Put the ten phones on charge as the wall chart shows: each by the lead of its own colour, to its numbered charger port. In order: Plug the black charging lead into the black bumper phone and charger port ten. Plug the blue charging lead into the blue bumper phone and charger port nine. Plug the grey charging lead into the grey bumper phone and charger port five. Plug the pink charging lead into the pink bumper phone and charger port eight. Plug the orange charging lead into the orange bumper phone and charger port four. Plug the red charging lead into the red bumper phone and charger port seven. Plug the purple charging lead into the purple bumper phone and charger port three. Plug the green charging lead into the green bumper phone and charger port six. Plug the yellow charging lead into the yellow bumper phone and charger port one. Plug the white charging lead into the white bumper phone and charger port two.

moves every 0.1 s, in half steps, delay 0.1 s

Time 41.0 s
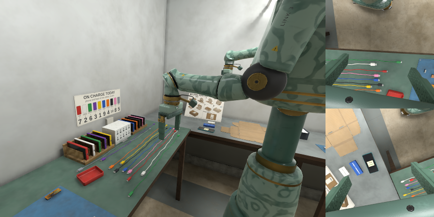C515 R629530543499600500444500417110e681459494 L517566393500600500444500417110e568504342

hold
Le485500486
Le463496466
R499498498 Le448492456
Le441486456
Le438482459
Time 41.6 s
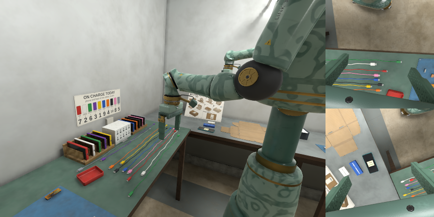C515 R629530543499600500444500417110e681459494 L517566393499600499444499417110e561503336

Le436476464
Le435472469
L499498498e435468475
Le437464481
Le437460489
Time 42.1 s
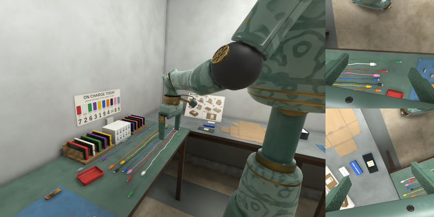C515 R629530543499600500444500417110e681459494 L517566393499600499444499417110e543497328

Le439458495
Le443456500
L499500498500500500500e447456505
Le450454508
L500498500e454454513
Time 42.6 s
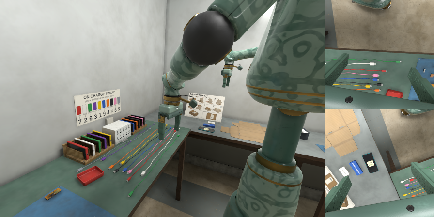C515 R629530543499600500444500417110e681459494 L517566393499600500444499417110e525483327

Le458452518
R502500499500500500460 L500498500499500498460e461452521
R496498493500496500460 L497492492497504499460e468460513
R487492485500490500460 L497482484497510499460e480472496
R476486472500482500500 L496468474494516496460
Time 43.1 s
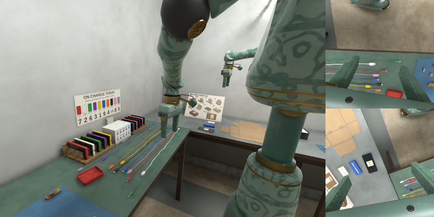C515 R628530542499600500446500416110e681459494 L517565392500600499442499418070e517473331

R468484460500476500500 L493458465490522495464
R462482454500470500460 L490450457488526496500
R455478452500466500460 L491444453486530496500
R453478448500464500500 L489440449485532494500
R453478446498464501500 L489438449485534494500
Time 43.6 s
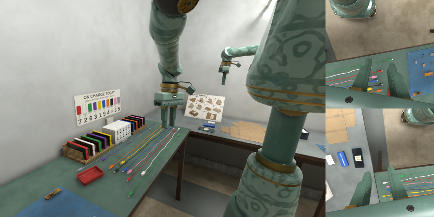C515 R618524531499600501470500405030e681457495 L515552381502599489425494434030e512464325

R453478446498464501500 L488438449485534494500
R453476446500466500500 L488438449484532495500
R453476448500466500500 L488440449484532495500
R451478449497464499500e467522502 L488440449485534494500
R451478449497464499500e463524502 L488438449485532494500
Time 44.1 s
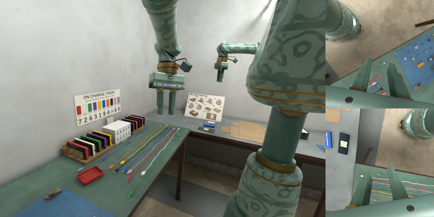C515 R603517515499600500508500400030e674461496 L511533366500597475407491465030e508451314

R453478446500464500500e463520502 L485436448484532495500
R453478446500464500500e461518502 L485438448484534495500
R453478446500466500500e454516502 L488438449485534494500
R453478448500466500500e453514503 L486438450485532494500
R453478448498464501500e450512502 L484438451484532495500
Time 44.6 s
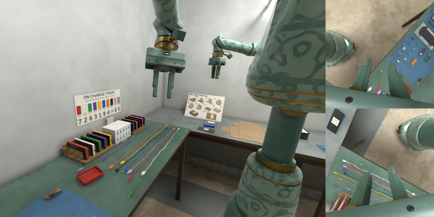C515 R590511500500600501541501409030e662466497 L507516352495593463400493496030e508441305

R451478447498464501500e446510501 L486438450484532497500
R451476447500466500500e443510500 L486438450484532497500
R453476446500466500500 L487442454485530494500
R453478446500464500500 L487450460488526496500
R451478449498464501500 L490460470491520497500
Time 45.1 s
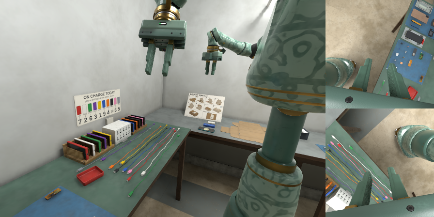C515 R577505487500600500567501425030e649468497 L504502341488589455403498523030e510434297

R451478449498464501500 L493472479491514499500
R453478448500464500500 L496484489494508500500
R453478448500466500500 L499494496
R457478451498468501500
R463480458498472501500e448478496 L500500500500500500500
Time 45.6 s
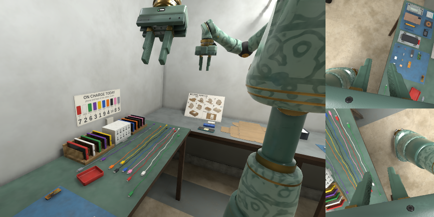C515 R563499472500600500589500455030e629466496 L502497337484586452405500532030e512431293

R470484468500478500500e460478499
R480490477500484500500e472484497
R489494487e485492499 L502498499
R496496495
hold
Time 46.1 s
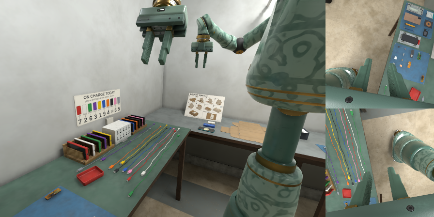C515 R558496466500600500594500466030e622462495 L502497337484587452405500532030e512431293

hold
R502500499500498500500
hold
B502498500
B505496499
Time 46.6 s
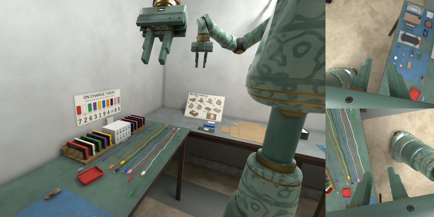C515 R558496466500600500594500467030e622462495 L502497337484587452405500532030e512431293

B508495498
B510494498
B512492498
B514490498
B516489497
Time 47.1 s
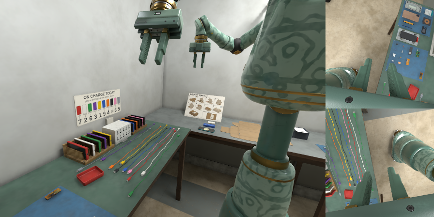C515 R556496474500600500594500466030e620462502 L499497344484587453405500532030e508431301

B518487497
B520486496
B522485496
B523484496
B524483496
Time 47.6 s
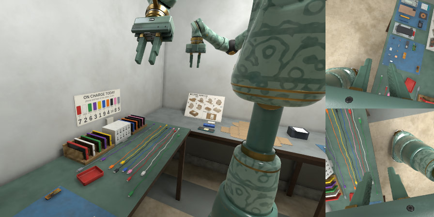C515 R553496486500600500594500465030e617462512 L494497357483587453406500534030e504431312

B526482495
B527481495
B528480495
B529480495
B529480495
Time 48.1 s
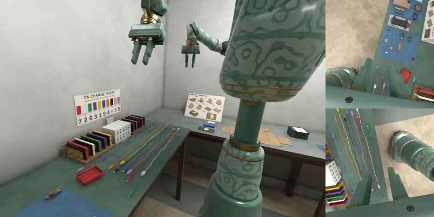C515 R548496506500600500593500463030e613462532 L487497379482587453407500536030e495431335

B529479495
B530479495
B530479494
B529480494
B528480495
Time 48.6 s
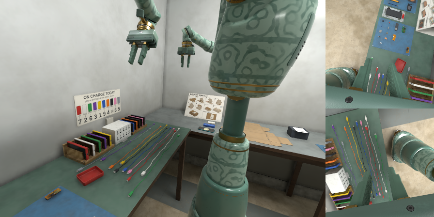C515 R544496526500600500592500461030e609462551 L480497400481586453407500538030e487431356

B528480495
B527481495
B525482496
B524483496
B524484496
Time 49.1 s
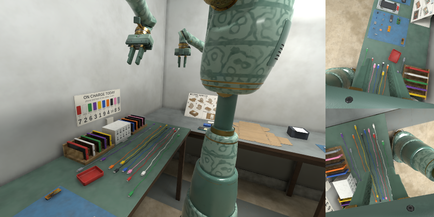C515 R540496544500600500591500460030e606462568 L474497419480586454408500539030e480431375

B522485496
B520486496
B518488497
B516489497
B514490497
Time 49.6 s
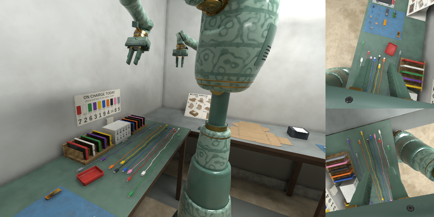C515 R538496556500600500591500458030e604462578 L470497432480586454408500540030e476431387

B511492498
B509494498
B507495499
B505497499
hold
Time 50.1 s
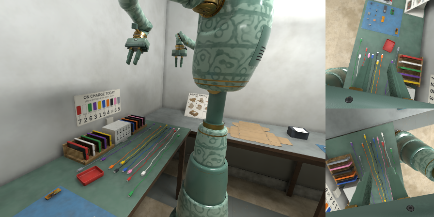C515 R537496563500600500591500458030e603462586 L468497440480586454409500541030e474431395

hold
hold
hold
R500504500e501496504 L500504500
R501510502e501494508 L501510502e500510500
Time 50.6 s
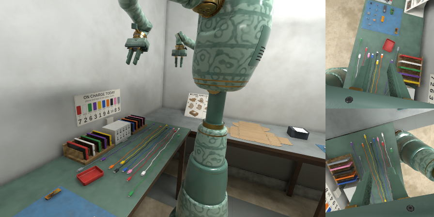C515 R537496563500600500591500458030e603462586 L468497439479587454409500541030e473431395

R501518502e502498512 L500516500e500516500
R501524497e501504510 L500524500e500522500
R501528497e501512508 L502530499e500530500
R502534499e501520508 L502536499e500536500
R502542499e503526508 L502542499e500540500
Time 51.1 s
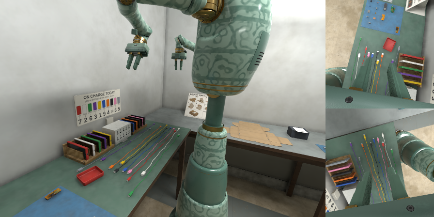C515 R537503563500600500591500458030e603462588 L468503440480587454409500541030e473436395

R500546500e502530506 L500546500e500542500
R500552500e501534504 L500552500e499546503
R500548500e501534504 L500548500e500546500
R502540499e501532504 L500540500e500540500
R502538499e499530504 L502538499e500538500
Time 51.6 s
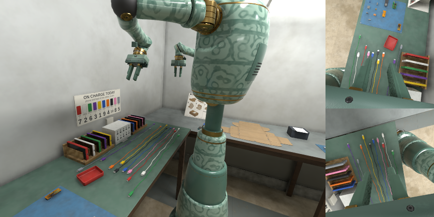C515 R536516563500600500591500458030e604471589 L468517440480587454409500541030e473448396

R502542499e499534504 L502542499e500542500
R500542500e499536503 L500542500e500544500
R500542500e499536503 L500542500e500542500
R500544500e499536503 L502542499e500542500
R502540499e499534504 L502540499e500540500
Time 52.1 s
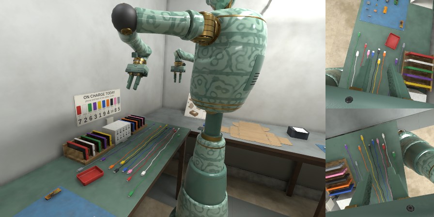C515 R537530563500600500591500458030e604483590 L468530440480587454409500541030e473462396

R502540499e499534504 L500540500e498540501
R500544500e499538503 L500544500e498544501
R500542500e499536503 L499542498e500542500
R499538498e499534503 L499538498e500538500
R501534497e499532503 L502534499e498536501
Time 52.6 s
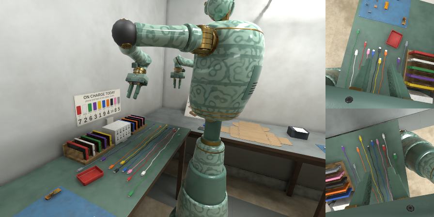C515 R537540563500600500591500458030e604490591 L468540440480587454409500541030e473471396

R502534499e499532504 L502536499e498536501
R500540500e499536504 L500540500e498540501
R500542500e497536503 L500542500e498542501
R500538500e497534505 L500540500e498540501
R500540500e497536505 L502542499e498542501
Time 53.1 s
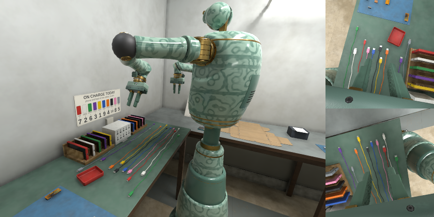C515 R536552563500600500591500458030e603502593 L468552440480587454409500541030e472484396

R502542499e497538505 L502540499e498544501
R502546499e499540504 L500542500e498546501
R500542500e497538505 L500542500e498542501
R500540500e497536505 L500542500e496542501
R502540499e497536505 L500540500e496542501
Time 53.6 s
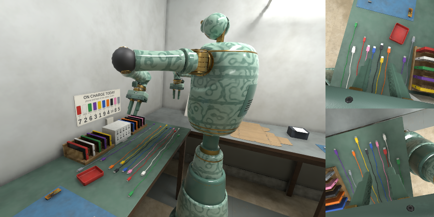C515 R536563563500600500591500458030e603510594 L468563440480587454409500541030e471494396

R502540499e497538505 L502540499e496542501
R500540500e496538506 L502540499e496542501
R500542500e496538506 L500542500e496542501
R500542500e496536506 L500542500e496542501
R500540500e496536506 L500540500e496542501
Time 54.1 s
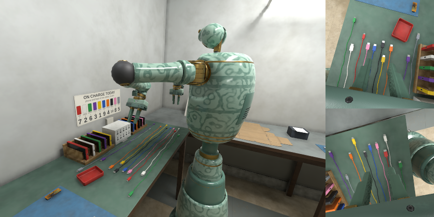C515 R537574563500600500591500458030e602521595 L468574440480587454409500541030e471506396

R502538499e496534508 L499538498e496542499
R502540499e496536508 L501540497e496544499
R499542498e494538508 L502542499e496544501
R500540500e494536508 L500540500e494544502
R502534499e495532510 L500536500e496542499
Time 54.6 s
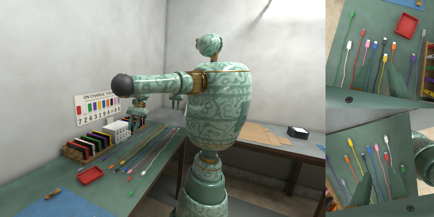C515 R536586563500600500591500458030e601531597 L468586440480587454409500541030e469517396

R502528499e495526510 L502528499e496538499
R500520500e496518506 L502520499e497528499
R500514500e497510503 L500514500e498518501
R501508497e499502503 L501510497
hold
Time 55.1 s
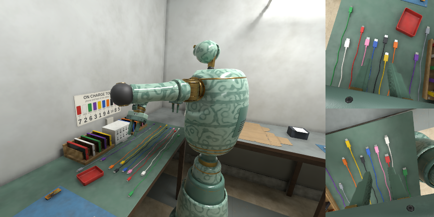C515 R537592563500600501591500458030e600537599 L468592440479587454409500541030e469526396

hold
R491510505500500500490 L494512494500500500494
R480520509 L482526485
R466532513 L470542474
R457540516 L464552468
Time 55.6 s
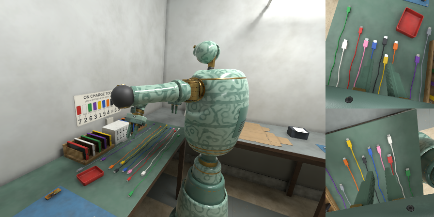C515 R533595564500600500591500458020e598538599 L466596437480586454409500541024e469528394

R451544518498500501500 L460560463
R453548518 L458562461
R465548514 L465558465
R478546509501502502500 L476548472
R491538505 L487536479
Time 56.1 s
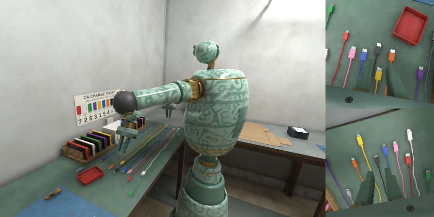C515 R522608569501600499591499458020e590546595 L455612428480586454409500541024e473533389

R498526501 L493526485
R500512500 L497514492
R502504499
hold
hold
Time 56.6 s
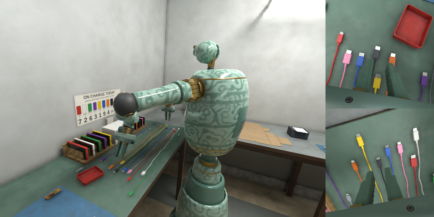C515 R521612569500600500590500457020e590550593 L454617425479586454409500541024e474534388

hold
hold
R500518500 L500512494
R501536502502498499500 L500526487
R499552503503498501500 L500538481500502500500
R499560503 L501544479
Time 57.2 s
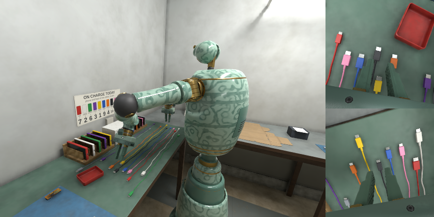C515 R521620570500600501591500458020e590554592 L453622423479586454409500542024e474535388

R501554502 L500540481502502499500
R501544502 L497532484
R501536502 L495524485
R502528499 L496520489
R500516500 L498510494
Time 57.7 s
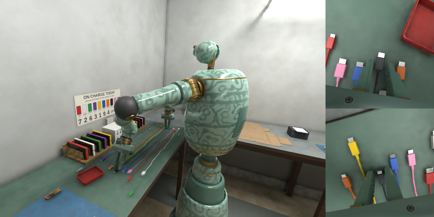C515 R521631570500600501591501458020e590560589 L453631418479587455409500542024e474538388

L499502498
hold
hold
hold
R502498499500498500480 L500500500500500500476
hold
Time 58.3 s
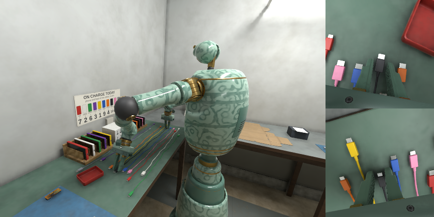C515 R521632570499600501591501459011e590560588 L452632418479587455409500542014e474538388

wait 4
L502498499
R499490498 L502490499
R499480498 L500480500
R500470500 L500468500
R500462500 L500462500
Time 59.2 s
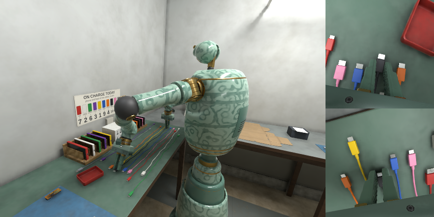C515 R521629570499600501591501459011e590559589 L452629418479587455409500543015e475536386

R502464499 L502464499
R503472501 L501472497
R501484502 L500484500
R500494500
hold
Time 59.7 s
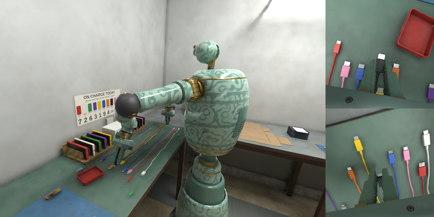C515 R521622570499600501591501459011e590555591 L453622418479587455409500542015e477534384

hold
hold
hold
R499480498501500502500 L500480500
R497462497501498504500 L500464506500504500500
R492460494499488509500 L501464527500514500500
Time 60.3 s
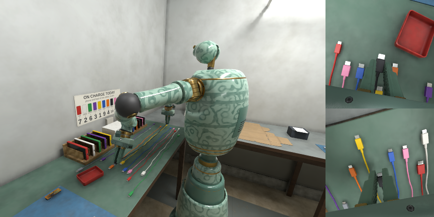C515 R521619570498600501591502459011e590555592 L452619418479587455410500543015e477533383

R486470490497480516500 L502474550498524501500
R481478487499476521500 L501480567498532501500
R480482485497472524500 L502486575500536500500e472506543
R482484483497472524500 L502490577500536500500
R480482483497472524500 L502490575500536500500
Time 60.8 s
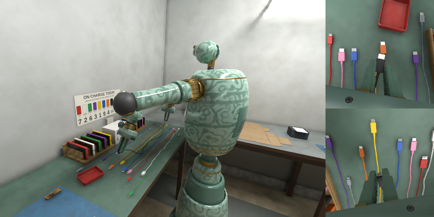C515 R516612566479598497596520482011e596554593 L453613437466587463427500568015e471534392

R479482482497470524500 L502494577500538500500
R480482483497472524500 L502496577500538500500
R482482483497472524500 L502498577502536499500
R481482481497472524500 L502498577502536499500
R481482481497472524500 L504500577500536500500
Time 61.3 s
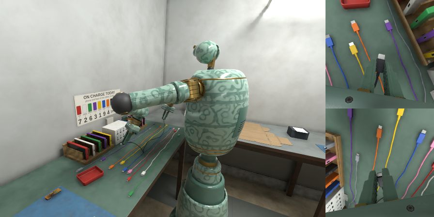C515 R511607562462592488592539505011e600557593 L453612456457587476452501587015e467537402

R481480481497472524500 L505500578501536502500
R481480481495472525500 L505498578501536502500
R481480481495470525500 L505498578502538499500
R483480480497470524500 L505498578502538499500
R483480480497472524500 L504500577500536500500e492502545
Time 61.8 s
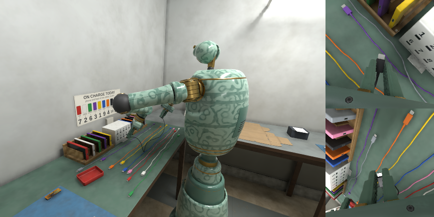C515 R505602557448581473576559528011e604560593 L455612478451587492485500599015e463540415

R486482482497476522500 L506500576500536500500
R487484487498480520500 L507500578502538499500
R492488490498484513500 L507502578502538499500
R495492491499488509500 L507504578502536499500
L505506574502534499500
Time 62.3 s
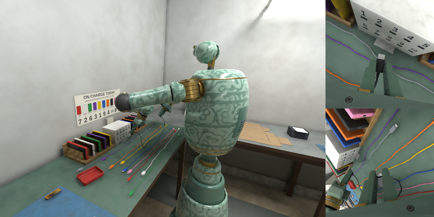C515 R501598553441570460557571541011e605562592 L457613501452587511523501597015e462542430

R499498498 L503512566501532502500
L497530549501524502500
L493544530502514499500
L492544513
L493534504
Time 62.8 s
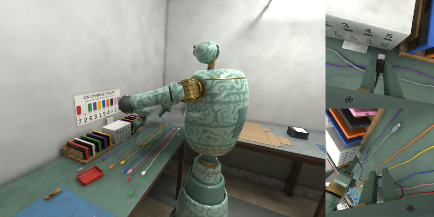C515 R501598553441570460557571541011e605562592 L456620513455587520541501591015e464546437

L496518499
hold
hold
hold
hold
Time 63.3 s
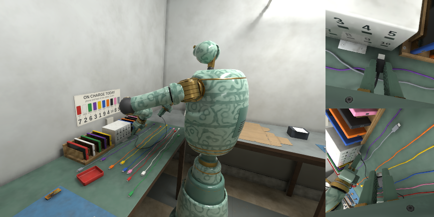C515 R501598553441570460557571541011e605562592 L455624514455587520541500591015e464549438

hold
hold
hold
L497500503
L491502505
L489502506501502502500
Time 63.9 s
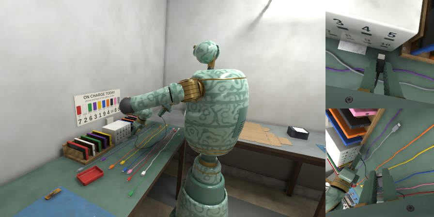C515 R501598553441570460557571541011e605562592 L454624514455587520541500591015e464549438

L491500505
L491500505
L491498505
L491498503
L489500504
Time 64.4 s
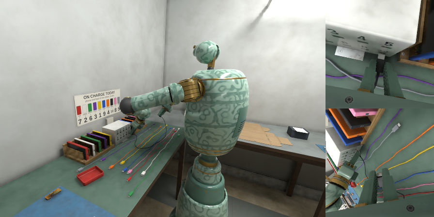C515 R501598553441570460557571541011e605562592 L451624516454586521542500591015e465549439

L489500504
L489498504
L487498504
L483500506
L479500507
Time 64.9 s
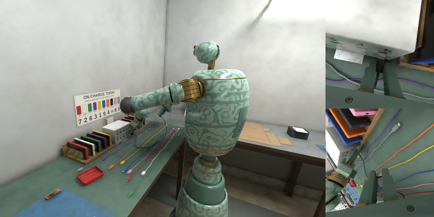C515 R502598552441570460557571541011e605562592 L450624516455587520542500591015e465549439

L478500509
hold
L487500504
L494500502
L503500497
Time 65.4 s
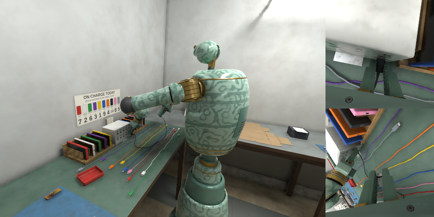C515 R502598552441570460557571541011e605562592 L449625517455587520542500591015e465548440

hold
L503498497
hold
L504498499
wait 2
R503498495501498502500 L503498497500500500510
R502498493 L505496496500500500507
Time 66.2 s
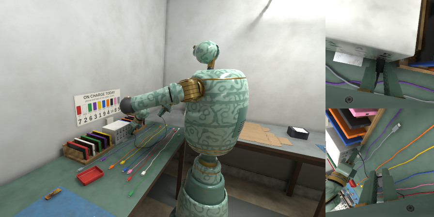C515 R501598553441570460557571541011e605562592 L449625517454586521542500591015e465549439

L513482494
R501498496 L521466493
L537450496505504496500e491472486
L554440503510508492500
L563450519517512488500
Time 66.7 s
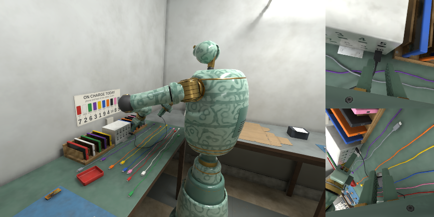C515 R501598552441570459556572542011e605562591 L455616516456586524543497590022e463545437

L568468534524516484500
L570474540526518483500
L573474541526520483500
L573474541527520480500
L570474540527520480500
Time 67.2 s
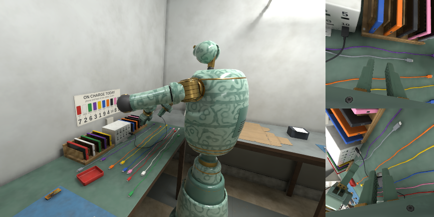C515 R501598551441570459556572542011e605562591 L474607525474583549554471579022e463544433

L570472540528520482500
L572470539528520482500
L572470539527520480500
L569472538528520482500
L564474534526518483500
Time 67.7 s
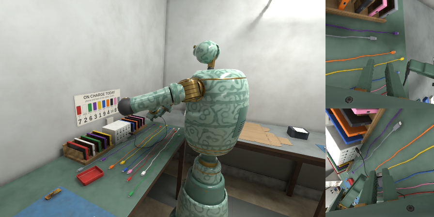C515 R501598551441570460556572542011e605562591 L494599536499571571559443557022e464548432

L556476528522514484500
L541482522517510488500
L528488514511508494500
L513492506506504498500
hold
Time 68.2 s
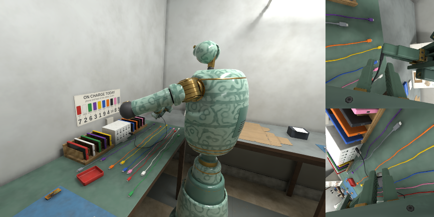C515 R501598552441570460556572542011e605562591 L505594542514558580558430541022e466553434

L502500499
hold
L501500502
L503506509
L504512518
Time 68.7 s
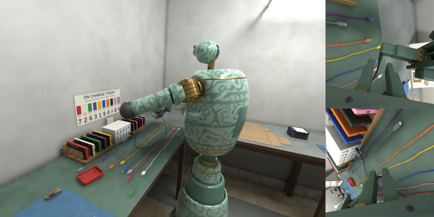C515 R501598551441570460556572542011e605562591 L505594542514558580558430541022e466554434

L503516522502500499500
L505516522
L504514520
L504512518
L503508509
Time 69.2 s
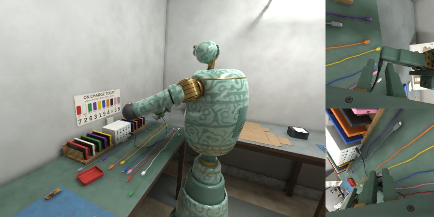C515 R501598551441570460556572542011e605562591 L506599548514557581558429540022e468557439

L501502502
hold
L500498500500502500478
hold
hold
hold
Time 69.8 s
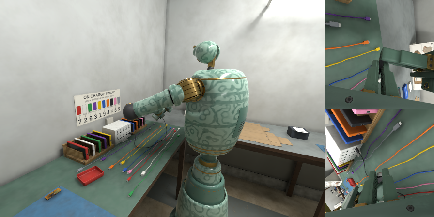C515 R501598552441570460556572541011e605562591 L506599549515557581558429540006e468557440

hold
hold
R500500500500500500511
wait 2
R502498499
R503496501
R511486509
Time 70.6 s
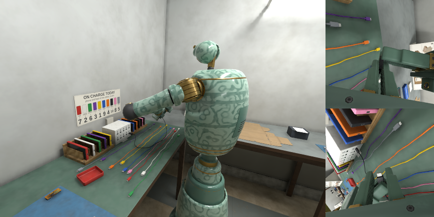C515 R501598552441570459556572541022e605562591 L506599549515557581558429540006e468557440

R524474515499500498500 L499500498500498500500
R535470524500506494500 L493502498495496504500
R539476529502514487500 L483506499490492508500
R534494527503522482500 L473510501485488513500
R526514521501526479500 L465514501482484516500
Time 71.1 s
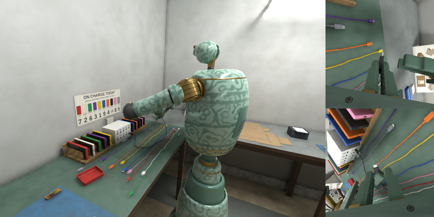C515 R509592558443574464564567537022e612556595 L504601549509562578559433546006e468556442

R521522518503528476500 L458516499477480518500
R519520519503528476500 L454514500475480519500
R521520518503528476500 L453514499475480519500
R523522518503528476500 L455516498475478521500
R522522516503528476500 L455516498473478521500
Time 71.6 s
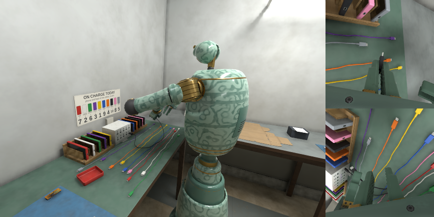C515 R515598563453586480584550518022e610553597 L492605549484577562558456569006e469552453

R522520516503528476500 L453512499473478521500
R524520515503528476500 L453512497475478521500
R524520515503528476500 L454514496475480519500
R524520515503526476500 L457514497475480519500
R522518516503526476500 L461518498478482518500
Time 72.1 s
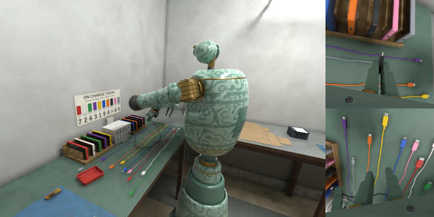C515 R521603567468594491595532496022e607551597 L480609549461583540550483585006e472550463

R522518516503528476500 L468534500485486513500
R523520513503528476500 L475548502490492508500
R523518513503528476500 L482546502
R523518511503526478500 L491534503501500502500
R520528508503520482500 L498518501
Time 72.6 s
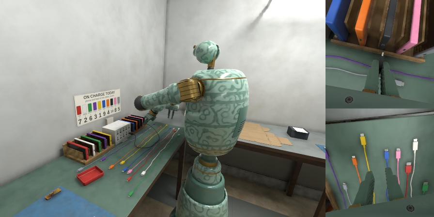C515 R527609571489599498595510471022e602549597 L471619549449582524541500591006e477553471

R515538506502514487500
R508538504 L502500499
R503532501499502498500
R500518500
R501504497500500500500
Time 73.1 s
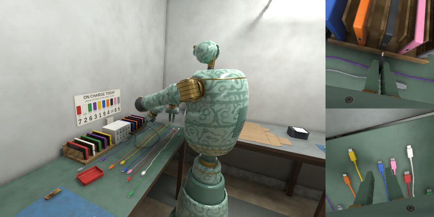C515 R530618573499600500592501460022e599552595 L471621549448582524541499591006e478554471

hold
hold
L496500501
L492500503497500499500
L491500503
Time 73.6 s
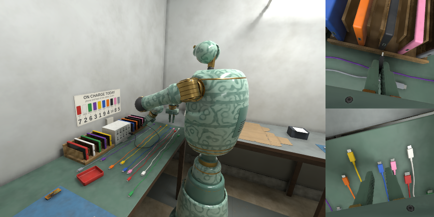C515 R530619573499600500592501460022e599552595 L471622550448582524541499591006e478554471

L491498503
L491498503500498500500
L491498503
L493498504
L491498505
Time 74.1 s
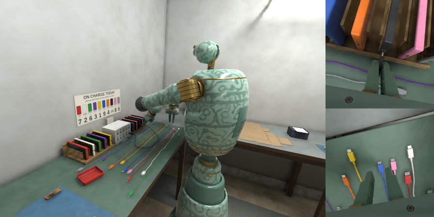C515 R530619573499600500592501460022e599552595 L468622551449583523540500591006e479553472

L491498503
L491498503
L487498504
L485498505
L481498506
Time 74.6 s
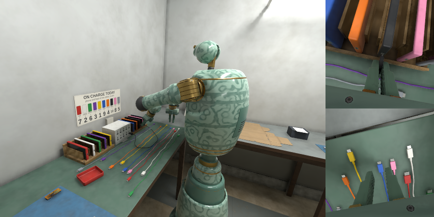C515 R530619573499600500592501460022e599552595 L467622552449583523541500591006e479553473

L479498507
hold
hold
L494498500
L499498498
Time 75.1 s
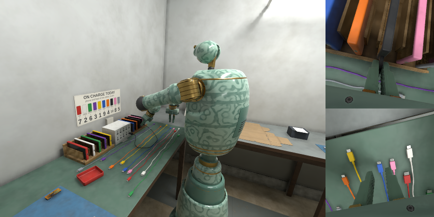C515 R530619573499600500592501460022e599552595 L466622552450583522540500591006e479553473

L501500497
hold
L501498497
hold
hold
hold
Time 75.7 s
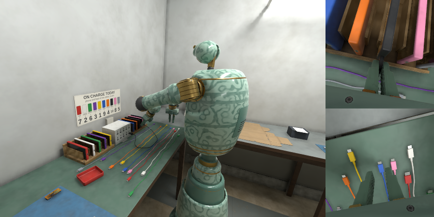C515 R530619573499600500592501460022e599552595 L466622552449583523540500591006e479553472

hold
hold
L502496499
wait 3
L502498499500500500510
hold
hold
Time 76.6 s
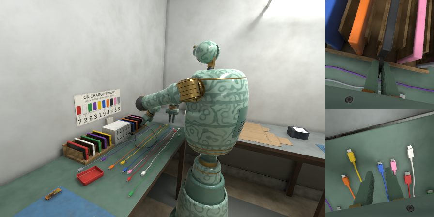C515 R530619573499600500592501460022e599552595 L466621552449583523540500591016e479553473

hold
L505492496
L515476493
L522460478500496500508e482478489
L530450458500490500500
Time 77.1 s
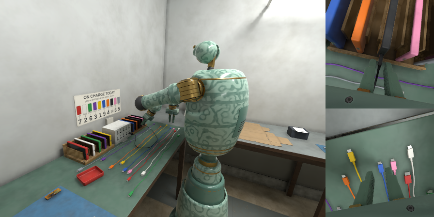C515 R530619573499600500592501460022e599552595 L469616550448583522540500592018e477551471

L523460436499480498500
L507480413499470498500
L497496400499464498500
L493502397499462498500
L493502397499462498500
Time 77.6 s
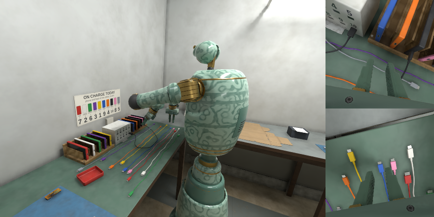C515 R530619573499600500592501460022e599552595 L471611529446583511517498598024e471548462

L495502394499462498500
L495502394499460498500
L495502396499460498500
L495502396499462498500
L495504396499462498500
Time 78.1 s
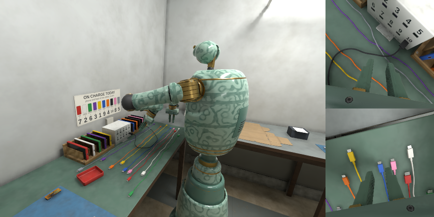C515 R530619573499600500592501460022e599552595 L469611501447584492482497598024e465546447

L495504396499460498500
L497502396499460496500
L497500396497462497500
L497502396497462499500
L499504395499460498500
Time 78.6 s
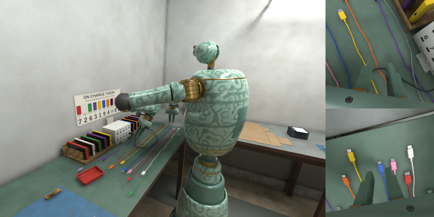C515 R530619573499600500592501460022e599552595 L468612471455585473446498584024e462541424

L500506397499460498500
L498510398499462498500
L498514398499462498500
L500514397499462498500
L498516399499462498500
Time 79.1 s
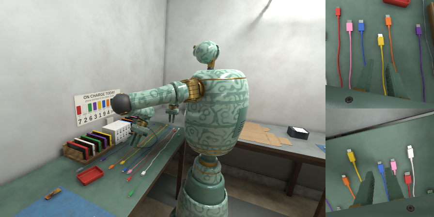C515 R530619573499600500592501460022e599552595 L467614445468586461421499562024e466538406

L498520410499468498500
L497524427500476500500
L495528447500484500500
L494528468
L495520485
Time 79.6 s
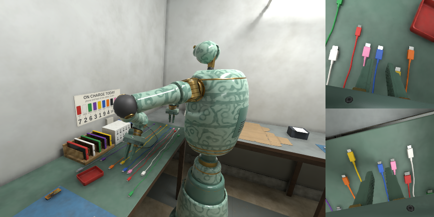C515 R530619573499600500592501460022e599552595 L466621425479586454409499542024e473536389

L500508494
hold
hold
L500500500
R500506500 L499506498
R500518500 L497518492
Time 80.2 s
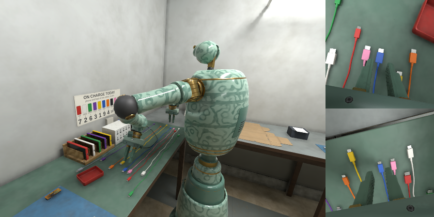C515 R530619573499600500592501460022e599552595 L465623424478586454409499542024e474537388

R500528500 L494526487
R500532500 L494528487501498497500
R500534500 L496526487
R500532500 L496524487
R502530499502502499500 L497516491
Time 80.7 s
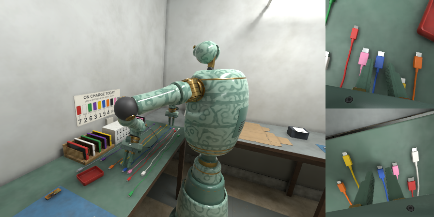C515 R530626573499600500592501460022e599556594 L464629421480587454409500541024e474538389

R502526499 L499506496
R500518500
hold
hold
hold
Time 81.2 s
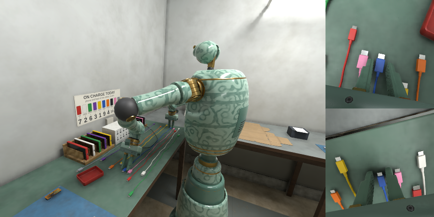C515 R530632573500600500591501460022e598559592 L463632420480587454409500541024e474539389

hold
hold
L500500500
hold
hold
R500498500501500502478 L500500500500500500476
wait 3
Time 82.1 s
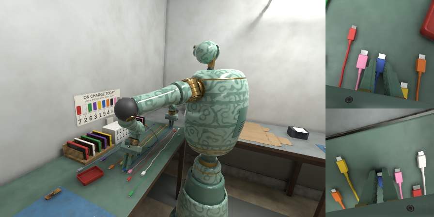C515 R530632573499600501591502460011e599559592 L463632420480587455409500541015e474539389

R502500499
hold
R500498500 L502498499
R500490500 L502490499
R500480500 L500480500
R502470499 L500470500
R501462497 L500462500
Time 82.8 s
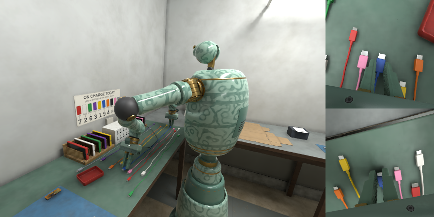C515 R530628573498600501591502460011e599557593 L463628420480587455409500541015e475537387

R500464500 L500464500
R500472500 L500472500
R501484502 L500484500
hold
hold
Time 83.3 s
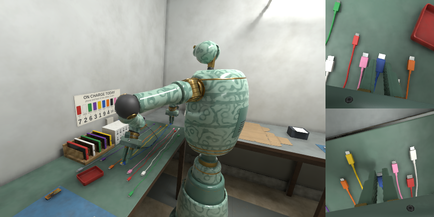C515 R530622573499600501591502460011e599554595 L463622420480587455409500541015e476535385

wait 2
R499480498500498500500 L500480500
R497462497499496503500 L499462504500504500500
R489460493499490509500 L495464525500514500500
R481470487499480515500 L494474546498524501500
R473478483498474520500 L490480560498532501500
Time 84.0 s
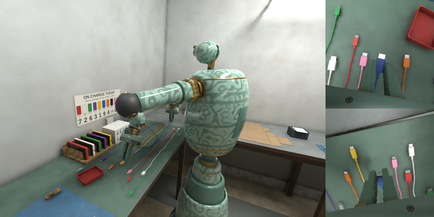C515 R528615572494600500594506465011e600551596 L462615424476587456412500548015e475534386

R470482480497472524500 L488486567500536500500
R470482480497472524500 L491490568500538500500e474506542
R470482480497472524500 L493490568501538502500
R470482478497472524500 L492492570503536501500
R470482478497472524500 L492496570502536499500
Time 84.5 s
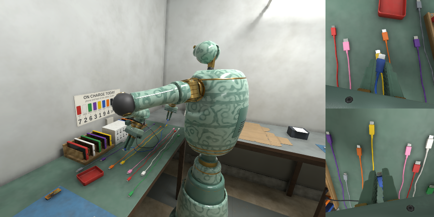C515 R520610566474596494596526491011e603554595 L460612443462586466434500575015e469536397

R472480478497472524500 L492498570500538500500
R472480478497472524500 L492500570500538500500
R472482480497472524500 L492500570500536500500
R472482478495472525500 L493500570502536499500
R472480478495472525500 L493500570502538499500
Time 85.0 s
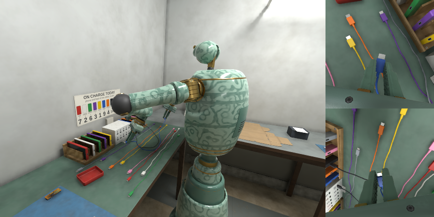C515 R512606561458589484589545513011e605556595 L458612460454587479460501592015e466539406

R474480477497472524500 L493498570501538502500
R474480477497472524500 L493498570503538501500
R474480477497472524500 L493500570502538499500
R476482478497474522500 L495500569500536500500
R482484483498478520500 L495502569500536500500e494500534
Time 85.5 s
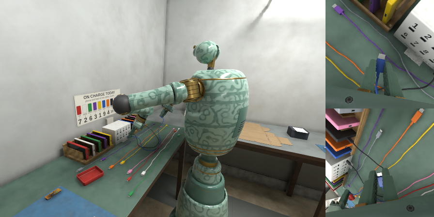C515 R504600555444576467568565536011e605560593 L456612482450587499498500600015e463542418

R487488487499484515500 L493502570502538499500e495498531
R491490490499490509500 L495504569502538499500
R496496495499496504500 L497508566502536499500
R499498498 L495512561503532501500
L492528545503522501500
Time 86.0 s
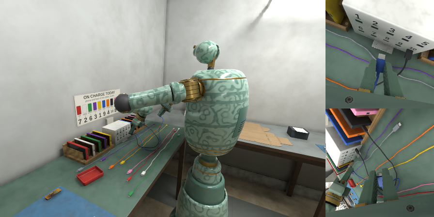C515 R501597552441570460557571542011e604561592 L455614499453587514530500596015e462542425

L490544527500514500500
L489546512
L492536503
L497518499
hold
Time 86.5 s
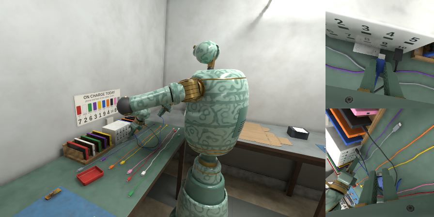C515 R501597552441570460557571542011e604561592 L452624506455587520541500591015e464547430

hold
L500500500
hold
hold
hold
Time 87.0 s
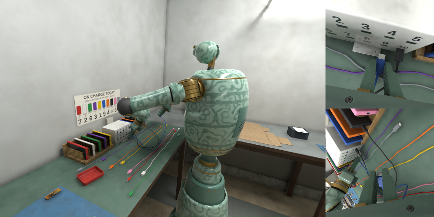C515 R501597552441570460557571542011e604561592 L452624506454587520541500591015e464548431

hold
hold
hold
L496500501
L491500503
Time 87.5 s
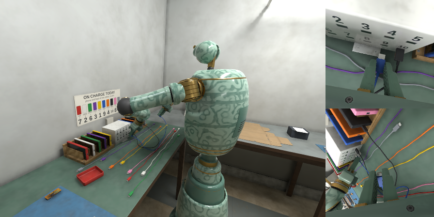C515 R501597552441570460557571542011e604561592 L452625506454587520541500591015e464548431

L489500504501500497500
L491498503
L491498505
L489498506
L489498504
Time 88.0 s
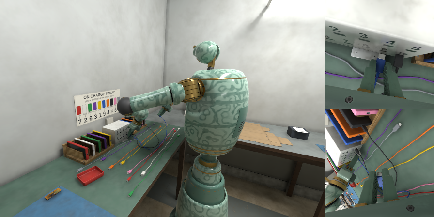C515 R501597552441570460557571542011e604561592 L449625508456587521541499591015e464547431

L491498503
L491500503
L489498504
L485498505501498502500
L483498506
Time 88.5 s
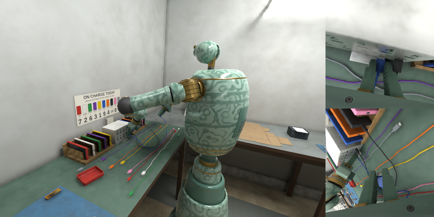C515 R501597552441570460557571542011e604561592 L447625509456588520541499591015e464547432

L481498506
L477498508
hold
L487498504
L494498500
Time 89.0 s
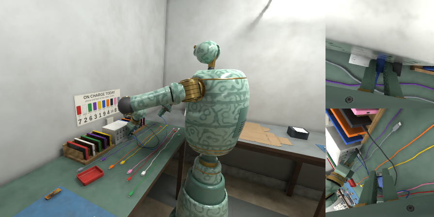C515 R501597552441570460557571542011e604561592 L446625509457588520540499591015e464547433

L503498497
L505498496
hold
hold
L502498499
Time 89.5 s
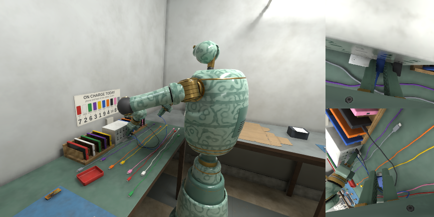C515 R501597552441570460557571542011e604561592 L446625509455587521540499592015e464547432

hold
hold
hold
L502498499
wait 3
R502498499500498500500 L502498499500500500510
R504500499498498501500 L504496499500500500507
R502500499 L511482494
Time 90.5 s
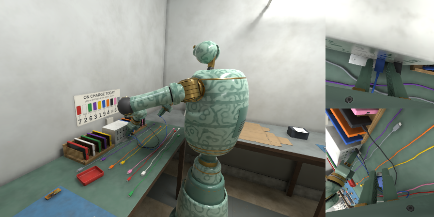C515 R501597552441570459556571542011e604561592 L446625509455587520540499592024e464548433

L522466491
L539448496503504497500
L553440508511508494500
L563450525518512490500
L571466544522516484500
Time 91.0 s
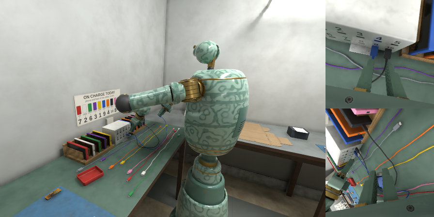C515 R501598552441570459556572541011e605561592 L456613510459587527544493590022e463543428

L574474551526520483500
L574474551528520482500
L575472549528520482500
L576472551528520482500
L576472551528520482500
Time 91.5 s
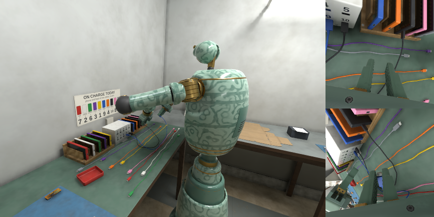C515 R501598552441570459556572541011e605561592 L476605523480582553555464575022e463545427

L576472551528520482500
L576470551528520482500
L575470549528520482500
L569474543527518485500
L559476537523516486500
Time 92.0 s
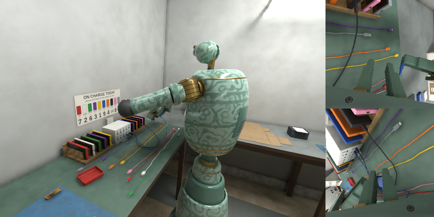C515 R501598552441570459556572541011e605561592 L498597538505566575559437551022e465551431

L545482527518512490500
L529488518513508494500
L515494508
hold
hold
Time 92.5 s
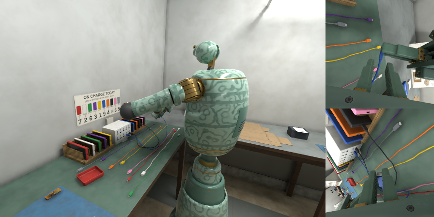C515 R501598552441570459556572541011e605561592 L505594542514558580558430541022e466554433

hold
L501506508
L502512520
L504516526
L504516524
L504514520
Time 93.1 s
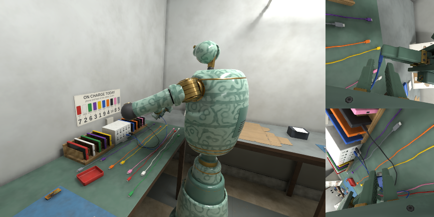C515 R501598552441570459556571541011e605561592 L505597546514558580558429541022e467556437

L504512518
hold
hold
hold
L502498499502500499478
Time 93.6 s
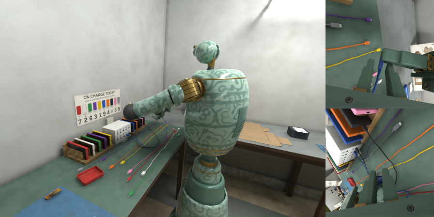C515 R501598552441570459556572541011e605561592 L506599549514558580558430541022e468558440

hold
L500500500
hold
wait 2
R502498499500500500511
hold
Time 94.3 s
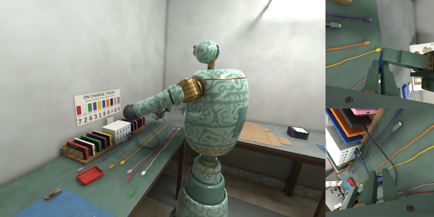C515 R501598552441570459556571541011e605561592 L506599549514557581558429540006e468558440

hold
hold
R505492503
R516480510
R528470520501504497500 L495500497497498503500
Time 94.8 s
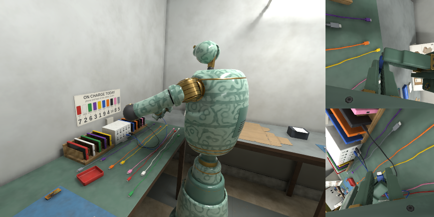C515 R502597552441570459556571541022e605561592 L506599549514557581558429540006e468558440

R539466529501510491500 L485502492494494506500
R540474531501516485500 L472508486488490508500
R532494525500524481500 L459512478481486513500
R523506520501528479500 L449516475478482518500
R523510520503528478500 L444516472475480521500
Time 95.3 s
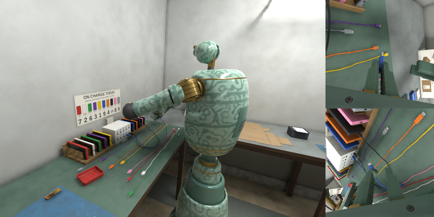C515 R511591559444576467568565534022e612554596 L500601546504565576559437550006e467556440

R523510520501528477500 L441516469473480521500
R523510520501528477500 L441516469473480521500
R525510517503528478500 L441516469475478519500
R525510517503528478500 L441516469475478519500
R525508519501528477500 L441514469473478521500
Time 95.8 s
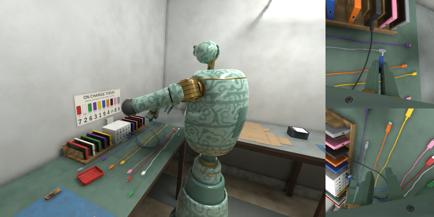C515 R517594565454587482587548513022e612549598 L484606539478579558557462573006e466551442

R525508519501528477500 L441512467473478521500
R525508519503528476500 L443514468475480521500
R525508517503528476500 L444516470475480521500
R526508515501528479500 L452526476480484515500
R527508517501528479500 L464542487487490511500
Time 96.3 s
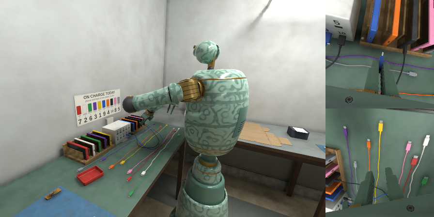C515 R524597570471595493595528488022e608545599 L468610530454583532545492589006e466549448

R527508517503526476500 L477548495494494506500e509516516
R527508517503526476500 L487542500
R524506515501526479500 L492526501
R521504512500524481500 L500512500
R518504509501518485500 L502502499
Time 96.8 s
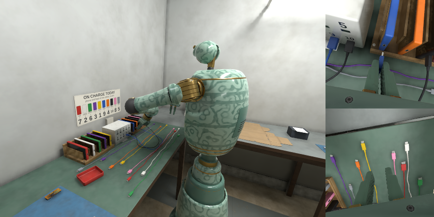C515 R532599575492600499592507462022e604540600 L462621529448582524541499591006e468553451

R513504506501512489500
R508500504500508494500
hold
R502500499
hold
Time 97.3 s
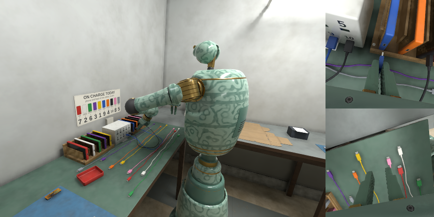C515 R534600576499600500589501454022e603539600 L462621529448582524541499591006e468553451

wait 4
R501500497
hold
hold
hold
L498500501
L493500504
L491500505498500501500
L493498504499500503500
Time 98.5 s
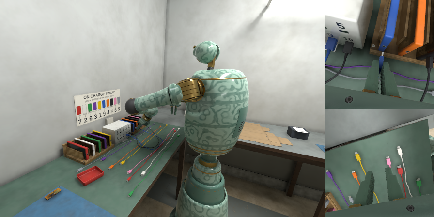C515 R534600576499600500589501454022e603539600 L460621529448582523541500591006e468553452

L493498504
L491498503
L491498503
L491500503
L492500503
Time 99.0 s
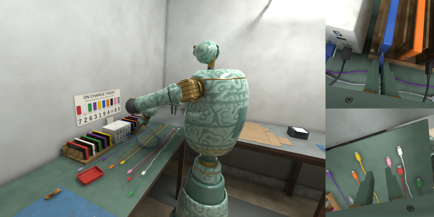C515 R534600576499600500589501454022e603539600 L458621531447582523541500591006e469552452

L491498503
L487498504
L485498505
L479498507
L477498508
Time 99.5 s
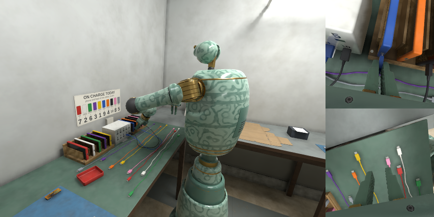C515 R535600576499600500589501454022e603539600 L458621531449583523541500591006e469552453

L475498508
L477498508
L485500505
L496500499
hold
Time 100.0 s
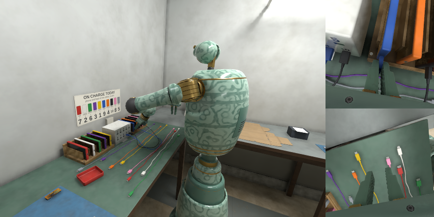C515 R534600576499600500589501454022e603539600 L457621531448582523541500591006e469552453

hold
hold
hold
R484504495 L502498499500500500510
R465508489 L504496499
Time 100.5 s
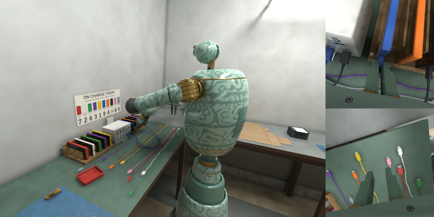C515 R534600576499600500589501454022e603539600 L457621531447582523541500591006e468552453

R444512483 L511484494
R428516480 L520470489500500500508
R416520475 L526452477501496497500
R408522471 L529438461501492496500
R404522471 L519438437502484493500
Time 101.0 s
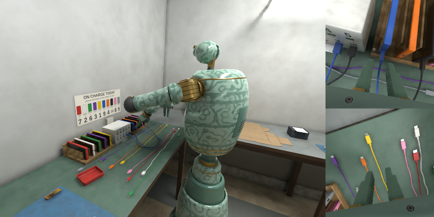C515 R512606570500600500589500454022e582544592 L462611526448582523539499592024e466548448

R404522471503498503500 L507444418503476491500
R404522471 L499448408503472489500
R409522473 L496450406502472487500
R427528478 L494454405504470486500
R448532483 L489458403504468486500
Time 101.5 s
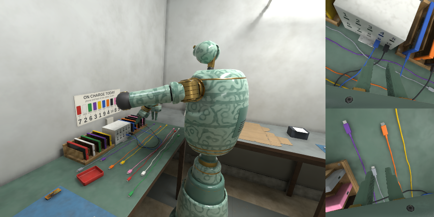C515 R489611564500600501589500454022e563547577 L462598505452587515518493598024e462541433

R472532492 L480468401504468486500
R491530499 L470480403504468486500
R498518501 L462490405503466484500
L457496407503466484500
L454500406503466484500
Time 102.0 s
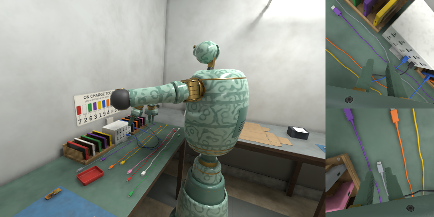C515 R484618562499600501589502454022e556550567 L454592479461592506486488598024e464533407

L455500408504466486500
L455498409504466486500
L455498409504468486500
L455498409504468486500
L455502409504466486500
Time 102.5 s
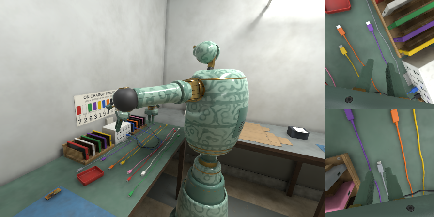C515 R484618562499600502589502455022e556550568 L441592453474596499454489588024e474529387

L451512415504468486500
L445522421504470486500
L441536429504472488500
L438548438505472490500
L438556445503474491500
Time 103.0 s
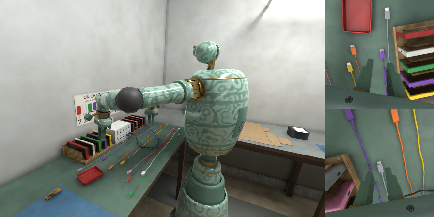C515 R484618562499600502589502455022e556550568 L426598432487599497429493571024e479528380

L437558449503476491500e473514534
L437556449503476491500
L440554452501478491500
L454554463502482493500
L467550477501488497500
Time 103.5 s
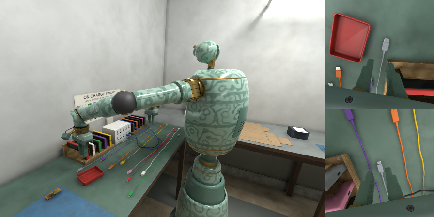C515 R484618562499600502589502455022e556550567 L408616417499600499414500551024e471535393

L484542489500494500500
L495532497
L501518502
hold
hold
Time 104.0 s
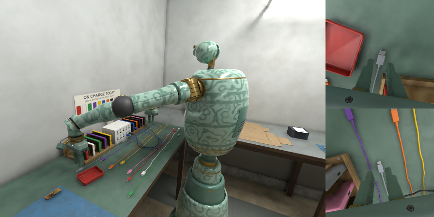C515 R484618562499600502589502455022e556550567 L406623415500600499413500549024e469539397

hold
R502512499 L499512504
R501524502 L498526507
R501530502 L500532506502502499500
R500532500498502501500 L501532502
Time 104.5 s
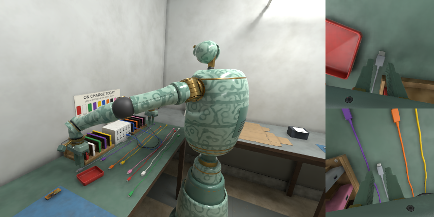C515 R484623562499600501589502455022e556552566 L405628416500600500413500549024e469542400

R500532500 L501528502
R501530502 L502522499
R501526502 L509512497
R502524499 L518502492498500501500
L520498489495500504500
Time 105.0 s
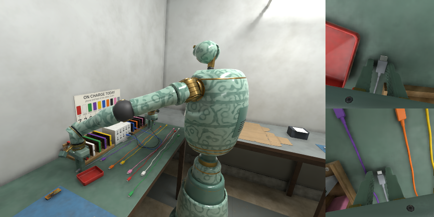C515 R484630563499600500589501454022e555555562 L407633416500600500413500550024e469544402

R500502500 L518498492493500504500
L515496495487500506500
L511496496480500511500
L511498496475500513500
L511498494471500516500e497486499
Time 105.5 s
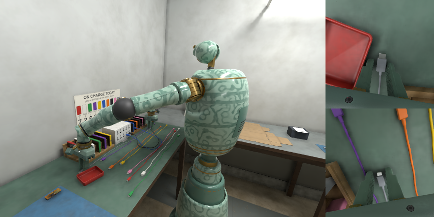C515 R484632563499600501589502454022e554556561 L411632414492599487413500550024e471541395

L511496494470500516500
L511494496471500516500
L512496498473500515500
L516498503477504512500
L512498504480506511500
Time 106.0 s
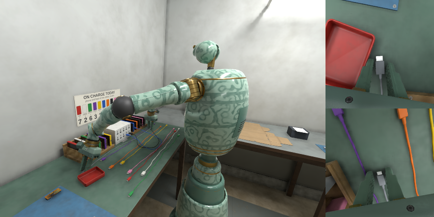C515 R484631562499600501589502454022e554556561 L413631412479591464412499548024e470539396

L504498499485502507500
hold
hold
L502498499
hold
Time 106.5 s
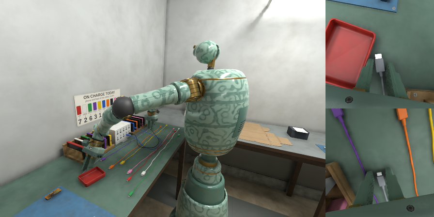C515 R484632563499600501589502454022e555556561 L414631413475587457413499549024e470540397

hold
R502500499500500500478 L502498499498500501476
hold
L500500500500500500500
L500500500
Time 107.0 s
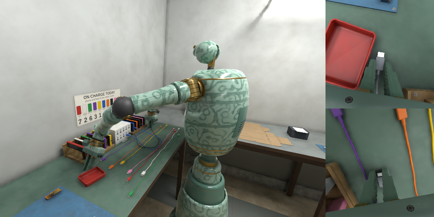C515 R484632563499600501589502454011e555556561 L414631413475586456413500550015e470540397

hold
R500498500
L500498500
R500490500 L500490500
R500480500 L502480499
R502468499 L502470499
R502462499 L502462499
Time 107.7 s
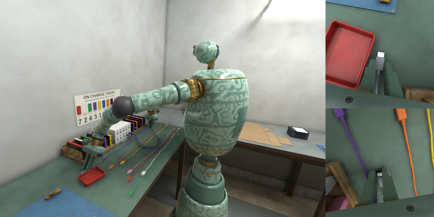C515 R484630563499600501589502454011e555555562 L414629413475586456413500550015e470539396

R502464499 L502464499
R499470498 L499470498
R500484500 L500484500
hold
L500498500
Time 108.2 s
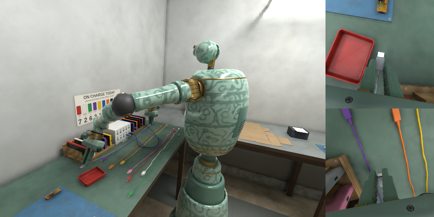C515 R484622562499600501589502454011e556552566 L414621413475586456413500550015e471536393

hold
R502498499
hold
R500490500 L502490499
R500472500 L503472501500502500500
R504464499499494504500 L508464516500508500500
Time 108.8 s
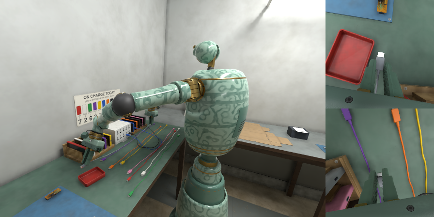C515 R484621563499600501589501454011e556552566 L414620413475586456413500550015e471535393

R509466497499486511500e526486542 L518468542500518500500
R513474496499480517500 L527476563497528499500
R515480493498474520500 L531482574497534499500
R514484491496472520500 L533488580498534501500
R514484491497472522500 L533488582498536501500
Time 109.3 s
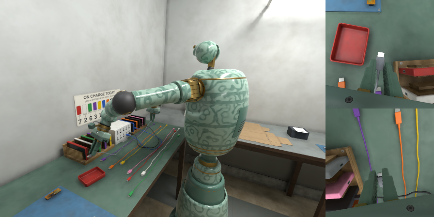C515 R487613561485599499594514470011e567551579 L421613428465586462427501568015e471534392

R515484493497472522500 L536488583497536499500
R516482492497472522500 L535488581497536499500e485498526
R516484491499474521500 L535488581500536500500
R514482491499474521500 L536486583500536500500
R516482491498472520500 L536488583497536499500
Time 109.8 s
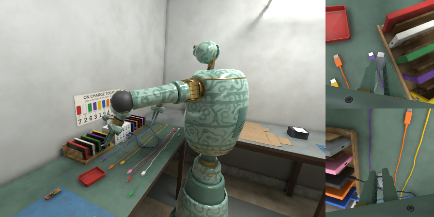C515 R490609559468594492595532492011e577553586 L429610448455585474452502587015e468534398

R516484491497472522500 L536488583497536499500
R516484491497472522500 L536488583498536501500
R518482490497472522500 L536488583500536500500
R517482488497472522500 L535488581500536500500
R515482489499472521500 L538488582500536500500e487498551
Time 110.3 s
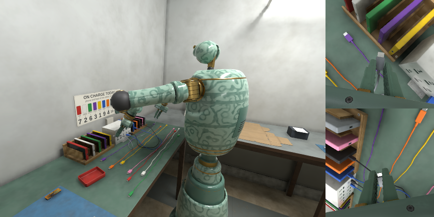C515 R495603556452585478583552518011e592557591 L440606473449585490488504599015e464536412

R518482490498472520500 L538488582498536501500
R518482490496474520500 L538486582497536499500
R516484491496476520500 L538488582497536499500
R516486491497478518500 L538488582500536500500
R512488492499482515500 L537488580500534500500
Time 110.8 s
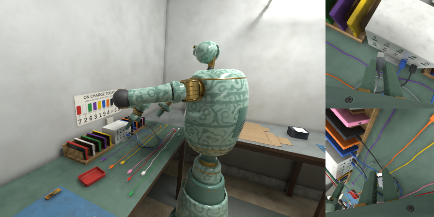C515 R499599553444574464565567536011e602560592 L451603496448585506522506597015e461537427

R508490493499486511500 L536492577500532500500
R505494496499492504500 L524508561500528500500
L509532541500518500500
L499544521500508500500
L494540508
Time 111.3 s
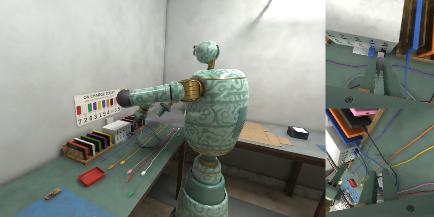C515 R501597552442570459557571541011e604560593 L457605512451586517544507590015e462539437

L496526501
hold
hold
L499500498
hold
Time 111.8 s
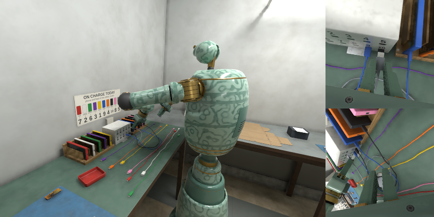C515 R501597552442571459557571541011e604560593 L456611513451585518545507589015e463543438

L498500501499500498500
L495498504499502496500
L491498505499502496500
L489500504499500496500
L489500504499500496500
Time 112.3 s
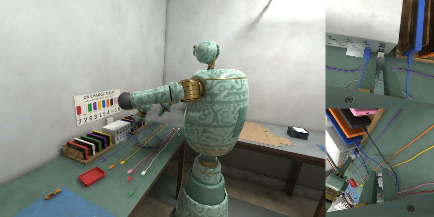C515 R501597552442571459558571541011e604560593 L455612514454587518546507589015e463542438

L491498503
L491498505
L491500505
L491500503
L491498503
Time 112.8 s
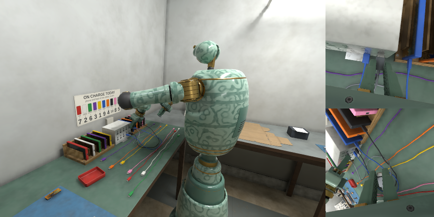C515 R501597552442571459557571541011e604560593 L452612515455588517546506589015e463542439

L485498505
L482498508
L478498509
L472498511
L470498512
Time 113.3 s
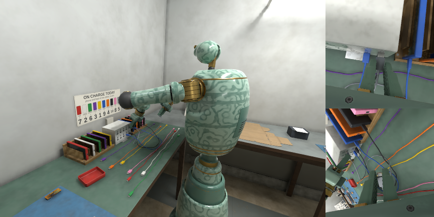C515 R501597552442570459557571541011e604560592 L452612516457589516546506589015e463542439

hold
L477498508
L489500504
L494500502
hold
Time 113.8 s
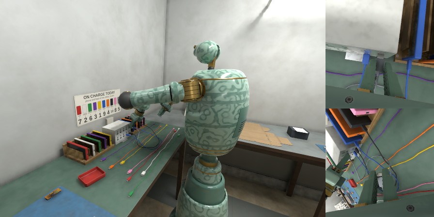C515 R501597552442570459557571541011e604560593 L451612516456588516546506589015e463542439

hold
hold
L500500500
L507500496
L515500493
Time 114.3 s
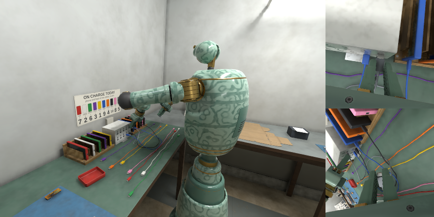C515 R501598553442571459558571541011e604560593 L452612516455587517546506589015e463542439

R501498497501500502500 L516498492
L509498495
hold
hold
hold
L500502500498500494500
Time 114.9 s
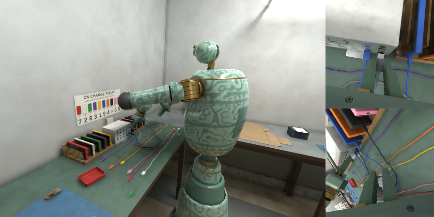C515 R501597552442570459557571541011e604560592 L454612515455587517546506589015e463542438

L498506501496500489500
L499506503496498487500
L499504503496498487500
L494502502
L492500503
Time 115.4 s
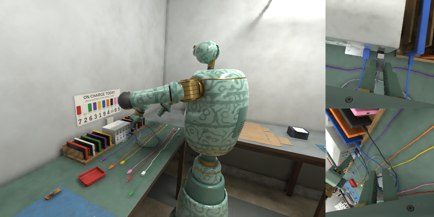C515 R501597552442570459557571541011e604560592 L453613515463592514546505589015e463542439

L493498504
L493498504
L492498503
L492500503
L494500502500500500500
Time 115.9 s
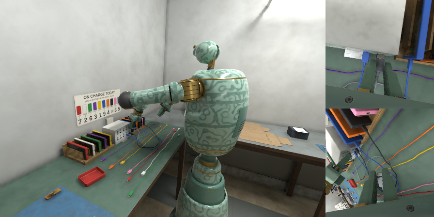C515 R501597552442570459557571541011e604560592 L451613516464592514546505589015e463542440

hold
hold
L491500503
L487500504
L481500506
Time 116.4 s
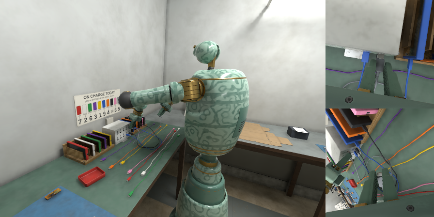C515 R501597552442570459557571541011e604560592 L451613516465593513546505589015e463542440

L477500508
L473500509
R497502503 L470500510503500508500
L468502511
L468504511
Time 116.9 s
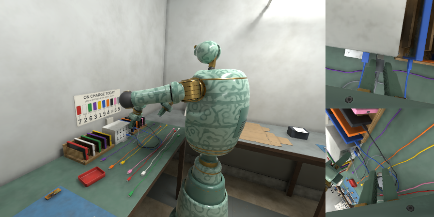C515 R501597552442570459557571541011e604560592 L451612516466593512546505589015e463541441

hold
hold
L486508502
L495508497
hold
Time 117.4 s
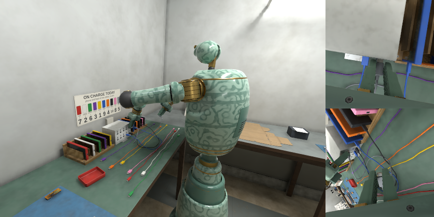C515 R501597552442570459557571541011e604560592 L449612517465593512545505589015e463541441

L496508499
hold
hold
hold
L501500497
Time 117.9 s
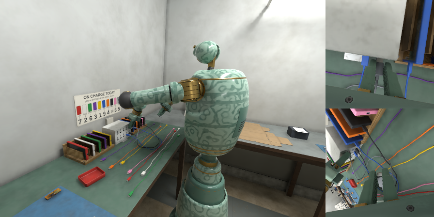C515 R501597552442570459557571541011e604560593 L449613517464592513545505589015e463542441

L508500493
L516500491
L516500492e498492501
Le498494501
L504498499
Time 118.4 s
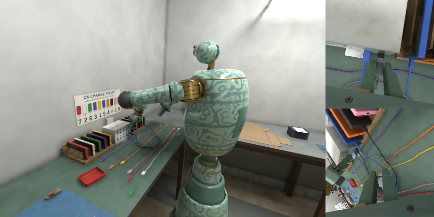C515 R501597552442570459557571541011e604560593 L452613515463592513545505589015e462541440

hold
hold
L500498500505500509500
L499496503510498518500
L498496501511498522500
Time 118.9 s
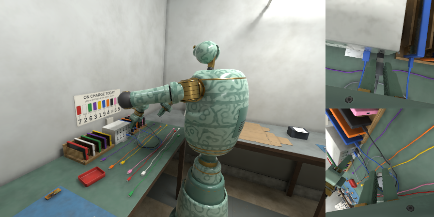C515 R501597552442570459557571541011e604560593 L452613515459590515545505589015e462541439

L500494500511500522500
L500494500511500520500
L498496501510500518500
L494498502506500513500
L492498503
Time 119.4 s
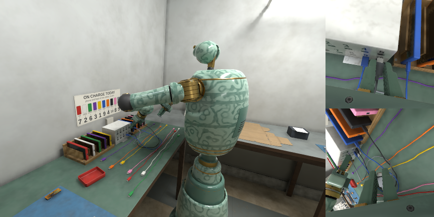C515 R501597552442570459557571541011e604560593 L452612516444579524544504590015e463544437

L492498503
L493498504
L492500503
L492500503
hold
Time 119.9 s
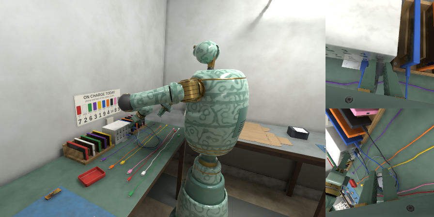C515 R501597552442570459557571541011e604560593 L450612517444579524544504590015e463544438

hold
hold
L491498503
L485498505
L479498507499500504500
L475498508
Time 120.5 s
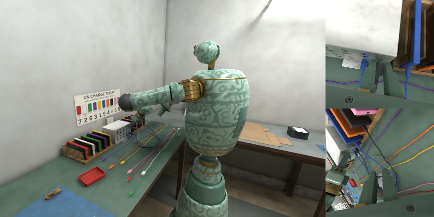C515 R501597552442570459557571541011e604560593 L449612517444580523544504590015e463544438

L473500509
L470500510502498506500
L470502510
L475504508
L484506503
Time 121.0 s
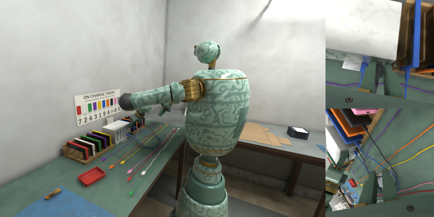C515 R502597552442570459557571541011e604560593 L448611517444580523543505590015e463544439

L494506500
L496506499
hold
hold
L494506500496500501500
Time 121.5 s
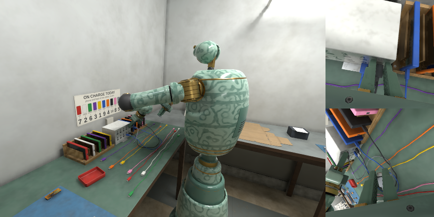C515 R501597552442570459557571541011e604560593 L448611517442578523543505590015e463544438

L494506500494502502500
L494506500494502502500
L494504500494502502500
L490504501494500502500
L486504502
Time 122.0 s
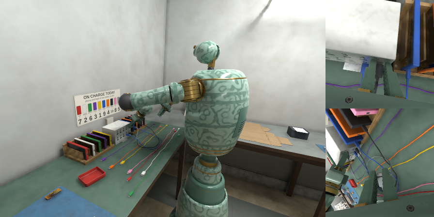C515 R501597552442570459557571541011e604560593 L448611517442579521544508589015e463544439

L483504506
L477504508
L473504509
L470504510
hold
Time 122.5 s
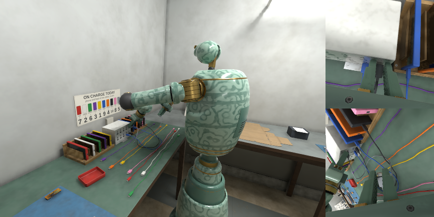C515 R502597552442570459557571541011e604560593 L448611517444580520544509590015e463544440

L472504509
L480504504
L488504502
L490504501
hold
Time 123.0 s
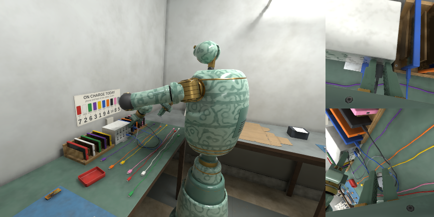C515 R501597552442570459557571541011e604560593 L448611517443579520544509590015e463544440

hold
hold
hold
L488504502504500501500
L488504502508500499500
L488504502510500499500
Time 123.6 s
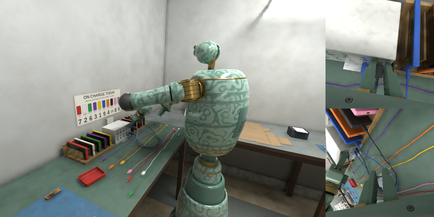C515 R501597552442570459557571541011e604560593 L448611517443579522544507590015e463544439

L488504502510500499500
L484504503
L480504504
L477504508
L473504509
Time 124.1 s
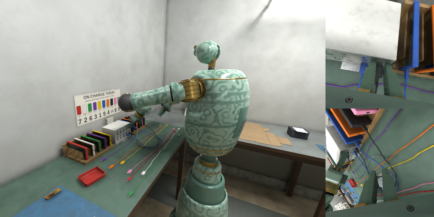C515 R501597552442570459557571541011e604560593 L448611517445579526544502590015e463544437

L468504511
L464504512503500503500
hold
L466506511
L473506507
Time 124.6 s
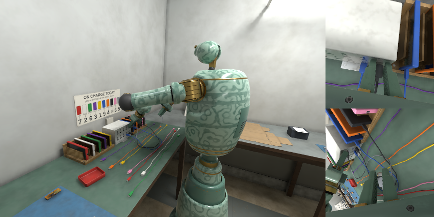C515 R502597552441570459557571541011e604560593 L448611517446580525544501590015e463544437

L482504504
hold
L482504504
hold
hold
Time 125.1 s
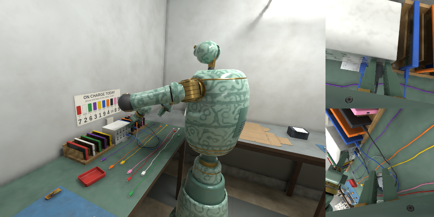C515 R501597552442570459557571541011e604560593 L448611517445579526544501590015e463544437

hold
L483504506500500500500
L483504506496498499500
L483504506493498498500
L483504506495500497500
L479504507498502501500
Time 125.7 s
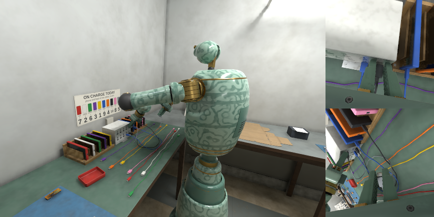C515 R501597552442570459557571541011e604560593 L448611517447582522543503590015e463544438

L473504509
L470504510
L466504511
L460504513
L459504516
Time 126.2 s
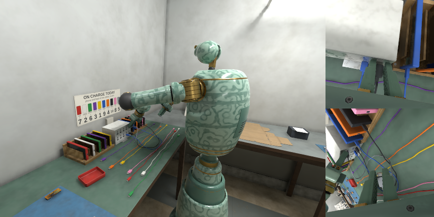C515 R502597552441570459557571541011e604560593 L448611517449583521543503590015e463543439

L457504516
L458504514
L493506504499500498500
hold
hold
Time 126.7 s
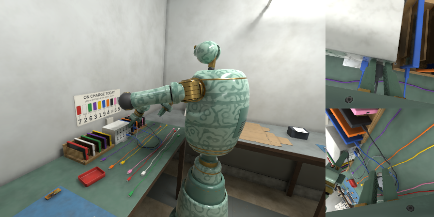C515 R501597552442570459557571541011e604560593 L448611517450585520542504591015e463543439

hold
hold
L491508505503502509500
L491508505507502515500
L493508504508502516500
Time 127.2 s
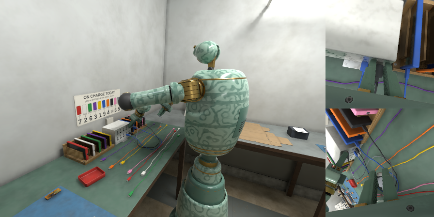C515 R501597552442570459557571541011e604560593 L448611517445581522543504590015e463544438

L493508504505502515500
L489508506503502509500
L484506508
L478506509
L474506511
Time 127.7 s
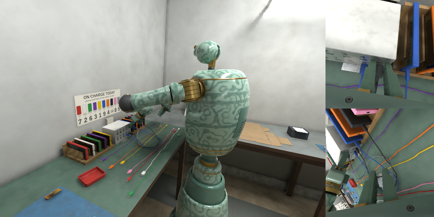C515 R501597552442570459557571541011e604560593 L448611517441577524543505590015e463545438

L470506512
L467506515
hold
hold
L476506510
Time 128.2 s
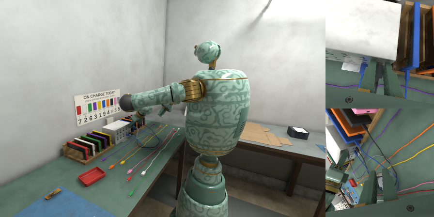C515 R502597552442570459557571541011e604560593 L448611517442578524543504590015e463545438

L485506505
L487506506
hold
L485506507
hold
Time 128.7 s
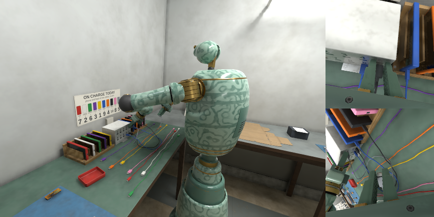C515 R501597552442570459557571541011e604560593 L448611517441577524543505590015e463545438

hold
L485506507497500503500
L485506507492500501500
L485506507488500502500
L486506509488500502500
L482506510492502501500
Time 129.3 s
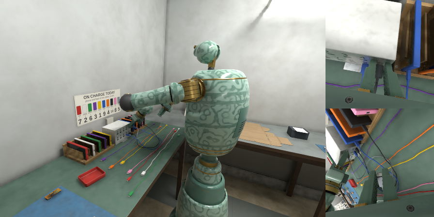C515 R501597552442570459557571541011e604560593 L448611517441578519542510590015e463545440

L478506511
L473506513
L469506514
L465506516
L461506517
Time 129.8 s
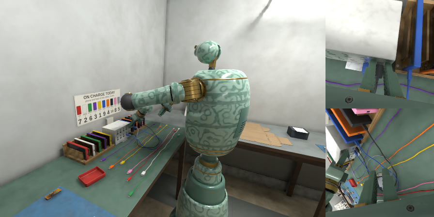C515 R502597552442570459557571541011e604560593 L448611517442580516542512590015e464545442

hold
hold
L493506504499500498500
hold
hold
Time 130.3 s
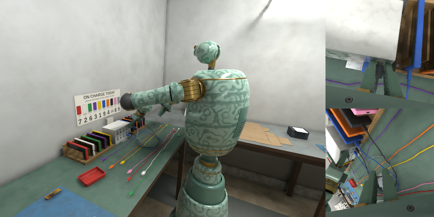C515 R501597552442570459557571541011e604560593 L448611517443581514541513590015e464544443

hold
hold
hold
L491506505510502499500
L491506505520502496500
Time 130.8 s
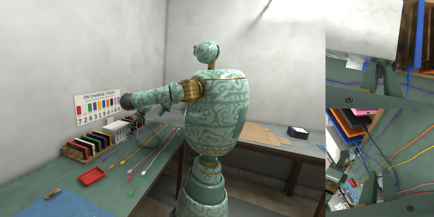C515 R501597552442570459557571541011e604560593 L448611517444581517542510590015e463544441

L491506503521502493500
L491506503518502492500
L487506506513502496500
L482506508
L478506509
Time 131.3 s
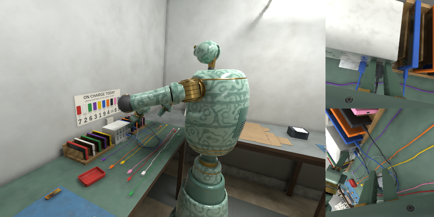C515 R501597552442570459557571541011e604560593 L448611517448581528543497590015e463545435

L473506513
L469506514
L465506516
L463506516
L465506516
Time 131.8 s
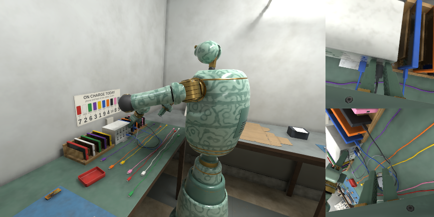C515 R502597552441570459557571541011e604560593 L448611517449582527542497591015e463545435

L474506511
L482506508
L484506508
hold
hold
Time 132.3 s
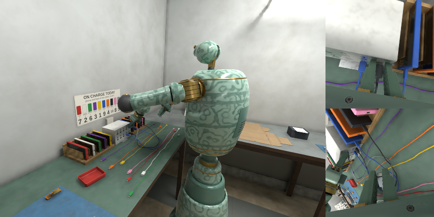C515 R501597552442570459557571541011e604560593 L448611517449581528543496590015e463545435

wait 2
L484506508
L495506504
L504506499503500503500
L508506497505500509500
L508508497508500516500
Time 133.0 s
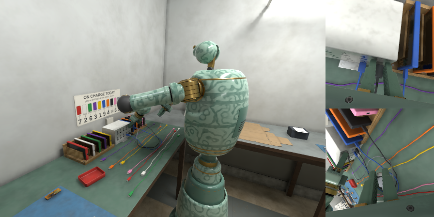C515 R501597553442570459557571541011e604560593 L448611517445578529543496590015e463546434

L506508498507498521500
L504508499508498523500
L504502499508498525500
L505500496508498525500
L506500498509498522500
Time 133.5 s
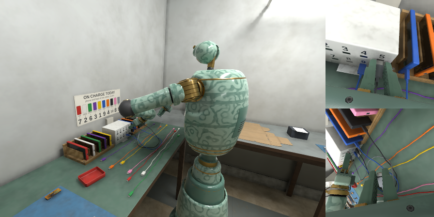C515 R501597552442570459557571541011e604560593 L449613516431564533542498591015e465551434

L506500498509500520500
L504500499504500513500
hold
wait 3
L499500498
hold
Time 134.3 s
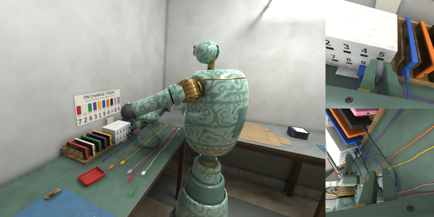C515 R501597552442570459557571541011e604560593 L450613516424554536542499591015e467556435

L501500497
hold
hold
hold
L500498500497500499500
L500498500496500499500
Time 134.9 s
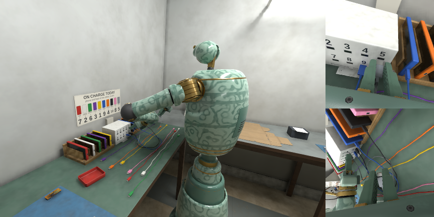C515 R501597552442570459557571541011e604560593 L450613516424554535542499591015e467556434

L500496500494500500500
L501496502494500500500
L497498503
L492498503
L491498503
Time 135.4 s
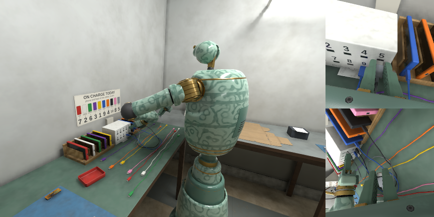C515 R501597552442570459557571541011e604560593 L449612516424556533542503591015e467555436

L491498503e496490506
L489500506
L485500507
L483500506
L481500506
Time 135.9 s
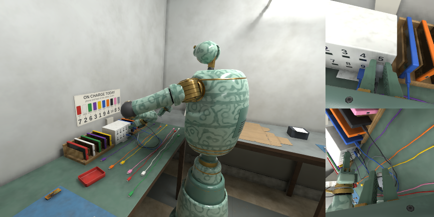C515 R501597552442570459557571541011e604560593 L448612517424557533542503591015e466554437

hold
hold
L494500500
L499500498
hold
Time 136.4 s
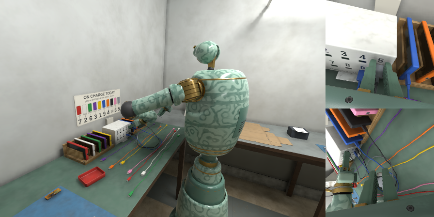C515 R501597552442570459557571541011e604560593 L448612517424556533542503591015e466554437

hold
hold
L499500498500500500510
L499500498500500500508
hold
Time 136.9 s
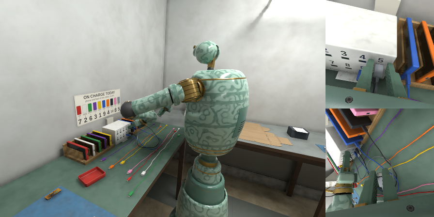C515 R501597552442570459557571541011e604560593 L447612517424556533542503591023e466554436

hold
L502500499
L508500497
L511498496
L509498497
L507500496
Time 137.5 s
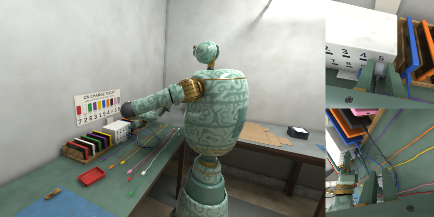C515 R501597552442570459557571541011e604560593 L449612517424556533542503591023e466554436

hold
hold
hold
L500498500500500500477
hold
hold
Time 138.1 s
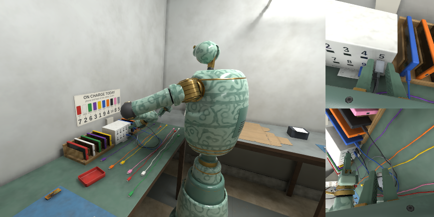C515 R501597552442570459557571541011e604560593 L449612516424556533542503591015e466554436

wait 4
L497500503
L493500504
L489500506
L487500506
hold
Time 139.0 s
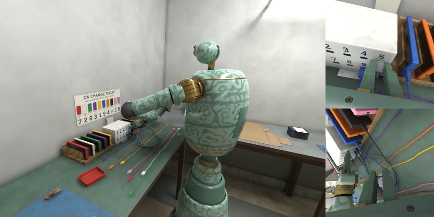C515 R501597552442570459557571541011e604560593 L449612516424557533542503591015e466554436

L494500502
L499500498
L503500497
hold
L504498499
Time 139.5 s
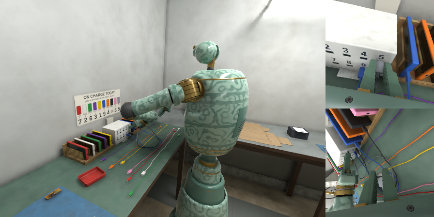C515 R501598553442570459557571541011e604560593 L449612516424556533542503591015e466555436

hold
hold
R503498503 L504498499500500500510
R506498504 L508498497500500500507
L518488492
R503500501 L532478487
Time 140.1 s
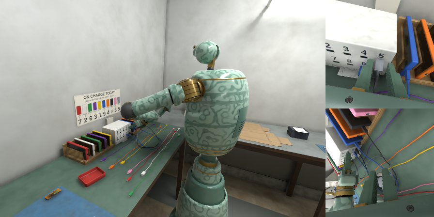C515 R501597553442570459557571541011e604560593 L450612516424556533542503591022e466555436

L551468489503504495500
L566462497506510487500
L566472516510514480500e494484496
L559484531513518475500
L555488539514522472500
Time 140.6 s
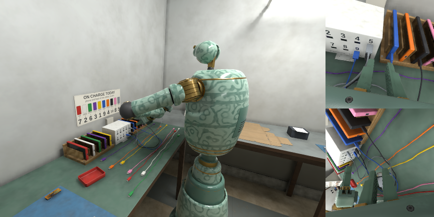C515 R502597553442570459557571541011e605560593 L466604517434562543549492587022e466554433

L555488539514522472500
L555488539514522472500
L555488539514524472500
R500498500 L557486538514524472500
L557484538516522472500
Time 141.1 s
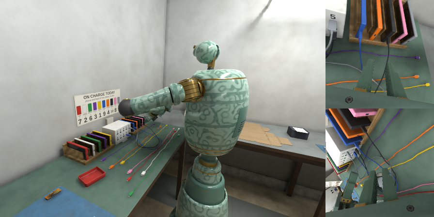C515 R501597553442570459557571541011e605560593 L481601527462569562560468573022e465550433

L557484538516522472500
L557484538516524472500
L557484538516524472500
L556484536514522472500
L551484532513520475500
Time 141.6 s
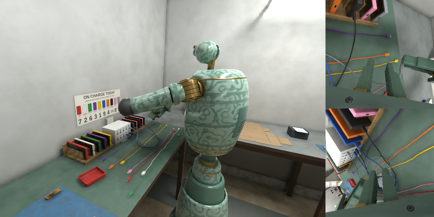C515 R501597553442570459557571541011e605560593 L496597537494565576562442554022e464549433

L543484528512518479500
L532488521510514484500
L523494511507510489500
L510496505
L503498501501502497500
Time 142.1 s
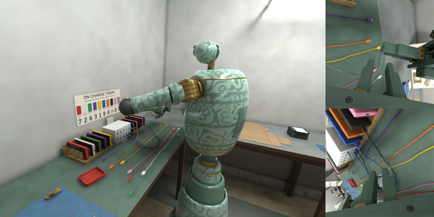C515 R501597553442570459557571541011e605560593 L505594543514558580558429541022e464549436

hold
hold
L503506508
L504514518
L504516524
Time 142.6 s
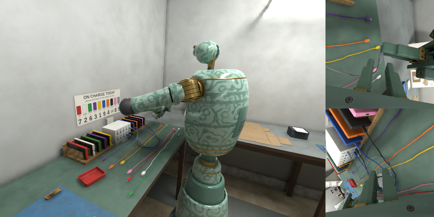C515 R501597553442570459557571541011e605560593 L506595544515558580558429540022e465550437

L504516524
L504514520
L503510516
L501506510
hold
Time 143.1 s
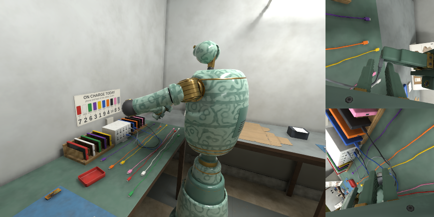C515 R501597553442570459557571541011e605560593 L506599550515558580558429540022e466553443

hold
L501498497500500500478
hold
hold
hold
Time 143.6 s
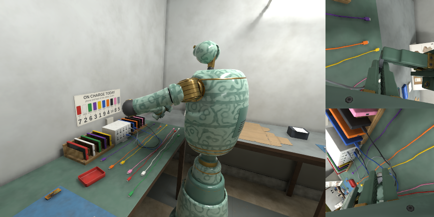C515 R501597553442570459557571541011e605560593 L506599550515558580558429540006e467553443

hold
hold
R502498499499500498511
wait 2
R500500500
R503498501
R511486507
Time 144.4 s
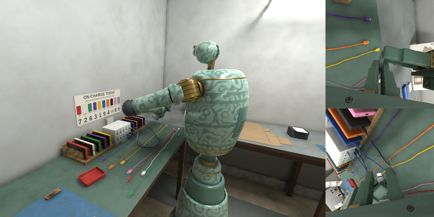C515 R502597553442571459558571541022e605560593 L506599550515558580558429540006e466553443

R521474514 L501500502498500501500
R536468526501504496500 L496502506495496504500
R545468536501512491500 L489506510490492508500
R544482538501518485500 L480510517485488511500
R540502537502524480500 L473514521480484517500
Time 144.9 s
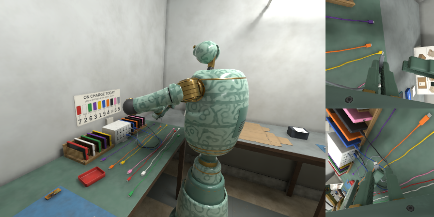C515 R510591560443573463563568537022e612554596 L505600552509563577558434547006e467552446

R535510535503526478500 L470514523477480520500
R535510535503526476500 L466514526475478521500
R537510534503526476500 L466516526475480521500
R538510532503526478500 L468516523475480521500
R538510532503528478500 L466514524475478521500
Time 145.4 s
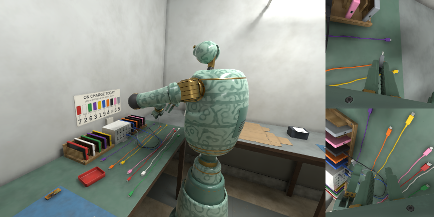C515 R520593570452585477583552520022e617548598 L496605559484577561558457569006e470548462

R538510534503528476500 L468512523475478521500
R538508534503526476500 L468512523475480521500
R538510532503526478500 L468514523475480521500
R538510532503526478500 L468514523475480521500
R538508532503526476500 L471518522478482518500
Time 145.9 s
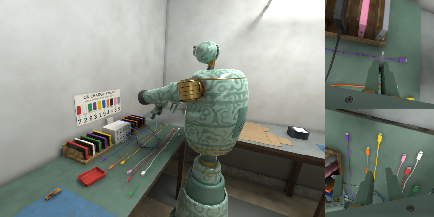C515 R530596579467594490594533497022e620544600 L486610566458583536548486587006e481545480

R538508532503526476500 L476532516485486513500
R538508532503526478500 L480546511492492509500
R538508532503526478500 L485546507
R537506530503526478500 L491536505
R533506525502522480500 L496520501500500500500
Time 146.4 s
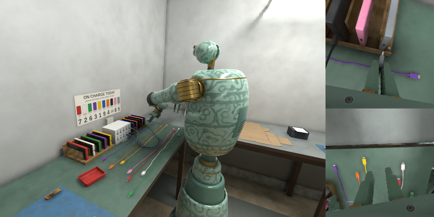C515 R541599588486599498596512473022e621540601 L481620570448582523541500591006e494549490

R528506520501518483500 L499508498
R522504516502514487500
R514502510501510491500
R508500504
hold
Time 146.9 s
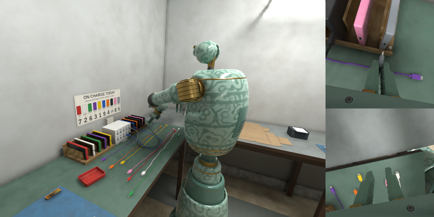C515 R547600593498600499591501460022e620538601 L480622570448582523541500591006e495551491

hold
hold
L496498501
L493498504
L493498504
L493498504
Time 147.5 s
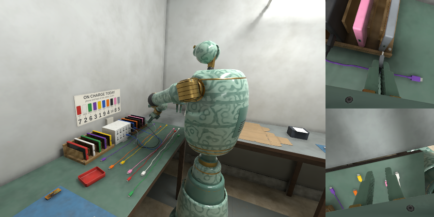C515 R547600593499600499592501460022e620538601 L479622570448582523541500591006e496551491

L491498503
L491500503
L492500503
L492498503
L491498503
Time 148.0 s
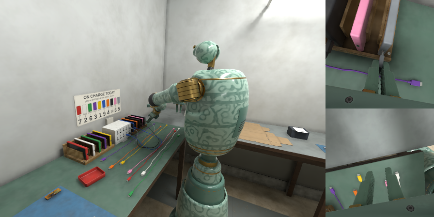C515 R547600593499600499592501460022e620538601 L477622571448582523541500591006e496551492

L489498504
L487498504
L483498506
L481498506
L479498507
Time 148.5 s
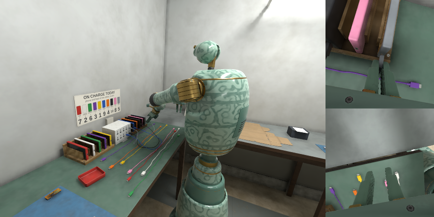C515 R547600593498600500592501460022e620538601 L475622572449583523541500591006e498551493

hold
hold
L494498500
L499498498e491492497
L501500497
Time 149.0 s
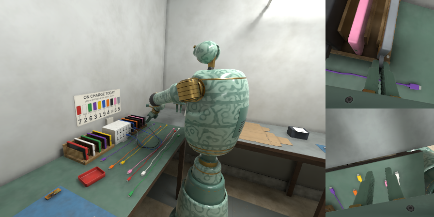C515 R547600593499600499592501460022e620538601 L475622572448582523541500591006e497550492

hold
hold
hold
R495506485 L501498497500500500510
R487516468 L503496497
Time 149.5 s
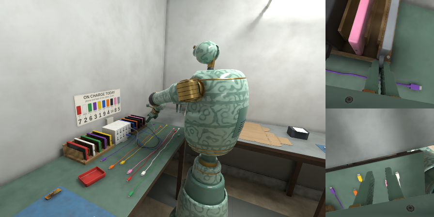C515 R547601592499600499591501460022e620538601 L475622572448582523541500591016e497550492

R480524452502500499500 L511484494
R476530439 L519468487500500500508
R472536427 L525454468500494500500
R471540425 L527452447500488500500
R476540440500500500500 L515468419501478497500
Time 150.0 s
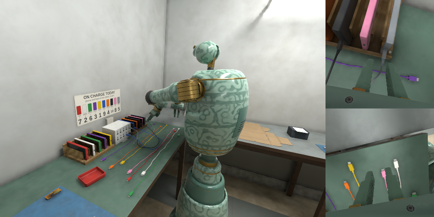C515 R540609577499600500592501460022e611543600 L480614567447582522538499592024e492547490

R484542459 L500490397501468497500
R492538477 L492500387499464498500e452486451
R499530492500500500500 L491502385497464499500
R502516499 L492500387497464499500
L492502387499464498500
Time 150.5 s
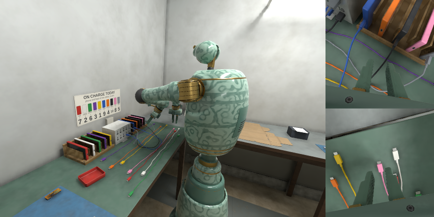C515 R537619569500600500591500460022e604550597 L479611536444583506507498600024e475541474

L491502385499464498500
L493502384499464496500
L493502384499464496500
L493502384497464499500
L494500386497464499500
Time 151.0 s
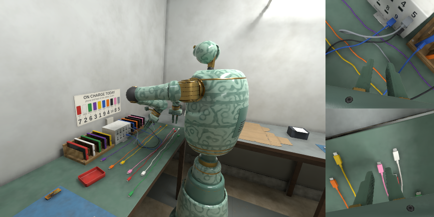C515 R537619569499600500591501460022e604550597 L477612508447584491478497597024e468538461

L496500386499462498500
L495502384499462498500
L495502384497464497500
L496502386497464497500
L497502387499464498500
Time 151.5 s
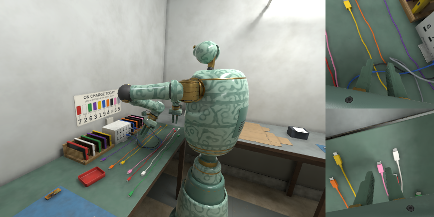C515 R537619569499600500591501460022e604550597 L476612474456585472444498583024e461532438

L497504387499464498500
L496508386499464498500
L496512386499464498500
L497516389499466498500e528508386
L498516393499466498500e541516381
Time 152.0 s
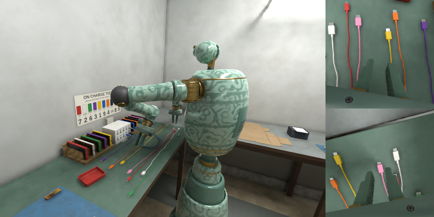C515 R537619569499600500591501460022e604550597 L474615444469586460420499560024e464532409

L499516395499468498500
L496520411500474500500
L495526432500482500500
L494528456
L494526477500498500500
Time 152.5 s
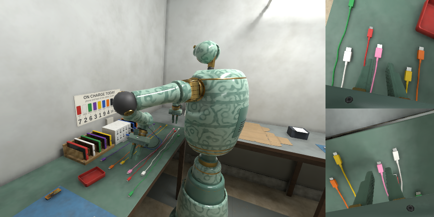C515 R537619569499600500591501460022e604550597 L473620423478587455410500543024e473533389

L497514491
hold
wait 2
L500500500
R500500500 L500502500
R500512500 L498510494500498500500
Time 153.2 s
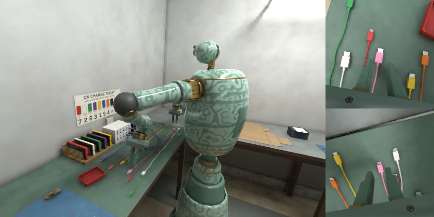C515 R537619569499600500591501460022e604550597 L472623421478587455409500542024e474534388

R500524500 L496522489
R500530500 L496528487
R500532500 L496528487499498498500
R500532500 L494526489e502512499
R500532500 L497522491
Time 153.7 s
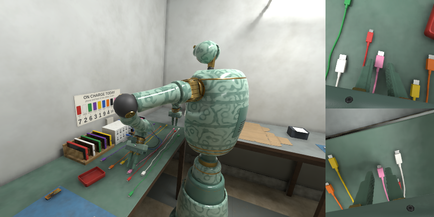C515 R537625569500600500591500460022e603554595 L471629418480587454409500541024e474535388

R500528500 L498512494
R500522500 L499502498
R500512500
hold
hold
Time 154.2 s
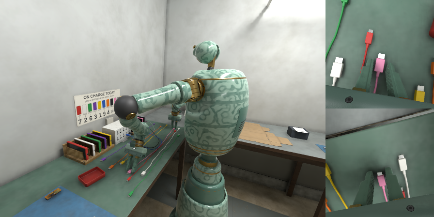C515 R537632569500600500591500460022e603557594 L470632417480587454409501541024e474537388

hold
R500500500501500502478 L500500500500500500476
hold
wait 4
R502498499 L502498499
R502490499 L502490499
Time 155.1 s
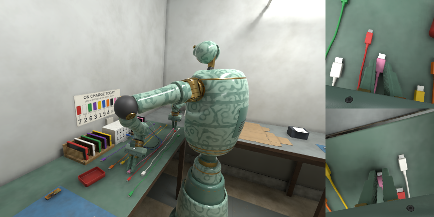C515 R537632569499600500591501460011e603557594 L470632417480587454409501541015e474537388

R500480500 L500480500
R500470500 L500468500
R500462500 L501462497
R500464500 L501464497
R502472499 L500472500
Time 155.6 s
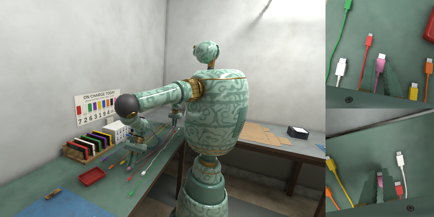C515 R537626569498600501591502460011e604554595 L470625417480587454409501541015e476534385

R503484501 L500484500
hold
hold
hold
R497480499500498500500 L500480500
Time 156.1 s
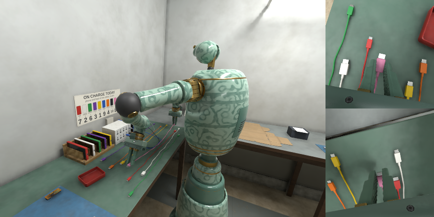C515 R537622569499600500591501460011e604552596 L470622417480587454409501541015e477533383

R495462497501496502500 L497464505500504500500
R487460494501490508500 L493464523500514500500
R476470491499480515500 L487474544501524502500
R465478490498474520500 L483482558498532501500
R464482487497472524500 L481486563498536501500
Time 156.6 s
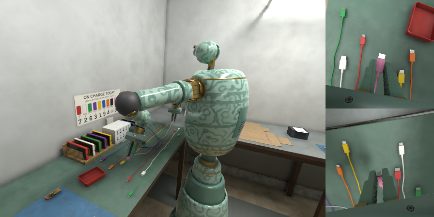C515 R533614568491600500595509470011e604550597 L468614424474587457415500553015e477532383

R463482485497472524500 L481490563501538502500
R465482484497472524500 L481492565501538502500
R463482483497472524500 L481494565500536500500
R463482485495472525500 L482496567500536500500e477502539
R463482485495472525500 L484498566502538499500e481500538
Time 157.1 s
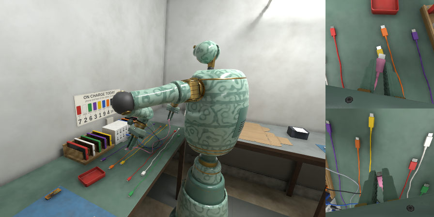C515 R522609563468594491595532499011e606552596 L462612444459586470441501581015e469534397

R465480484498472526500 L484498566502538499500
R467480482498472526500 L484498566500538500500
R465480482497472524500 L486500566500536500500
R465482482497472524500 L486500566502536499500
R465480482497472524500 L486498566502538499500
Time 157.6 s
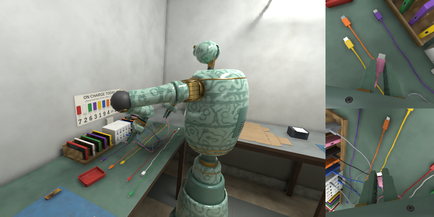C515 R513604559453586480584551520011e607555596 L459612460452586484470501595015e465535405

R467478482497472524500 L486498566503538501500
R469480483497472524500 L486500566503536501500
R472482484497476522500 L486502566500536500500
R474484485497480518500 L487502568500538500500
R482488489498484513500 L487502568502538499500
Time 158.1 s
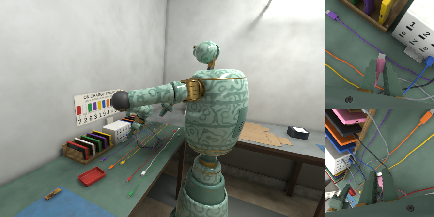C515 R504599555443574465564567538011e606558594 L455613479450586502505501600015e463537413

R489492493499488509500 L486502566502536499500
R496496495499494504500 L487506563502536499500e494498527
L488512559502532499500
R500498500 L487528542502522499500
L485544526503514501500
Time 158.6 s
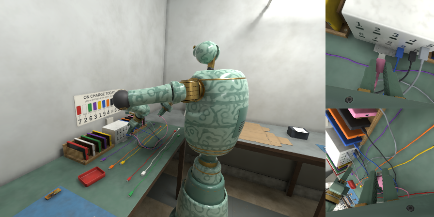C515 R501598553441571460557571542011e605559594 L451615496454587518537500593015e462537422

L489546512
L492534503
L497518499500500500500
hold
hold
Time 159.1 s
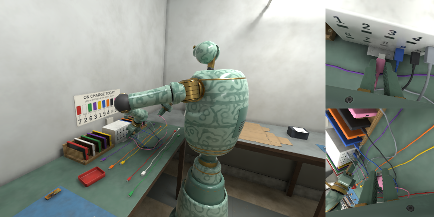C515 R501598553441571460557571542011e604559594 L449624499454586521541500591015e462542425

hold
hold
hold
hold
hold
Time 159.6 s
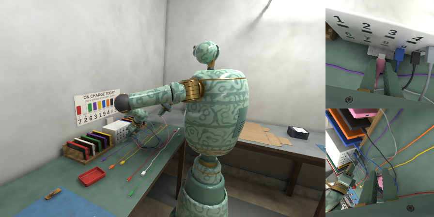C515 R501598553442571460557571542011e604559594 L449624499454586521541500591015e462542425

hold
L495500504
L491500505499500498500
L489500506
L491500505499500498500
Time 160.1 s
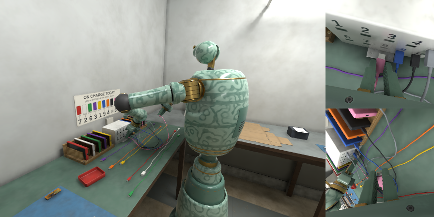C515 R501598553442571460557571542011e604559594 L447625500455587521541500591015e462542426

L491500505
L491498505
L491498503
L491500503
L491500505
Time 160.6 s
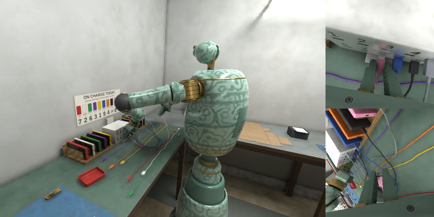C515 R501598553442571460557571542011e604559594 L445625501455587520541500591015e462542427

L489498506
L485498505
L481498506
L479498507
L478498509
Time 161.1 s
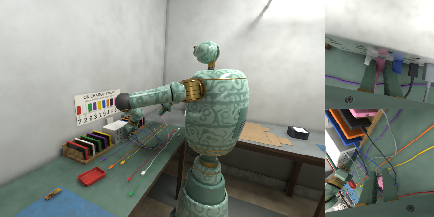C515 R502597553441571460557571542011e604559594 L443625502457588520541499591015e462542428

hold
hold
L494498502
L501498497
L503498497
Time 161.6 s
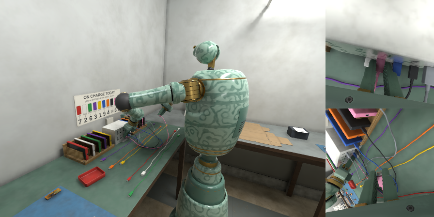C515 R501598554442571460557571542011e604559594 L443625502456587520541500591015e462542428

hold
hold
L502498499
hold
hold
hold
L502498499
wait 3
R503500497499500503500 L502498499500500500510
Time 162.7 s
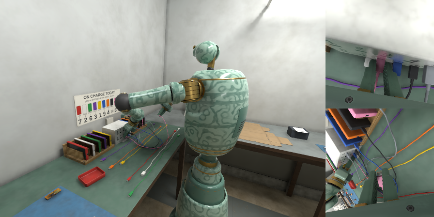C515 R501598553442571460557571542011e604559594 L443625502455587520541500591015e462542428

R504500494499498503500 L504496499500500500507
R505498496 L511482494
L520466491
L539448498503502497500
L556440511510506492500
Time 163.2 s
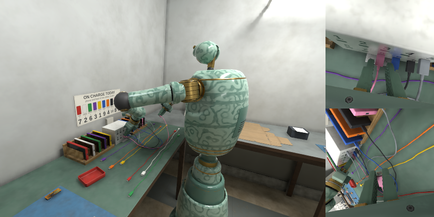C515 R502598553441570459556571542011e605559593 L448618501456587522541498591022e462539425

L568450532518512490500
L574466553523516486500
L578474563526520483500
L580474564527520480500
L582472563530520482500
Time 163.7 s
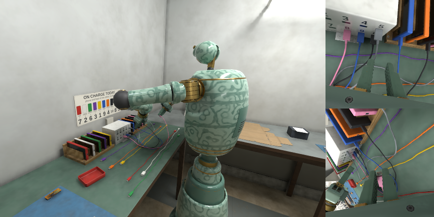C515 R502598553441570459556571542011e605559593 L466608513471586543551477582022e462538424

L582472563528520482500
L582472563528520482500
L580470564530520482500e503516522
L581472562530520482500
L579470560528520482500
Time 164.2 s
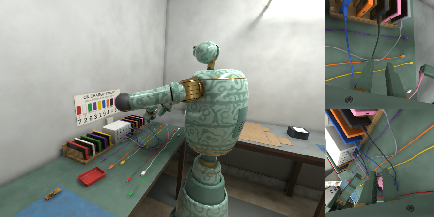C515 R502598553441570459556571542011e605559593 L488601530494574567558448562022e462542428

L573472554524518484500
L562476547523514486500
L547482535518512490500
L532488521513508494500
L516494511
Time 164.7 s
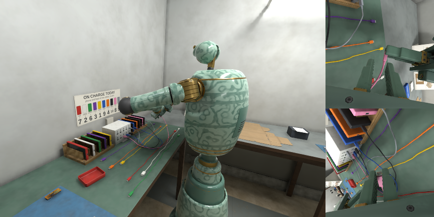C515 R502598553441570459556571542011e605559593 L504594542513559579558430543022e464548435

hold
L500498500
hold
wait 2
L503506509
L504514520502502499500
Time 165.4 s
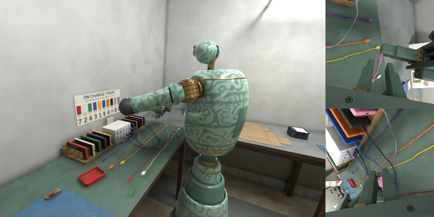C515 R502598553441570459556571542011e605559593 L505594543514558580558429541022e464549436

L506518523
L506516523
L505514522
L503512516
L503506508
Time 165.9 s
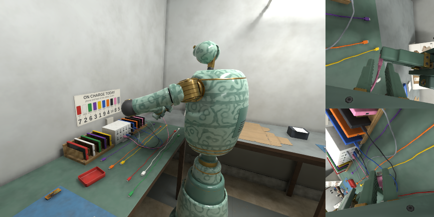C515 R502598553441570460556571542011e605559593 L507598549515557581558429540022e466553442

hold
hold
L500500500500500500478
hold
hold
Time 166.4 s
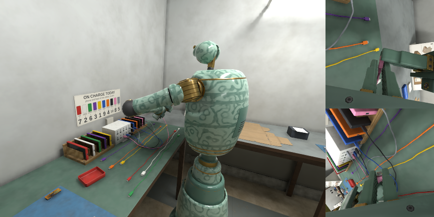C515 R502598553441570460556571542011e605559593 L507599550515557581558429540006e467553443

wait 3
R500498500500500500511
hold
hold
L502498499
R502498499
R513486506
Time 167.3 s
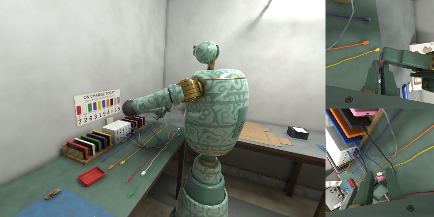C515 R502598553441570460556571542022e605559593 L507599550515557581558429540006e467553443

R525472517499502498500 L500500500
R536468526500508494500 L494502502495496504500
R542472532500514487500 L485506505490492508500
R537486530502522480500 L477510508485488511500
R529504524503526476500 L469514508480484517500
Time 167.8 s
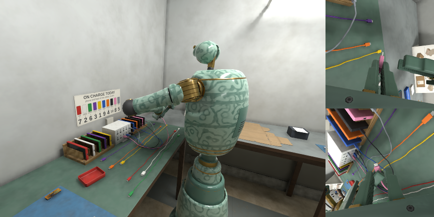C515 R509591558442573463562569538022e612553597 L505600551511561579558432544006e467552445

R526512521503528476500 L461516511477482520500
R526512523505530475500 L459516511475480521500
R526510523505530475500 L459514511475478519500
R528510520502528474500 L459514511475478519500
R528510520502528474500 L459514511475478521500
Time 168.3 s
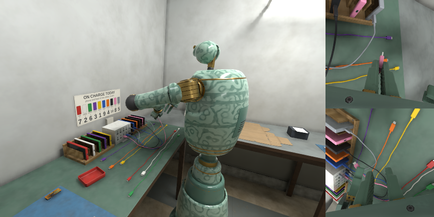C515 R517594565452585479584551519022e613548599 L495605554487576564559454567006e468548457

R526510521505528475500 L461514511475478521500
R528510520505528475500 L461514509473480521500
R528510520502528474500 L461512509475480521500
R527510518502528474500 L463514510477480518500
R529508518503528476500 L465518507478482518500
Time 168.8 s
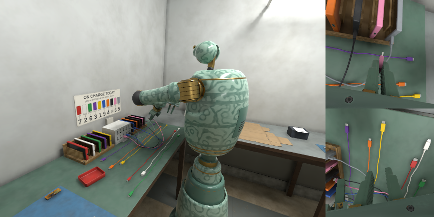C515 R524597571470595492595530495022e610543600 L484609557461583540550483585006e475544473

R529508518503528476500 L471532508484486514500
R527508518503528476500 L477548508490492508500
R524506515503524478500 L485546505
R523506513504520480500 L491536503501500502500
R518504509501516485500 L498520501
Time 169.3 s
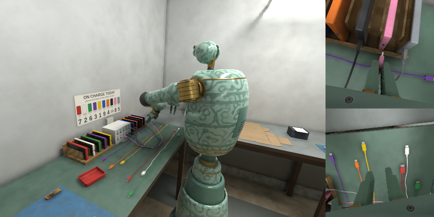C515 R532600576491600499595509470022e606539600 L476619559449583523541500591006e484548482

R512502504501512489500
R505500503
L499500498
hold
hold
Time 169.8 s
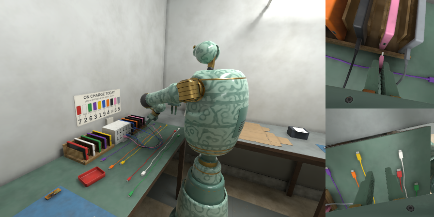C515 R534600577499600500592501462022e604538600 L476622560449582524541499591006e485550482

hold
hold
L500498500
hold
hold
L500498500
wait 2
L498498501
L494498502
L491498505
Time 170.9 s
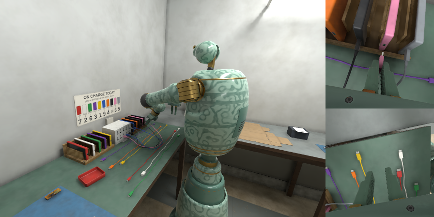C515 R534600577499600500592501462022e604538600 L475622560449582524541499591006e485550482

L491498505
L492498503
L491498503
L491498503
L492498503
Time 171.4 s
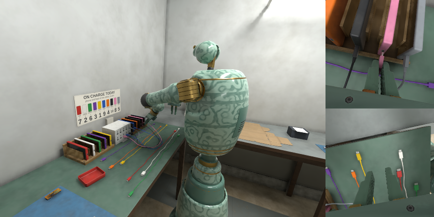C515 R534600577499600500592501462022e604538600 L472621561449582524541499591006e485550482

L491498503
L489498504
L487498504
L485498505
L479498507
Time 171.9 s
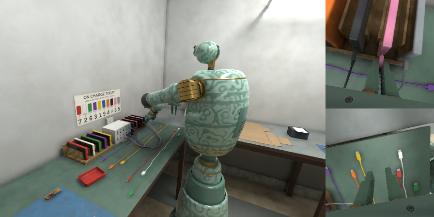C515 R535600577499600501592501462022e604538600 L472621562450583524541499591006e486550483

L477498508
hold
hold
L494498500
L499498498
L501498497
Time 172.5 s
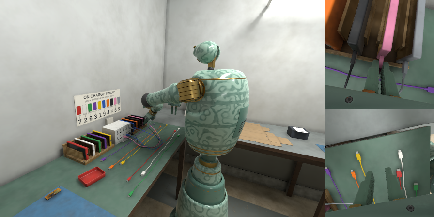C515 R535600577499600500592501462022e604538600 L470621562449583524541499591006e486550483

hold
hold
hold
hold
R485506499 L502500499501500502510
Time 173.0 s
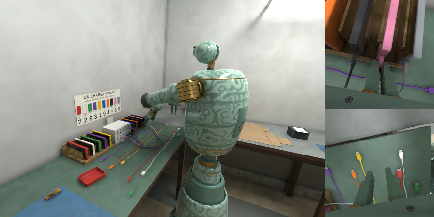C515 R534600577499600500592501462022e604538600 L470621562449582524541499591006e485550483

R466514501 L504496499
R446524501 L511482494
R429530502 L518468486500498500508
R418534502 L522456465499492498500e473470483
R417538502 L521452443499484498500e464466474
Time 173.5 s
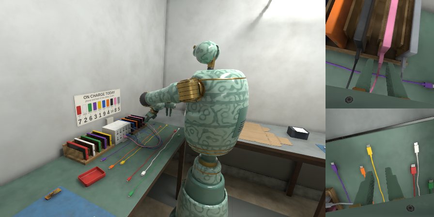C515 R521606578500600500593501462022e593541597 L473616560448582524540499592024e484548482

R431540502 L500470418499474498500e460474461
R452540501 L482492401499466498500e460488450
R475536500501500502500 L475500392499462498500
R491530499 L474502391499460498500
R499518498 L474502391499460498500
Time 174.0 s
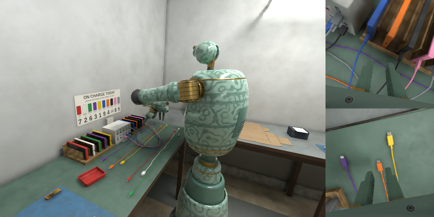C515 R507618579500600500593500462022e578549588 L470611532445583508510497599024e471542467

L472502391499460498500
L474502391499460496500
R500498500 L474502391497460497500
L474502391497460499500
L477502392499460498500
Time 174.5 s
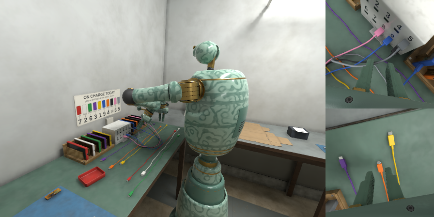C515 R507619579499600500593501462022e579550588 L463611506447584490477497597024e465539453

L476502390499460498500
L476502390499460498500
L477502392499460498500
L479502391499462496500
L479506391499462496500
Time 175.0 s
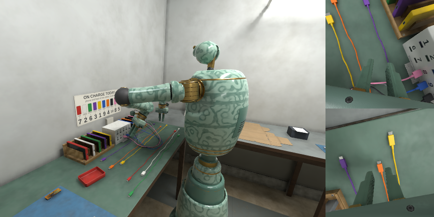C515 R507619579499600500593501462022e579550588 L457612477455585472444498583024e461536432

L479508391499460498500
L479512393499460498500
L478514396499462498500
L478516396499462498500
L479518399499464498500
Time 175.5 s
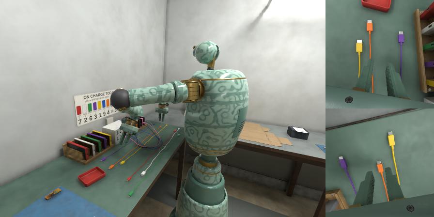C515 R507619579499600500593501462022e579550588 L450615445472586457416499554024e465534405

L483522415499472498500
L486526433500480500500
L490526457500488500500
L492524475
L495514491
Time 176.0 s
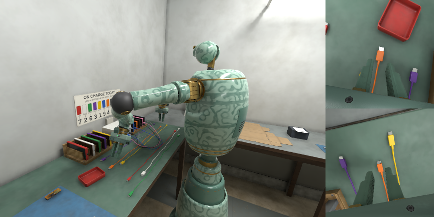C515 R507618579499600500593501462022e579550588 L446622429481586453408500539024e469534396

L499506498
L502500499
hold
R502502499 L500500500
R500512500 L499510496
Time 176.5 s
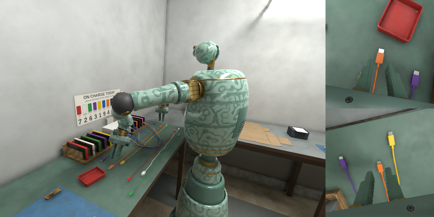C515 R507619579499600500593501462022e579550588 L445623428480586453408500539024e469535396

R500524500 L497520491
R500530500 L496526487502500499500
R501532502 L495528485
R500532500 L496524487
R500532500 L497520491
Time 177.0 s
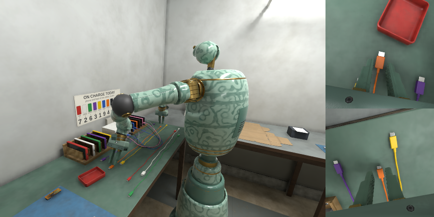C515 R507626579499600500593501462022e578553586 L444630425481587454408500539024e469537396

R500528500 L498510494
R501522502
R500512500
hold
hold
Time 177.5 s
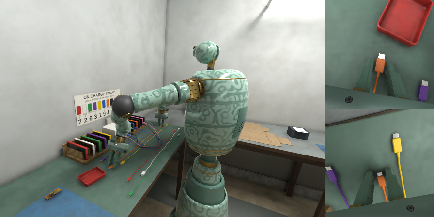C515 R507632579499600500593501462022e577557584 L444632425481587454408500539024e470538396

hold
R502498499502498499478 L500498500500500500476
hold
R500498500500500500500 L502500499
hold
hold
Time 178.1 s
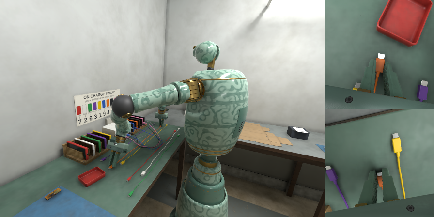C515 R507632579499600501593501463011e577557584 L444631425481587454408500539015e470538396

hold
R502494499 L500494500
R502486499 L500486500
R500476500 L500474500
R500464500 L502464499
R502462499 L500462500
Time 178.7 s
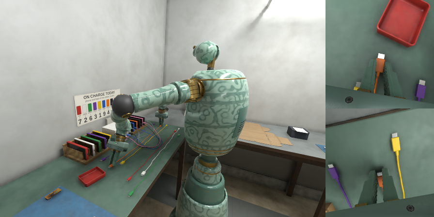C515 R507629579499600501593501463011e577555585 L444629425481587454408500539015e470537395

R503466501 L500468500
R500476500 L500478500
L502490499
hold
hold
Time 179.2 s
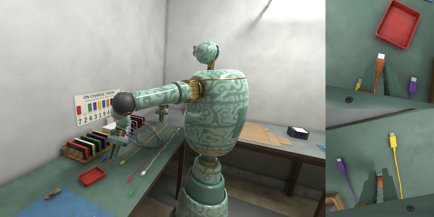C515 R507622579499600501593501463011e578552587 L444622425481587454408500539015e471534392

R502480499 L500480500
R501462497499498503500 L500462506500504500500
R497462492499490511500 L502464525500514500500
R497470484499480517500 L504474543500526500500e490488514
R495478478496476520500 L506482557500532500500e485492524
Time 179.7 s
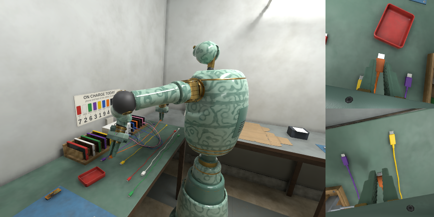C515 R506616578496600501594504466011e580549589 L444616427479587455410500543015e472533391

R494482477495474523500 L506486563500536500500
R494482475497472524500 L506490563500538500500
R494482475497472524500 L507490565501538502500
R494482475497472524500 L507490565501536502500
R496482474497472524500 L507488565500536500500
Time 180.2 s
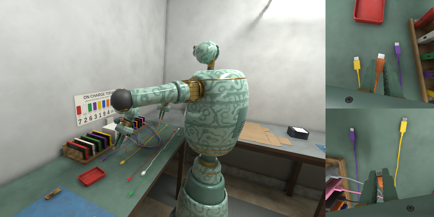C515 R504610571473596494596526493011e591552593 L446612446463587466432500574015e467533401

R496482474495472523500 L507488565500538500500
R496482474495472523500e527506506 L507488565502538499500
R496482474497474524500 L509490566502536499500
R495480472495474525500 L509488566500536500500
R498480473495472525500 L509488565500538500500
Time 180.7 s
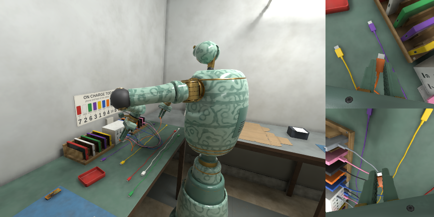C515 R503606564457589483588545514011e597554594 L448609462455587480459500591015e464533408

R498480473497472524500 L509488566500538500500
R497480472497472524500 L509490566503538501500
R497482472495474523500 L509488566503538501500
R496482476496476520500 L511488564500538500500
R499484479497478518500 L509488566500536500500
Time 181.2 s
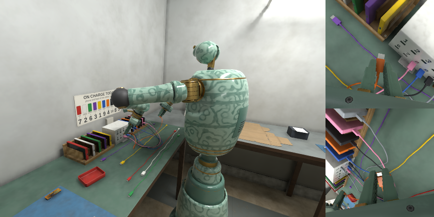C515 R502600556444576466567565535011e603558594 L450606483450587499498500600015e462534418

R499488485498484513500 L509488566502536499500
R501492489499490509500 L511490564502536499500e495492531
R500496494497496505500 L510492562500536500500e495494531
R499498498499498503500 L509496558500534500500
L502518546502524499500
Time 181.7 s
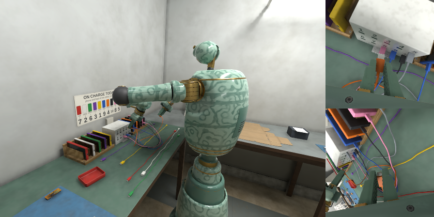C515 R502598553441570459557571541011e605559593 L453604501453587516532500595015e461534427

L495540529502514499500
L494544515
L493534504501502502500
L496518499
L499506498
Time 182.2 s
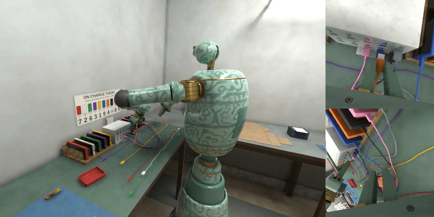C515 R502598553441570459557571541011e605559593 L452612507455587521541500591015e461538430

hold
hold
L498500501500502500500
L493500504
L491500505500502500500
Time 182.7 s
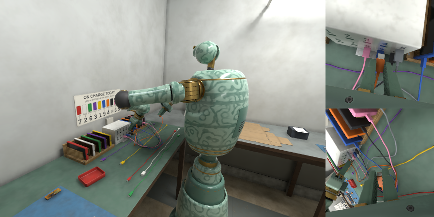C515 R502598553441570459557571541011e605559593 L451613507455587521542500591015e461539430

L491500505
L491500503502502499500
L491500503
L491498503
L491498505
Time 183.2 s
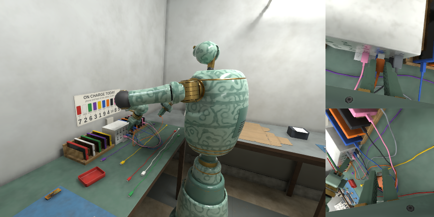C515 R502598553441570459557571541011e605559593 L449614508455587522543499590015e461539430

L489498506
L489498504
L487498504
R500500500 L483500506
L481500506
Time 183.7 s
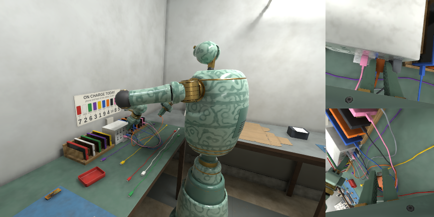C515 R502598553441570459556571541011e605559593 L447613509456587522543499590015e461539431

L479500507
L479500507
L487500504
L496500501
L503500497
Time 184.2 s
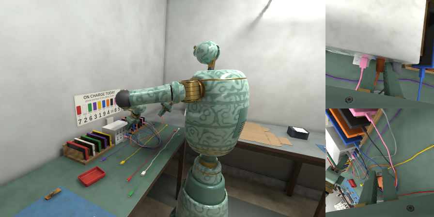C515 R502598553441570459557571541011e605559593 L446613509456587522543499590015e461539431

L505500496
hold
hold
L502498499500500500500
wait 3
L502498499
hold
hold
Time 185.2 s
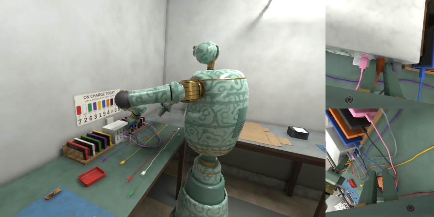C515 R502598553441570459557571541011e605559593 L446613509455586522543499590015e461539431

hold
R501498497 L502498499500500500510
R503498495 L504496499500500500507
L513482494
L522466491499500498500
L539452496503504495500
L555446507508508493500
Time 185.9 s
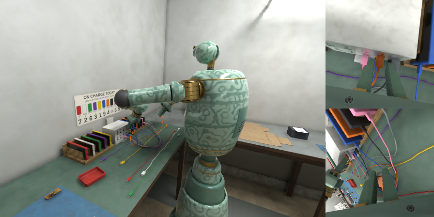C515 R502598553441570459557571541011e605559593 L449610508455587522543499590022e461537429

L568462526517512488500
L571480544524516484500
L574490551526518483500
L575488555526518483500
L577488555527520480500
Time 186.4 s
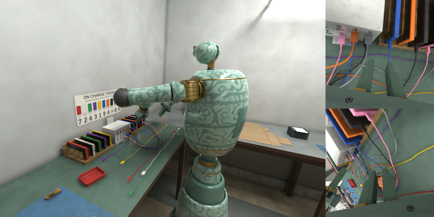C515 R502598553441570459557571541011e605559593 L466601516469586542552479583022e461536427

L576488553527520480500
L576488553528520482500
L576488553528518482500
L576488553528518482500
L576486551528520482500
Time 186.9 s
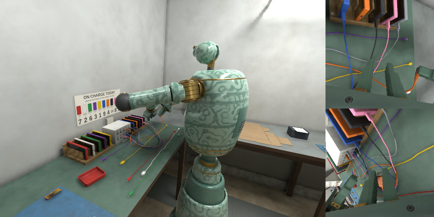C515 R502598553441570459557571541011e605559593 L489597532495574567559448562022e463545431

L568486545526518483500
L557488538523514486500
L545492527516510491500
L529494518510508492500
L516496510
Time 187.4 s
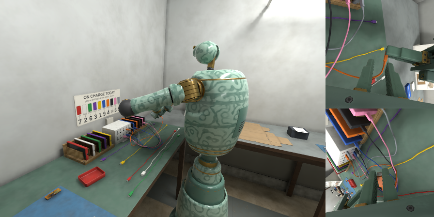C515 R502598553441570459557571541011e605559593 L504594542512561579559432544022e465551435

hold
L502500499502500499500
hold
hold
L501506508
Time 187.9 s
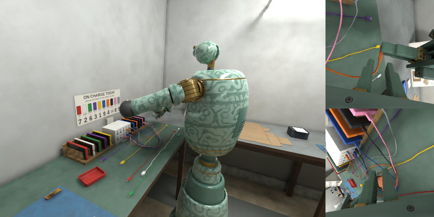C515 R502598553441570459557571541011e605559593 L506594543515558580558429540022e465552435

L502512518
L504516524
L504516524
L502514520
L503512516
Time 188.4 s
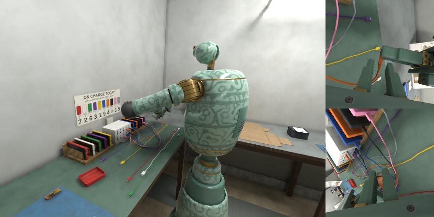C515 R502598553441570459557571541011e605559593 L506598548515558580558429540022e467555441

L503506509
hold
hold
L499500498500498500478
hold
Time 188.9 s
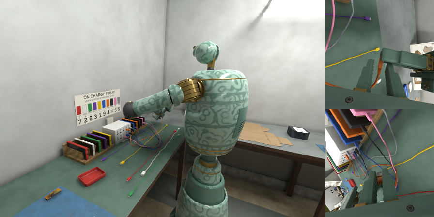C515 R502598553441570459557571541011e605559593 L507599550515558580558429541019e467556442

hold
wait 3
R502498499500500500511
hold
hold
hold
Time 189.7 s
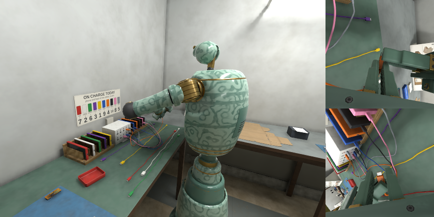C515 R502598553441570459557571541022e605559593 L506599550514558580558429541006e467556442

R502498499
R511486507
R525472517502502499503 L500498500
R542466526503508495500 L491500497495498504500
R555470532503514491500 L481506494490492508500
R557484532506522487500 L469510489485488513500
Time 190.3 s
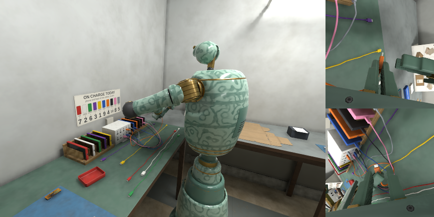C515 R509592557441572463560570540025e610556596 L505600550512560579558431544006e467555442

R553500527509528482500 L460514486480484517500
R552508525510532480500 L451516485477480518500
R552508525510532480500 L449516485475480521500
R554508524510530480500 L448516483475480521500
R554508524510530480500 L448516482475478521500
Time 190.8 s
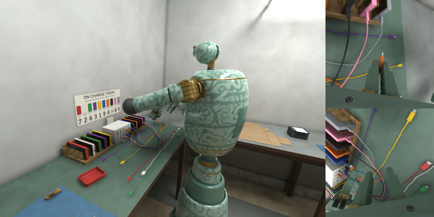C515 R523592565447583484579555525025e621548599 L493604546489575566559452565006e466551446

R554506524511532482500 L446514482475478521500
R554506524511532482500 L448514482473480521500
R555508526512530479500 L448514482473480521500
R555508526510530480500 L448514482475478521500
R556506524510532480500 L449514481477480520500e508486537
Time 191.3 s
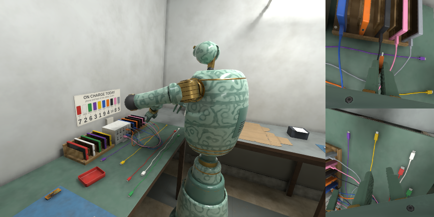C515 R540594572463592508593537502025e626543599 L476609541460583539550483585006e468547456

R557506521510532480500 L455518483478482518500
R556506524510532480500 L463532489483486512500
R556506524510530480500 L472546497490492508500
R557506521510530480500 L484546501
R557504521510532480500 L492536503499500503500
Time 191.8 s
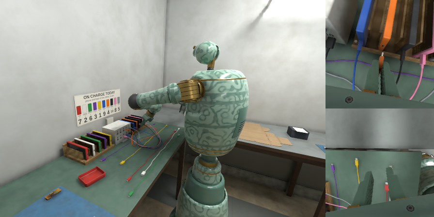C515 R554596578482596523595523479025e628541600 L467618539449582524541500591006e470548462

R557504521510532480500 L496518501
R557504521510530480500
R559504520510530480500 L501500497
R559504520510532478500
R559504520510532478500
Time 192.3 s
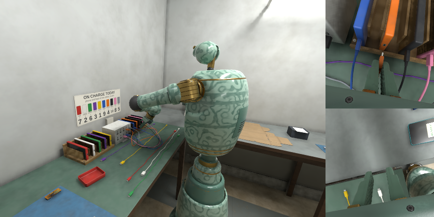C515 R570597584507594533588510453025e629538600 L466621539448582523541500591006e472551463

R557502519510530480500
R552502517511528482500
R544502513508524485500
R533502510506518487500
R523500507503512491500
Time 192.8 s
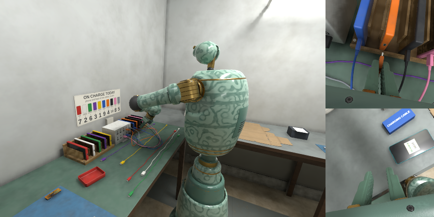C515 R583598588531588536574501432025e630535600 L466621539448582524541500591006e472551463

R511500503503506495500
hold
hold
hold
L497498503
L493498504502500499500
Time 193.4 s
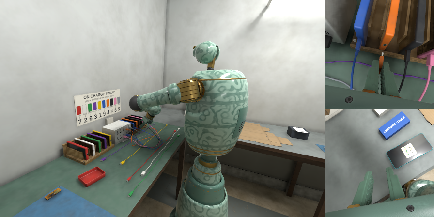C515 R586598589535586536571500430025e630534601 L466621539448582523541500591006e472551463

L491500505
L491500503
L493498504
L493498504
L491500503
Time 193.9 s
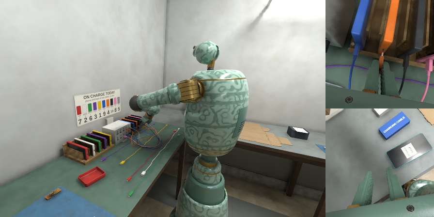C515 R586598589535586536571500430025e630534601 L464621540448582524541499591006e472551463

L491500503
L491498503
L491498503
L487498504
L483498506
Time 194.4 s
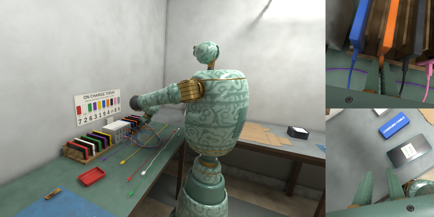C515 R586598589535586536571500430025e630534601 L462621541449582524541499591006e472550463

L480498509
L476498510
hold
hold
L491500503
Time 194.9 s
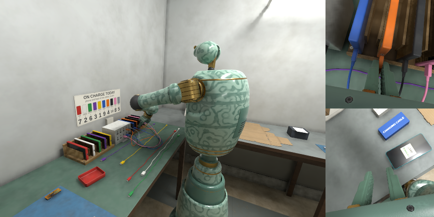C515 R586598589535587536571500430025e630534600 L461621542449583524541499591006e472550464

L499500498
L501500497
hold
hold
hold
hold
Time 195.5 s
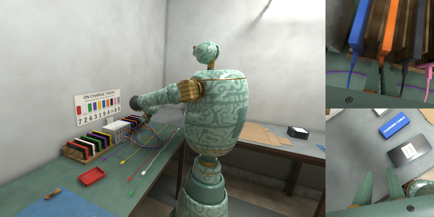C515 R585598589535586536571500430025e630534601 L461621542448582524541499591006e472551463

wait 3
R502494499 L502500499500500500510
R503490501499500503500 L503498497
R503492501 L513484494
L522466489499498498504
L535454480501494496500
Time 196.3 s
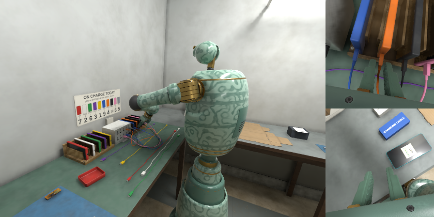C515 R586597589534587535571500430025e631533600 L463619541448582524541499591020e471550463

L546448472502488493500
L548460465501478489500
L542476463501470485500
L541484463503468482500
L540486462503468482500
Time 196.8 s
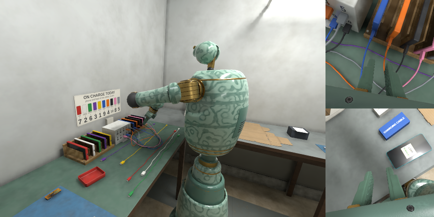C515 R586597589534587535571500430025e631533600 L476609531454587516521493598020e468545460

L542486461503466482500e495480497
L542486463502466480500
L542488463502468480500
L542488463503468482500
L542486463503466482500
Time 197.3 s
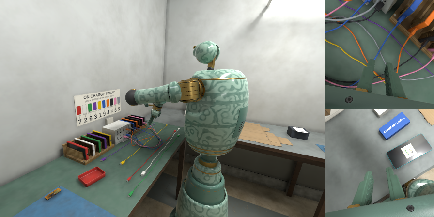C515 R586597589534587535571500430025e631533600 L486606522465593507492490599020e467541459

L542486463502466480500
L542488463502468480500
L543486465503468482500
L543486465501468483500
L543486465502468480500
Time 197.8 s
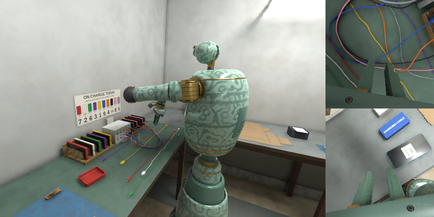C515 R586597589534587535571500430025e631533600 L498602512480598501461491592020e465537456

L545486464502466480500
L543486465503468482500
L539488470501472483500
L534490474501476485500
L525492481501482489500
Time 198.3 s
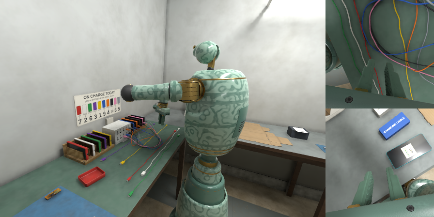C515 R586597589534587535571500430025e631533600 L510598503498600500434499575020e463534450

L517494488502488493500
L508496493501494496500
L501498497499498498500
hold
hold
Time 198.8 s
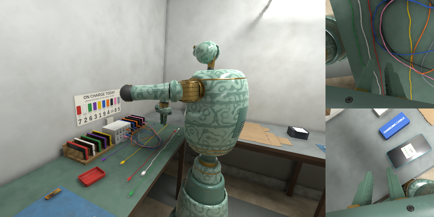C515 R586597589534587535571500430025e631533600 L512597501501600500430501571020e463534448

hold
B500505503
B499512508
B498521514
B498529520
B497536525
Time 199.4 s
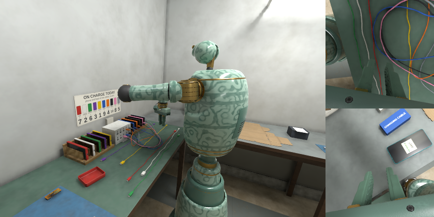C515 R578597584533587536573500432025e621533595 L507597493501600500428501569020e458534436

B496543529
B495548532
B494552535
B494555537
B494556538
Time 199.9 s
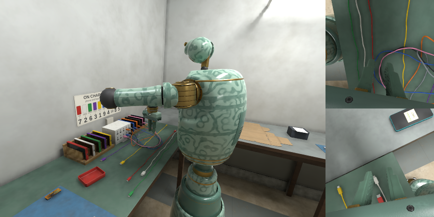C515 R554597563529587539580500440025e597533580 L492597465501600500421501561020e451534406

L502500499 B494556538
B495555537
B495552535
B495548532
B496542529
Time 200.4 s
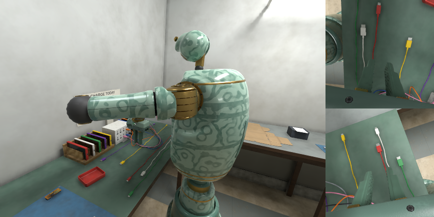C515 R522597528523587544588500453025e560533549 L477597422501600501412501548020e445534354

B497535524
B498528519
B498520513
B499511507
hold
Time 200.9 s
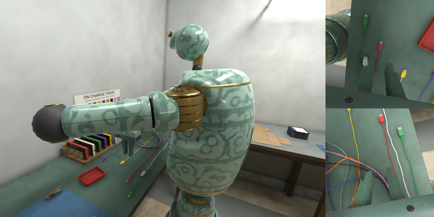C515 R509597509520587545592500460025e547533536 L472597400501600501409501541020e445534334

hold
hold
hold
hold
hold
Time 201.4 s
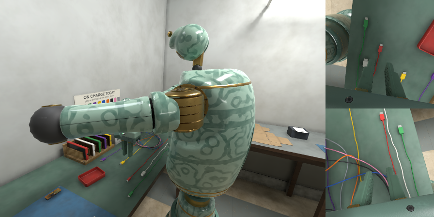C515 R509597509519587545592500460025e547533536 L472597400501600501409501541020e445534334

hold
R510506511 L499516498
R519514525 L497536497
R530524541 L497554497
R539532555 L495564497
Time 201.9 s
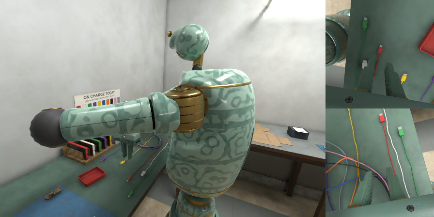C515 R511598512519587545592500460025e551534537 L471601400501600500409501541020e445537333

R547536565 L497564499
R552540569500502500500 L497558499
R553542571 L499546498
R550540570 L501532497
R550538568 L502516499
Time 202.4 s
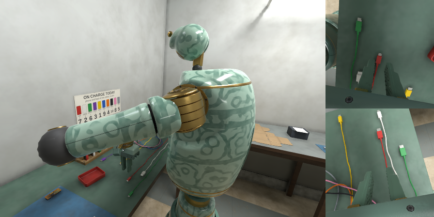C515 R524609530520587545591500459025e572532537 L470617400501600500409501541020e448548332

R549538564
R538538553
R526536540
R515532527
R509524516
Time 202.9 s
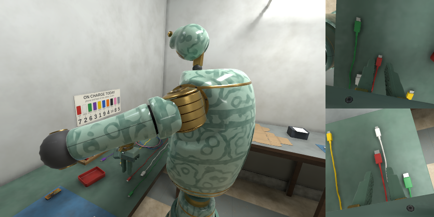C515 R535620546520587545591500460025e581529535 L471619400501600500409501541020e449549332

R504512507
hold
R499500498
hold
hold
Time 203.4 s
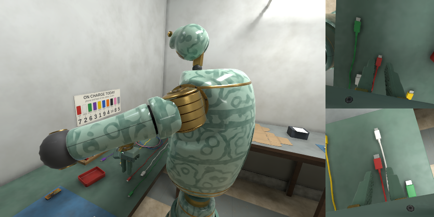C515 R536624548520587545591500460025e580530535 L471619400501600500409501541020e449549332

hold
R503508509 L501518502
R504516520 L500536506501500502500
R505522522503500501500 L502544506
R506522517 L502544506
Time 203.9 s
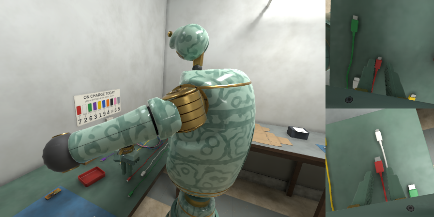C515 R536627551519587545591501460025e579531535 L471626401500600500409500541020e450554333

R507520515 L501540502
R506518511 L500530500
R504510505 L502516499
hold
hold
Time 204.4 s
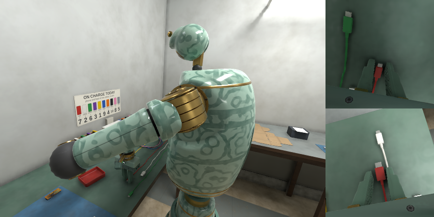C515 R538631553519587546592501460025e578532535 L471633401500600501409500541020e452558334

hold
hold
hold
L498498501
L497498499
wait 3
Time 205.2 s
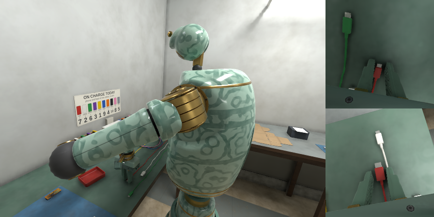C515 R538631553519587546592501460025e578532535 L471633401500600501409500541020e452558334

R500500500500500500475 L500500500500500500480
hold
hold
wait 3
R500494500 L500494500
R500486500 L500486500
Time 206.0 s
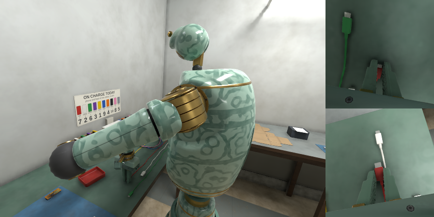C515 R538631553519587546592501460015e579532535 L471633401500600501409500541011e452558334

R500476500 L502474499
R502466499 L502464499
R502462499 L500464500
R502466499 L501468497
R502478499 L501478497
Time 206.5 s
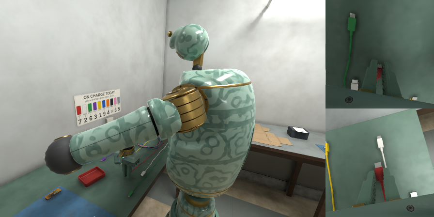C515 R538624553519587546592501460015e582528535 L470626401500600501409500541011e450553334

R500490500 L500490500
hold
hold
hold
hold
R499480498500498500500 L500480500500502500500
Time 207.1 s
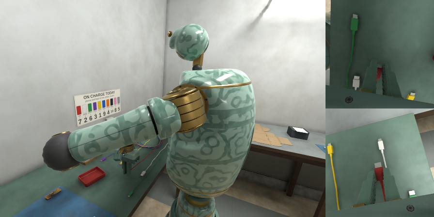C515 R538621553519587546591501460015e583527534 L471623401500600501409500541011e449552334

R494464494500496500500 L496462501503504501500
R472466480500486500500 L487462506506512504500
R451476466500476500500 L477472514511520509500
R435486456499468498500 L471480520516526510500
R427490450500464500500 L469484521518528511500
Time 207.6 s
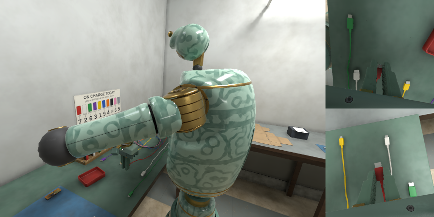C515 R532614549514587547595501470015e584526534 L468615403497600506413494549011e448547332

R424492449500462500500 L469484521518530511500
R424494449500462500500 L469484521521530512500
R424496449498464501500 L469484521521530512500
R424498449498464501500e447518505 L470482523518530511500
R424500449501462502500 L470482523518528511500
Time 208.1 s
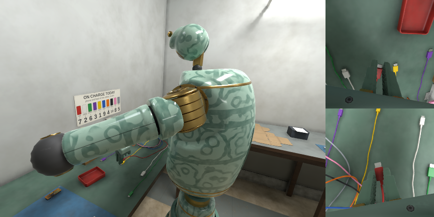C515 R511612536497587549600501504015e572533536 L459611409491596525432476569011e450549325

R424500449501462502500 L469484521519528513500
R426500449500462500500 L471484520519530513500
R426498449500462500500 L471482520520530510500
R426500447501464502500 L471482520520530510500
R426500447501464502500 L473482521519530513500
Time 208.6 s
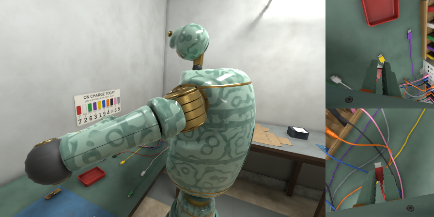C515 R490612522480587546592500539015e556539536 L450606415491589544456456579011e452549319

R426498447500462500500e444510491 L471482522519530513500
R426498447498462501500 L473482520518530511500
R427500446498462501500 L473482520520530510500
R427498446500462500500 L475482519521530512500
R427498446501464502500 L477482518516526511500
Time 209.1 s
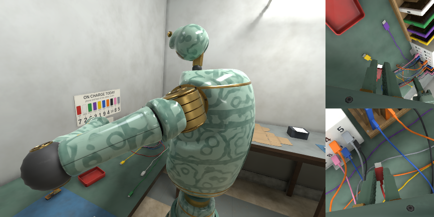C515 R469612507465586536572500569015e541543533 L443602421497579561485439578011e453549316

R427500446499464503500 L480484515514522510500
R431502449498464501500 L485488511511518507500
R436508454500468500500 L492492507508512504500
R452526469499478503500 L497496503
R468542487499488503500 L500498500503502501500
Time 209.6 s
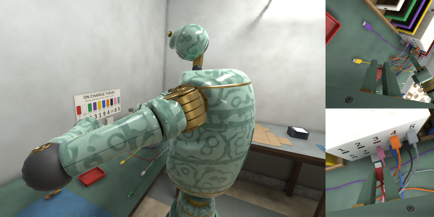C515 R448614492455586522543500590015e525547526 L437598425504571571504429571011e453550317

R482544497500494500500
R492536503500498500500
R499520503
hold
hold
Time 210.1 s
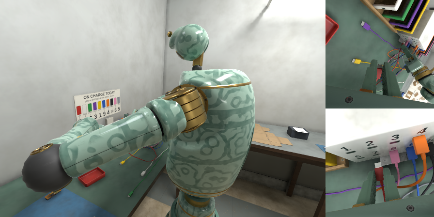C515 R444623491453586520540500592015e523551523 L437598425504570571505429570011e453550316

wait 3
L502500499
hold
L502500499
hold
hold
R496500501501500502500
R491500505
R491500505501500502500
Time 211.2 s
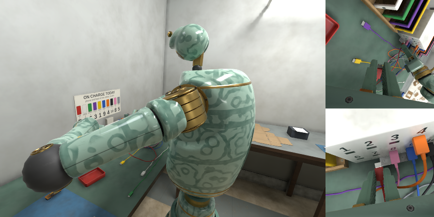C515 R443623492453586520540500592015e523551523 L437598424504570571505429570011e453550316

R491498503
R491498503501500502500
R489498504
R491498503
R491498503
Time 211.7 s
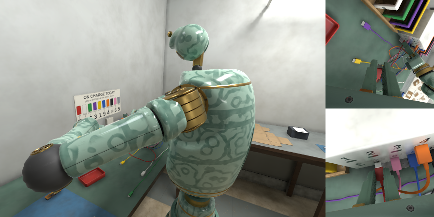C515 R440623493452585521540500592015e522551523 L437598424504570571505429570011e453550316

R489500506
R487498506
R485498507
R484498508
R480498509
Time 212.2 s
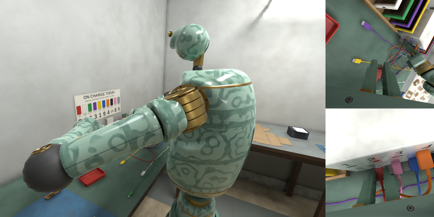C515 R439623494453586520540500592015e521551522 L438598424504570571505429570011e453550316

R478500509
hold
R485498507
R495498504
R502498499
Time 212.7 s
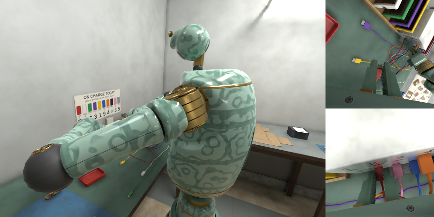C515 R438623494453586520540500592015e520551521 L438598424504570571505429570011e453550316

R504498499
hold
hold
R501498497500500500510 L501498497499498498500
R503496497500500500507
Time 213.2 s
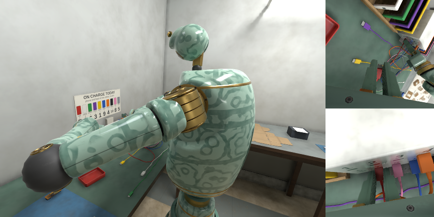C515 R438623494452585521540500592015e521551522 L437598424504570571505429570011e453550316

R511482496 L501500497
R518468492e509480514 L501500497
R526454477496498501500e512474517
R529444459491496503500
R521452436481492506500
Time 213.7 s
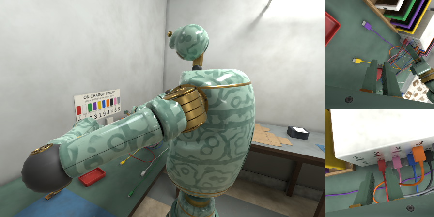C515 R443613489450585517538504592022e524546525 L437598424504570571504429570011e454550316

R510464417473488509500
R505472408470488510500
R505474406467486509500
R505474406467486509500
R505474406468486511500
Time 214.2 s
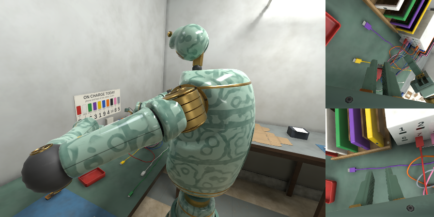C515 R445605464443581487526532591022e524548525 L437598424504570571504429570011e454550316

R505472406468486511500
R505472406468486511500
R505472408470488510500
R506472410470488510500
R505474420472488509500
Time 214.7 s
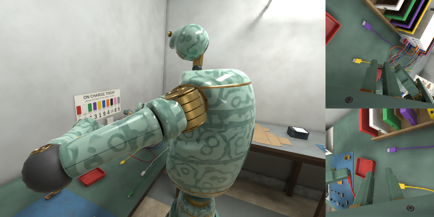C515 R446598441439569461512557581022e523553522 L437598424504570571504429570011e454550316

R505478433475490508500
R503482451484492508500
R504488467489494506500
R503494484
hold
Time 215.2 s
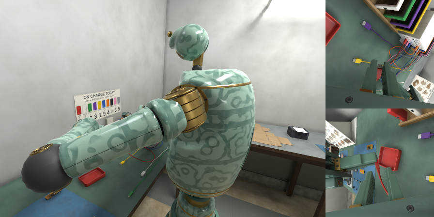C515 R447593427439557445502570571022e521559518 L437598424504570571504429570011e454550316

R500500500498500501500
hold
hold
R494506494
R487512485501500497500
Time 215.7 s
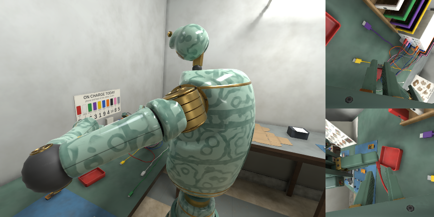C515 R446594426439556445502571570022e520559517 L438598424504570571504429570011e454550316

R484514482
R484514482
R486514484
R489512487
R494506494
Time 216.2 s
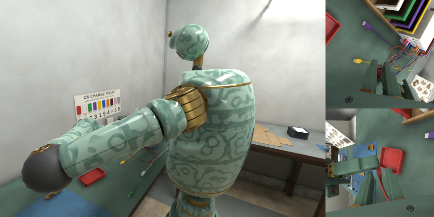C515 R442598422439557445503571571022e516561512 L437598424504570571504429570011e454550316

hold
hold
R502498499500498500478
hold
hold
hold
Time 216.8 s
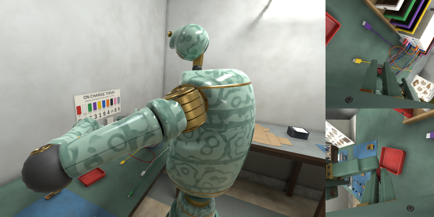C515 R442598421440558445502571571006e516561512 L437598424504570571504429570011e454550316

hold
hold
L502500499498500501511
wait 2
L500498500
L499496498
L500486487
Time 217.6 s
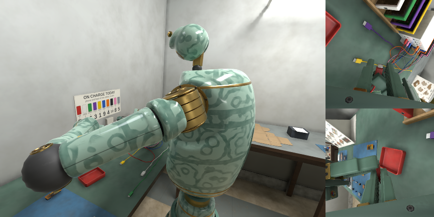C515 R442598421440558445502571571006e516561512 L438598424504571570504430571022e453550316

R500500500502502499500 L500474475
R494504500506504498500 L493466458497494499503
R488506502511504496500 L485466448494486496500
R480508504518508496500 L479480454489478493500
R477512506524512496500 L475498464486472490500
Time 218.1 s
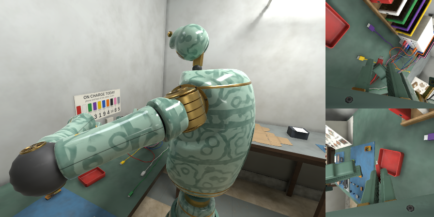C515 R440599422440561448505567574006e514561511 L436592415501572569499431572025e455545309

R471516508530514494500 L475506468484470489500
R468518506531514492500 L475506468484470490500
R466516507533514491500 L475508468484470490500
R466514507534514493500 L475506468484470490500
R469514508532516494500 L475506468484472490500
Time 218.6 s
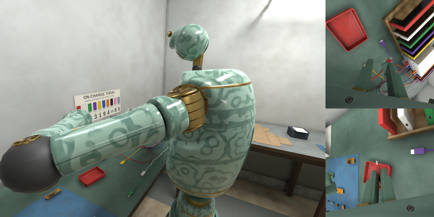C515 R432603424439575474518545587006e502557501 L428593406491582557472443577025e455540307

R469514508532516494500 L475506468484470490500
R468514506534514493500 L475506468484470490500
R469514508534514493500 L477506468484470490500
R471516508530514494500 L477506468484470489500
R473520507525512494500 L477504468484470489500
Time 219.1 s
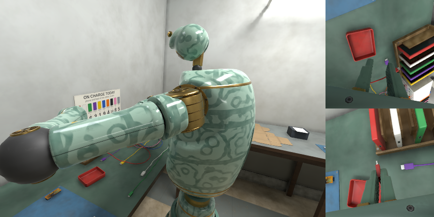C515 R422608426443582510535512593006e491554480 L421595396485591539443460572025e453536308

R477534508518508496500 L477506468484470490500
R483546506510504499500 L479504469484470490500
R489544504504502501500 L479504469484472490500
R492534503 L477504468484472490500
R497518503 L479506467484470490500
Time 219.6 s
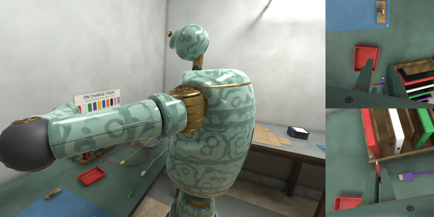C515 R416617428447581524540500592006e490556471 L415597389486596523423475559025e452533311

L479504469484470490500
R502500499 L482502472487474492500
L486502477489478493500
L490502482490484495500
L494502487492490496500
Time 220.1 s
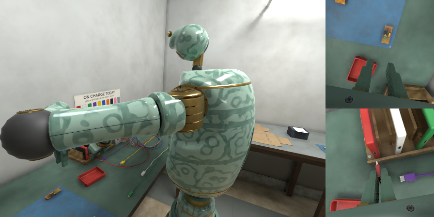C515 R416620428446581523540500592006e490557470 L409598381491599507409489539025e450531315

hold
L500498500
hold
hold
R497498503
R493498504
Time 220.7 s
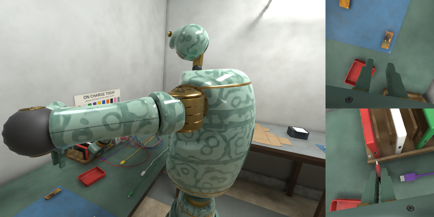C515 R416620428446581523540500592006e490557470 L408598379492600503407492535025e449530317

R491498503
R491498503
R491498505
R491500505
R491500505
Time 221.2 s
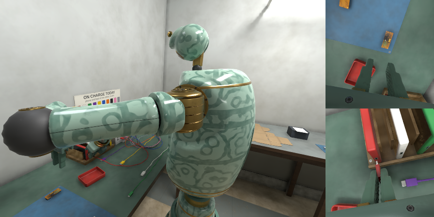C515 R413620429446581523540500592006e489557469 L408598379492600503407491536025e449530317

R492498503
R491498505
R489498506
R487498506
R484498508
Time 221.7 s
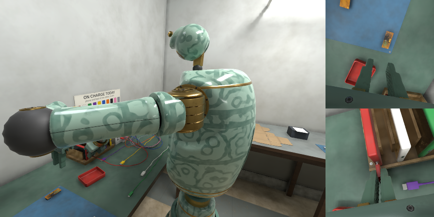C515 R411620430447582523540500592006e489556468 L408598379492600503407491536025e449530317

R482498510
R482498510
hold
hold
R493498504
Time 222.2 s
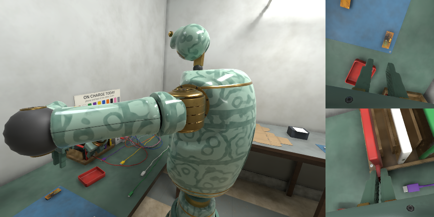C515 R410620430448582523540500592006e489556467 L409598379492600503407491536025e449530317

R499498503
R501498502
hold
hold
R500498500501500502510 L504496499500498500500
R502496499 L503492497
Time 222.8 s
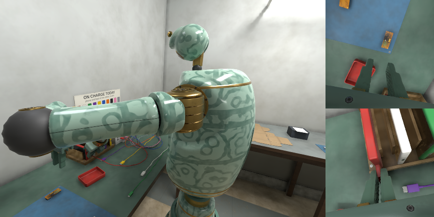C515 R410620430447581523540500592006e489556468 L408598379492600503407491535025e449530316

R509484497
R521468493500502500504 L502496499
R534452501499506498500
R545444515497510497500
R549454545492520496500e506482563
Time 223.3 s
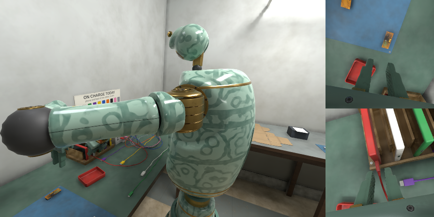C515 R415613430447581524542500591020e489555472 L409597379492600503407492535025e449530316

R547470573487528494500e514484575
R543476585485532492500
R541478587487534492500
R541482587487534492500 L502500499
R540484588487534492500
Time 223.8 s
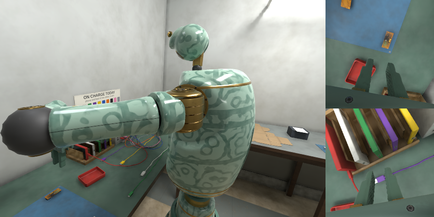C515 R427604448457586526563508578020e494551492 L409597379492600503407492535025e449530316

R536484591487534492500
R535486592487534492500
R534488590487534492500
R534490590485532492500
R534490590485532492500
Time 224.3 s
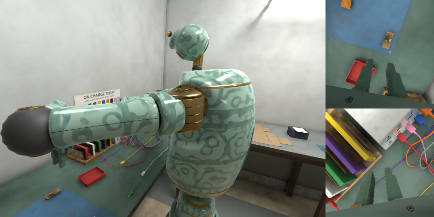C515 R437600472471592526584512553020e505547510 L409597379492600503407492535025e449530316

R533490588487534492500
R533488588487534494500
R533488588487532494500
R531488587487532494500
R529490587487532492500
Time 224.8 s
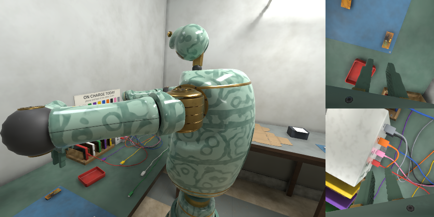C515 R446598497484597519597512523020e518543523 L409597379492600503407492535025e449530316

R527492588485532492500
R526494591485532494500
R524498591487532494500
R521498588487532494500
R517498578490528495500
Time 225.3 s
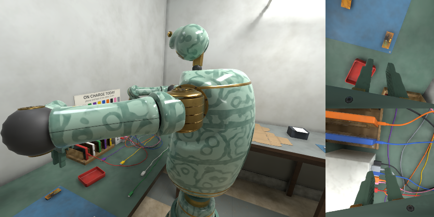C515 R453596522494599509599506491020e528540529 L409597379492600503407491535025e449530316

R514498567492522496500
R510500549492518496500
R509500533495512497500
R503498516
R501498504
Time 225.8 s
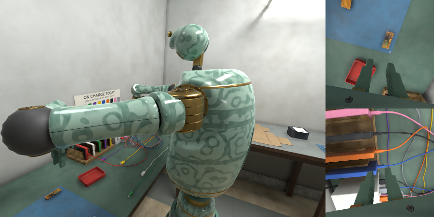C515 R457596538500600501596501471020e530539530 L409597379492600503407492535025e449530316

hold
hold
hold
B500495499
B500485496
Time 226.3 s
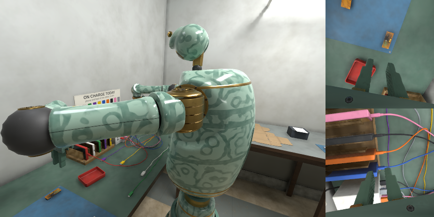C515 R457596539499600501596501471020e530539531 L409597379492600503407492535025e449530317

B499474493
B498464490
B498457488
B498452487
B498449486
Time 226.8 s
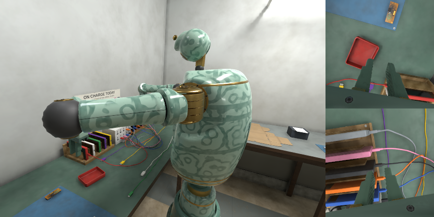C515 R469596559499600501595501467020e540539545 L415597401492600503408492538025e452530334

B498449486
B498451486
B499455488
B499462490
B499471492
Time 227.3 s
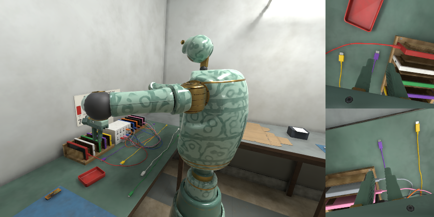C515 R486596588499600501593501463020e557539571 L425597433492600504410492543025e459530364

B499481495
hold
L499500496502500499500
hold
hold
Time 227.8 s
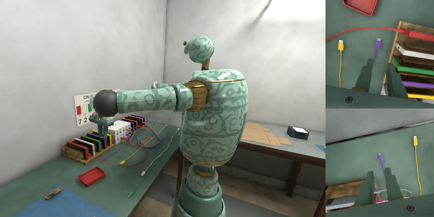C515 R491596594500600501592501462020e563539579 L427597440493600504410492544025e462530374

hold
hold
hold
R499516498 L501514497
R502536499 L502530499
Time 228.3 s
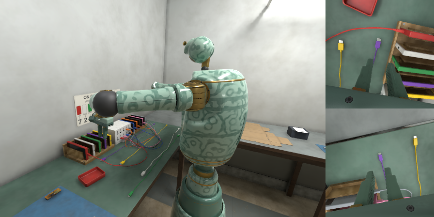C515 R491596594499600501592501462020e563539579 L427598440493600504410491544025e462530374

R502554499 L502546499
R501566497 L501556497
R501566497499502503500 L501556497
R499558498 L502548499
R502544499 L500536500
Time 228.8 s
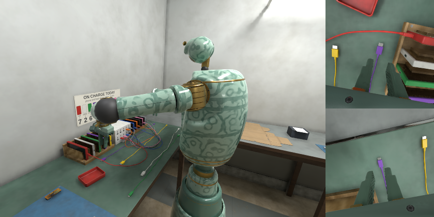C515 R491614594499600500592501461020e561547576 L428613440493600504410492544025e462538375

R502532499 L499526498
R499516498 L500514500
hold
hold
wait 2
R503500501
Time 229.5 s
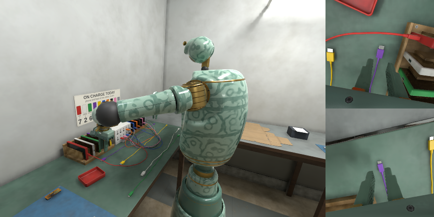C515 R491619594498600500592502461020e561549576 L428616440493600504410492544025e463540376

R503498501 L500498500
L501498502
L501498502
hold
hold
R500512500 L500514500500502500496
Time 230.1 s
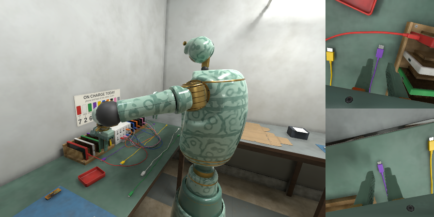C515 R491618594498600500592502461020e561549576 L427616440493600504410492544025e462540376

R500526500 L498530501
R500532500 L496544501
R500532500 L498550501501500502500
R499532498500498500500 L498546501
R502532499 L497538499
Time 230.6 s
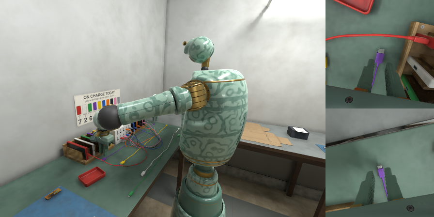C515 R491625594499600500592501461020e559552574 L427625440493600504411491544021e463545379

R502528499502500499500 L498530501
R500524500 L501524502
R500514500 L505514496496498499500
L509502495491498497500
L509500495484500501500
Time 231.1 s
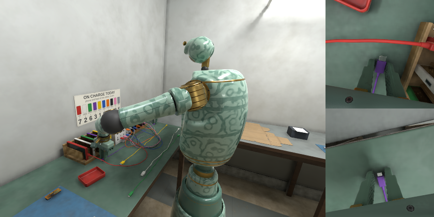C515 R491632594499600501592501462020e557555572 L427633440493600502410493544021e464549382

L504500499477500506500
L503498501472498509500
L502498499468498511500e492490558
L500498500468500513500
L500496500468500513500
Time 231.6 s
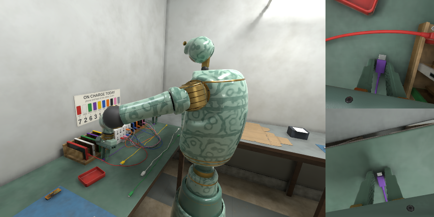C515 R491632594499600501592501462020e557555572 L428633440487597480410497544021e462547392

L500496500472498509500
L501494502477498508500
L501494502484500508500
R502498499 L502496499489500506500
L502498499494500502500
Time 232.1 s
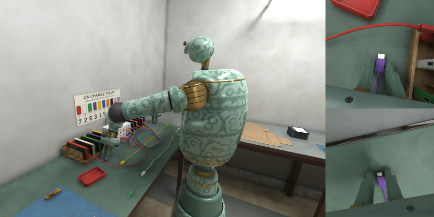C515 R490632594499600501592501462020e557555572 L428632440479588458410500544021e463548405

hold
hold
hold
hold
R500498500500500500480 L500500500500500500479
hold
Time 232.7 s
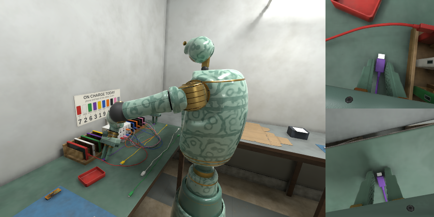C515 R491632594499600501592501462011e557555572 L428632440478587455410500544015e463548406

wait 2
R502500499
hold
R500494500 L502494499
R500486500 L502486499
R500474500 L500474500
R501464497 L500464500
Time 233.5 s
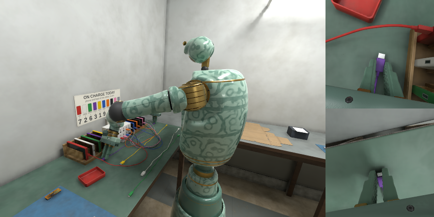C515 R491630594499600501592501462011e558555572 L428630440478587456410500544015e463547406

R502462499 L501462497
R500466500 L499466498
R500476500 L499478498
L500490500
R502496499
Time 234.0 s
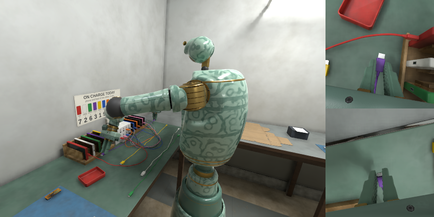C515 R491622594499600501592501462011e560551574 L428622440478587456410500544015e461542403

hold
hold
hold
R499482498 L502480499
R499466496499498503500 L503464503500504500500
R498462482498490507500 L508464516500514500500
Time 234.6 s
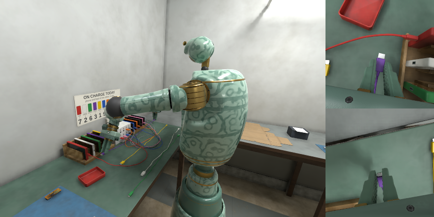C515 R491621594499600501592501461011e560550575 L428620440478587456410500544015e461541403

R497470465497480511500 L513472532498524501500
R494478456495474516500e532490515 L516480541498532501500
R490484451494472519500 L515486546501534502500
R491486446494472519500 L515488546501536502500
R491488446494472521500 L518490547500536500500
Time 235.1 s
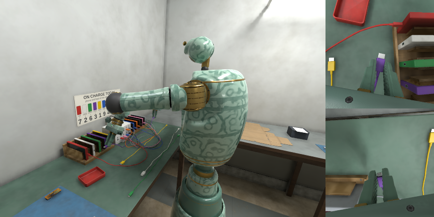C515 R488613583485599496597514482011e569548579 L431613450466587463425500566015e460537405

R493492446494470521500 L519490546500536500500
R491492448496470518500 L519490546501536502500
R491496446496472518500 L518488547501536502500
R493496446494472521500 L518488547500536500500
R493498446494470521500 L519488546500536500500
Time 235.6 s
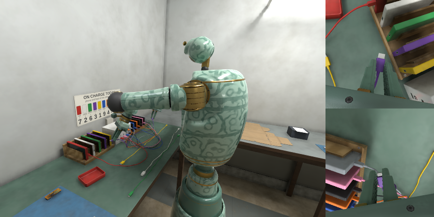C515 R486611568470594486595531508011e576550579 L436610463455586476453499588015e461537409

R493498446494470521500 L519488546501536502500
R493498446494472519500 L520490548501536502500e502496514
R493496446496472518500 L520490548500536500500
R493496446496472520500 L520488548500536500500
R494498445494470521500 L520488548501536502500
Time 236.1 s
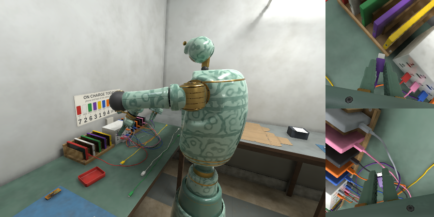C515 R484611555459588474583547529011e578552578 L441608475449586491482499598015e461537412

R494496445494470521500 L520488548501536502500
R494496445494472519500 L520488548501536502500
R494496445496472518500 L522490547500536500500
R494496445496472520500 L521490546500536500500
R496496451496474518500 L519492544501534502500
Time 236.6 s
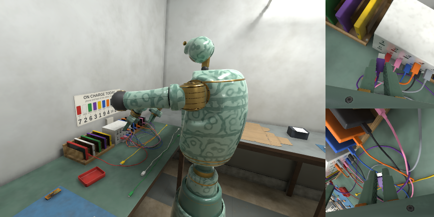C515 R482610540453578458562563547011e579557576 L447605489449585509517500599015e462537416

R497498459496478514500 L518498542501530502500
R497498472497484509500 L509520533500522500500
R500498481496490508500 L499540521502514499500
R501498489 L493542511
L493532504500502500500
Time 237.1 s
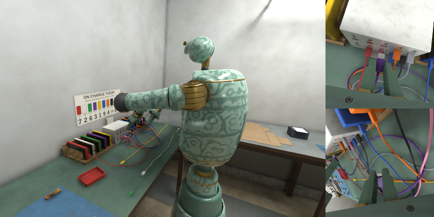C515 R481610530453570447544571555011e578561574 L449610499452585522540500591015e464542419

L496518501
hold
L501500497
hold
hold
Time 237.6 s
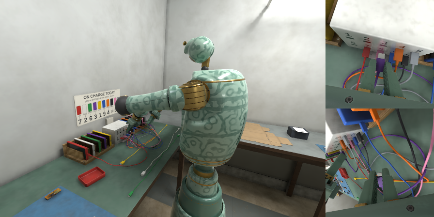C515 R481609530453570447544571555011e578561574 L449613499452585522541500591015e465544420

hold
L496500501499500498500
L491500503499502496500
L489500506498502494500
L491500505
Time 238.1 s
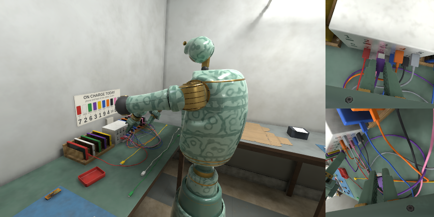C515 R481609530453570447544571555011e578561574 L447613500454586521542500591015e465544420

L491500505499500498500
L491500503
L491498503
L491498503
L491498503
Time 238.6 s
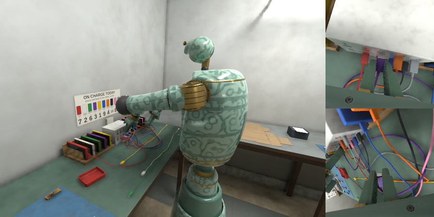C515 R481609530453570447544571555011e578561574 L445614501455587521542500591015e465543421

L489498504
L485500505
L483500506
L479498507
L477498508
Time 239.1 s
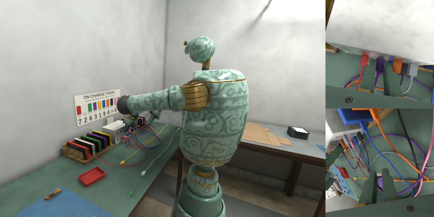C515 R481609529452570447544571555011e578561574 L443613502457588520542500591015e466544422

hold
L486498502503500503500
L494498500
L503498497
L503498497
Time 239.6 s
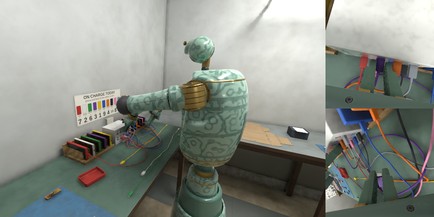C515 R481609530453570447544571555011e578561574 L443614502457588521542499591015e466544422

L503498497
hold
L503498497
hold
hold
L502498499500500500500
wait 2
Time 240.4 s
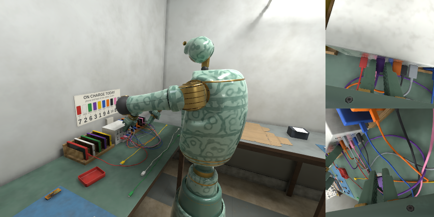C515 R481609530453570447544571555011e578561574 L443614502456587522542499591015e466544421

hold
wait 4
L500498500500500500510
L500498500500500500507
hold
hold
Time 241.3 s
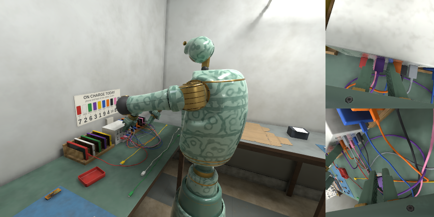C515 R481609530453570447544571555011e578561574 L443613502456587522542499591022e466544421

L503496497
L513480494
L524464490
L537450484507502496500
L547446482515504493500
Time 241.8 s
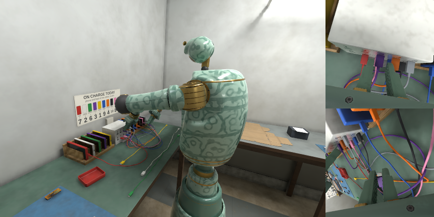C515 R481609530453570447544571555011e578561574 L445609501456587522542499591022e464541420

L547460484523506488500
R499498496 L545478489531508486500
R495494485 L543488490532510483500
R488486470 L543488490532510483500
R482480453 L545488489533510485500
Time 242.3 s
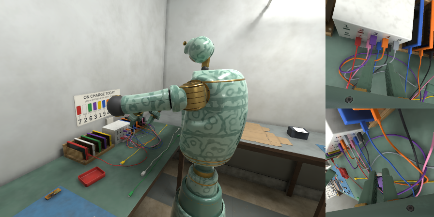C515 R480609528453570447544571555011e576562574 L459600497469583547546470583022e461542400

R476474440 L545486489535510484500
R470470430503500501500 L543486490535510484500
R471468423 L541486491533510485500
R473472431 L539488491529508486500
R477476444 L533488491525508487500
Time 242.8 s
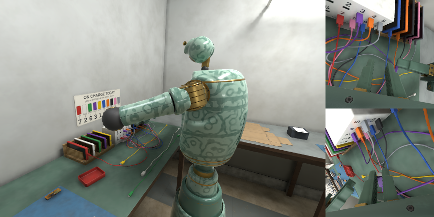C515 R472601510453571447544571556011e563564570 L470596494486567573546440565022e464551383

R485482461 L525490494518506492500
R491488473 L518494496513504494500
R496492487
hold
hold
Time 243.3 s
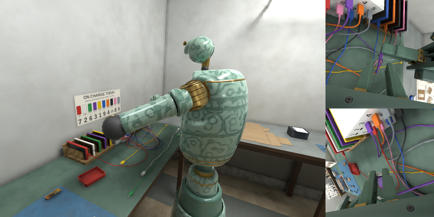C515 R469598502452571447544571556011e558564567 L475594493492558581545429555022e466553378

L502498499
hold
R500500500
hold
R499500498
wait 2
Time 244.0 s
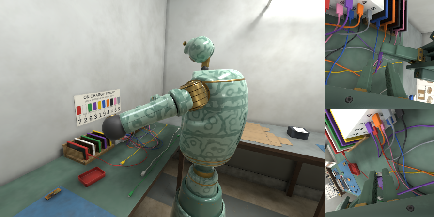C515 R469598502452570447543571556011e558564567 L475594493492558581545430555022e466553378

L501500502
L499508509503502501500
L497516518505504503500
L497518522504504501500
L497516524
L499514521
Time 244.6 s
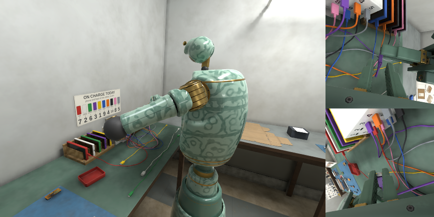C515 R469598502452570447544571556011e558564567 L475597497494556582546428552022e466556382

L499512517501500502500
L499506511
hold
hold
L501498497500500500478
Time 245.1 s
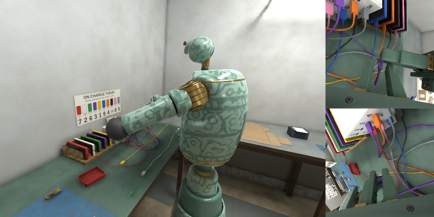C515 R469598502452570447543571556011e558564567 L474600500494556583547429552022e467557385

hold
hold
L500500500
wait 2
R502500499500498500511
hold
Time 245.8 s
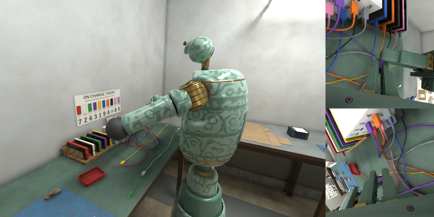C515 R469598502452570447543571556011e558564567 L474600500494556583547429552006e467558385

hold
hold
R503496501
R509484510
R520474521500502500500 L499500498
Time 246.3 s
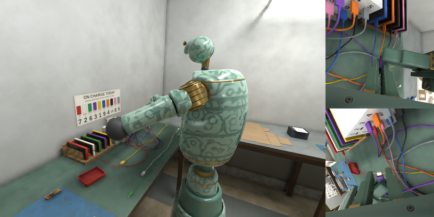C515 R469597502453570447543571556022e558564567 L474600500494556583547429552006e467557385

R535470530503508497503 L490502489495498504500
R547474533508516493500 L480504477489496506500
R549492526511522488500 L467508464484494509500
R548512518514528485500 L458514455478490511500
R547522514516530484500 L448516445473488515500
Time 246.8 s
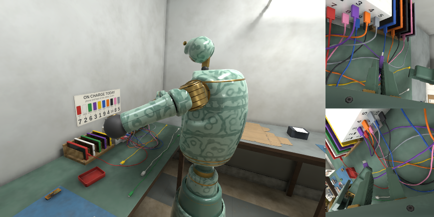C515 R481593510451578461558563552025e567557574 L467602493486564575549438562006e465553382

R547522514516530484500 L442516439472488518500
R549522513516530484500 L439516438470488516500
R549522513516530484500 L440516440470488516500
R549520513516530484500 L442516439470488516500
R549520513516530484500 L441514437470488518500
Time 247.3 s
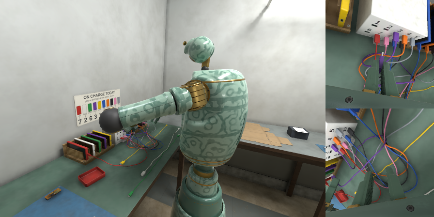C515 R493599513454588484577548542025e569557575 L452606478469577556549463579006e464547378

R548520512516530484500 L441512437472488518500
R550520511516530484500 L441514437471488516500
R551520513518530484500 L443518443471488516500
R551520513518530484500 L450522451475490514500
R552520512516530484500 L462534468484494509500
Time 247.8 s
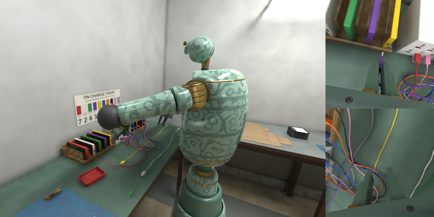C515 R507605517466594508592531522025e565557574 L436611462452582530543493590006e463543377

R552518512516530484500 L476546485491496505500
R552518510516530484500 L487542498497498503500
R552520510516530484500 L492530503
R552518510515530482500 L498516501
R554518512515532482500 L500504500
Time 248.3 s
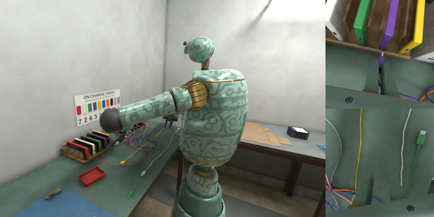C515 R522610521487594530599515495025e557556571 L431621459448582524541500591006e464548380

R554518510515532482500
R554518510515530482500
R553516508515530482500
R551516508516528484500e475494487
R544524513513522487500e496508493
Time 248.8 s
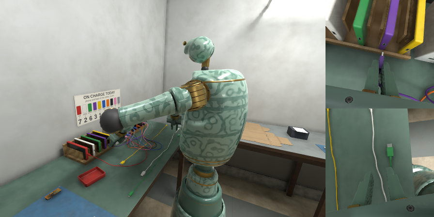C515 R535615523509590543595504471025e550553569 L431621459448582524541499591006e464548380

R535532516508516491500
R523534518
R511528515501502497500
R507516508
hold
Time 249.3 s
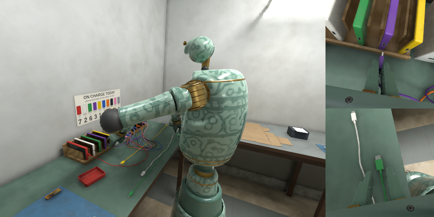C515 R542623527519587546592500461025e553557569 L431621459448582524541499591006e464548380

hold
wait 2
L496500501
L492500503
L491498503
L491498503
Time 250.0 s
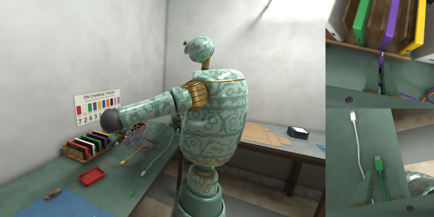C515 R542623527519587546592500461025e554557569 L430621460448582524541499591006e464548380

L491498505
L491498505
L491498503
L491498503
L493498504
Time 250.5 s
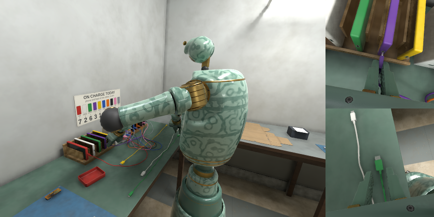C515 R542623527519587546592500461025e554557569 L427621461448582524541499591006e463548382

L491498505
L487498504501500502500
L485498505
R498500501 L481498506
L479498507
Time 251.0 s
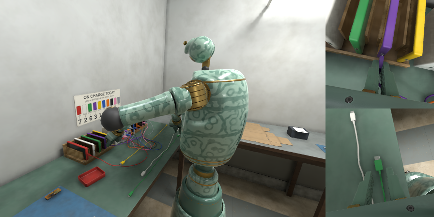C515 R542623527519587546592501461025e554557569 L426621461449582524541499591006e463547383

hold
hold
L494498502
L499498498
L501498497
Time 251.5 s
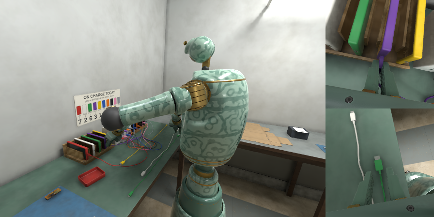C515 R542623527519587546592500461025e554557569 L425621462449582524541500591006e463547383

hold
hold
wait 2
L501500497
hold
hold
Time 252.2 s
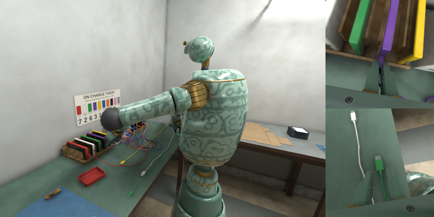C515 R542623527519587546592500461025e554557569 L425621462448582524541500591006e463548383

hold
L501498497500500500510
hold
hold
hold
L506492498
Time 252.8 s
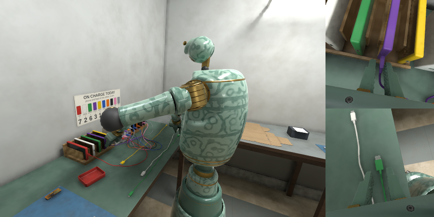C515 R542623527519587546592500461025e554557569 L426621461448582524541500591016e463548382

L515476495
L528462482501496497504
L542452467501490496500
L546460455502482493500
L541480444505474490500
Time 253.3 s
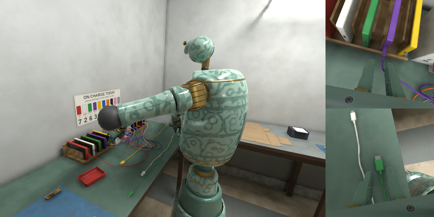C515 R542623527519587546592500461025e554557569 L434612455448583521534497594020e464543374

L535498440506468487500
L534504438506466485500
L534502438503466484500
L536502437504466486500e513488462
L536504437506464485500
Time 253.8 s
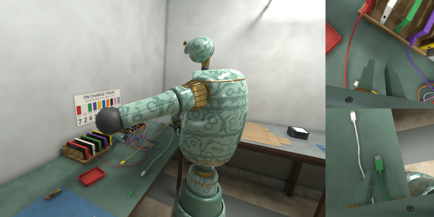C515 R542623527519587546592500461025e554558569 L443611438454588511504490599020e468541363

L534502436506464485500
L536502437506466485500
L536504437506466485500
L536504437503466484500
L535502440503466484500
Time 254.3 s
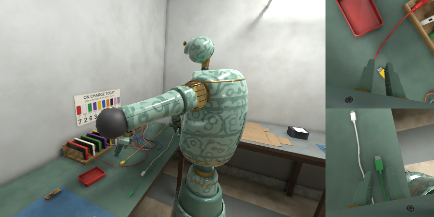C515 R542623527519587546592500461025e554558569 L452612422463593503473486595020e473540353

L535502440506466485500
L537502439506466485500
L537502439506466485500
L535502440506466485500
L537502441504466486500
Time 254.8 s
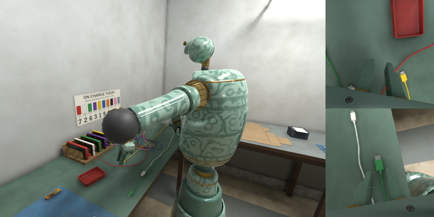C515 R542623527519587546592500461025e554558569 L461612406476597499442487581020e482536340

L537500441504466486500
L536500442506466485500
L536500442506466485500
L536502442506468485500
L536502444506468485500
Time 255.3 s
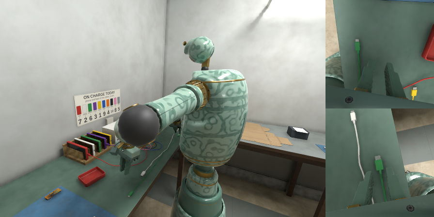C515 R542623527519587546592500461025e554558569 L472613388491600498416493554020e499529327

L534506449504470486500
L526514458503476489500
L518522471502484493500
L508530487501492497500
L503524497
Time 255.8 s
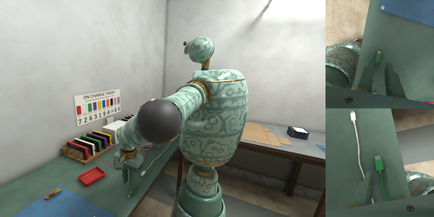C515 R542623527519587546592500461025e554558569 L478617378499600500407499537020e506526323

L500510500
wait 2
L500500500
hold
R501506504 L500506500
R503516509500502500500 L500518500
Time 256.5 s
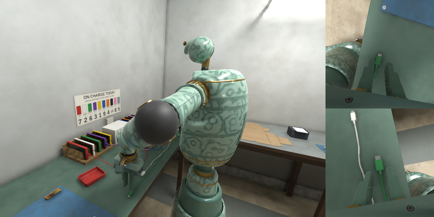C515 R542623527519587546592500462025e554558569 L478619378499600500407499537020e505526324

R506524513 L501528502499502498500
R508528516 L501532502
R505526515 L501532502500504500500
R504522513 L500532500
R504516511 L502532499500502500500
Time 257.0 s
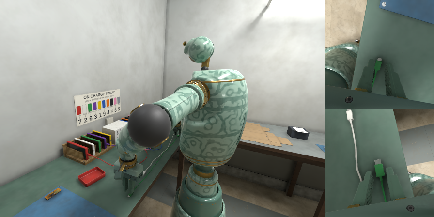C515 R543630531519587546592500461025e561562570 L478627379500600500408500539020e500530326

L501528502500502500500
L501518502
hold
hold
hold
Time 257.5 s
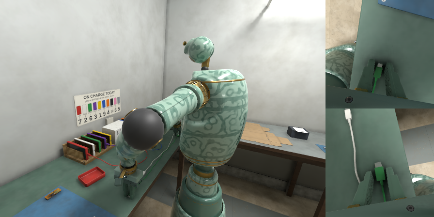C515 R543631532519587546592500461025e562562570 L478633379500600500408500540020e498532328

hold
L500500500
hold
L500500500
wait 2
R502500499500500500475 L500498500500500500480
hold
L500500500
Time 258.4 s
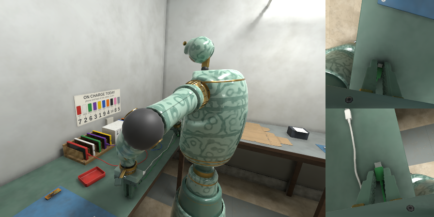C515 R544631532519587546592500461015e562562570 L478633379500600500408500540011e498532328

hold
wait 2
R500494500 L500494500
R500486500 L500486500
R500476500 L500474500
R502466499 L500464500
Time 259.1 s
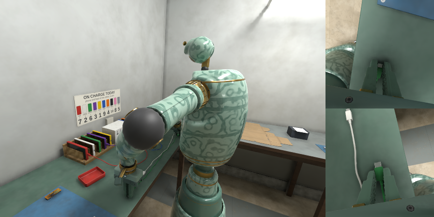C515 R543630532519587546592500461015e562561570 L477631379500600500408500540011e499531327

R502462499e492478507 L502462499
R500466500e493482504 L502468499
R500478500 L500478500
hold
R501498502
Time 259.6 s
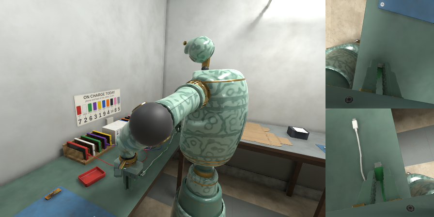C515 R544622532519587546592500461015e560556572 L477623379500600500408500540011e503528325

hold
hold
hold
hold
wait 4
R499480498 L500480500
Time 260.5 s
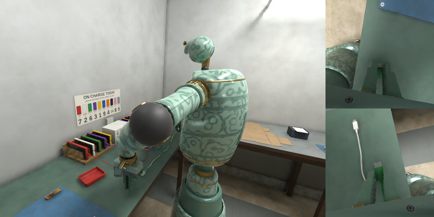C515 R544621532519587546592500461015e560556572 L477623379500600500408500540011e503528325

R492462494500498500500 L499462504503504501500
R468464485500486500500 L497462522508512504500
R445474474500476500500e433474476 L494472538511520507500
R428482467502468499500e425480466 L491478549515526508500
R419486464500464500500e430484460 L491482556518530509500
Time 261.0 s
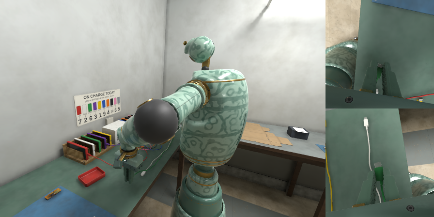C515 R537614529515587547595501470015e550550570 L477615384497600504412496548011e505526324

R416490462498464501500e440486459 L492484558518530511500
R417492460498462501500e453498461 L492486558518530511500
R417494460501462502500 L492490558518530509500
R417496460501464502500e465506463 L494494557518530509500
R417498460499464503500e472510465 L494496557518530511500
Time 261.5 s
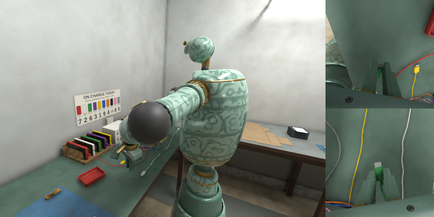C515 R514612518498586551600500504015e534548559 L474612399493597522430479568011e501528326

R417500460499462503500 L494498557518528511500
R417500460498462501500 L494498557520528510500
R417500460498462501500 L494496557520530510500
R419500459499462503500 L493496555518530511500
R419500459499462504500 L495498556518530509500e469508521
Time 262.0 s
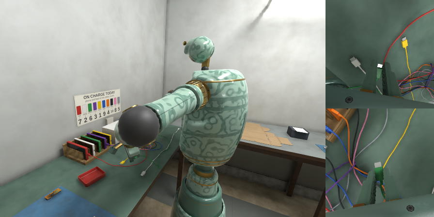C515 R489611506480587546591499542015e527556547 L472611417493590543457459580011e494532331

R419500459499462503500 L495498556518530509500
R417500460499462503500 L495496554518528511500
R417500460499462503500e491520461 L497496554518528511500
R421502459499462503500 L495496556518530511500
R421504459499462503500 L497496556518530509500
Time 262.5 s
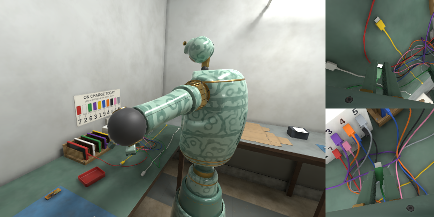C515 R466611495465587536571500571015e524561536 L471610432500581558485442580011e485535338

R419504459499462503500 L497496554518528509500
R422506461499464503500 L497496547516526510500
R429512462499468503500 L498496539513522508500
R446528476499476503500 L499496528510516505500
R466544492499486503500 L500496519508510504500
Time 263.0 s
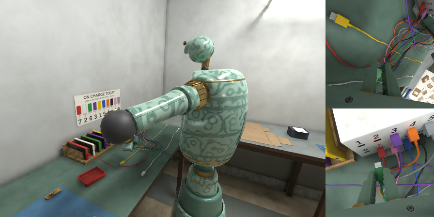C515 R446613485455586524546500589015e519558526 L470610444508573568507432573011e480538344

R482546502 L501498510505506503500
R491536503
R499520503
hold
hold
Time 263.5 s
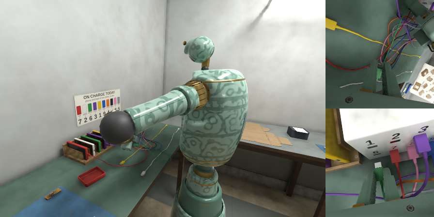C515 R441623484453586521541500591015e519561521 L470610447511570570512429569011e479539345

R501500502
hold
R497500503500498500500
R493500504
R492500507
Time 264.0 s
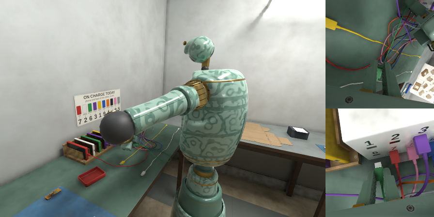C515 R440623484453586520540500592015e519561521 L470610447511570570512429569011e479539345

R492500507501498502500
R491498505
R491498505
R491498505
R489500506
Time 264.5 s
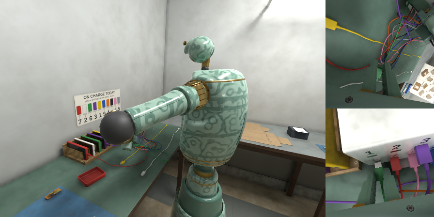C515 R437623486452586520539500592015e518560521 L470610447511570570512429569011e479539345

R489500504
R487498506
R486498509
R484500509
R482500510
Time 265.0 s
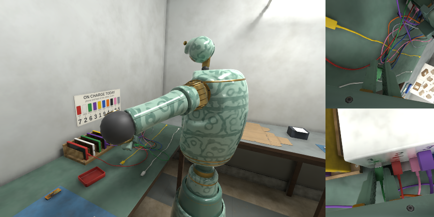C515 R435623487453586519539500592015e518559519 L470609447511570570512429569011e479539345

R482500510
R484500509
R486500509
R496500506
R503498503
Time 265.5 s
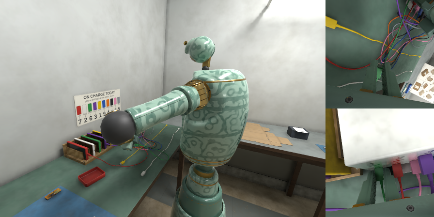C515 R435623487454586519539500592015e517559518 L470609447511570570512429569011e479539345

R504498501
L503498501
hold
hold
hold
R504498501502500499510
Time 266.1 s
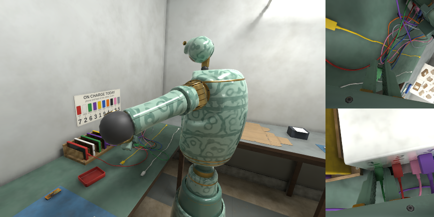C515 R435623487452585520539501592015e518560519 L470610447511570570512429569011e479539345

R504498501502500499507
hold
hold
R506490498
R515474495
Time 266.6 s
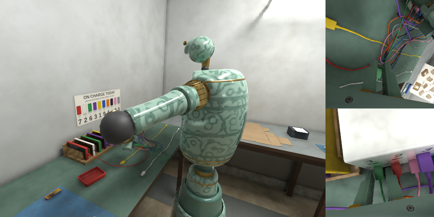C515 R435623487452585520539500592022e518560519 L470610447511570570512429569011e479539345

R527456491496500501500
R542440488489498504500
R550442492481494506500e519492578
R550456498472492509500
R549468501466492511500
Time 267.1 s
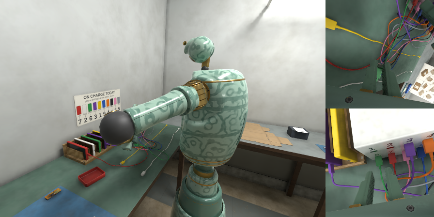C515 R444611485449585512537509593022e521558532 L470610447511570570512429569011e479539345

R549470503466490513500
R549470503466490513500 L499496509
R549468501464490512500 L494492525
R549468501464488512500 L488486548497500499500
R549468503465488514500 L485478570
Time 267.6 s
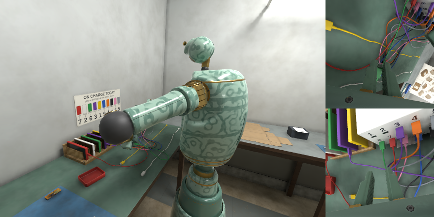C515 R459601485439576478524545586022e540562556 L469609451511570570512429569011e475540350

R547470503466490513500 L481472584
R542472501470492512500 L476470594e454496578
R534478499476492510500 L478470592e459492581
R525484500483494506500 L481472582500498500500e469494571
R517490501489496504500 L486478566e477496558
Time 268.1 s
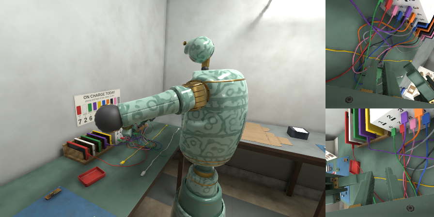C515 R470594485434560454511568573022e555564566 L464601475512571569511430570011e464540370

R506494500 L490484546e486496540
L494490525
L497496509
hold
hold
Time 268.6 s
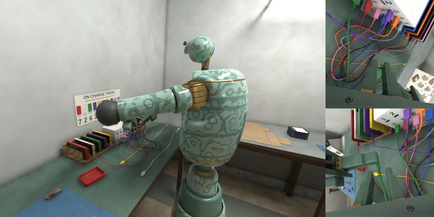C515 R471593485434558451509570570022e556564566 L462599484511571570511429570011e462539377

hold
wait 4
B500503500
B500513500
B500526500
L499500492 B500536500
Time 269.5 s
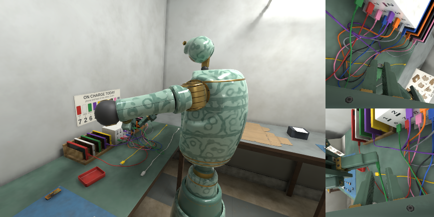C515 R470593483434557451509571570022e555564564 L460599481511571569511430570011e461539374

B500543501
B500546501
B500543500
B500535500
B500525500
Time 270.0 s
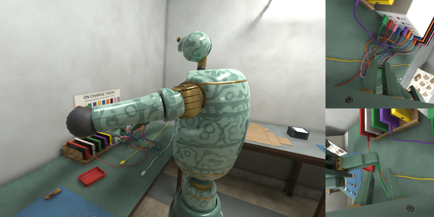C515 R459593459434558451509570571022e544564541 L450599457511571570511429570011e451539350

B500512500
hold
hold
hold
hold
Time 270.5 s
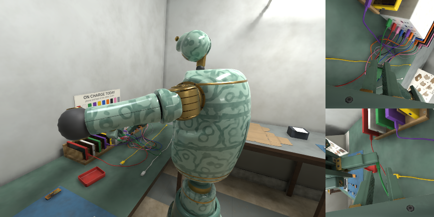C515 R458593457434558451509570570022e543564538 L449599455511571570511430570011e450539348

hold
hold
R494506494
R485512486
R481516481497500499500
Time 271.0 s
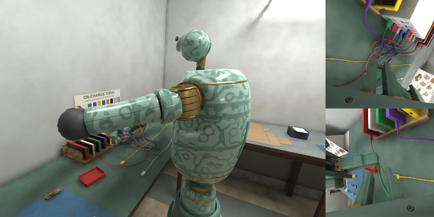C515 R457594456434558451509570570022e543564537 L449599455511571570511430570011e450539348

R482516483
R484514484
R487512487
R493506492
hold
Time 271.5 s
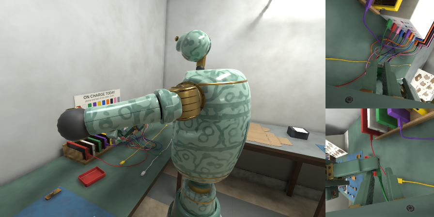C515 R452598451435557451510571570022e538567532 L449599455511571570511429570011e450539348

hold
R502500499498502501478
hold
R500498500500500500500
hold
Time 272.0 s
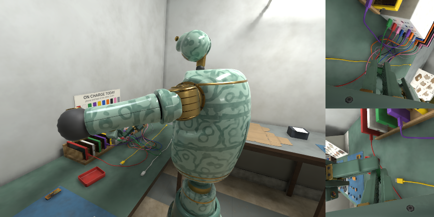C515 R452598451434557451510572569006e538568532 L449599455511571570511430570011e450539348

hold
hold
L502500499500500500511
hold
hold
hold
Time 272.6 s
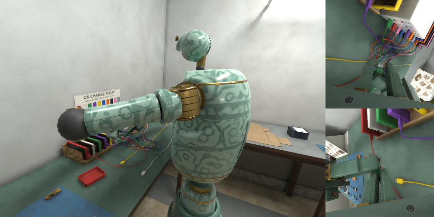C515 R452598451434557451510571569006e538567532 L449599455511571570511429570022e450539348

R502500499 L499496498
L498486488
R500500500502500499500 L498474473498500501503
R495502497506502498500 L491466454496494501500
R488506496511504496500 L485466442492486501500
R480510496520506496500 L483484442485478501500
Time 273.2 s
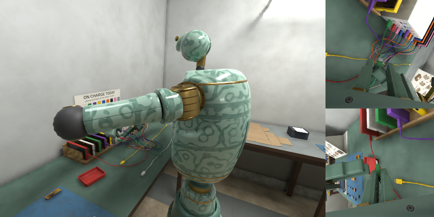C515 R452599451435558452511570570006e537567532 L448594449509572569510430571025e451536342

R473512496523508494500 L483502449479474501500
R469514495527510493500 L482508451477472501500
R465516495531510492500 L482508451479470501500
R464516493533510491500 L481508449479470501500
R466514494533512491500 L481510449478470503500
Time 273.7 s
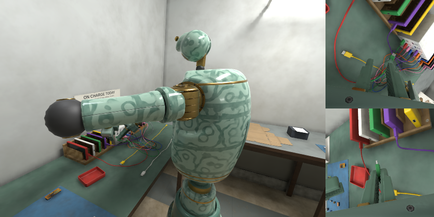C515 R444603450436571472520552583006e525566523 L443593435494583556491444582025e453530334

R466514494533512491500 L482508451478470503500
R466514494533510491500 L484508451479470501500
R466514494533510491500 L483506449479470501500
R466512494531510492500 L483508449477470501500e497478503
R468516494529510492500 L484508451478472503500
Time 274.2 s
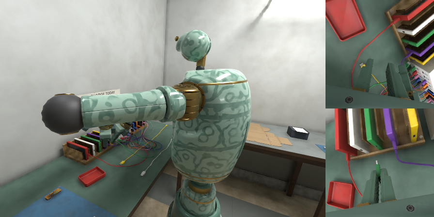C515 R434607449441581502533521592006e511562506 L437596421479591535467460586025e454526332

R472522497527510493500 L486506450478472503500
R477534499520506496500 L487506447479470501500
R482546502510502499500 L485506448479470501500
R489544504 L486506450477470501500
R494532502 L486506452477470501500
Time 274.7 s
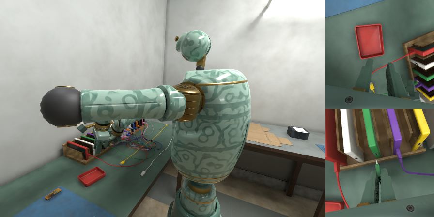C515 R426616448446581524540500592006e505561488 L432598405471596506442477578025e453522334

R497518503 L488506449477472501500
R500506500500500500500 L489504447477472501500
R502500499 L488504449479470501500
L488504451479470501500
L489504449479470501500
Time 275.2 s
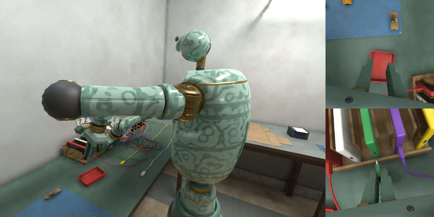C515 R425620449446581523540500592006e505562487 L429600392472594482424490564025e452520336

L490502451480472502500
L490502457480474502500
L492502463484478501500
L495502472487484500500
L498500482492490501500
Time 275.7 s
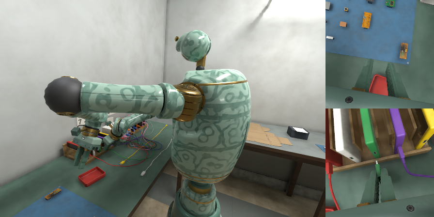C515 R425620449446581523540500592006e505562487 L426601379479588457410499543025e451518341

L499498492
L499498498498498501500
hold
hold
R496500501
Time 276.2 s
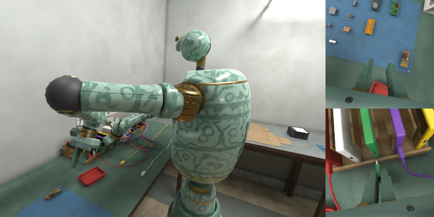C515 R425620449446581523540500592006e505562487 L425601377480587454408500539025e450518341

R492500503
R491498503
R491498503
R492498503 L502500499
R493498504
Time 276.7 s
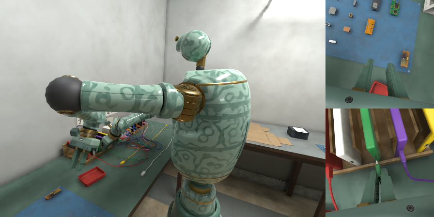C515 R423620449446581523540500592006e505561486 L425601377480587454408500539025e450518341

R491498505
R491498505
R491498505
R489498506
R487498506
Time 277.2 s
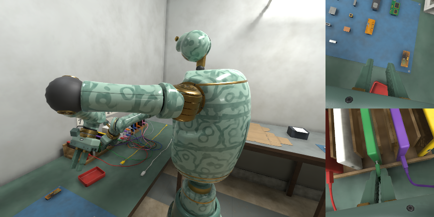C515 R421620450447581523540500592006e504560484 L425601377480587454408500539025e450518341

R486498509
R484498509
R480498511
hold
R488498508
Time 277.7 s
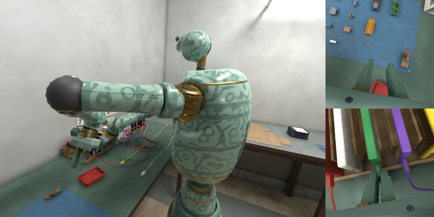C515 R420620451447582523540500592006e504559483 L426601377480587454408500539025e450518341

R493498504
R501498502
R503498501
hold
hold
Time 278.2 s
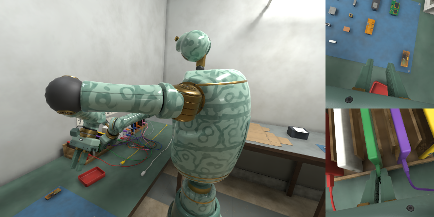C515 R420620451446581523540500592006e504560484 L425601377480587454408500539025e450518341

hold
hold
hold
R501498497
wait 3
R502498499500500500510
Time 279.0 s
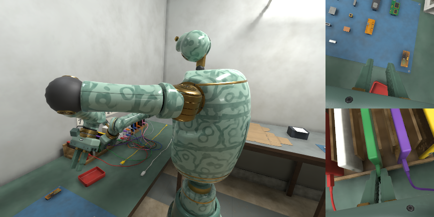C515 R420620451446581523540500592006e504560484 L425601377480587454408500539025e450518341

hold
hold
hold
R506490498
R515476495
R532462500500502500504 L505500509
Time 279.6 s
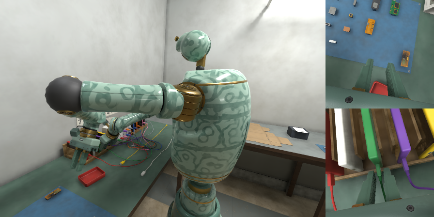C515 R420619450446581523540500592016e504560484 L425601377480587454408500539025e450518341

R551452515497508499500 L512504523
R560460541493516498500 L522510541
R562482572491524497500 L532514559
R561498589490528495500 L538518572
R561502596489528493500 L542520581
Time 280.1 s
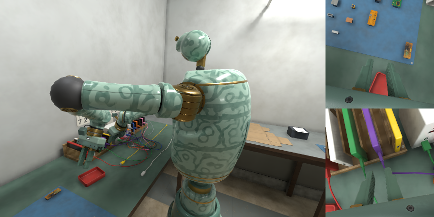C515 R433610458449583525549504587020e508562500 L430603386480587454408500539025e448518350

R563504595489528493500 L543522587502500499500
R563504595487530494500e551500578 L546522588
R563504595487530494500 L546520588
R563502595489530493500 L546522588
R563502595489530493500 L546522588
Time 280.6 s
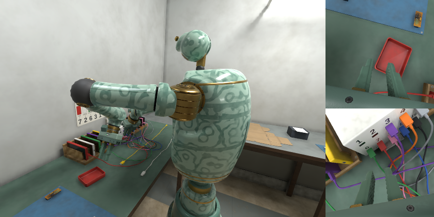C515 R452610486462588526573511568020e526563526 L443610412481587454408500539025e447523380

R563502595489528493500 L545522586
R565504594489528493500 L545522586e524532580
R564504593488530496500 L543520585
R562502593488530496500 L539524573
R562502591489528493500 L528530554502500499500
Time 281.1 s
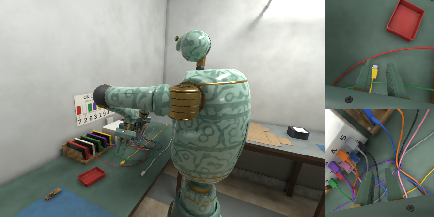C515 R469611512473593525589514544020e546559542 L455616435481587454408501539025e455531402

R562502591489528493500 L516532529
R562502591487528494500 L503528503
R561500589488528496500 L497520492
R561500589490528495500
R561500589489528493500 L499502498
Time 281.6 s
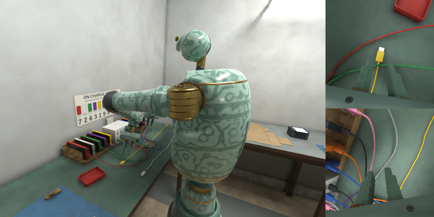C515 R486612537483597520597513518020e566551550 L458623440481587454408501539025e457536405

R561500589488528496500
R561500589488528496500
R560500587488528496500
R559500588488528496500
R560500587490528495500
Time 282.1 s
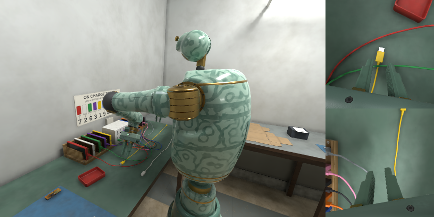C515 R501612559491599512599510492020e578544553 L458624440481587454408501539025e457536405

R560500587490528495500
R559500588488526496500
R551504578490524495500
R542512564492520496500
R528522541495514497500
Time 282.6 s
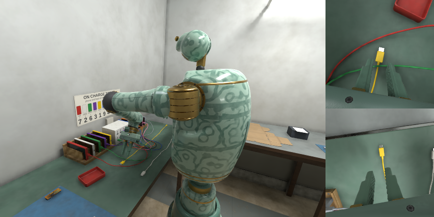C515 R517613583498600503594503467020e583540553 L458624440481587454408501539025e457536405

R514530516
R503526503
hold
hold
hold
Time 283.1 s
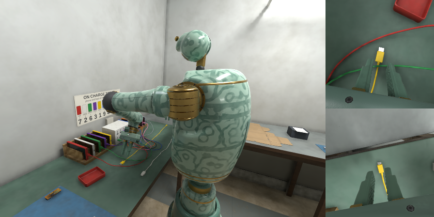C515 R521619589499600500592501461020e582543553 L458624440481587454408501539025e457536405

R501512497 L496510489500502500500
R499526498 L492520477
R499532498 L492526477
R499532498 L492528484
R500532500 L497524491
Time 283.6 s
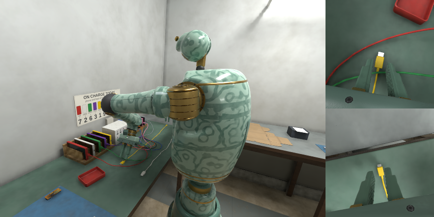C515 R521625588499600500592501461020e580546552 L456628436481587455408501540025e456540402

R499532498 L499516496
R500528500 L500508500
R500522500
R500512500
hold
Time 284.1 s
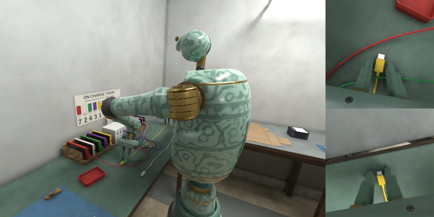C515 R521632589499600500592501461020e578549551 L456631435481587454408501540025e456542402

hold
R501498497500500500480 L502500499500500500475
hold
hold
hold
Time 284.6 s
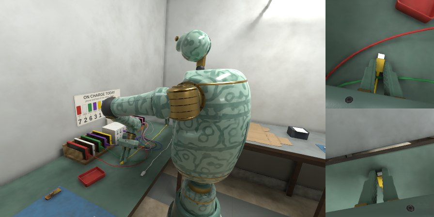C515 R521633588499600500592501461011e578550551 L456631435481587454408501540015e456542402

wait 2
L500498500
R500490500 L500490500
R500480500 L499480498
R500468500 L499470498
R502462499 L500462500
R502464499 L502464499
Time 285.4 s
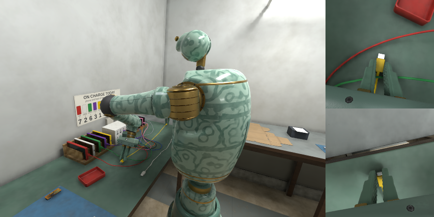C515 R521628588499600501592501461011e580547552 L456626435481587455408501540015e455537401

R500470500 L501470497
R500482500 L499484498
hold
hold
hold
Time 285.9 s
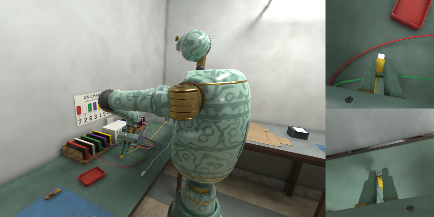C515 R521623588499600500592501461011e581545552 L456622435481587455408501540015e454534401

R499482498 L500480500500502500500
R496464495501498502500 L499462503500504500500
R488462483500490506500 L496462512500514500500
R479470467497482511500 L494474525498526501500
R471478457495474516500 L490482533498532501500
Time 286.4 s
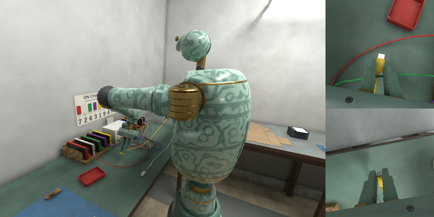C515 R519616586496600500594504466011e584541553 L455615437478587456412501547015e454529402

R465484452494472519500 L489486537501536502500
R465486451494472521500 L489488537501538502500
R464486449494470521500 L489490537500538500500
R465484451494470521500 L490490539502536499500
R467484450494472521500 L490488539502536499500
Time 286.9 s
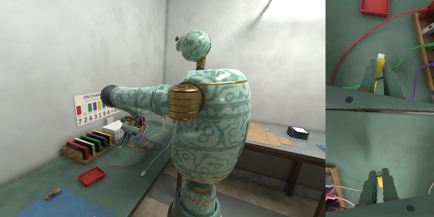C515 R510612574480598493598519489011e587540553 L452612447465587465431501572015e456530404

R466484448494472519500 L490488539500538500500
R466484448494470519500 L490490539501538502500
R466484448494470521500 L490490539501536502500
R466484448494470521500e496498501 L492488539502536499500
R468484447494470521500 L492488539502538499500
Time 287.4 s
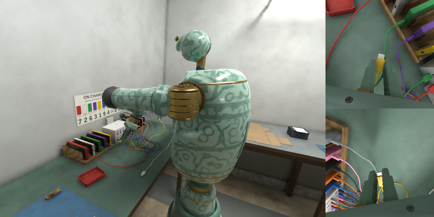C515 R500608560466592481592537515011e588540553 L449609458455587480460501592015e457532406

R468484447494472521500 L489490537501538502500
R468484447494472519500 L492490539501536502500
R469484449496472518500 L492488540500536500500
R468484447496470520500 L492488539502536499500
R468482447494470521500 L494488538502538499500
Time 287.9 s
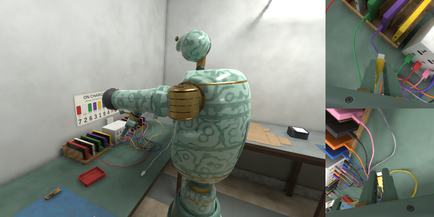C515 R490604545456583465574555538011e585543552 L447606470451587498498501600015e456534405

R470482449494472519500 L494488540500538500500
R471484451496472518500 L494490540500536500500
R472486454496474518500 L494492538503536501500
R477486461494478515500 L492498534503534501500
R484490471497484511500 L490518527502524499500
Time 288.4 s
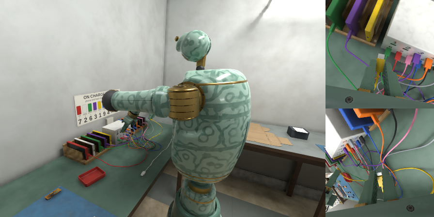C515 R483600532454574451553568552011e580548552 L445604480452587514529500596015e456535404

R490494482498490507500 L489540518500514500500
R495496491 L491544511
L493534504502502499500
L496518501
hold
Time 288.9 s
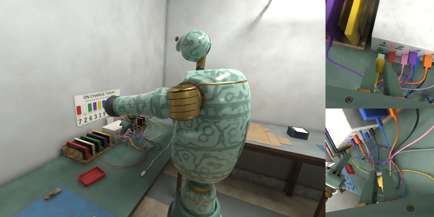C515 R480598528454570446544571554011e577550551 L442612485455587521541500591015e458541405

hold
R502500499
L501500497
R502498499501500502500
L498500501
L494498502
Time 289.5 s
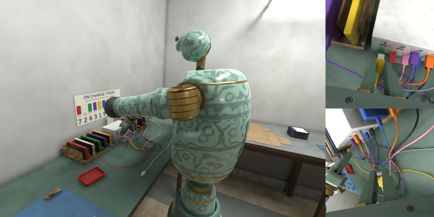C515 R480598528454570446544571555011e578550551 L442613485455587521541499591015e458542405

L491498503
R499500498 L489500504501502502500
L491500503
L491498503
L491498505500500500500
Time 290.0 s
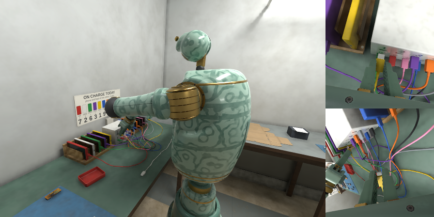C515 R480598528454570446544571555011e578550551 L439613486455586522542499591015e459542406

L491498505
L491498503
L491498503
L487500504
L483500506
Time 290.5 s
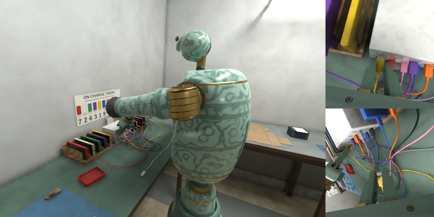C515 R480598528453570446544571555011e578550551 L437613487456587521542499591015e459543407

L483500506
L479500507
L479500507
L484500503
L490500501
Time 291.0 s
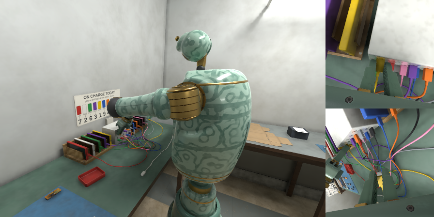C515 R480598528453570446544571555011e578550551 L436613488456587521542500591015e460543408

L499500496
L504500494
hold
hold
hold
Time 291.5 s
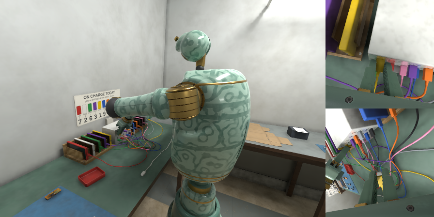C515 R480598528454570446544571555011e578550551 L436613488455586522542499591015e459543407

hold
L501498497500500500500
hold
L501498497
hold
L502498499500500500500
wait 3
L501498497500500500510
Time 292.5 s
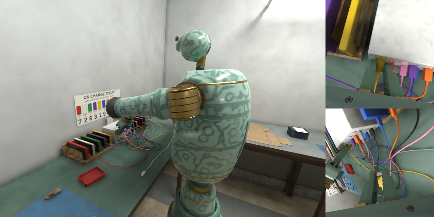C515 R480598528454570446544571555011e578550551 L436613488455586522542499591015e459543407

L501498497500500500507
hold
L500500500
L502496499
L513480494497500499500
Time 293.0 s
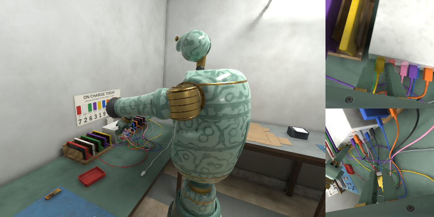C515 R480598528454570446544571555011e578550551 L436613487455586522542499591022e459543407

R499498496 L524462484499500498500
R494498481 L537450477507502496500
R485498461 L541448472515504493500
R476498440 L540464468523506488500
R469500426 L535480465530508484500
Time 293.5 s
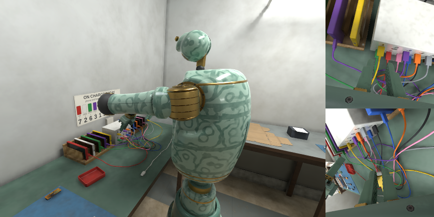C515 R477598522454570446544571555011e576551551 L444602482459586530544490589022e454537399

R463498413 L533488466532510483500
R460498406 L533488466532510483500
R460498406500498500500 L536488467534510482500
R462498405 L536488467534510482500
R462498405 L533486466534510482500
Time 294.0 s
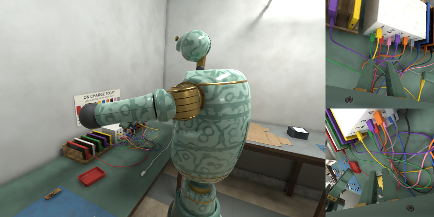C515 R467598498454570445543571555011e564558547 L453598473476577558548457577022e448542375

R461498408 L533486466532510483500
R466498416 L530486469529508486500
R471498432 L525488475525508487500
R480498452500500500500 L520492483520506489500
R487498468 L513496487513504494500
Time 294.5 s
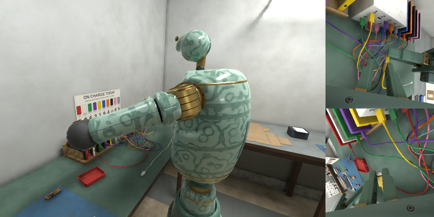C515 R457598475455570445543571555011e548565539 L461594465490562578545433558022e451549353

R495498485 L506498494
L504498499
hold
hold
hold
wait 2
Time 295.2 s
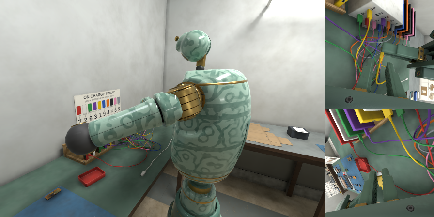C515 R456598473455570445543571555011e545566537 L462594464493559581545430555022e452551350

R501500502
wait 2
L501500502
L499506511502500499500
L498512520
L498516526
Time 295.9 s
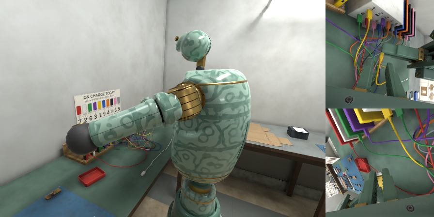C515 R456598473455570445543571555011e545566537 L462595465493558581544429555022e452551350

L498516526
L497514524503500501500
L498512520
L499506511
hold
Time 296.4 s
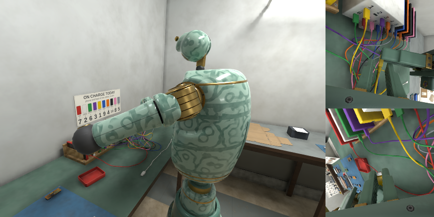C515 R456598473455570445543571555011e545566537 L461599472493557582545429554022e453555357

hold
L502498499500500500478
hold
hold
hold
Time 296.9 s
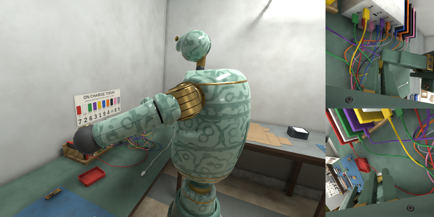C515 R456598473455570445543571555011e545566537 L461599472493557582545429554006e453555357

hold
hold
R502500499500500500511
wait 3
R501496502
R508486510
R518474522 L499500498
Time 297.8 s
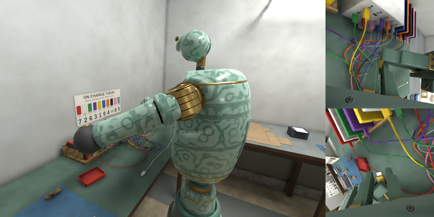C515 R456598473455570445543571555022e545566538 L461599472493557582545429554006e453555357

R534468539501504497500 L496502499495498504500
R547470554502510493500 L489506499489496506500
R560488567504520486500 L480510498484494509500
R569508574504526482500 L473514496479492513500
R572518577504528480500 L471516495473490515500
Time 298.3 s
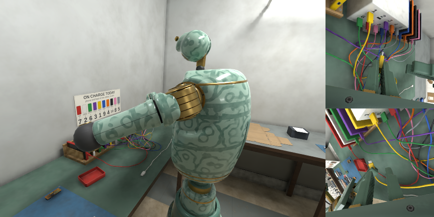C515 R466592485454573450552568552022e557558546 L459601472488562577546435560006e452554359

R574518579504530480500 L469516495471490516500
R574518579506530479500 L465516497472490518500
R574520579506530479500 L466516494470490518500
R574520579505530477500 L466514492470488518500
R576520578505530477500 L466514494472488518500
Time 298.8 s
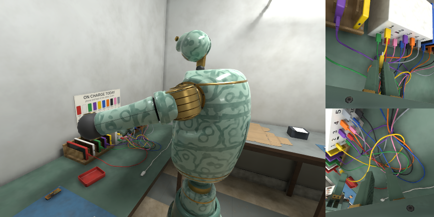C515 R488597509457584468578553534022e582544553 L449606470469578555548463580006e450548373

R576520578506530479500 L466514494472488518500
R576518578506530479500 L466516494471490516500
R574518579506530479500 L466516494473490515500
R574518577506530479500 L471522495477490514500
R576518576504530480500 L477536499484494509500
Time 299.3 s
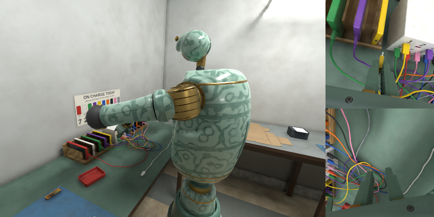C515 R507602528466592481592537513022e595532552 L440610469454582532544490589006e451546384

R576516576504530480500 L482546502491498505500
R576516576506528479500 L488542502497500503500
R576516576506528479500 L494530502
R576516576506530479500 L498516501
R576516576506530479500
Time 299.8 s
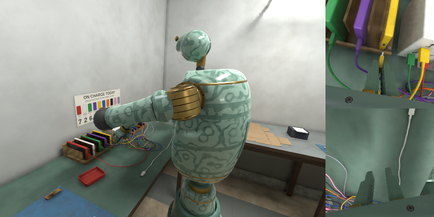C515 R528607549481598492597518487022e604521549 L435621470449582524541499591006e454550389

R575516574506530479500 L500500500
R571516567504528482500e509496495
R555526551504520486500
R535534535503512491500
R516536518503506495500
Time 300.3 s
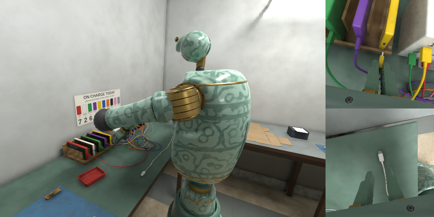C515 R547613568496600499593503463022e607518548 L435622470449582524542499591006e454551389

R506532504
R500518500
R499504498
hold
hold
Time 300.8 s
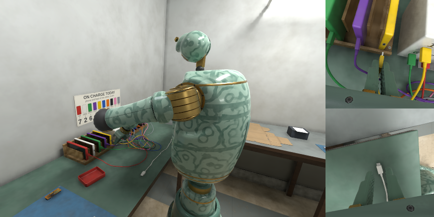C515 R549620570499600500592501460022e605521549 L435621470449582524542499591006e454551389

L496498501
L492498503500498500500
L492498503
L492500503
L491500503501500502500
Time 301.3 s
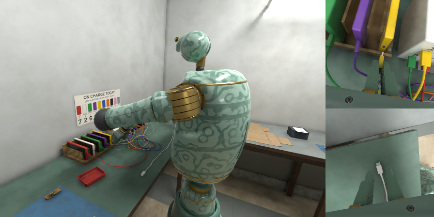C515 R549620570499600500592501460022e605521549 L434621470448582524541499591006e454551390

L491498503
L491498503
L491498505
L491498505
L491498503
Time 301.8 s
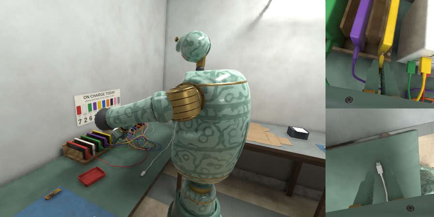C515 R549620570499600500592501460022e605521549 L432621472448582524541499591006e454551391

L487498504
L485498505
L483498506
L479498507
hold
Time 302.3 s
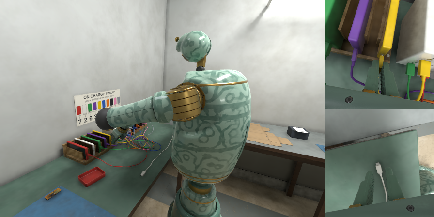C515 R550620570499600500592501460022e605521549 L431621472449582524541499591006e454551392

hold
L494498500
L499498498e499494498
L501500497
hold
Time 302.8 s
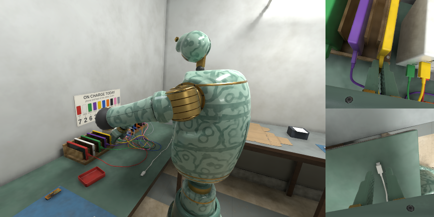C515 R549620570499600500592501460022e605521549 L430621472448582524541499591006e454550392

hold
hold
L502498499500500500510
hold
hold
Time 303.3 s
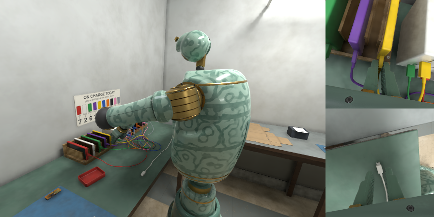C515 R549620570499600500592501460022e605521549 L430621472448582524541499591016e454550392

hold
L501496497
L511484494
L522468489500498500508
L537456477500492500500
L551452469499484498500
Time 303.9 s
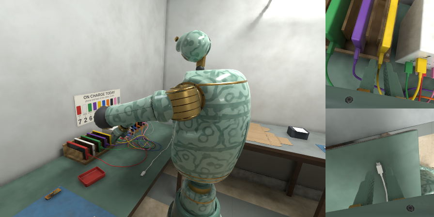C515 R549620570499600500592501460022e605521549 L433618471448582524540499592023e453548390

L549468465499474498500
L544490462499464498500
L544502460499462498500
L544502460499462498500
L544502460501460496500
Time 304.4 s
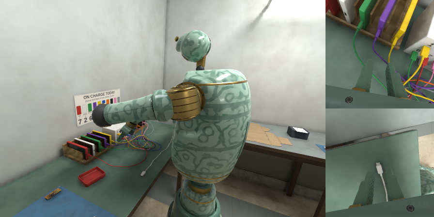C515 R549620570499600500592501460022e605521549 L445611461444583510516498599024e452546390

L546502460501460496500
L546502460499462498500
L544502460499462498500
L546502462499460498500
L546500460499460498500
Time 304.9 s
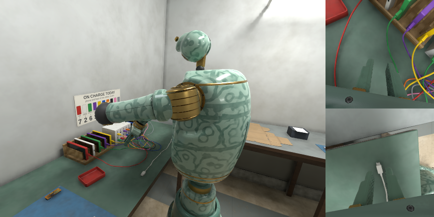C515 R549620570499600500592501460022e605521549 L457611450447584491480497598024e453545394

L546500460499462496500
L546502460499462496500
L548502461499460498500
L548502461501460497500
L548504461501460496500
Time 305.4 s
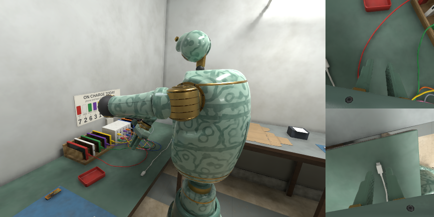C515 R549620570499600500592501460022e605521549 L469612439455585473446498584024e454539400

L548506461499460496500
L549510463499462496500
L549514463501462496500e503506501
L549516463501462497500e501512496
L547520463501462497500
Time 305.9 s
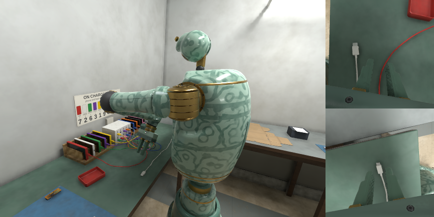C515 R549620570499600500592501460022e605521549 L482614429470586460420500560024e455536402

L537524467499468498500
L527526468499476498500
L512528473501486497500
L500528481
L499518490
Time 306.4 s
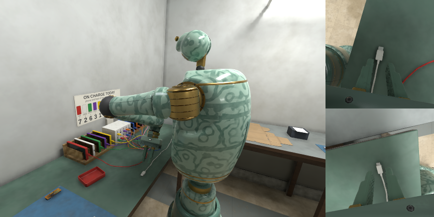C515 R549620570499600500592501460022e605521549 L491621420482587454407501537024e455541400

hold
hold
hold
R497518499 L496512493
R496536499 L494524489
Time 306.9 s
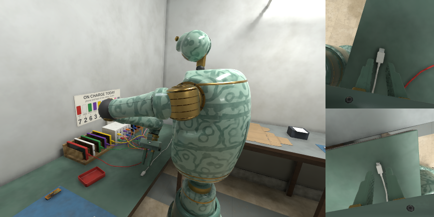C515 R549620570499600500592501460022e605521549 L491623419483587454407501537024e455543398

R496544499502498499500 L494528487
R496544499 L494526487
R497538499 L496524487e501524483
R499528498500500500500 L496520489e501522485
R500516500 L497510492
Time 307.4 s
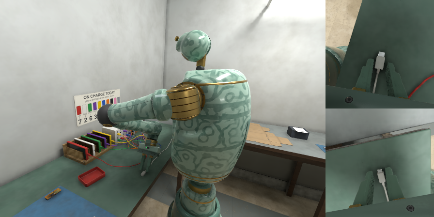C515 R548631570499600500592501461022e601528550 L489630416483587454407501537024e455549394

hold
L500500500
hold
R499498498500500500478 L502500499498500501476
hold
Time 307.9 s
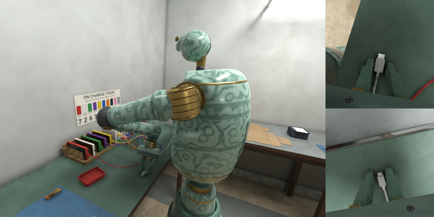C515 R548633570499600500592501461022e600530551 L489632415483587454407501537019e455550393

L500498500500500500500
hold
hold
hold
R502498499
R502490499 L500492500
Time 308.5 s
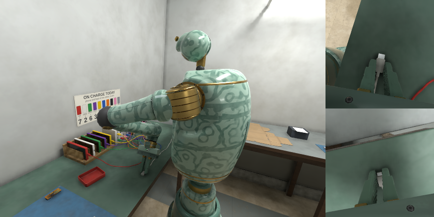C515 R548633570499600500592501461011e600530551 L489632415482587453407501537015e455550394

R500480500 L500480500
R500470500 L500468500
R502462499 L501462497
R502464499 L501464497
R500470500 L500472500
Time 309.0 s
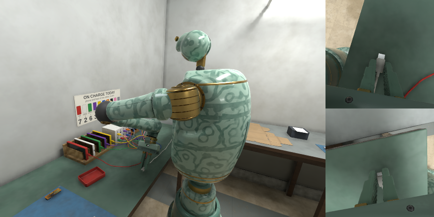C515 R548626570499600500592501461011e602526550 L489624415482587454407501537015e454545394

R499484498 L500484500
hold
hold
hold
hold
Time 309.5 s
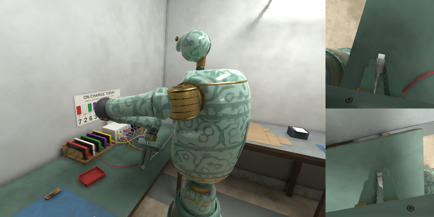C515 R548623570499600500592501461011e603524550 L488622415482587453407501537015e453541395

hold
hold
hold
hold
hold
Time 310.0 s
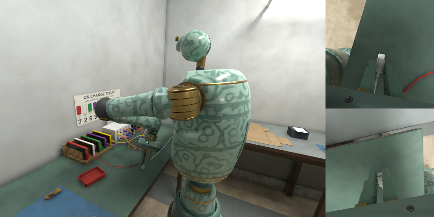C515 R548623570499600500592501461011e603524550 L488622415482587453407501537015e453541395

hold
hold
hold
hold
R500480500 L500480500
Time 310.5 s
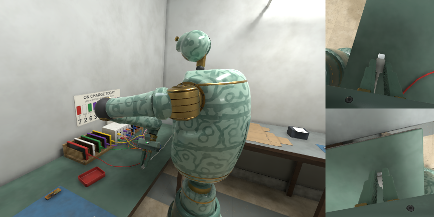C515 R548623570499600500592501461011e603524550 L488622415482587453407501537015e453541395

R495464497501498502500 L496462506500504500500
R481462487498490507500 L487464523500516500500e499476511
R463470478496480512500 L476476542500526500500e506488517
R451478472495474516500 L467484553500532500500e509496522
R444484466494472521500 L464486558500536500500
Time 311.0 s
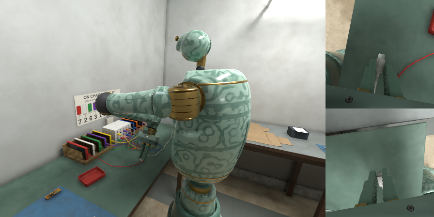C515 R542615567493600498595506471011e605520549 L484614422476587457413501550015e453536397

R442486464494472521500 L465488560500538500500
R442488464494472521500 L463488561501540502500
R443492466494472521500 L465490560501540502500
R442494464494470521500 L465490560503538501500
R444494464494470521500 L466490562502538499500
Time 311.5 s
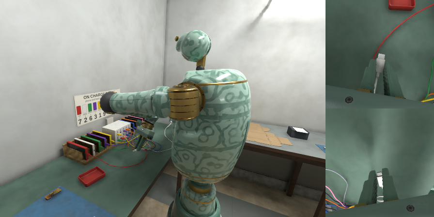C515 R526612558475596489597524497011e603523550 L475611438462587468437502577015e455537402

R444496464496472520500 L466490562502538499500e507524502
R442498464496472520500 L466488562503538501500e506528500
R444498464494470521500 L465488560503538501500
R444496464494470521500 L465490560501538502500
R444494464496472520500 L468490561501538502500
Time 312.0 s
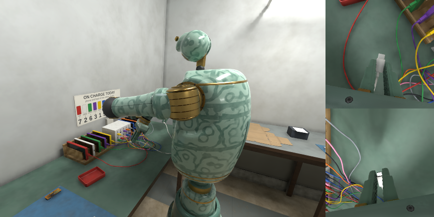C515 R511611548462590476588543522011e598530551 L465609456454587483468501595015e457542403

R444496464496472518500 L468490563503540501500
R446496463494472519500 L468490563502540499500
R446496463494472521500 L468488561502538499500
R446496463496470520500e462532500 L468488561503538501500
R446496463496470520500e458532499 L470490563503538501500
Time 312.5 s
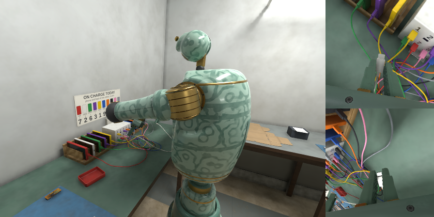C515 R495610538455581461569559542011e589540552 L456606473451587501504501600015e460547405

R446494465496472520500 L470490563502538499500
R453496467495476516500 L469490561504538499500
R462496473496480514500 L472496556504536501500
R472496480497486511500 L476518542503526501500
R483498487499490509500 L480540528502516499500
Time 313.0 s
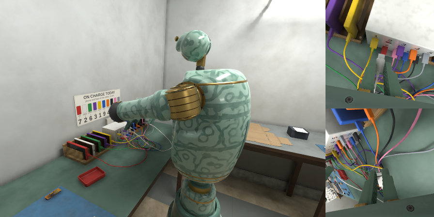C515 R482609529454572448547569554011e578549551 L448605489454587518537500593015e462548408

R491500492 L486544515
L492536507
L496520501
R502498499
hold
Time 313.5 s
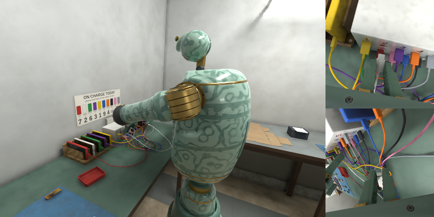C515 R480609528454570446544571555011e576551551 L445614492456587520541500591015e465552410

hold
L496498501501500502500
L493498504
L491498505501502502500
L489498504
L489500504
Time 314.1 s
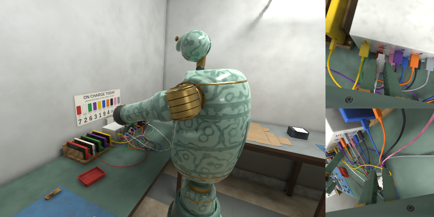C515 R480609528454571446544571555011e576551551 L444613493455587521542500591015e465552411

L491498505
L492498503
L491498503
L491500505
L489498506
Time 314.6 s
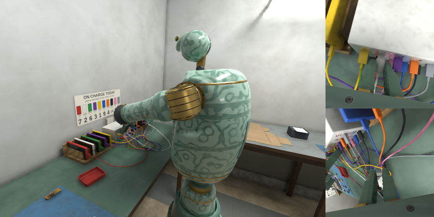C515 R480609528454571446544571555011e576551551 L441614494455587521542500591015e466552412

L487498504
L483498506
L481498506
L479498507
L483498506
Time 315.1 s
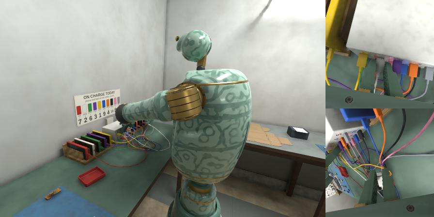C515 R480609528454571446544571555011e576551551 L439614495456588520542500591015e467551413

L487498504504500505500
L494498502
L503498497
L505498496
R501498497500498500500
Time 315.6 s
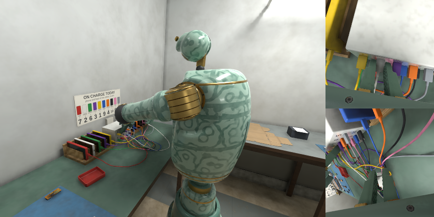C515 R480610528454570446544571555011e576551551 L439614495455586522542499591015e466552412

hold
hold
L502498499500500500500
R502498499
hold
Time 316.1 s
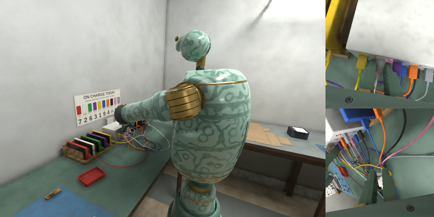C515 R480609528454570446544571555011e575551551 L439614495454586522542499591015e466552412

hold
L501498497500500500510
L501498497500500500507
hold
hold
hold
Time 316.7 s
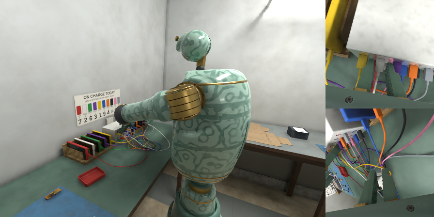C515 R480609528454570446544571555011e575551551 L439614495454586522542499591022e466552412

L509486495
L522468489
R495496485 L533452479505502496500
R487492468 L539444470512504492500
R478488446 L538456462520506489500
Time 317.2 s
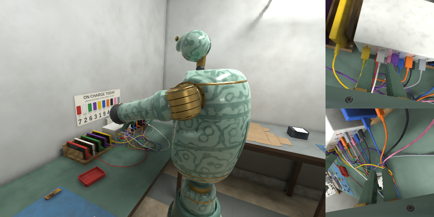C515 R479609526454570446543571555011e575551551 L444606492456586525543496590022e462550408

R470484430 L532476456527508487500
R466482416 L529486455532510483500
R463480407 L529488455534510482500
R460480406 L529488455534510482500
R460480406e443510487 L529486455532510483500
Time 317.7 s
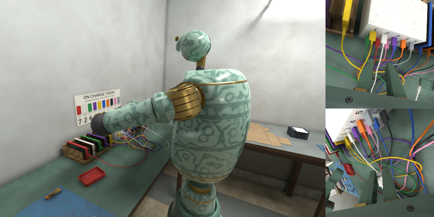C515 R470604505454570446543571555011e568554549 L453599480470580552547465581022e453553384

R462480403 L529484455532512483500
R460478406 L529484455534512482500
R465482415 L528486457530510484500
R469482426 L525488462527508487500
R477486444 L518490473522506489500
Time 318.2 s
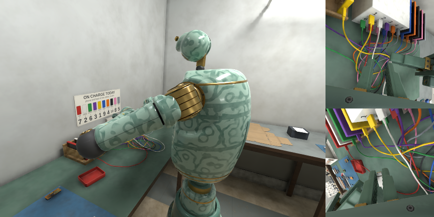C515 R459599480455570445543571556011e551558544 L460595467488565575546437562022e455559358

R486492463 L513492481515504493500
R494496481 L507494489508502497500
R498498494
hold
R500498500
L500500500
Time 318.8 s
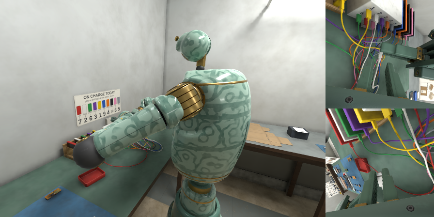C515 R456598473454570445543571555011e544559541 L463594464492558581545429555022e457561348

hold
hold
L501500502
hold
L500500500
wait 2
L499506509
L498512520502500499500
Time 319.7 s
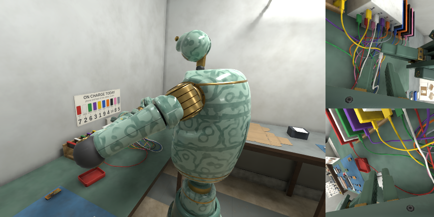C515 R456598473454570445543571555011e544559541 L462594464492558581545429555022e457561349

L497516524
L497516524
L497514522
L497512518
L499508509
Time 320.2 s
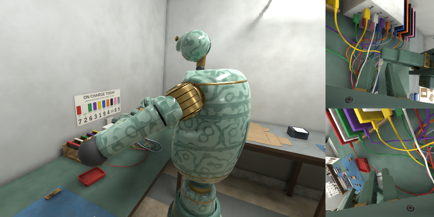C515 R456598473454570445543571555011e544559541 L461598470493557582545429554022e457564354

hold
hold
L502498499500500500478
hold
hold
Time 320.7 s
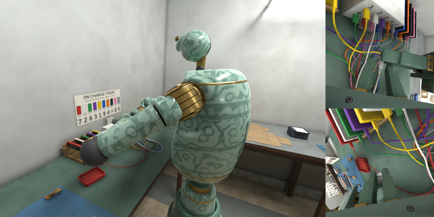C515 R456598473454570445543571555011e544559541 L461599472493557581545429554006e458564355

hold
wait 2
R502498499500500500511
hold
hold
R500500500
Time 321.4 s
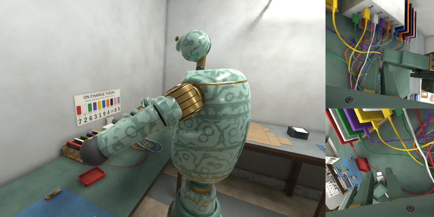C515 R456598473454570445543571555022e544559541 L461599471492558581545429554006e458564355

R503498501
R509486510
R518472522499502498508 L499500498
R526466535503510495500 L493502492497498503500
R530470541505518490500 L482506483490496508500
R524486534508524485500 L470510472484494509500
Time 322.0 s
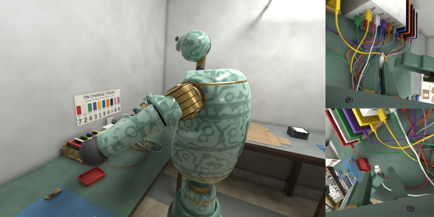C515 R461592479453572449548569554030e548555544 L460600470491559580545431556006e458564355

R517502526508528480500 L460512463478492511500
R514508523508532480500 L451514455473490515500
R514510523509532482500 L446516452472490518500
R516510524511532482500 L446518451472490518500
R516508522510532480500 L446516451470488516500
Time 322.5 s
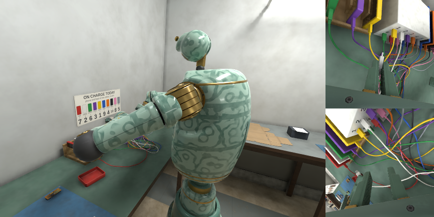C515 R465593486455583467572556541030e549550547 L447604459476573564548451573006e455558353

R516508522508532480500 L446514451470488516500
R516508522508530480500 L446516451470490516500
R518508522510530480500 L446514451472490518500
R518508522510532480500 L448514450472490518500
R518508522510532480500 L449518454474490517500
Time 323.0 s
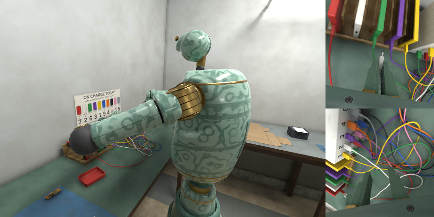C515 R470596492465593487591537520030e546546547 L432608446458582540546481587006e453553353

R518508522508532480500 L455524460477490514500
R518506522509532482500 L467536475484494509500
R520506521511530482500 L478546490491496505500
R520508521510530480500 L487542498
R520506521508532480500 L492530503
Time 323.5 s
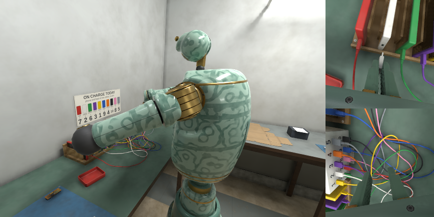C515 R475598498480598504598520493030e540542546 L422618439449582524541499591006e453555355

R519506519508532480500 L498516501
R519506519508530480500
R518504517509528482500
R517504513508524485500
R512502511505518490500
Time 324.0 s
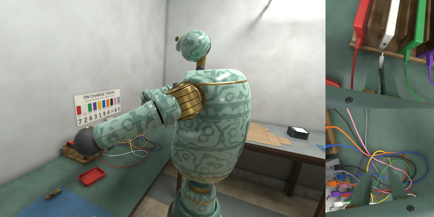C515 R480600504502599514593503464030e534536544 L422621439448582524541499591006e454557356

R507500508504512492500
hold
R502500499
R502500499500500500500
hold
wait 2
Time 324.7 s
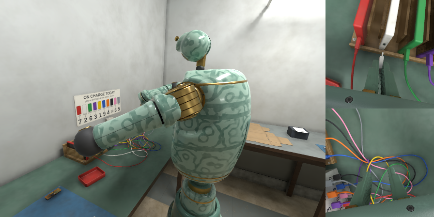C515 R481600505506599516591501459030e533535543 L422621439448582524541499591006e453557356

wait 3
L497498503
L493496504
L491496505499500503500
L491498505
L491500503
L491500503
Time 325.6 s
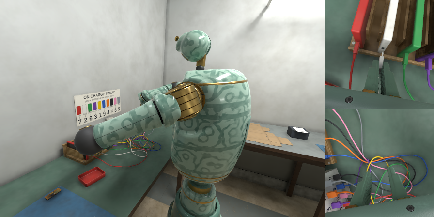C515 R481600505506599516591501459030e533535543 L420621440448582524541500591006e453556358

L492498503
L492498503
L491498503
L489498504
L487498506
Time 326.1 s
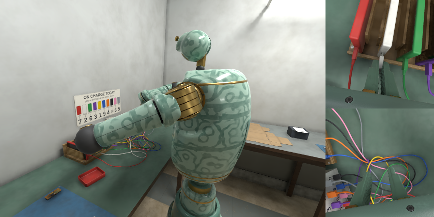C515 R481600505506599516591501459030e533535543 L417621441448582524541500591006e453556359

L484498508
R498500501 L480498509
L481498506
L487498504
hold
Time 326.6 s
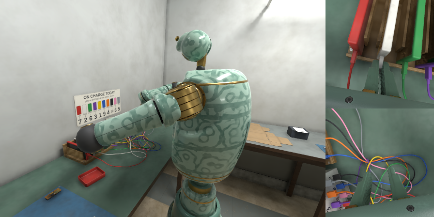C515 R482600505506599516591501459030e533535543 L416621441448582523541500591006e453556360

L494498502
L499498498
L501498497
hold
hold
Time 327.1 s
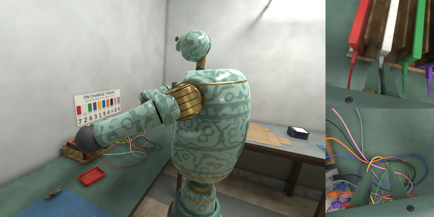C515 R481600505506599516591501459030e533535543 L416621441448582524541500591006e453556359

hold
R502500499500500500520 L503498501501500502510
hold
L502498499
hold
L501496497
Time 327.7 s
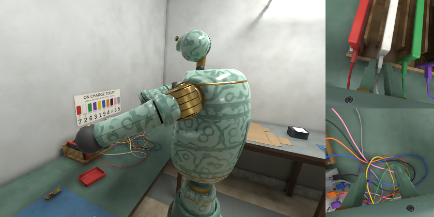C515 R481600505506599516591501459050e533535543 L416621441447581524541500591016e453556359

R500498500 L509484495
L518470490500500500534
L528456476
L531448460
L525452437
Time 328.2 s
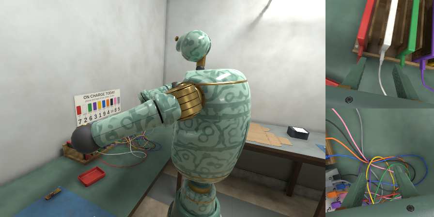C515 R481600505506599516591501459050e533535543 L421613437447581524541500591050e452554355

L515458417
L509464406
L506468403
L505470401
L505470401
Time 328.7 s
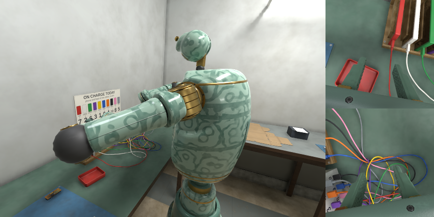C515 R481600505506599516591501459050e533535543 L424602411447581524541500591050e459543328

L506470403499502498500
L506470403
L506468403
L507468405
L506474416
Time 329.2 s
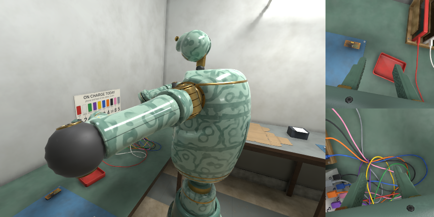C515 R481600505506599516591501459050e533535543 L425593385447581524542500591050e477532305

L504478429
L502482449
L501488466
L501494483
hold
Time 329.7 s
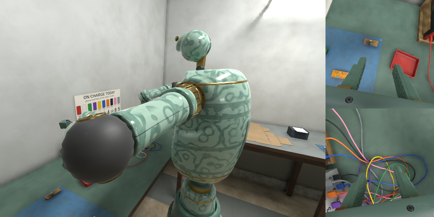C515 R481600505506599516591501459050e533535543 L426589372447581524542500591050e488526297

hold
hold
hold
hold
hold
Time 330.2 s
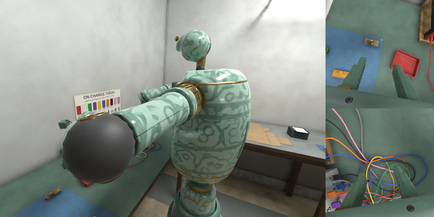C515 R481600505506599516591501459050e533535543 L426589372447581524542500591050e488526298

hold
hold
hold
hold
hold
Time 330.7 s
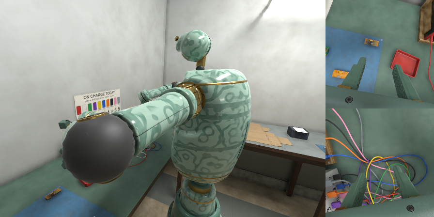C515 R481600505506599516591501459050e533535543 L426589373447581524542500591050e488526298

done
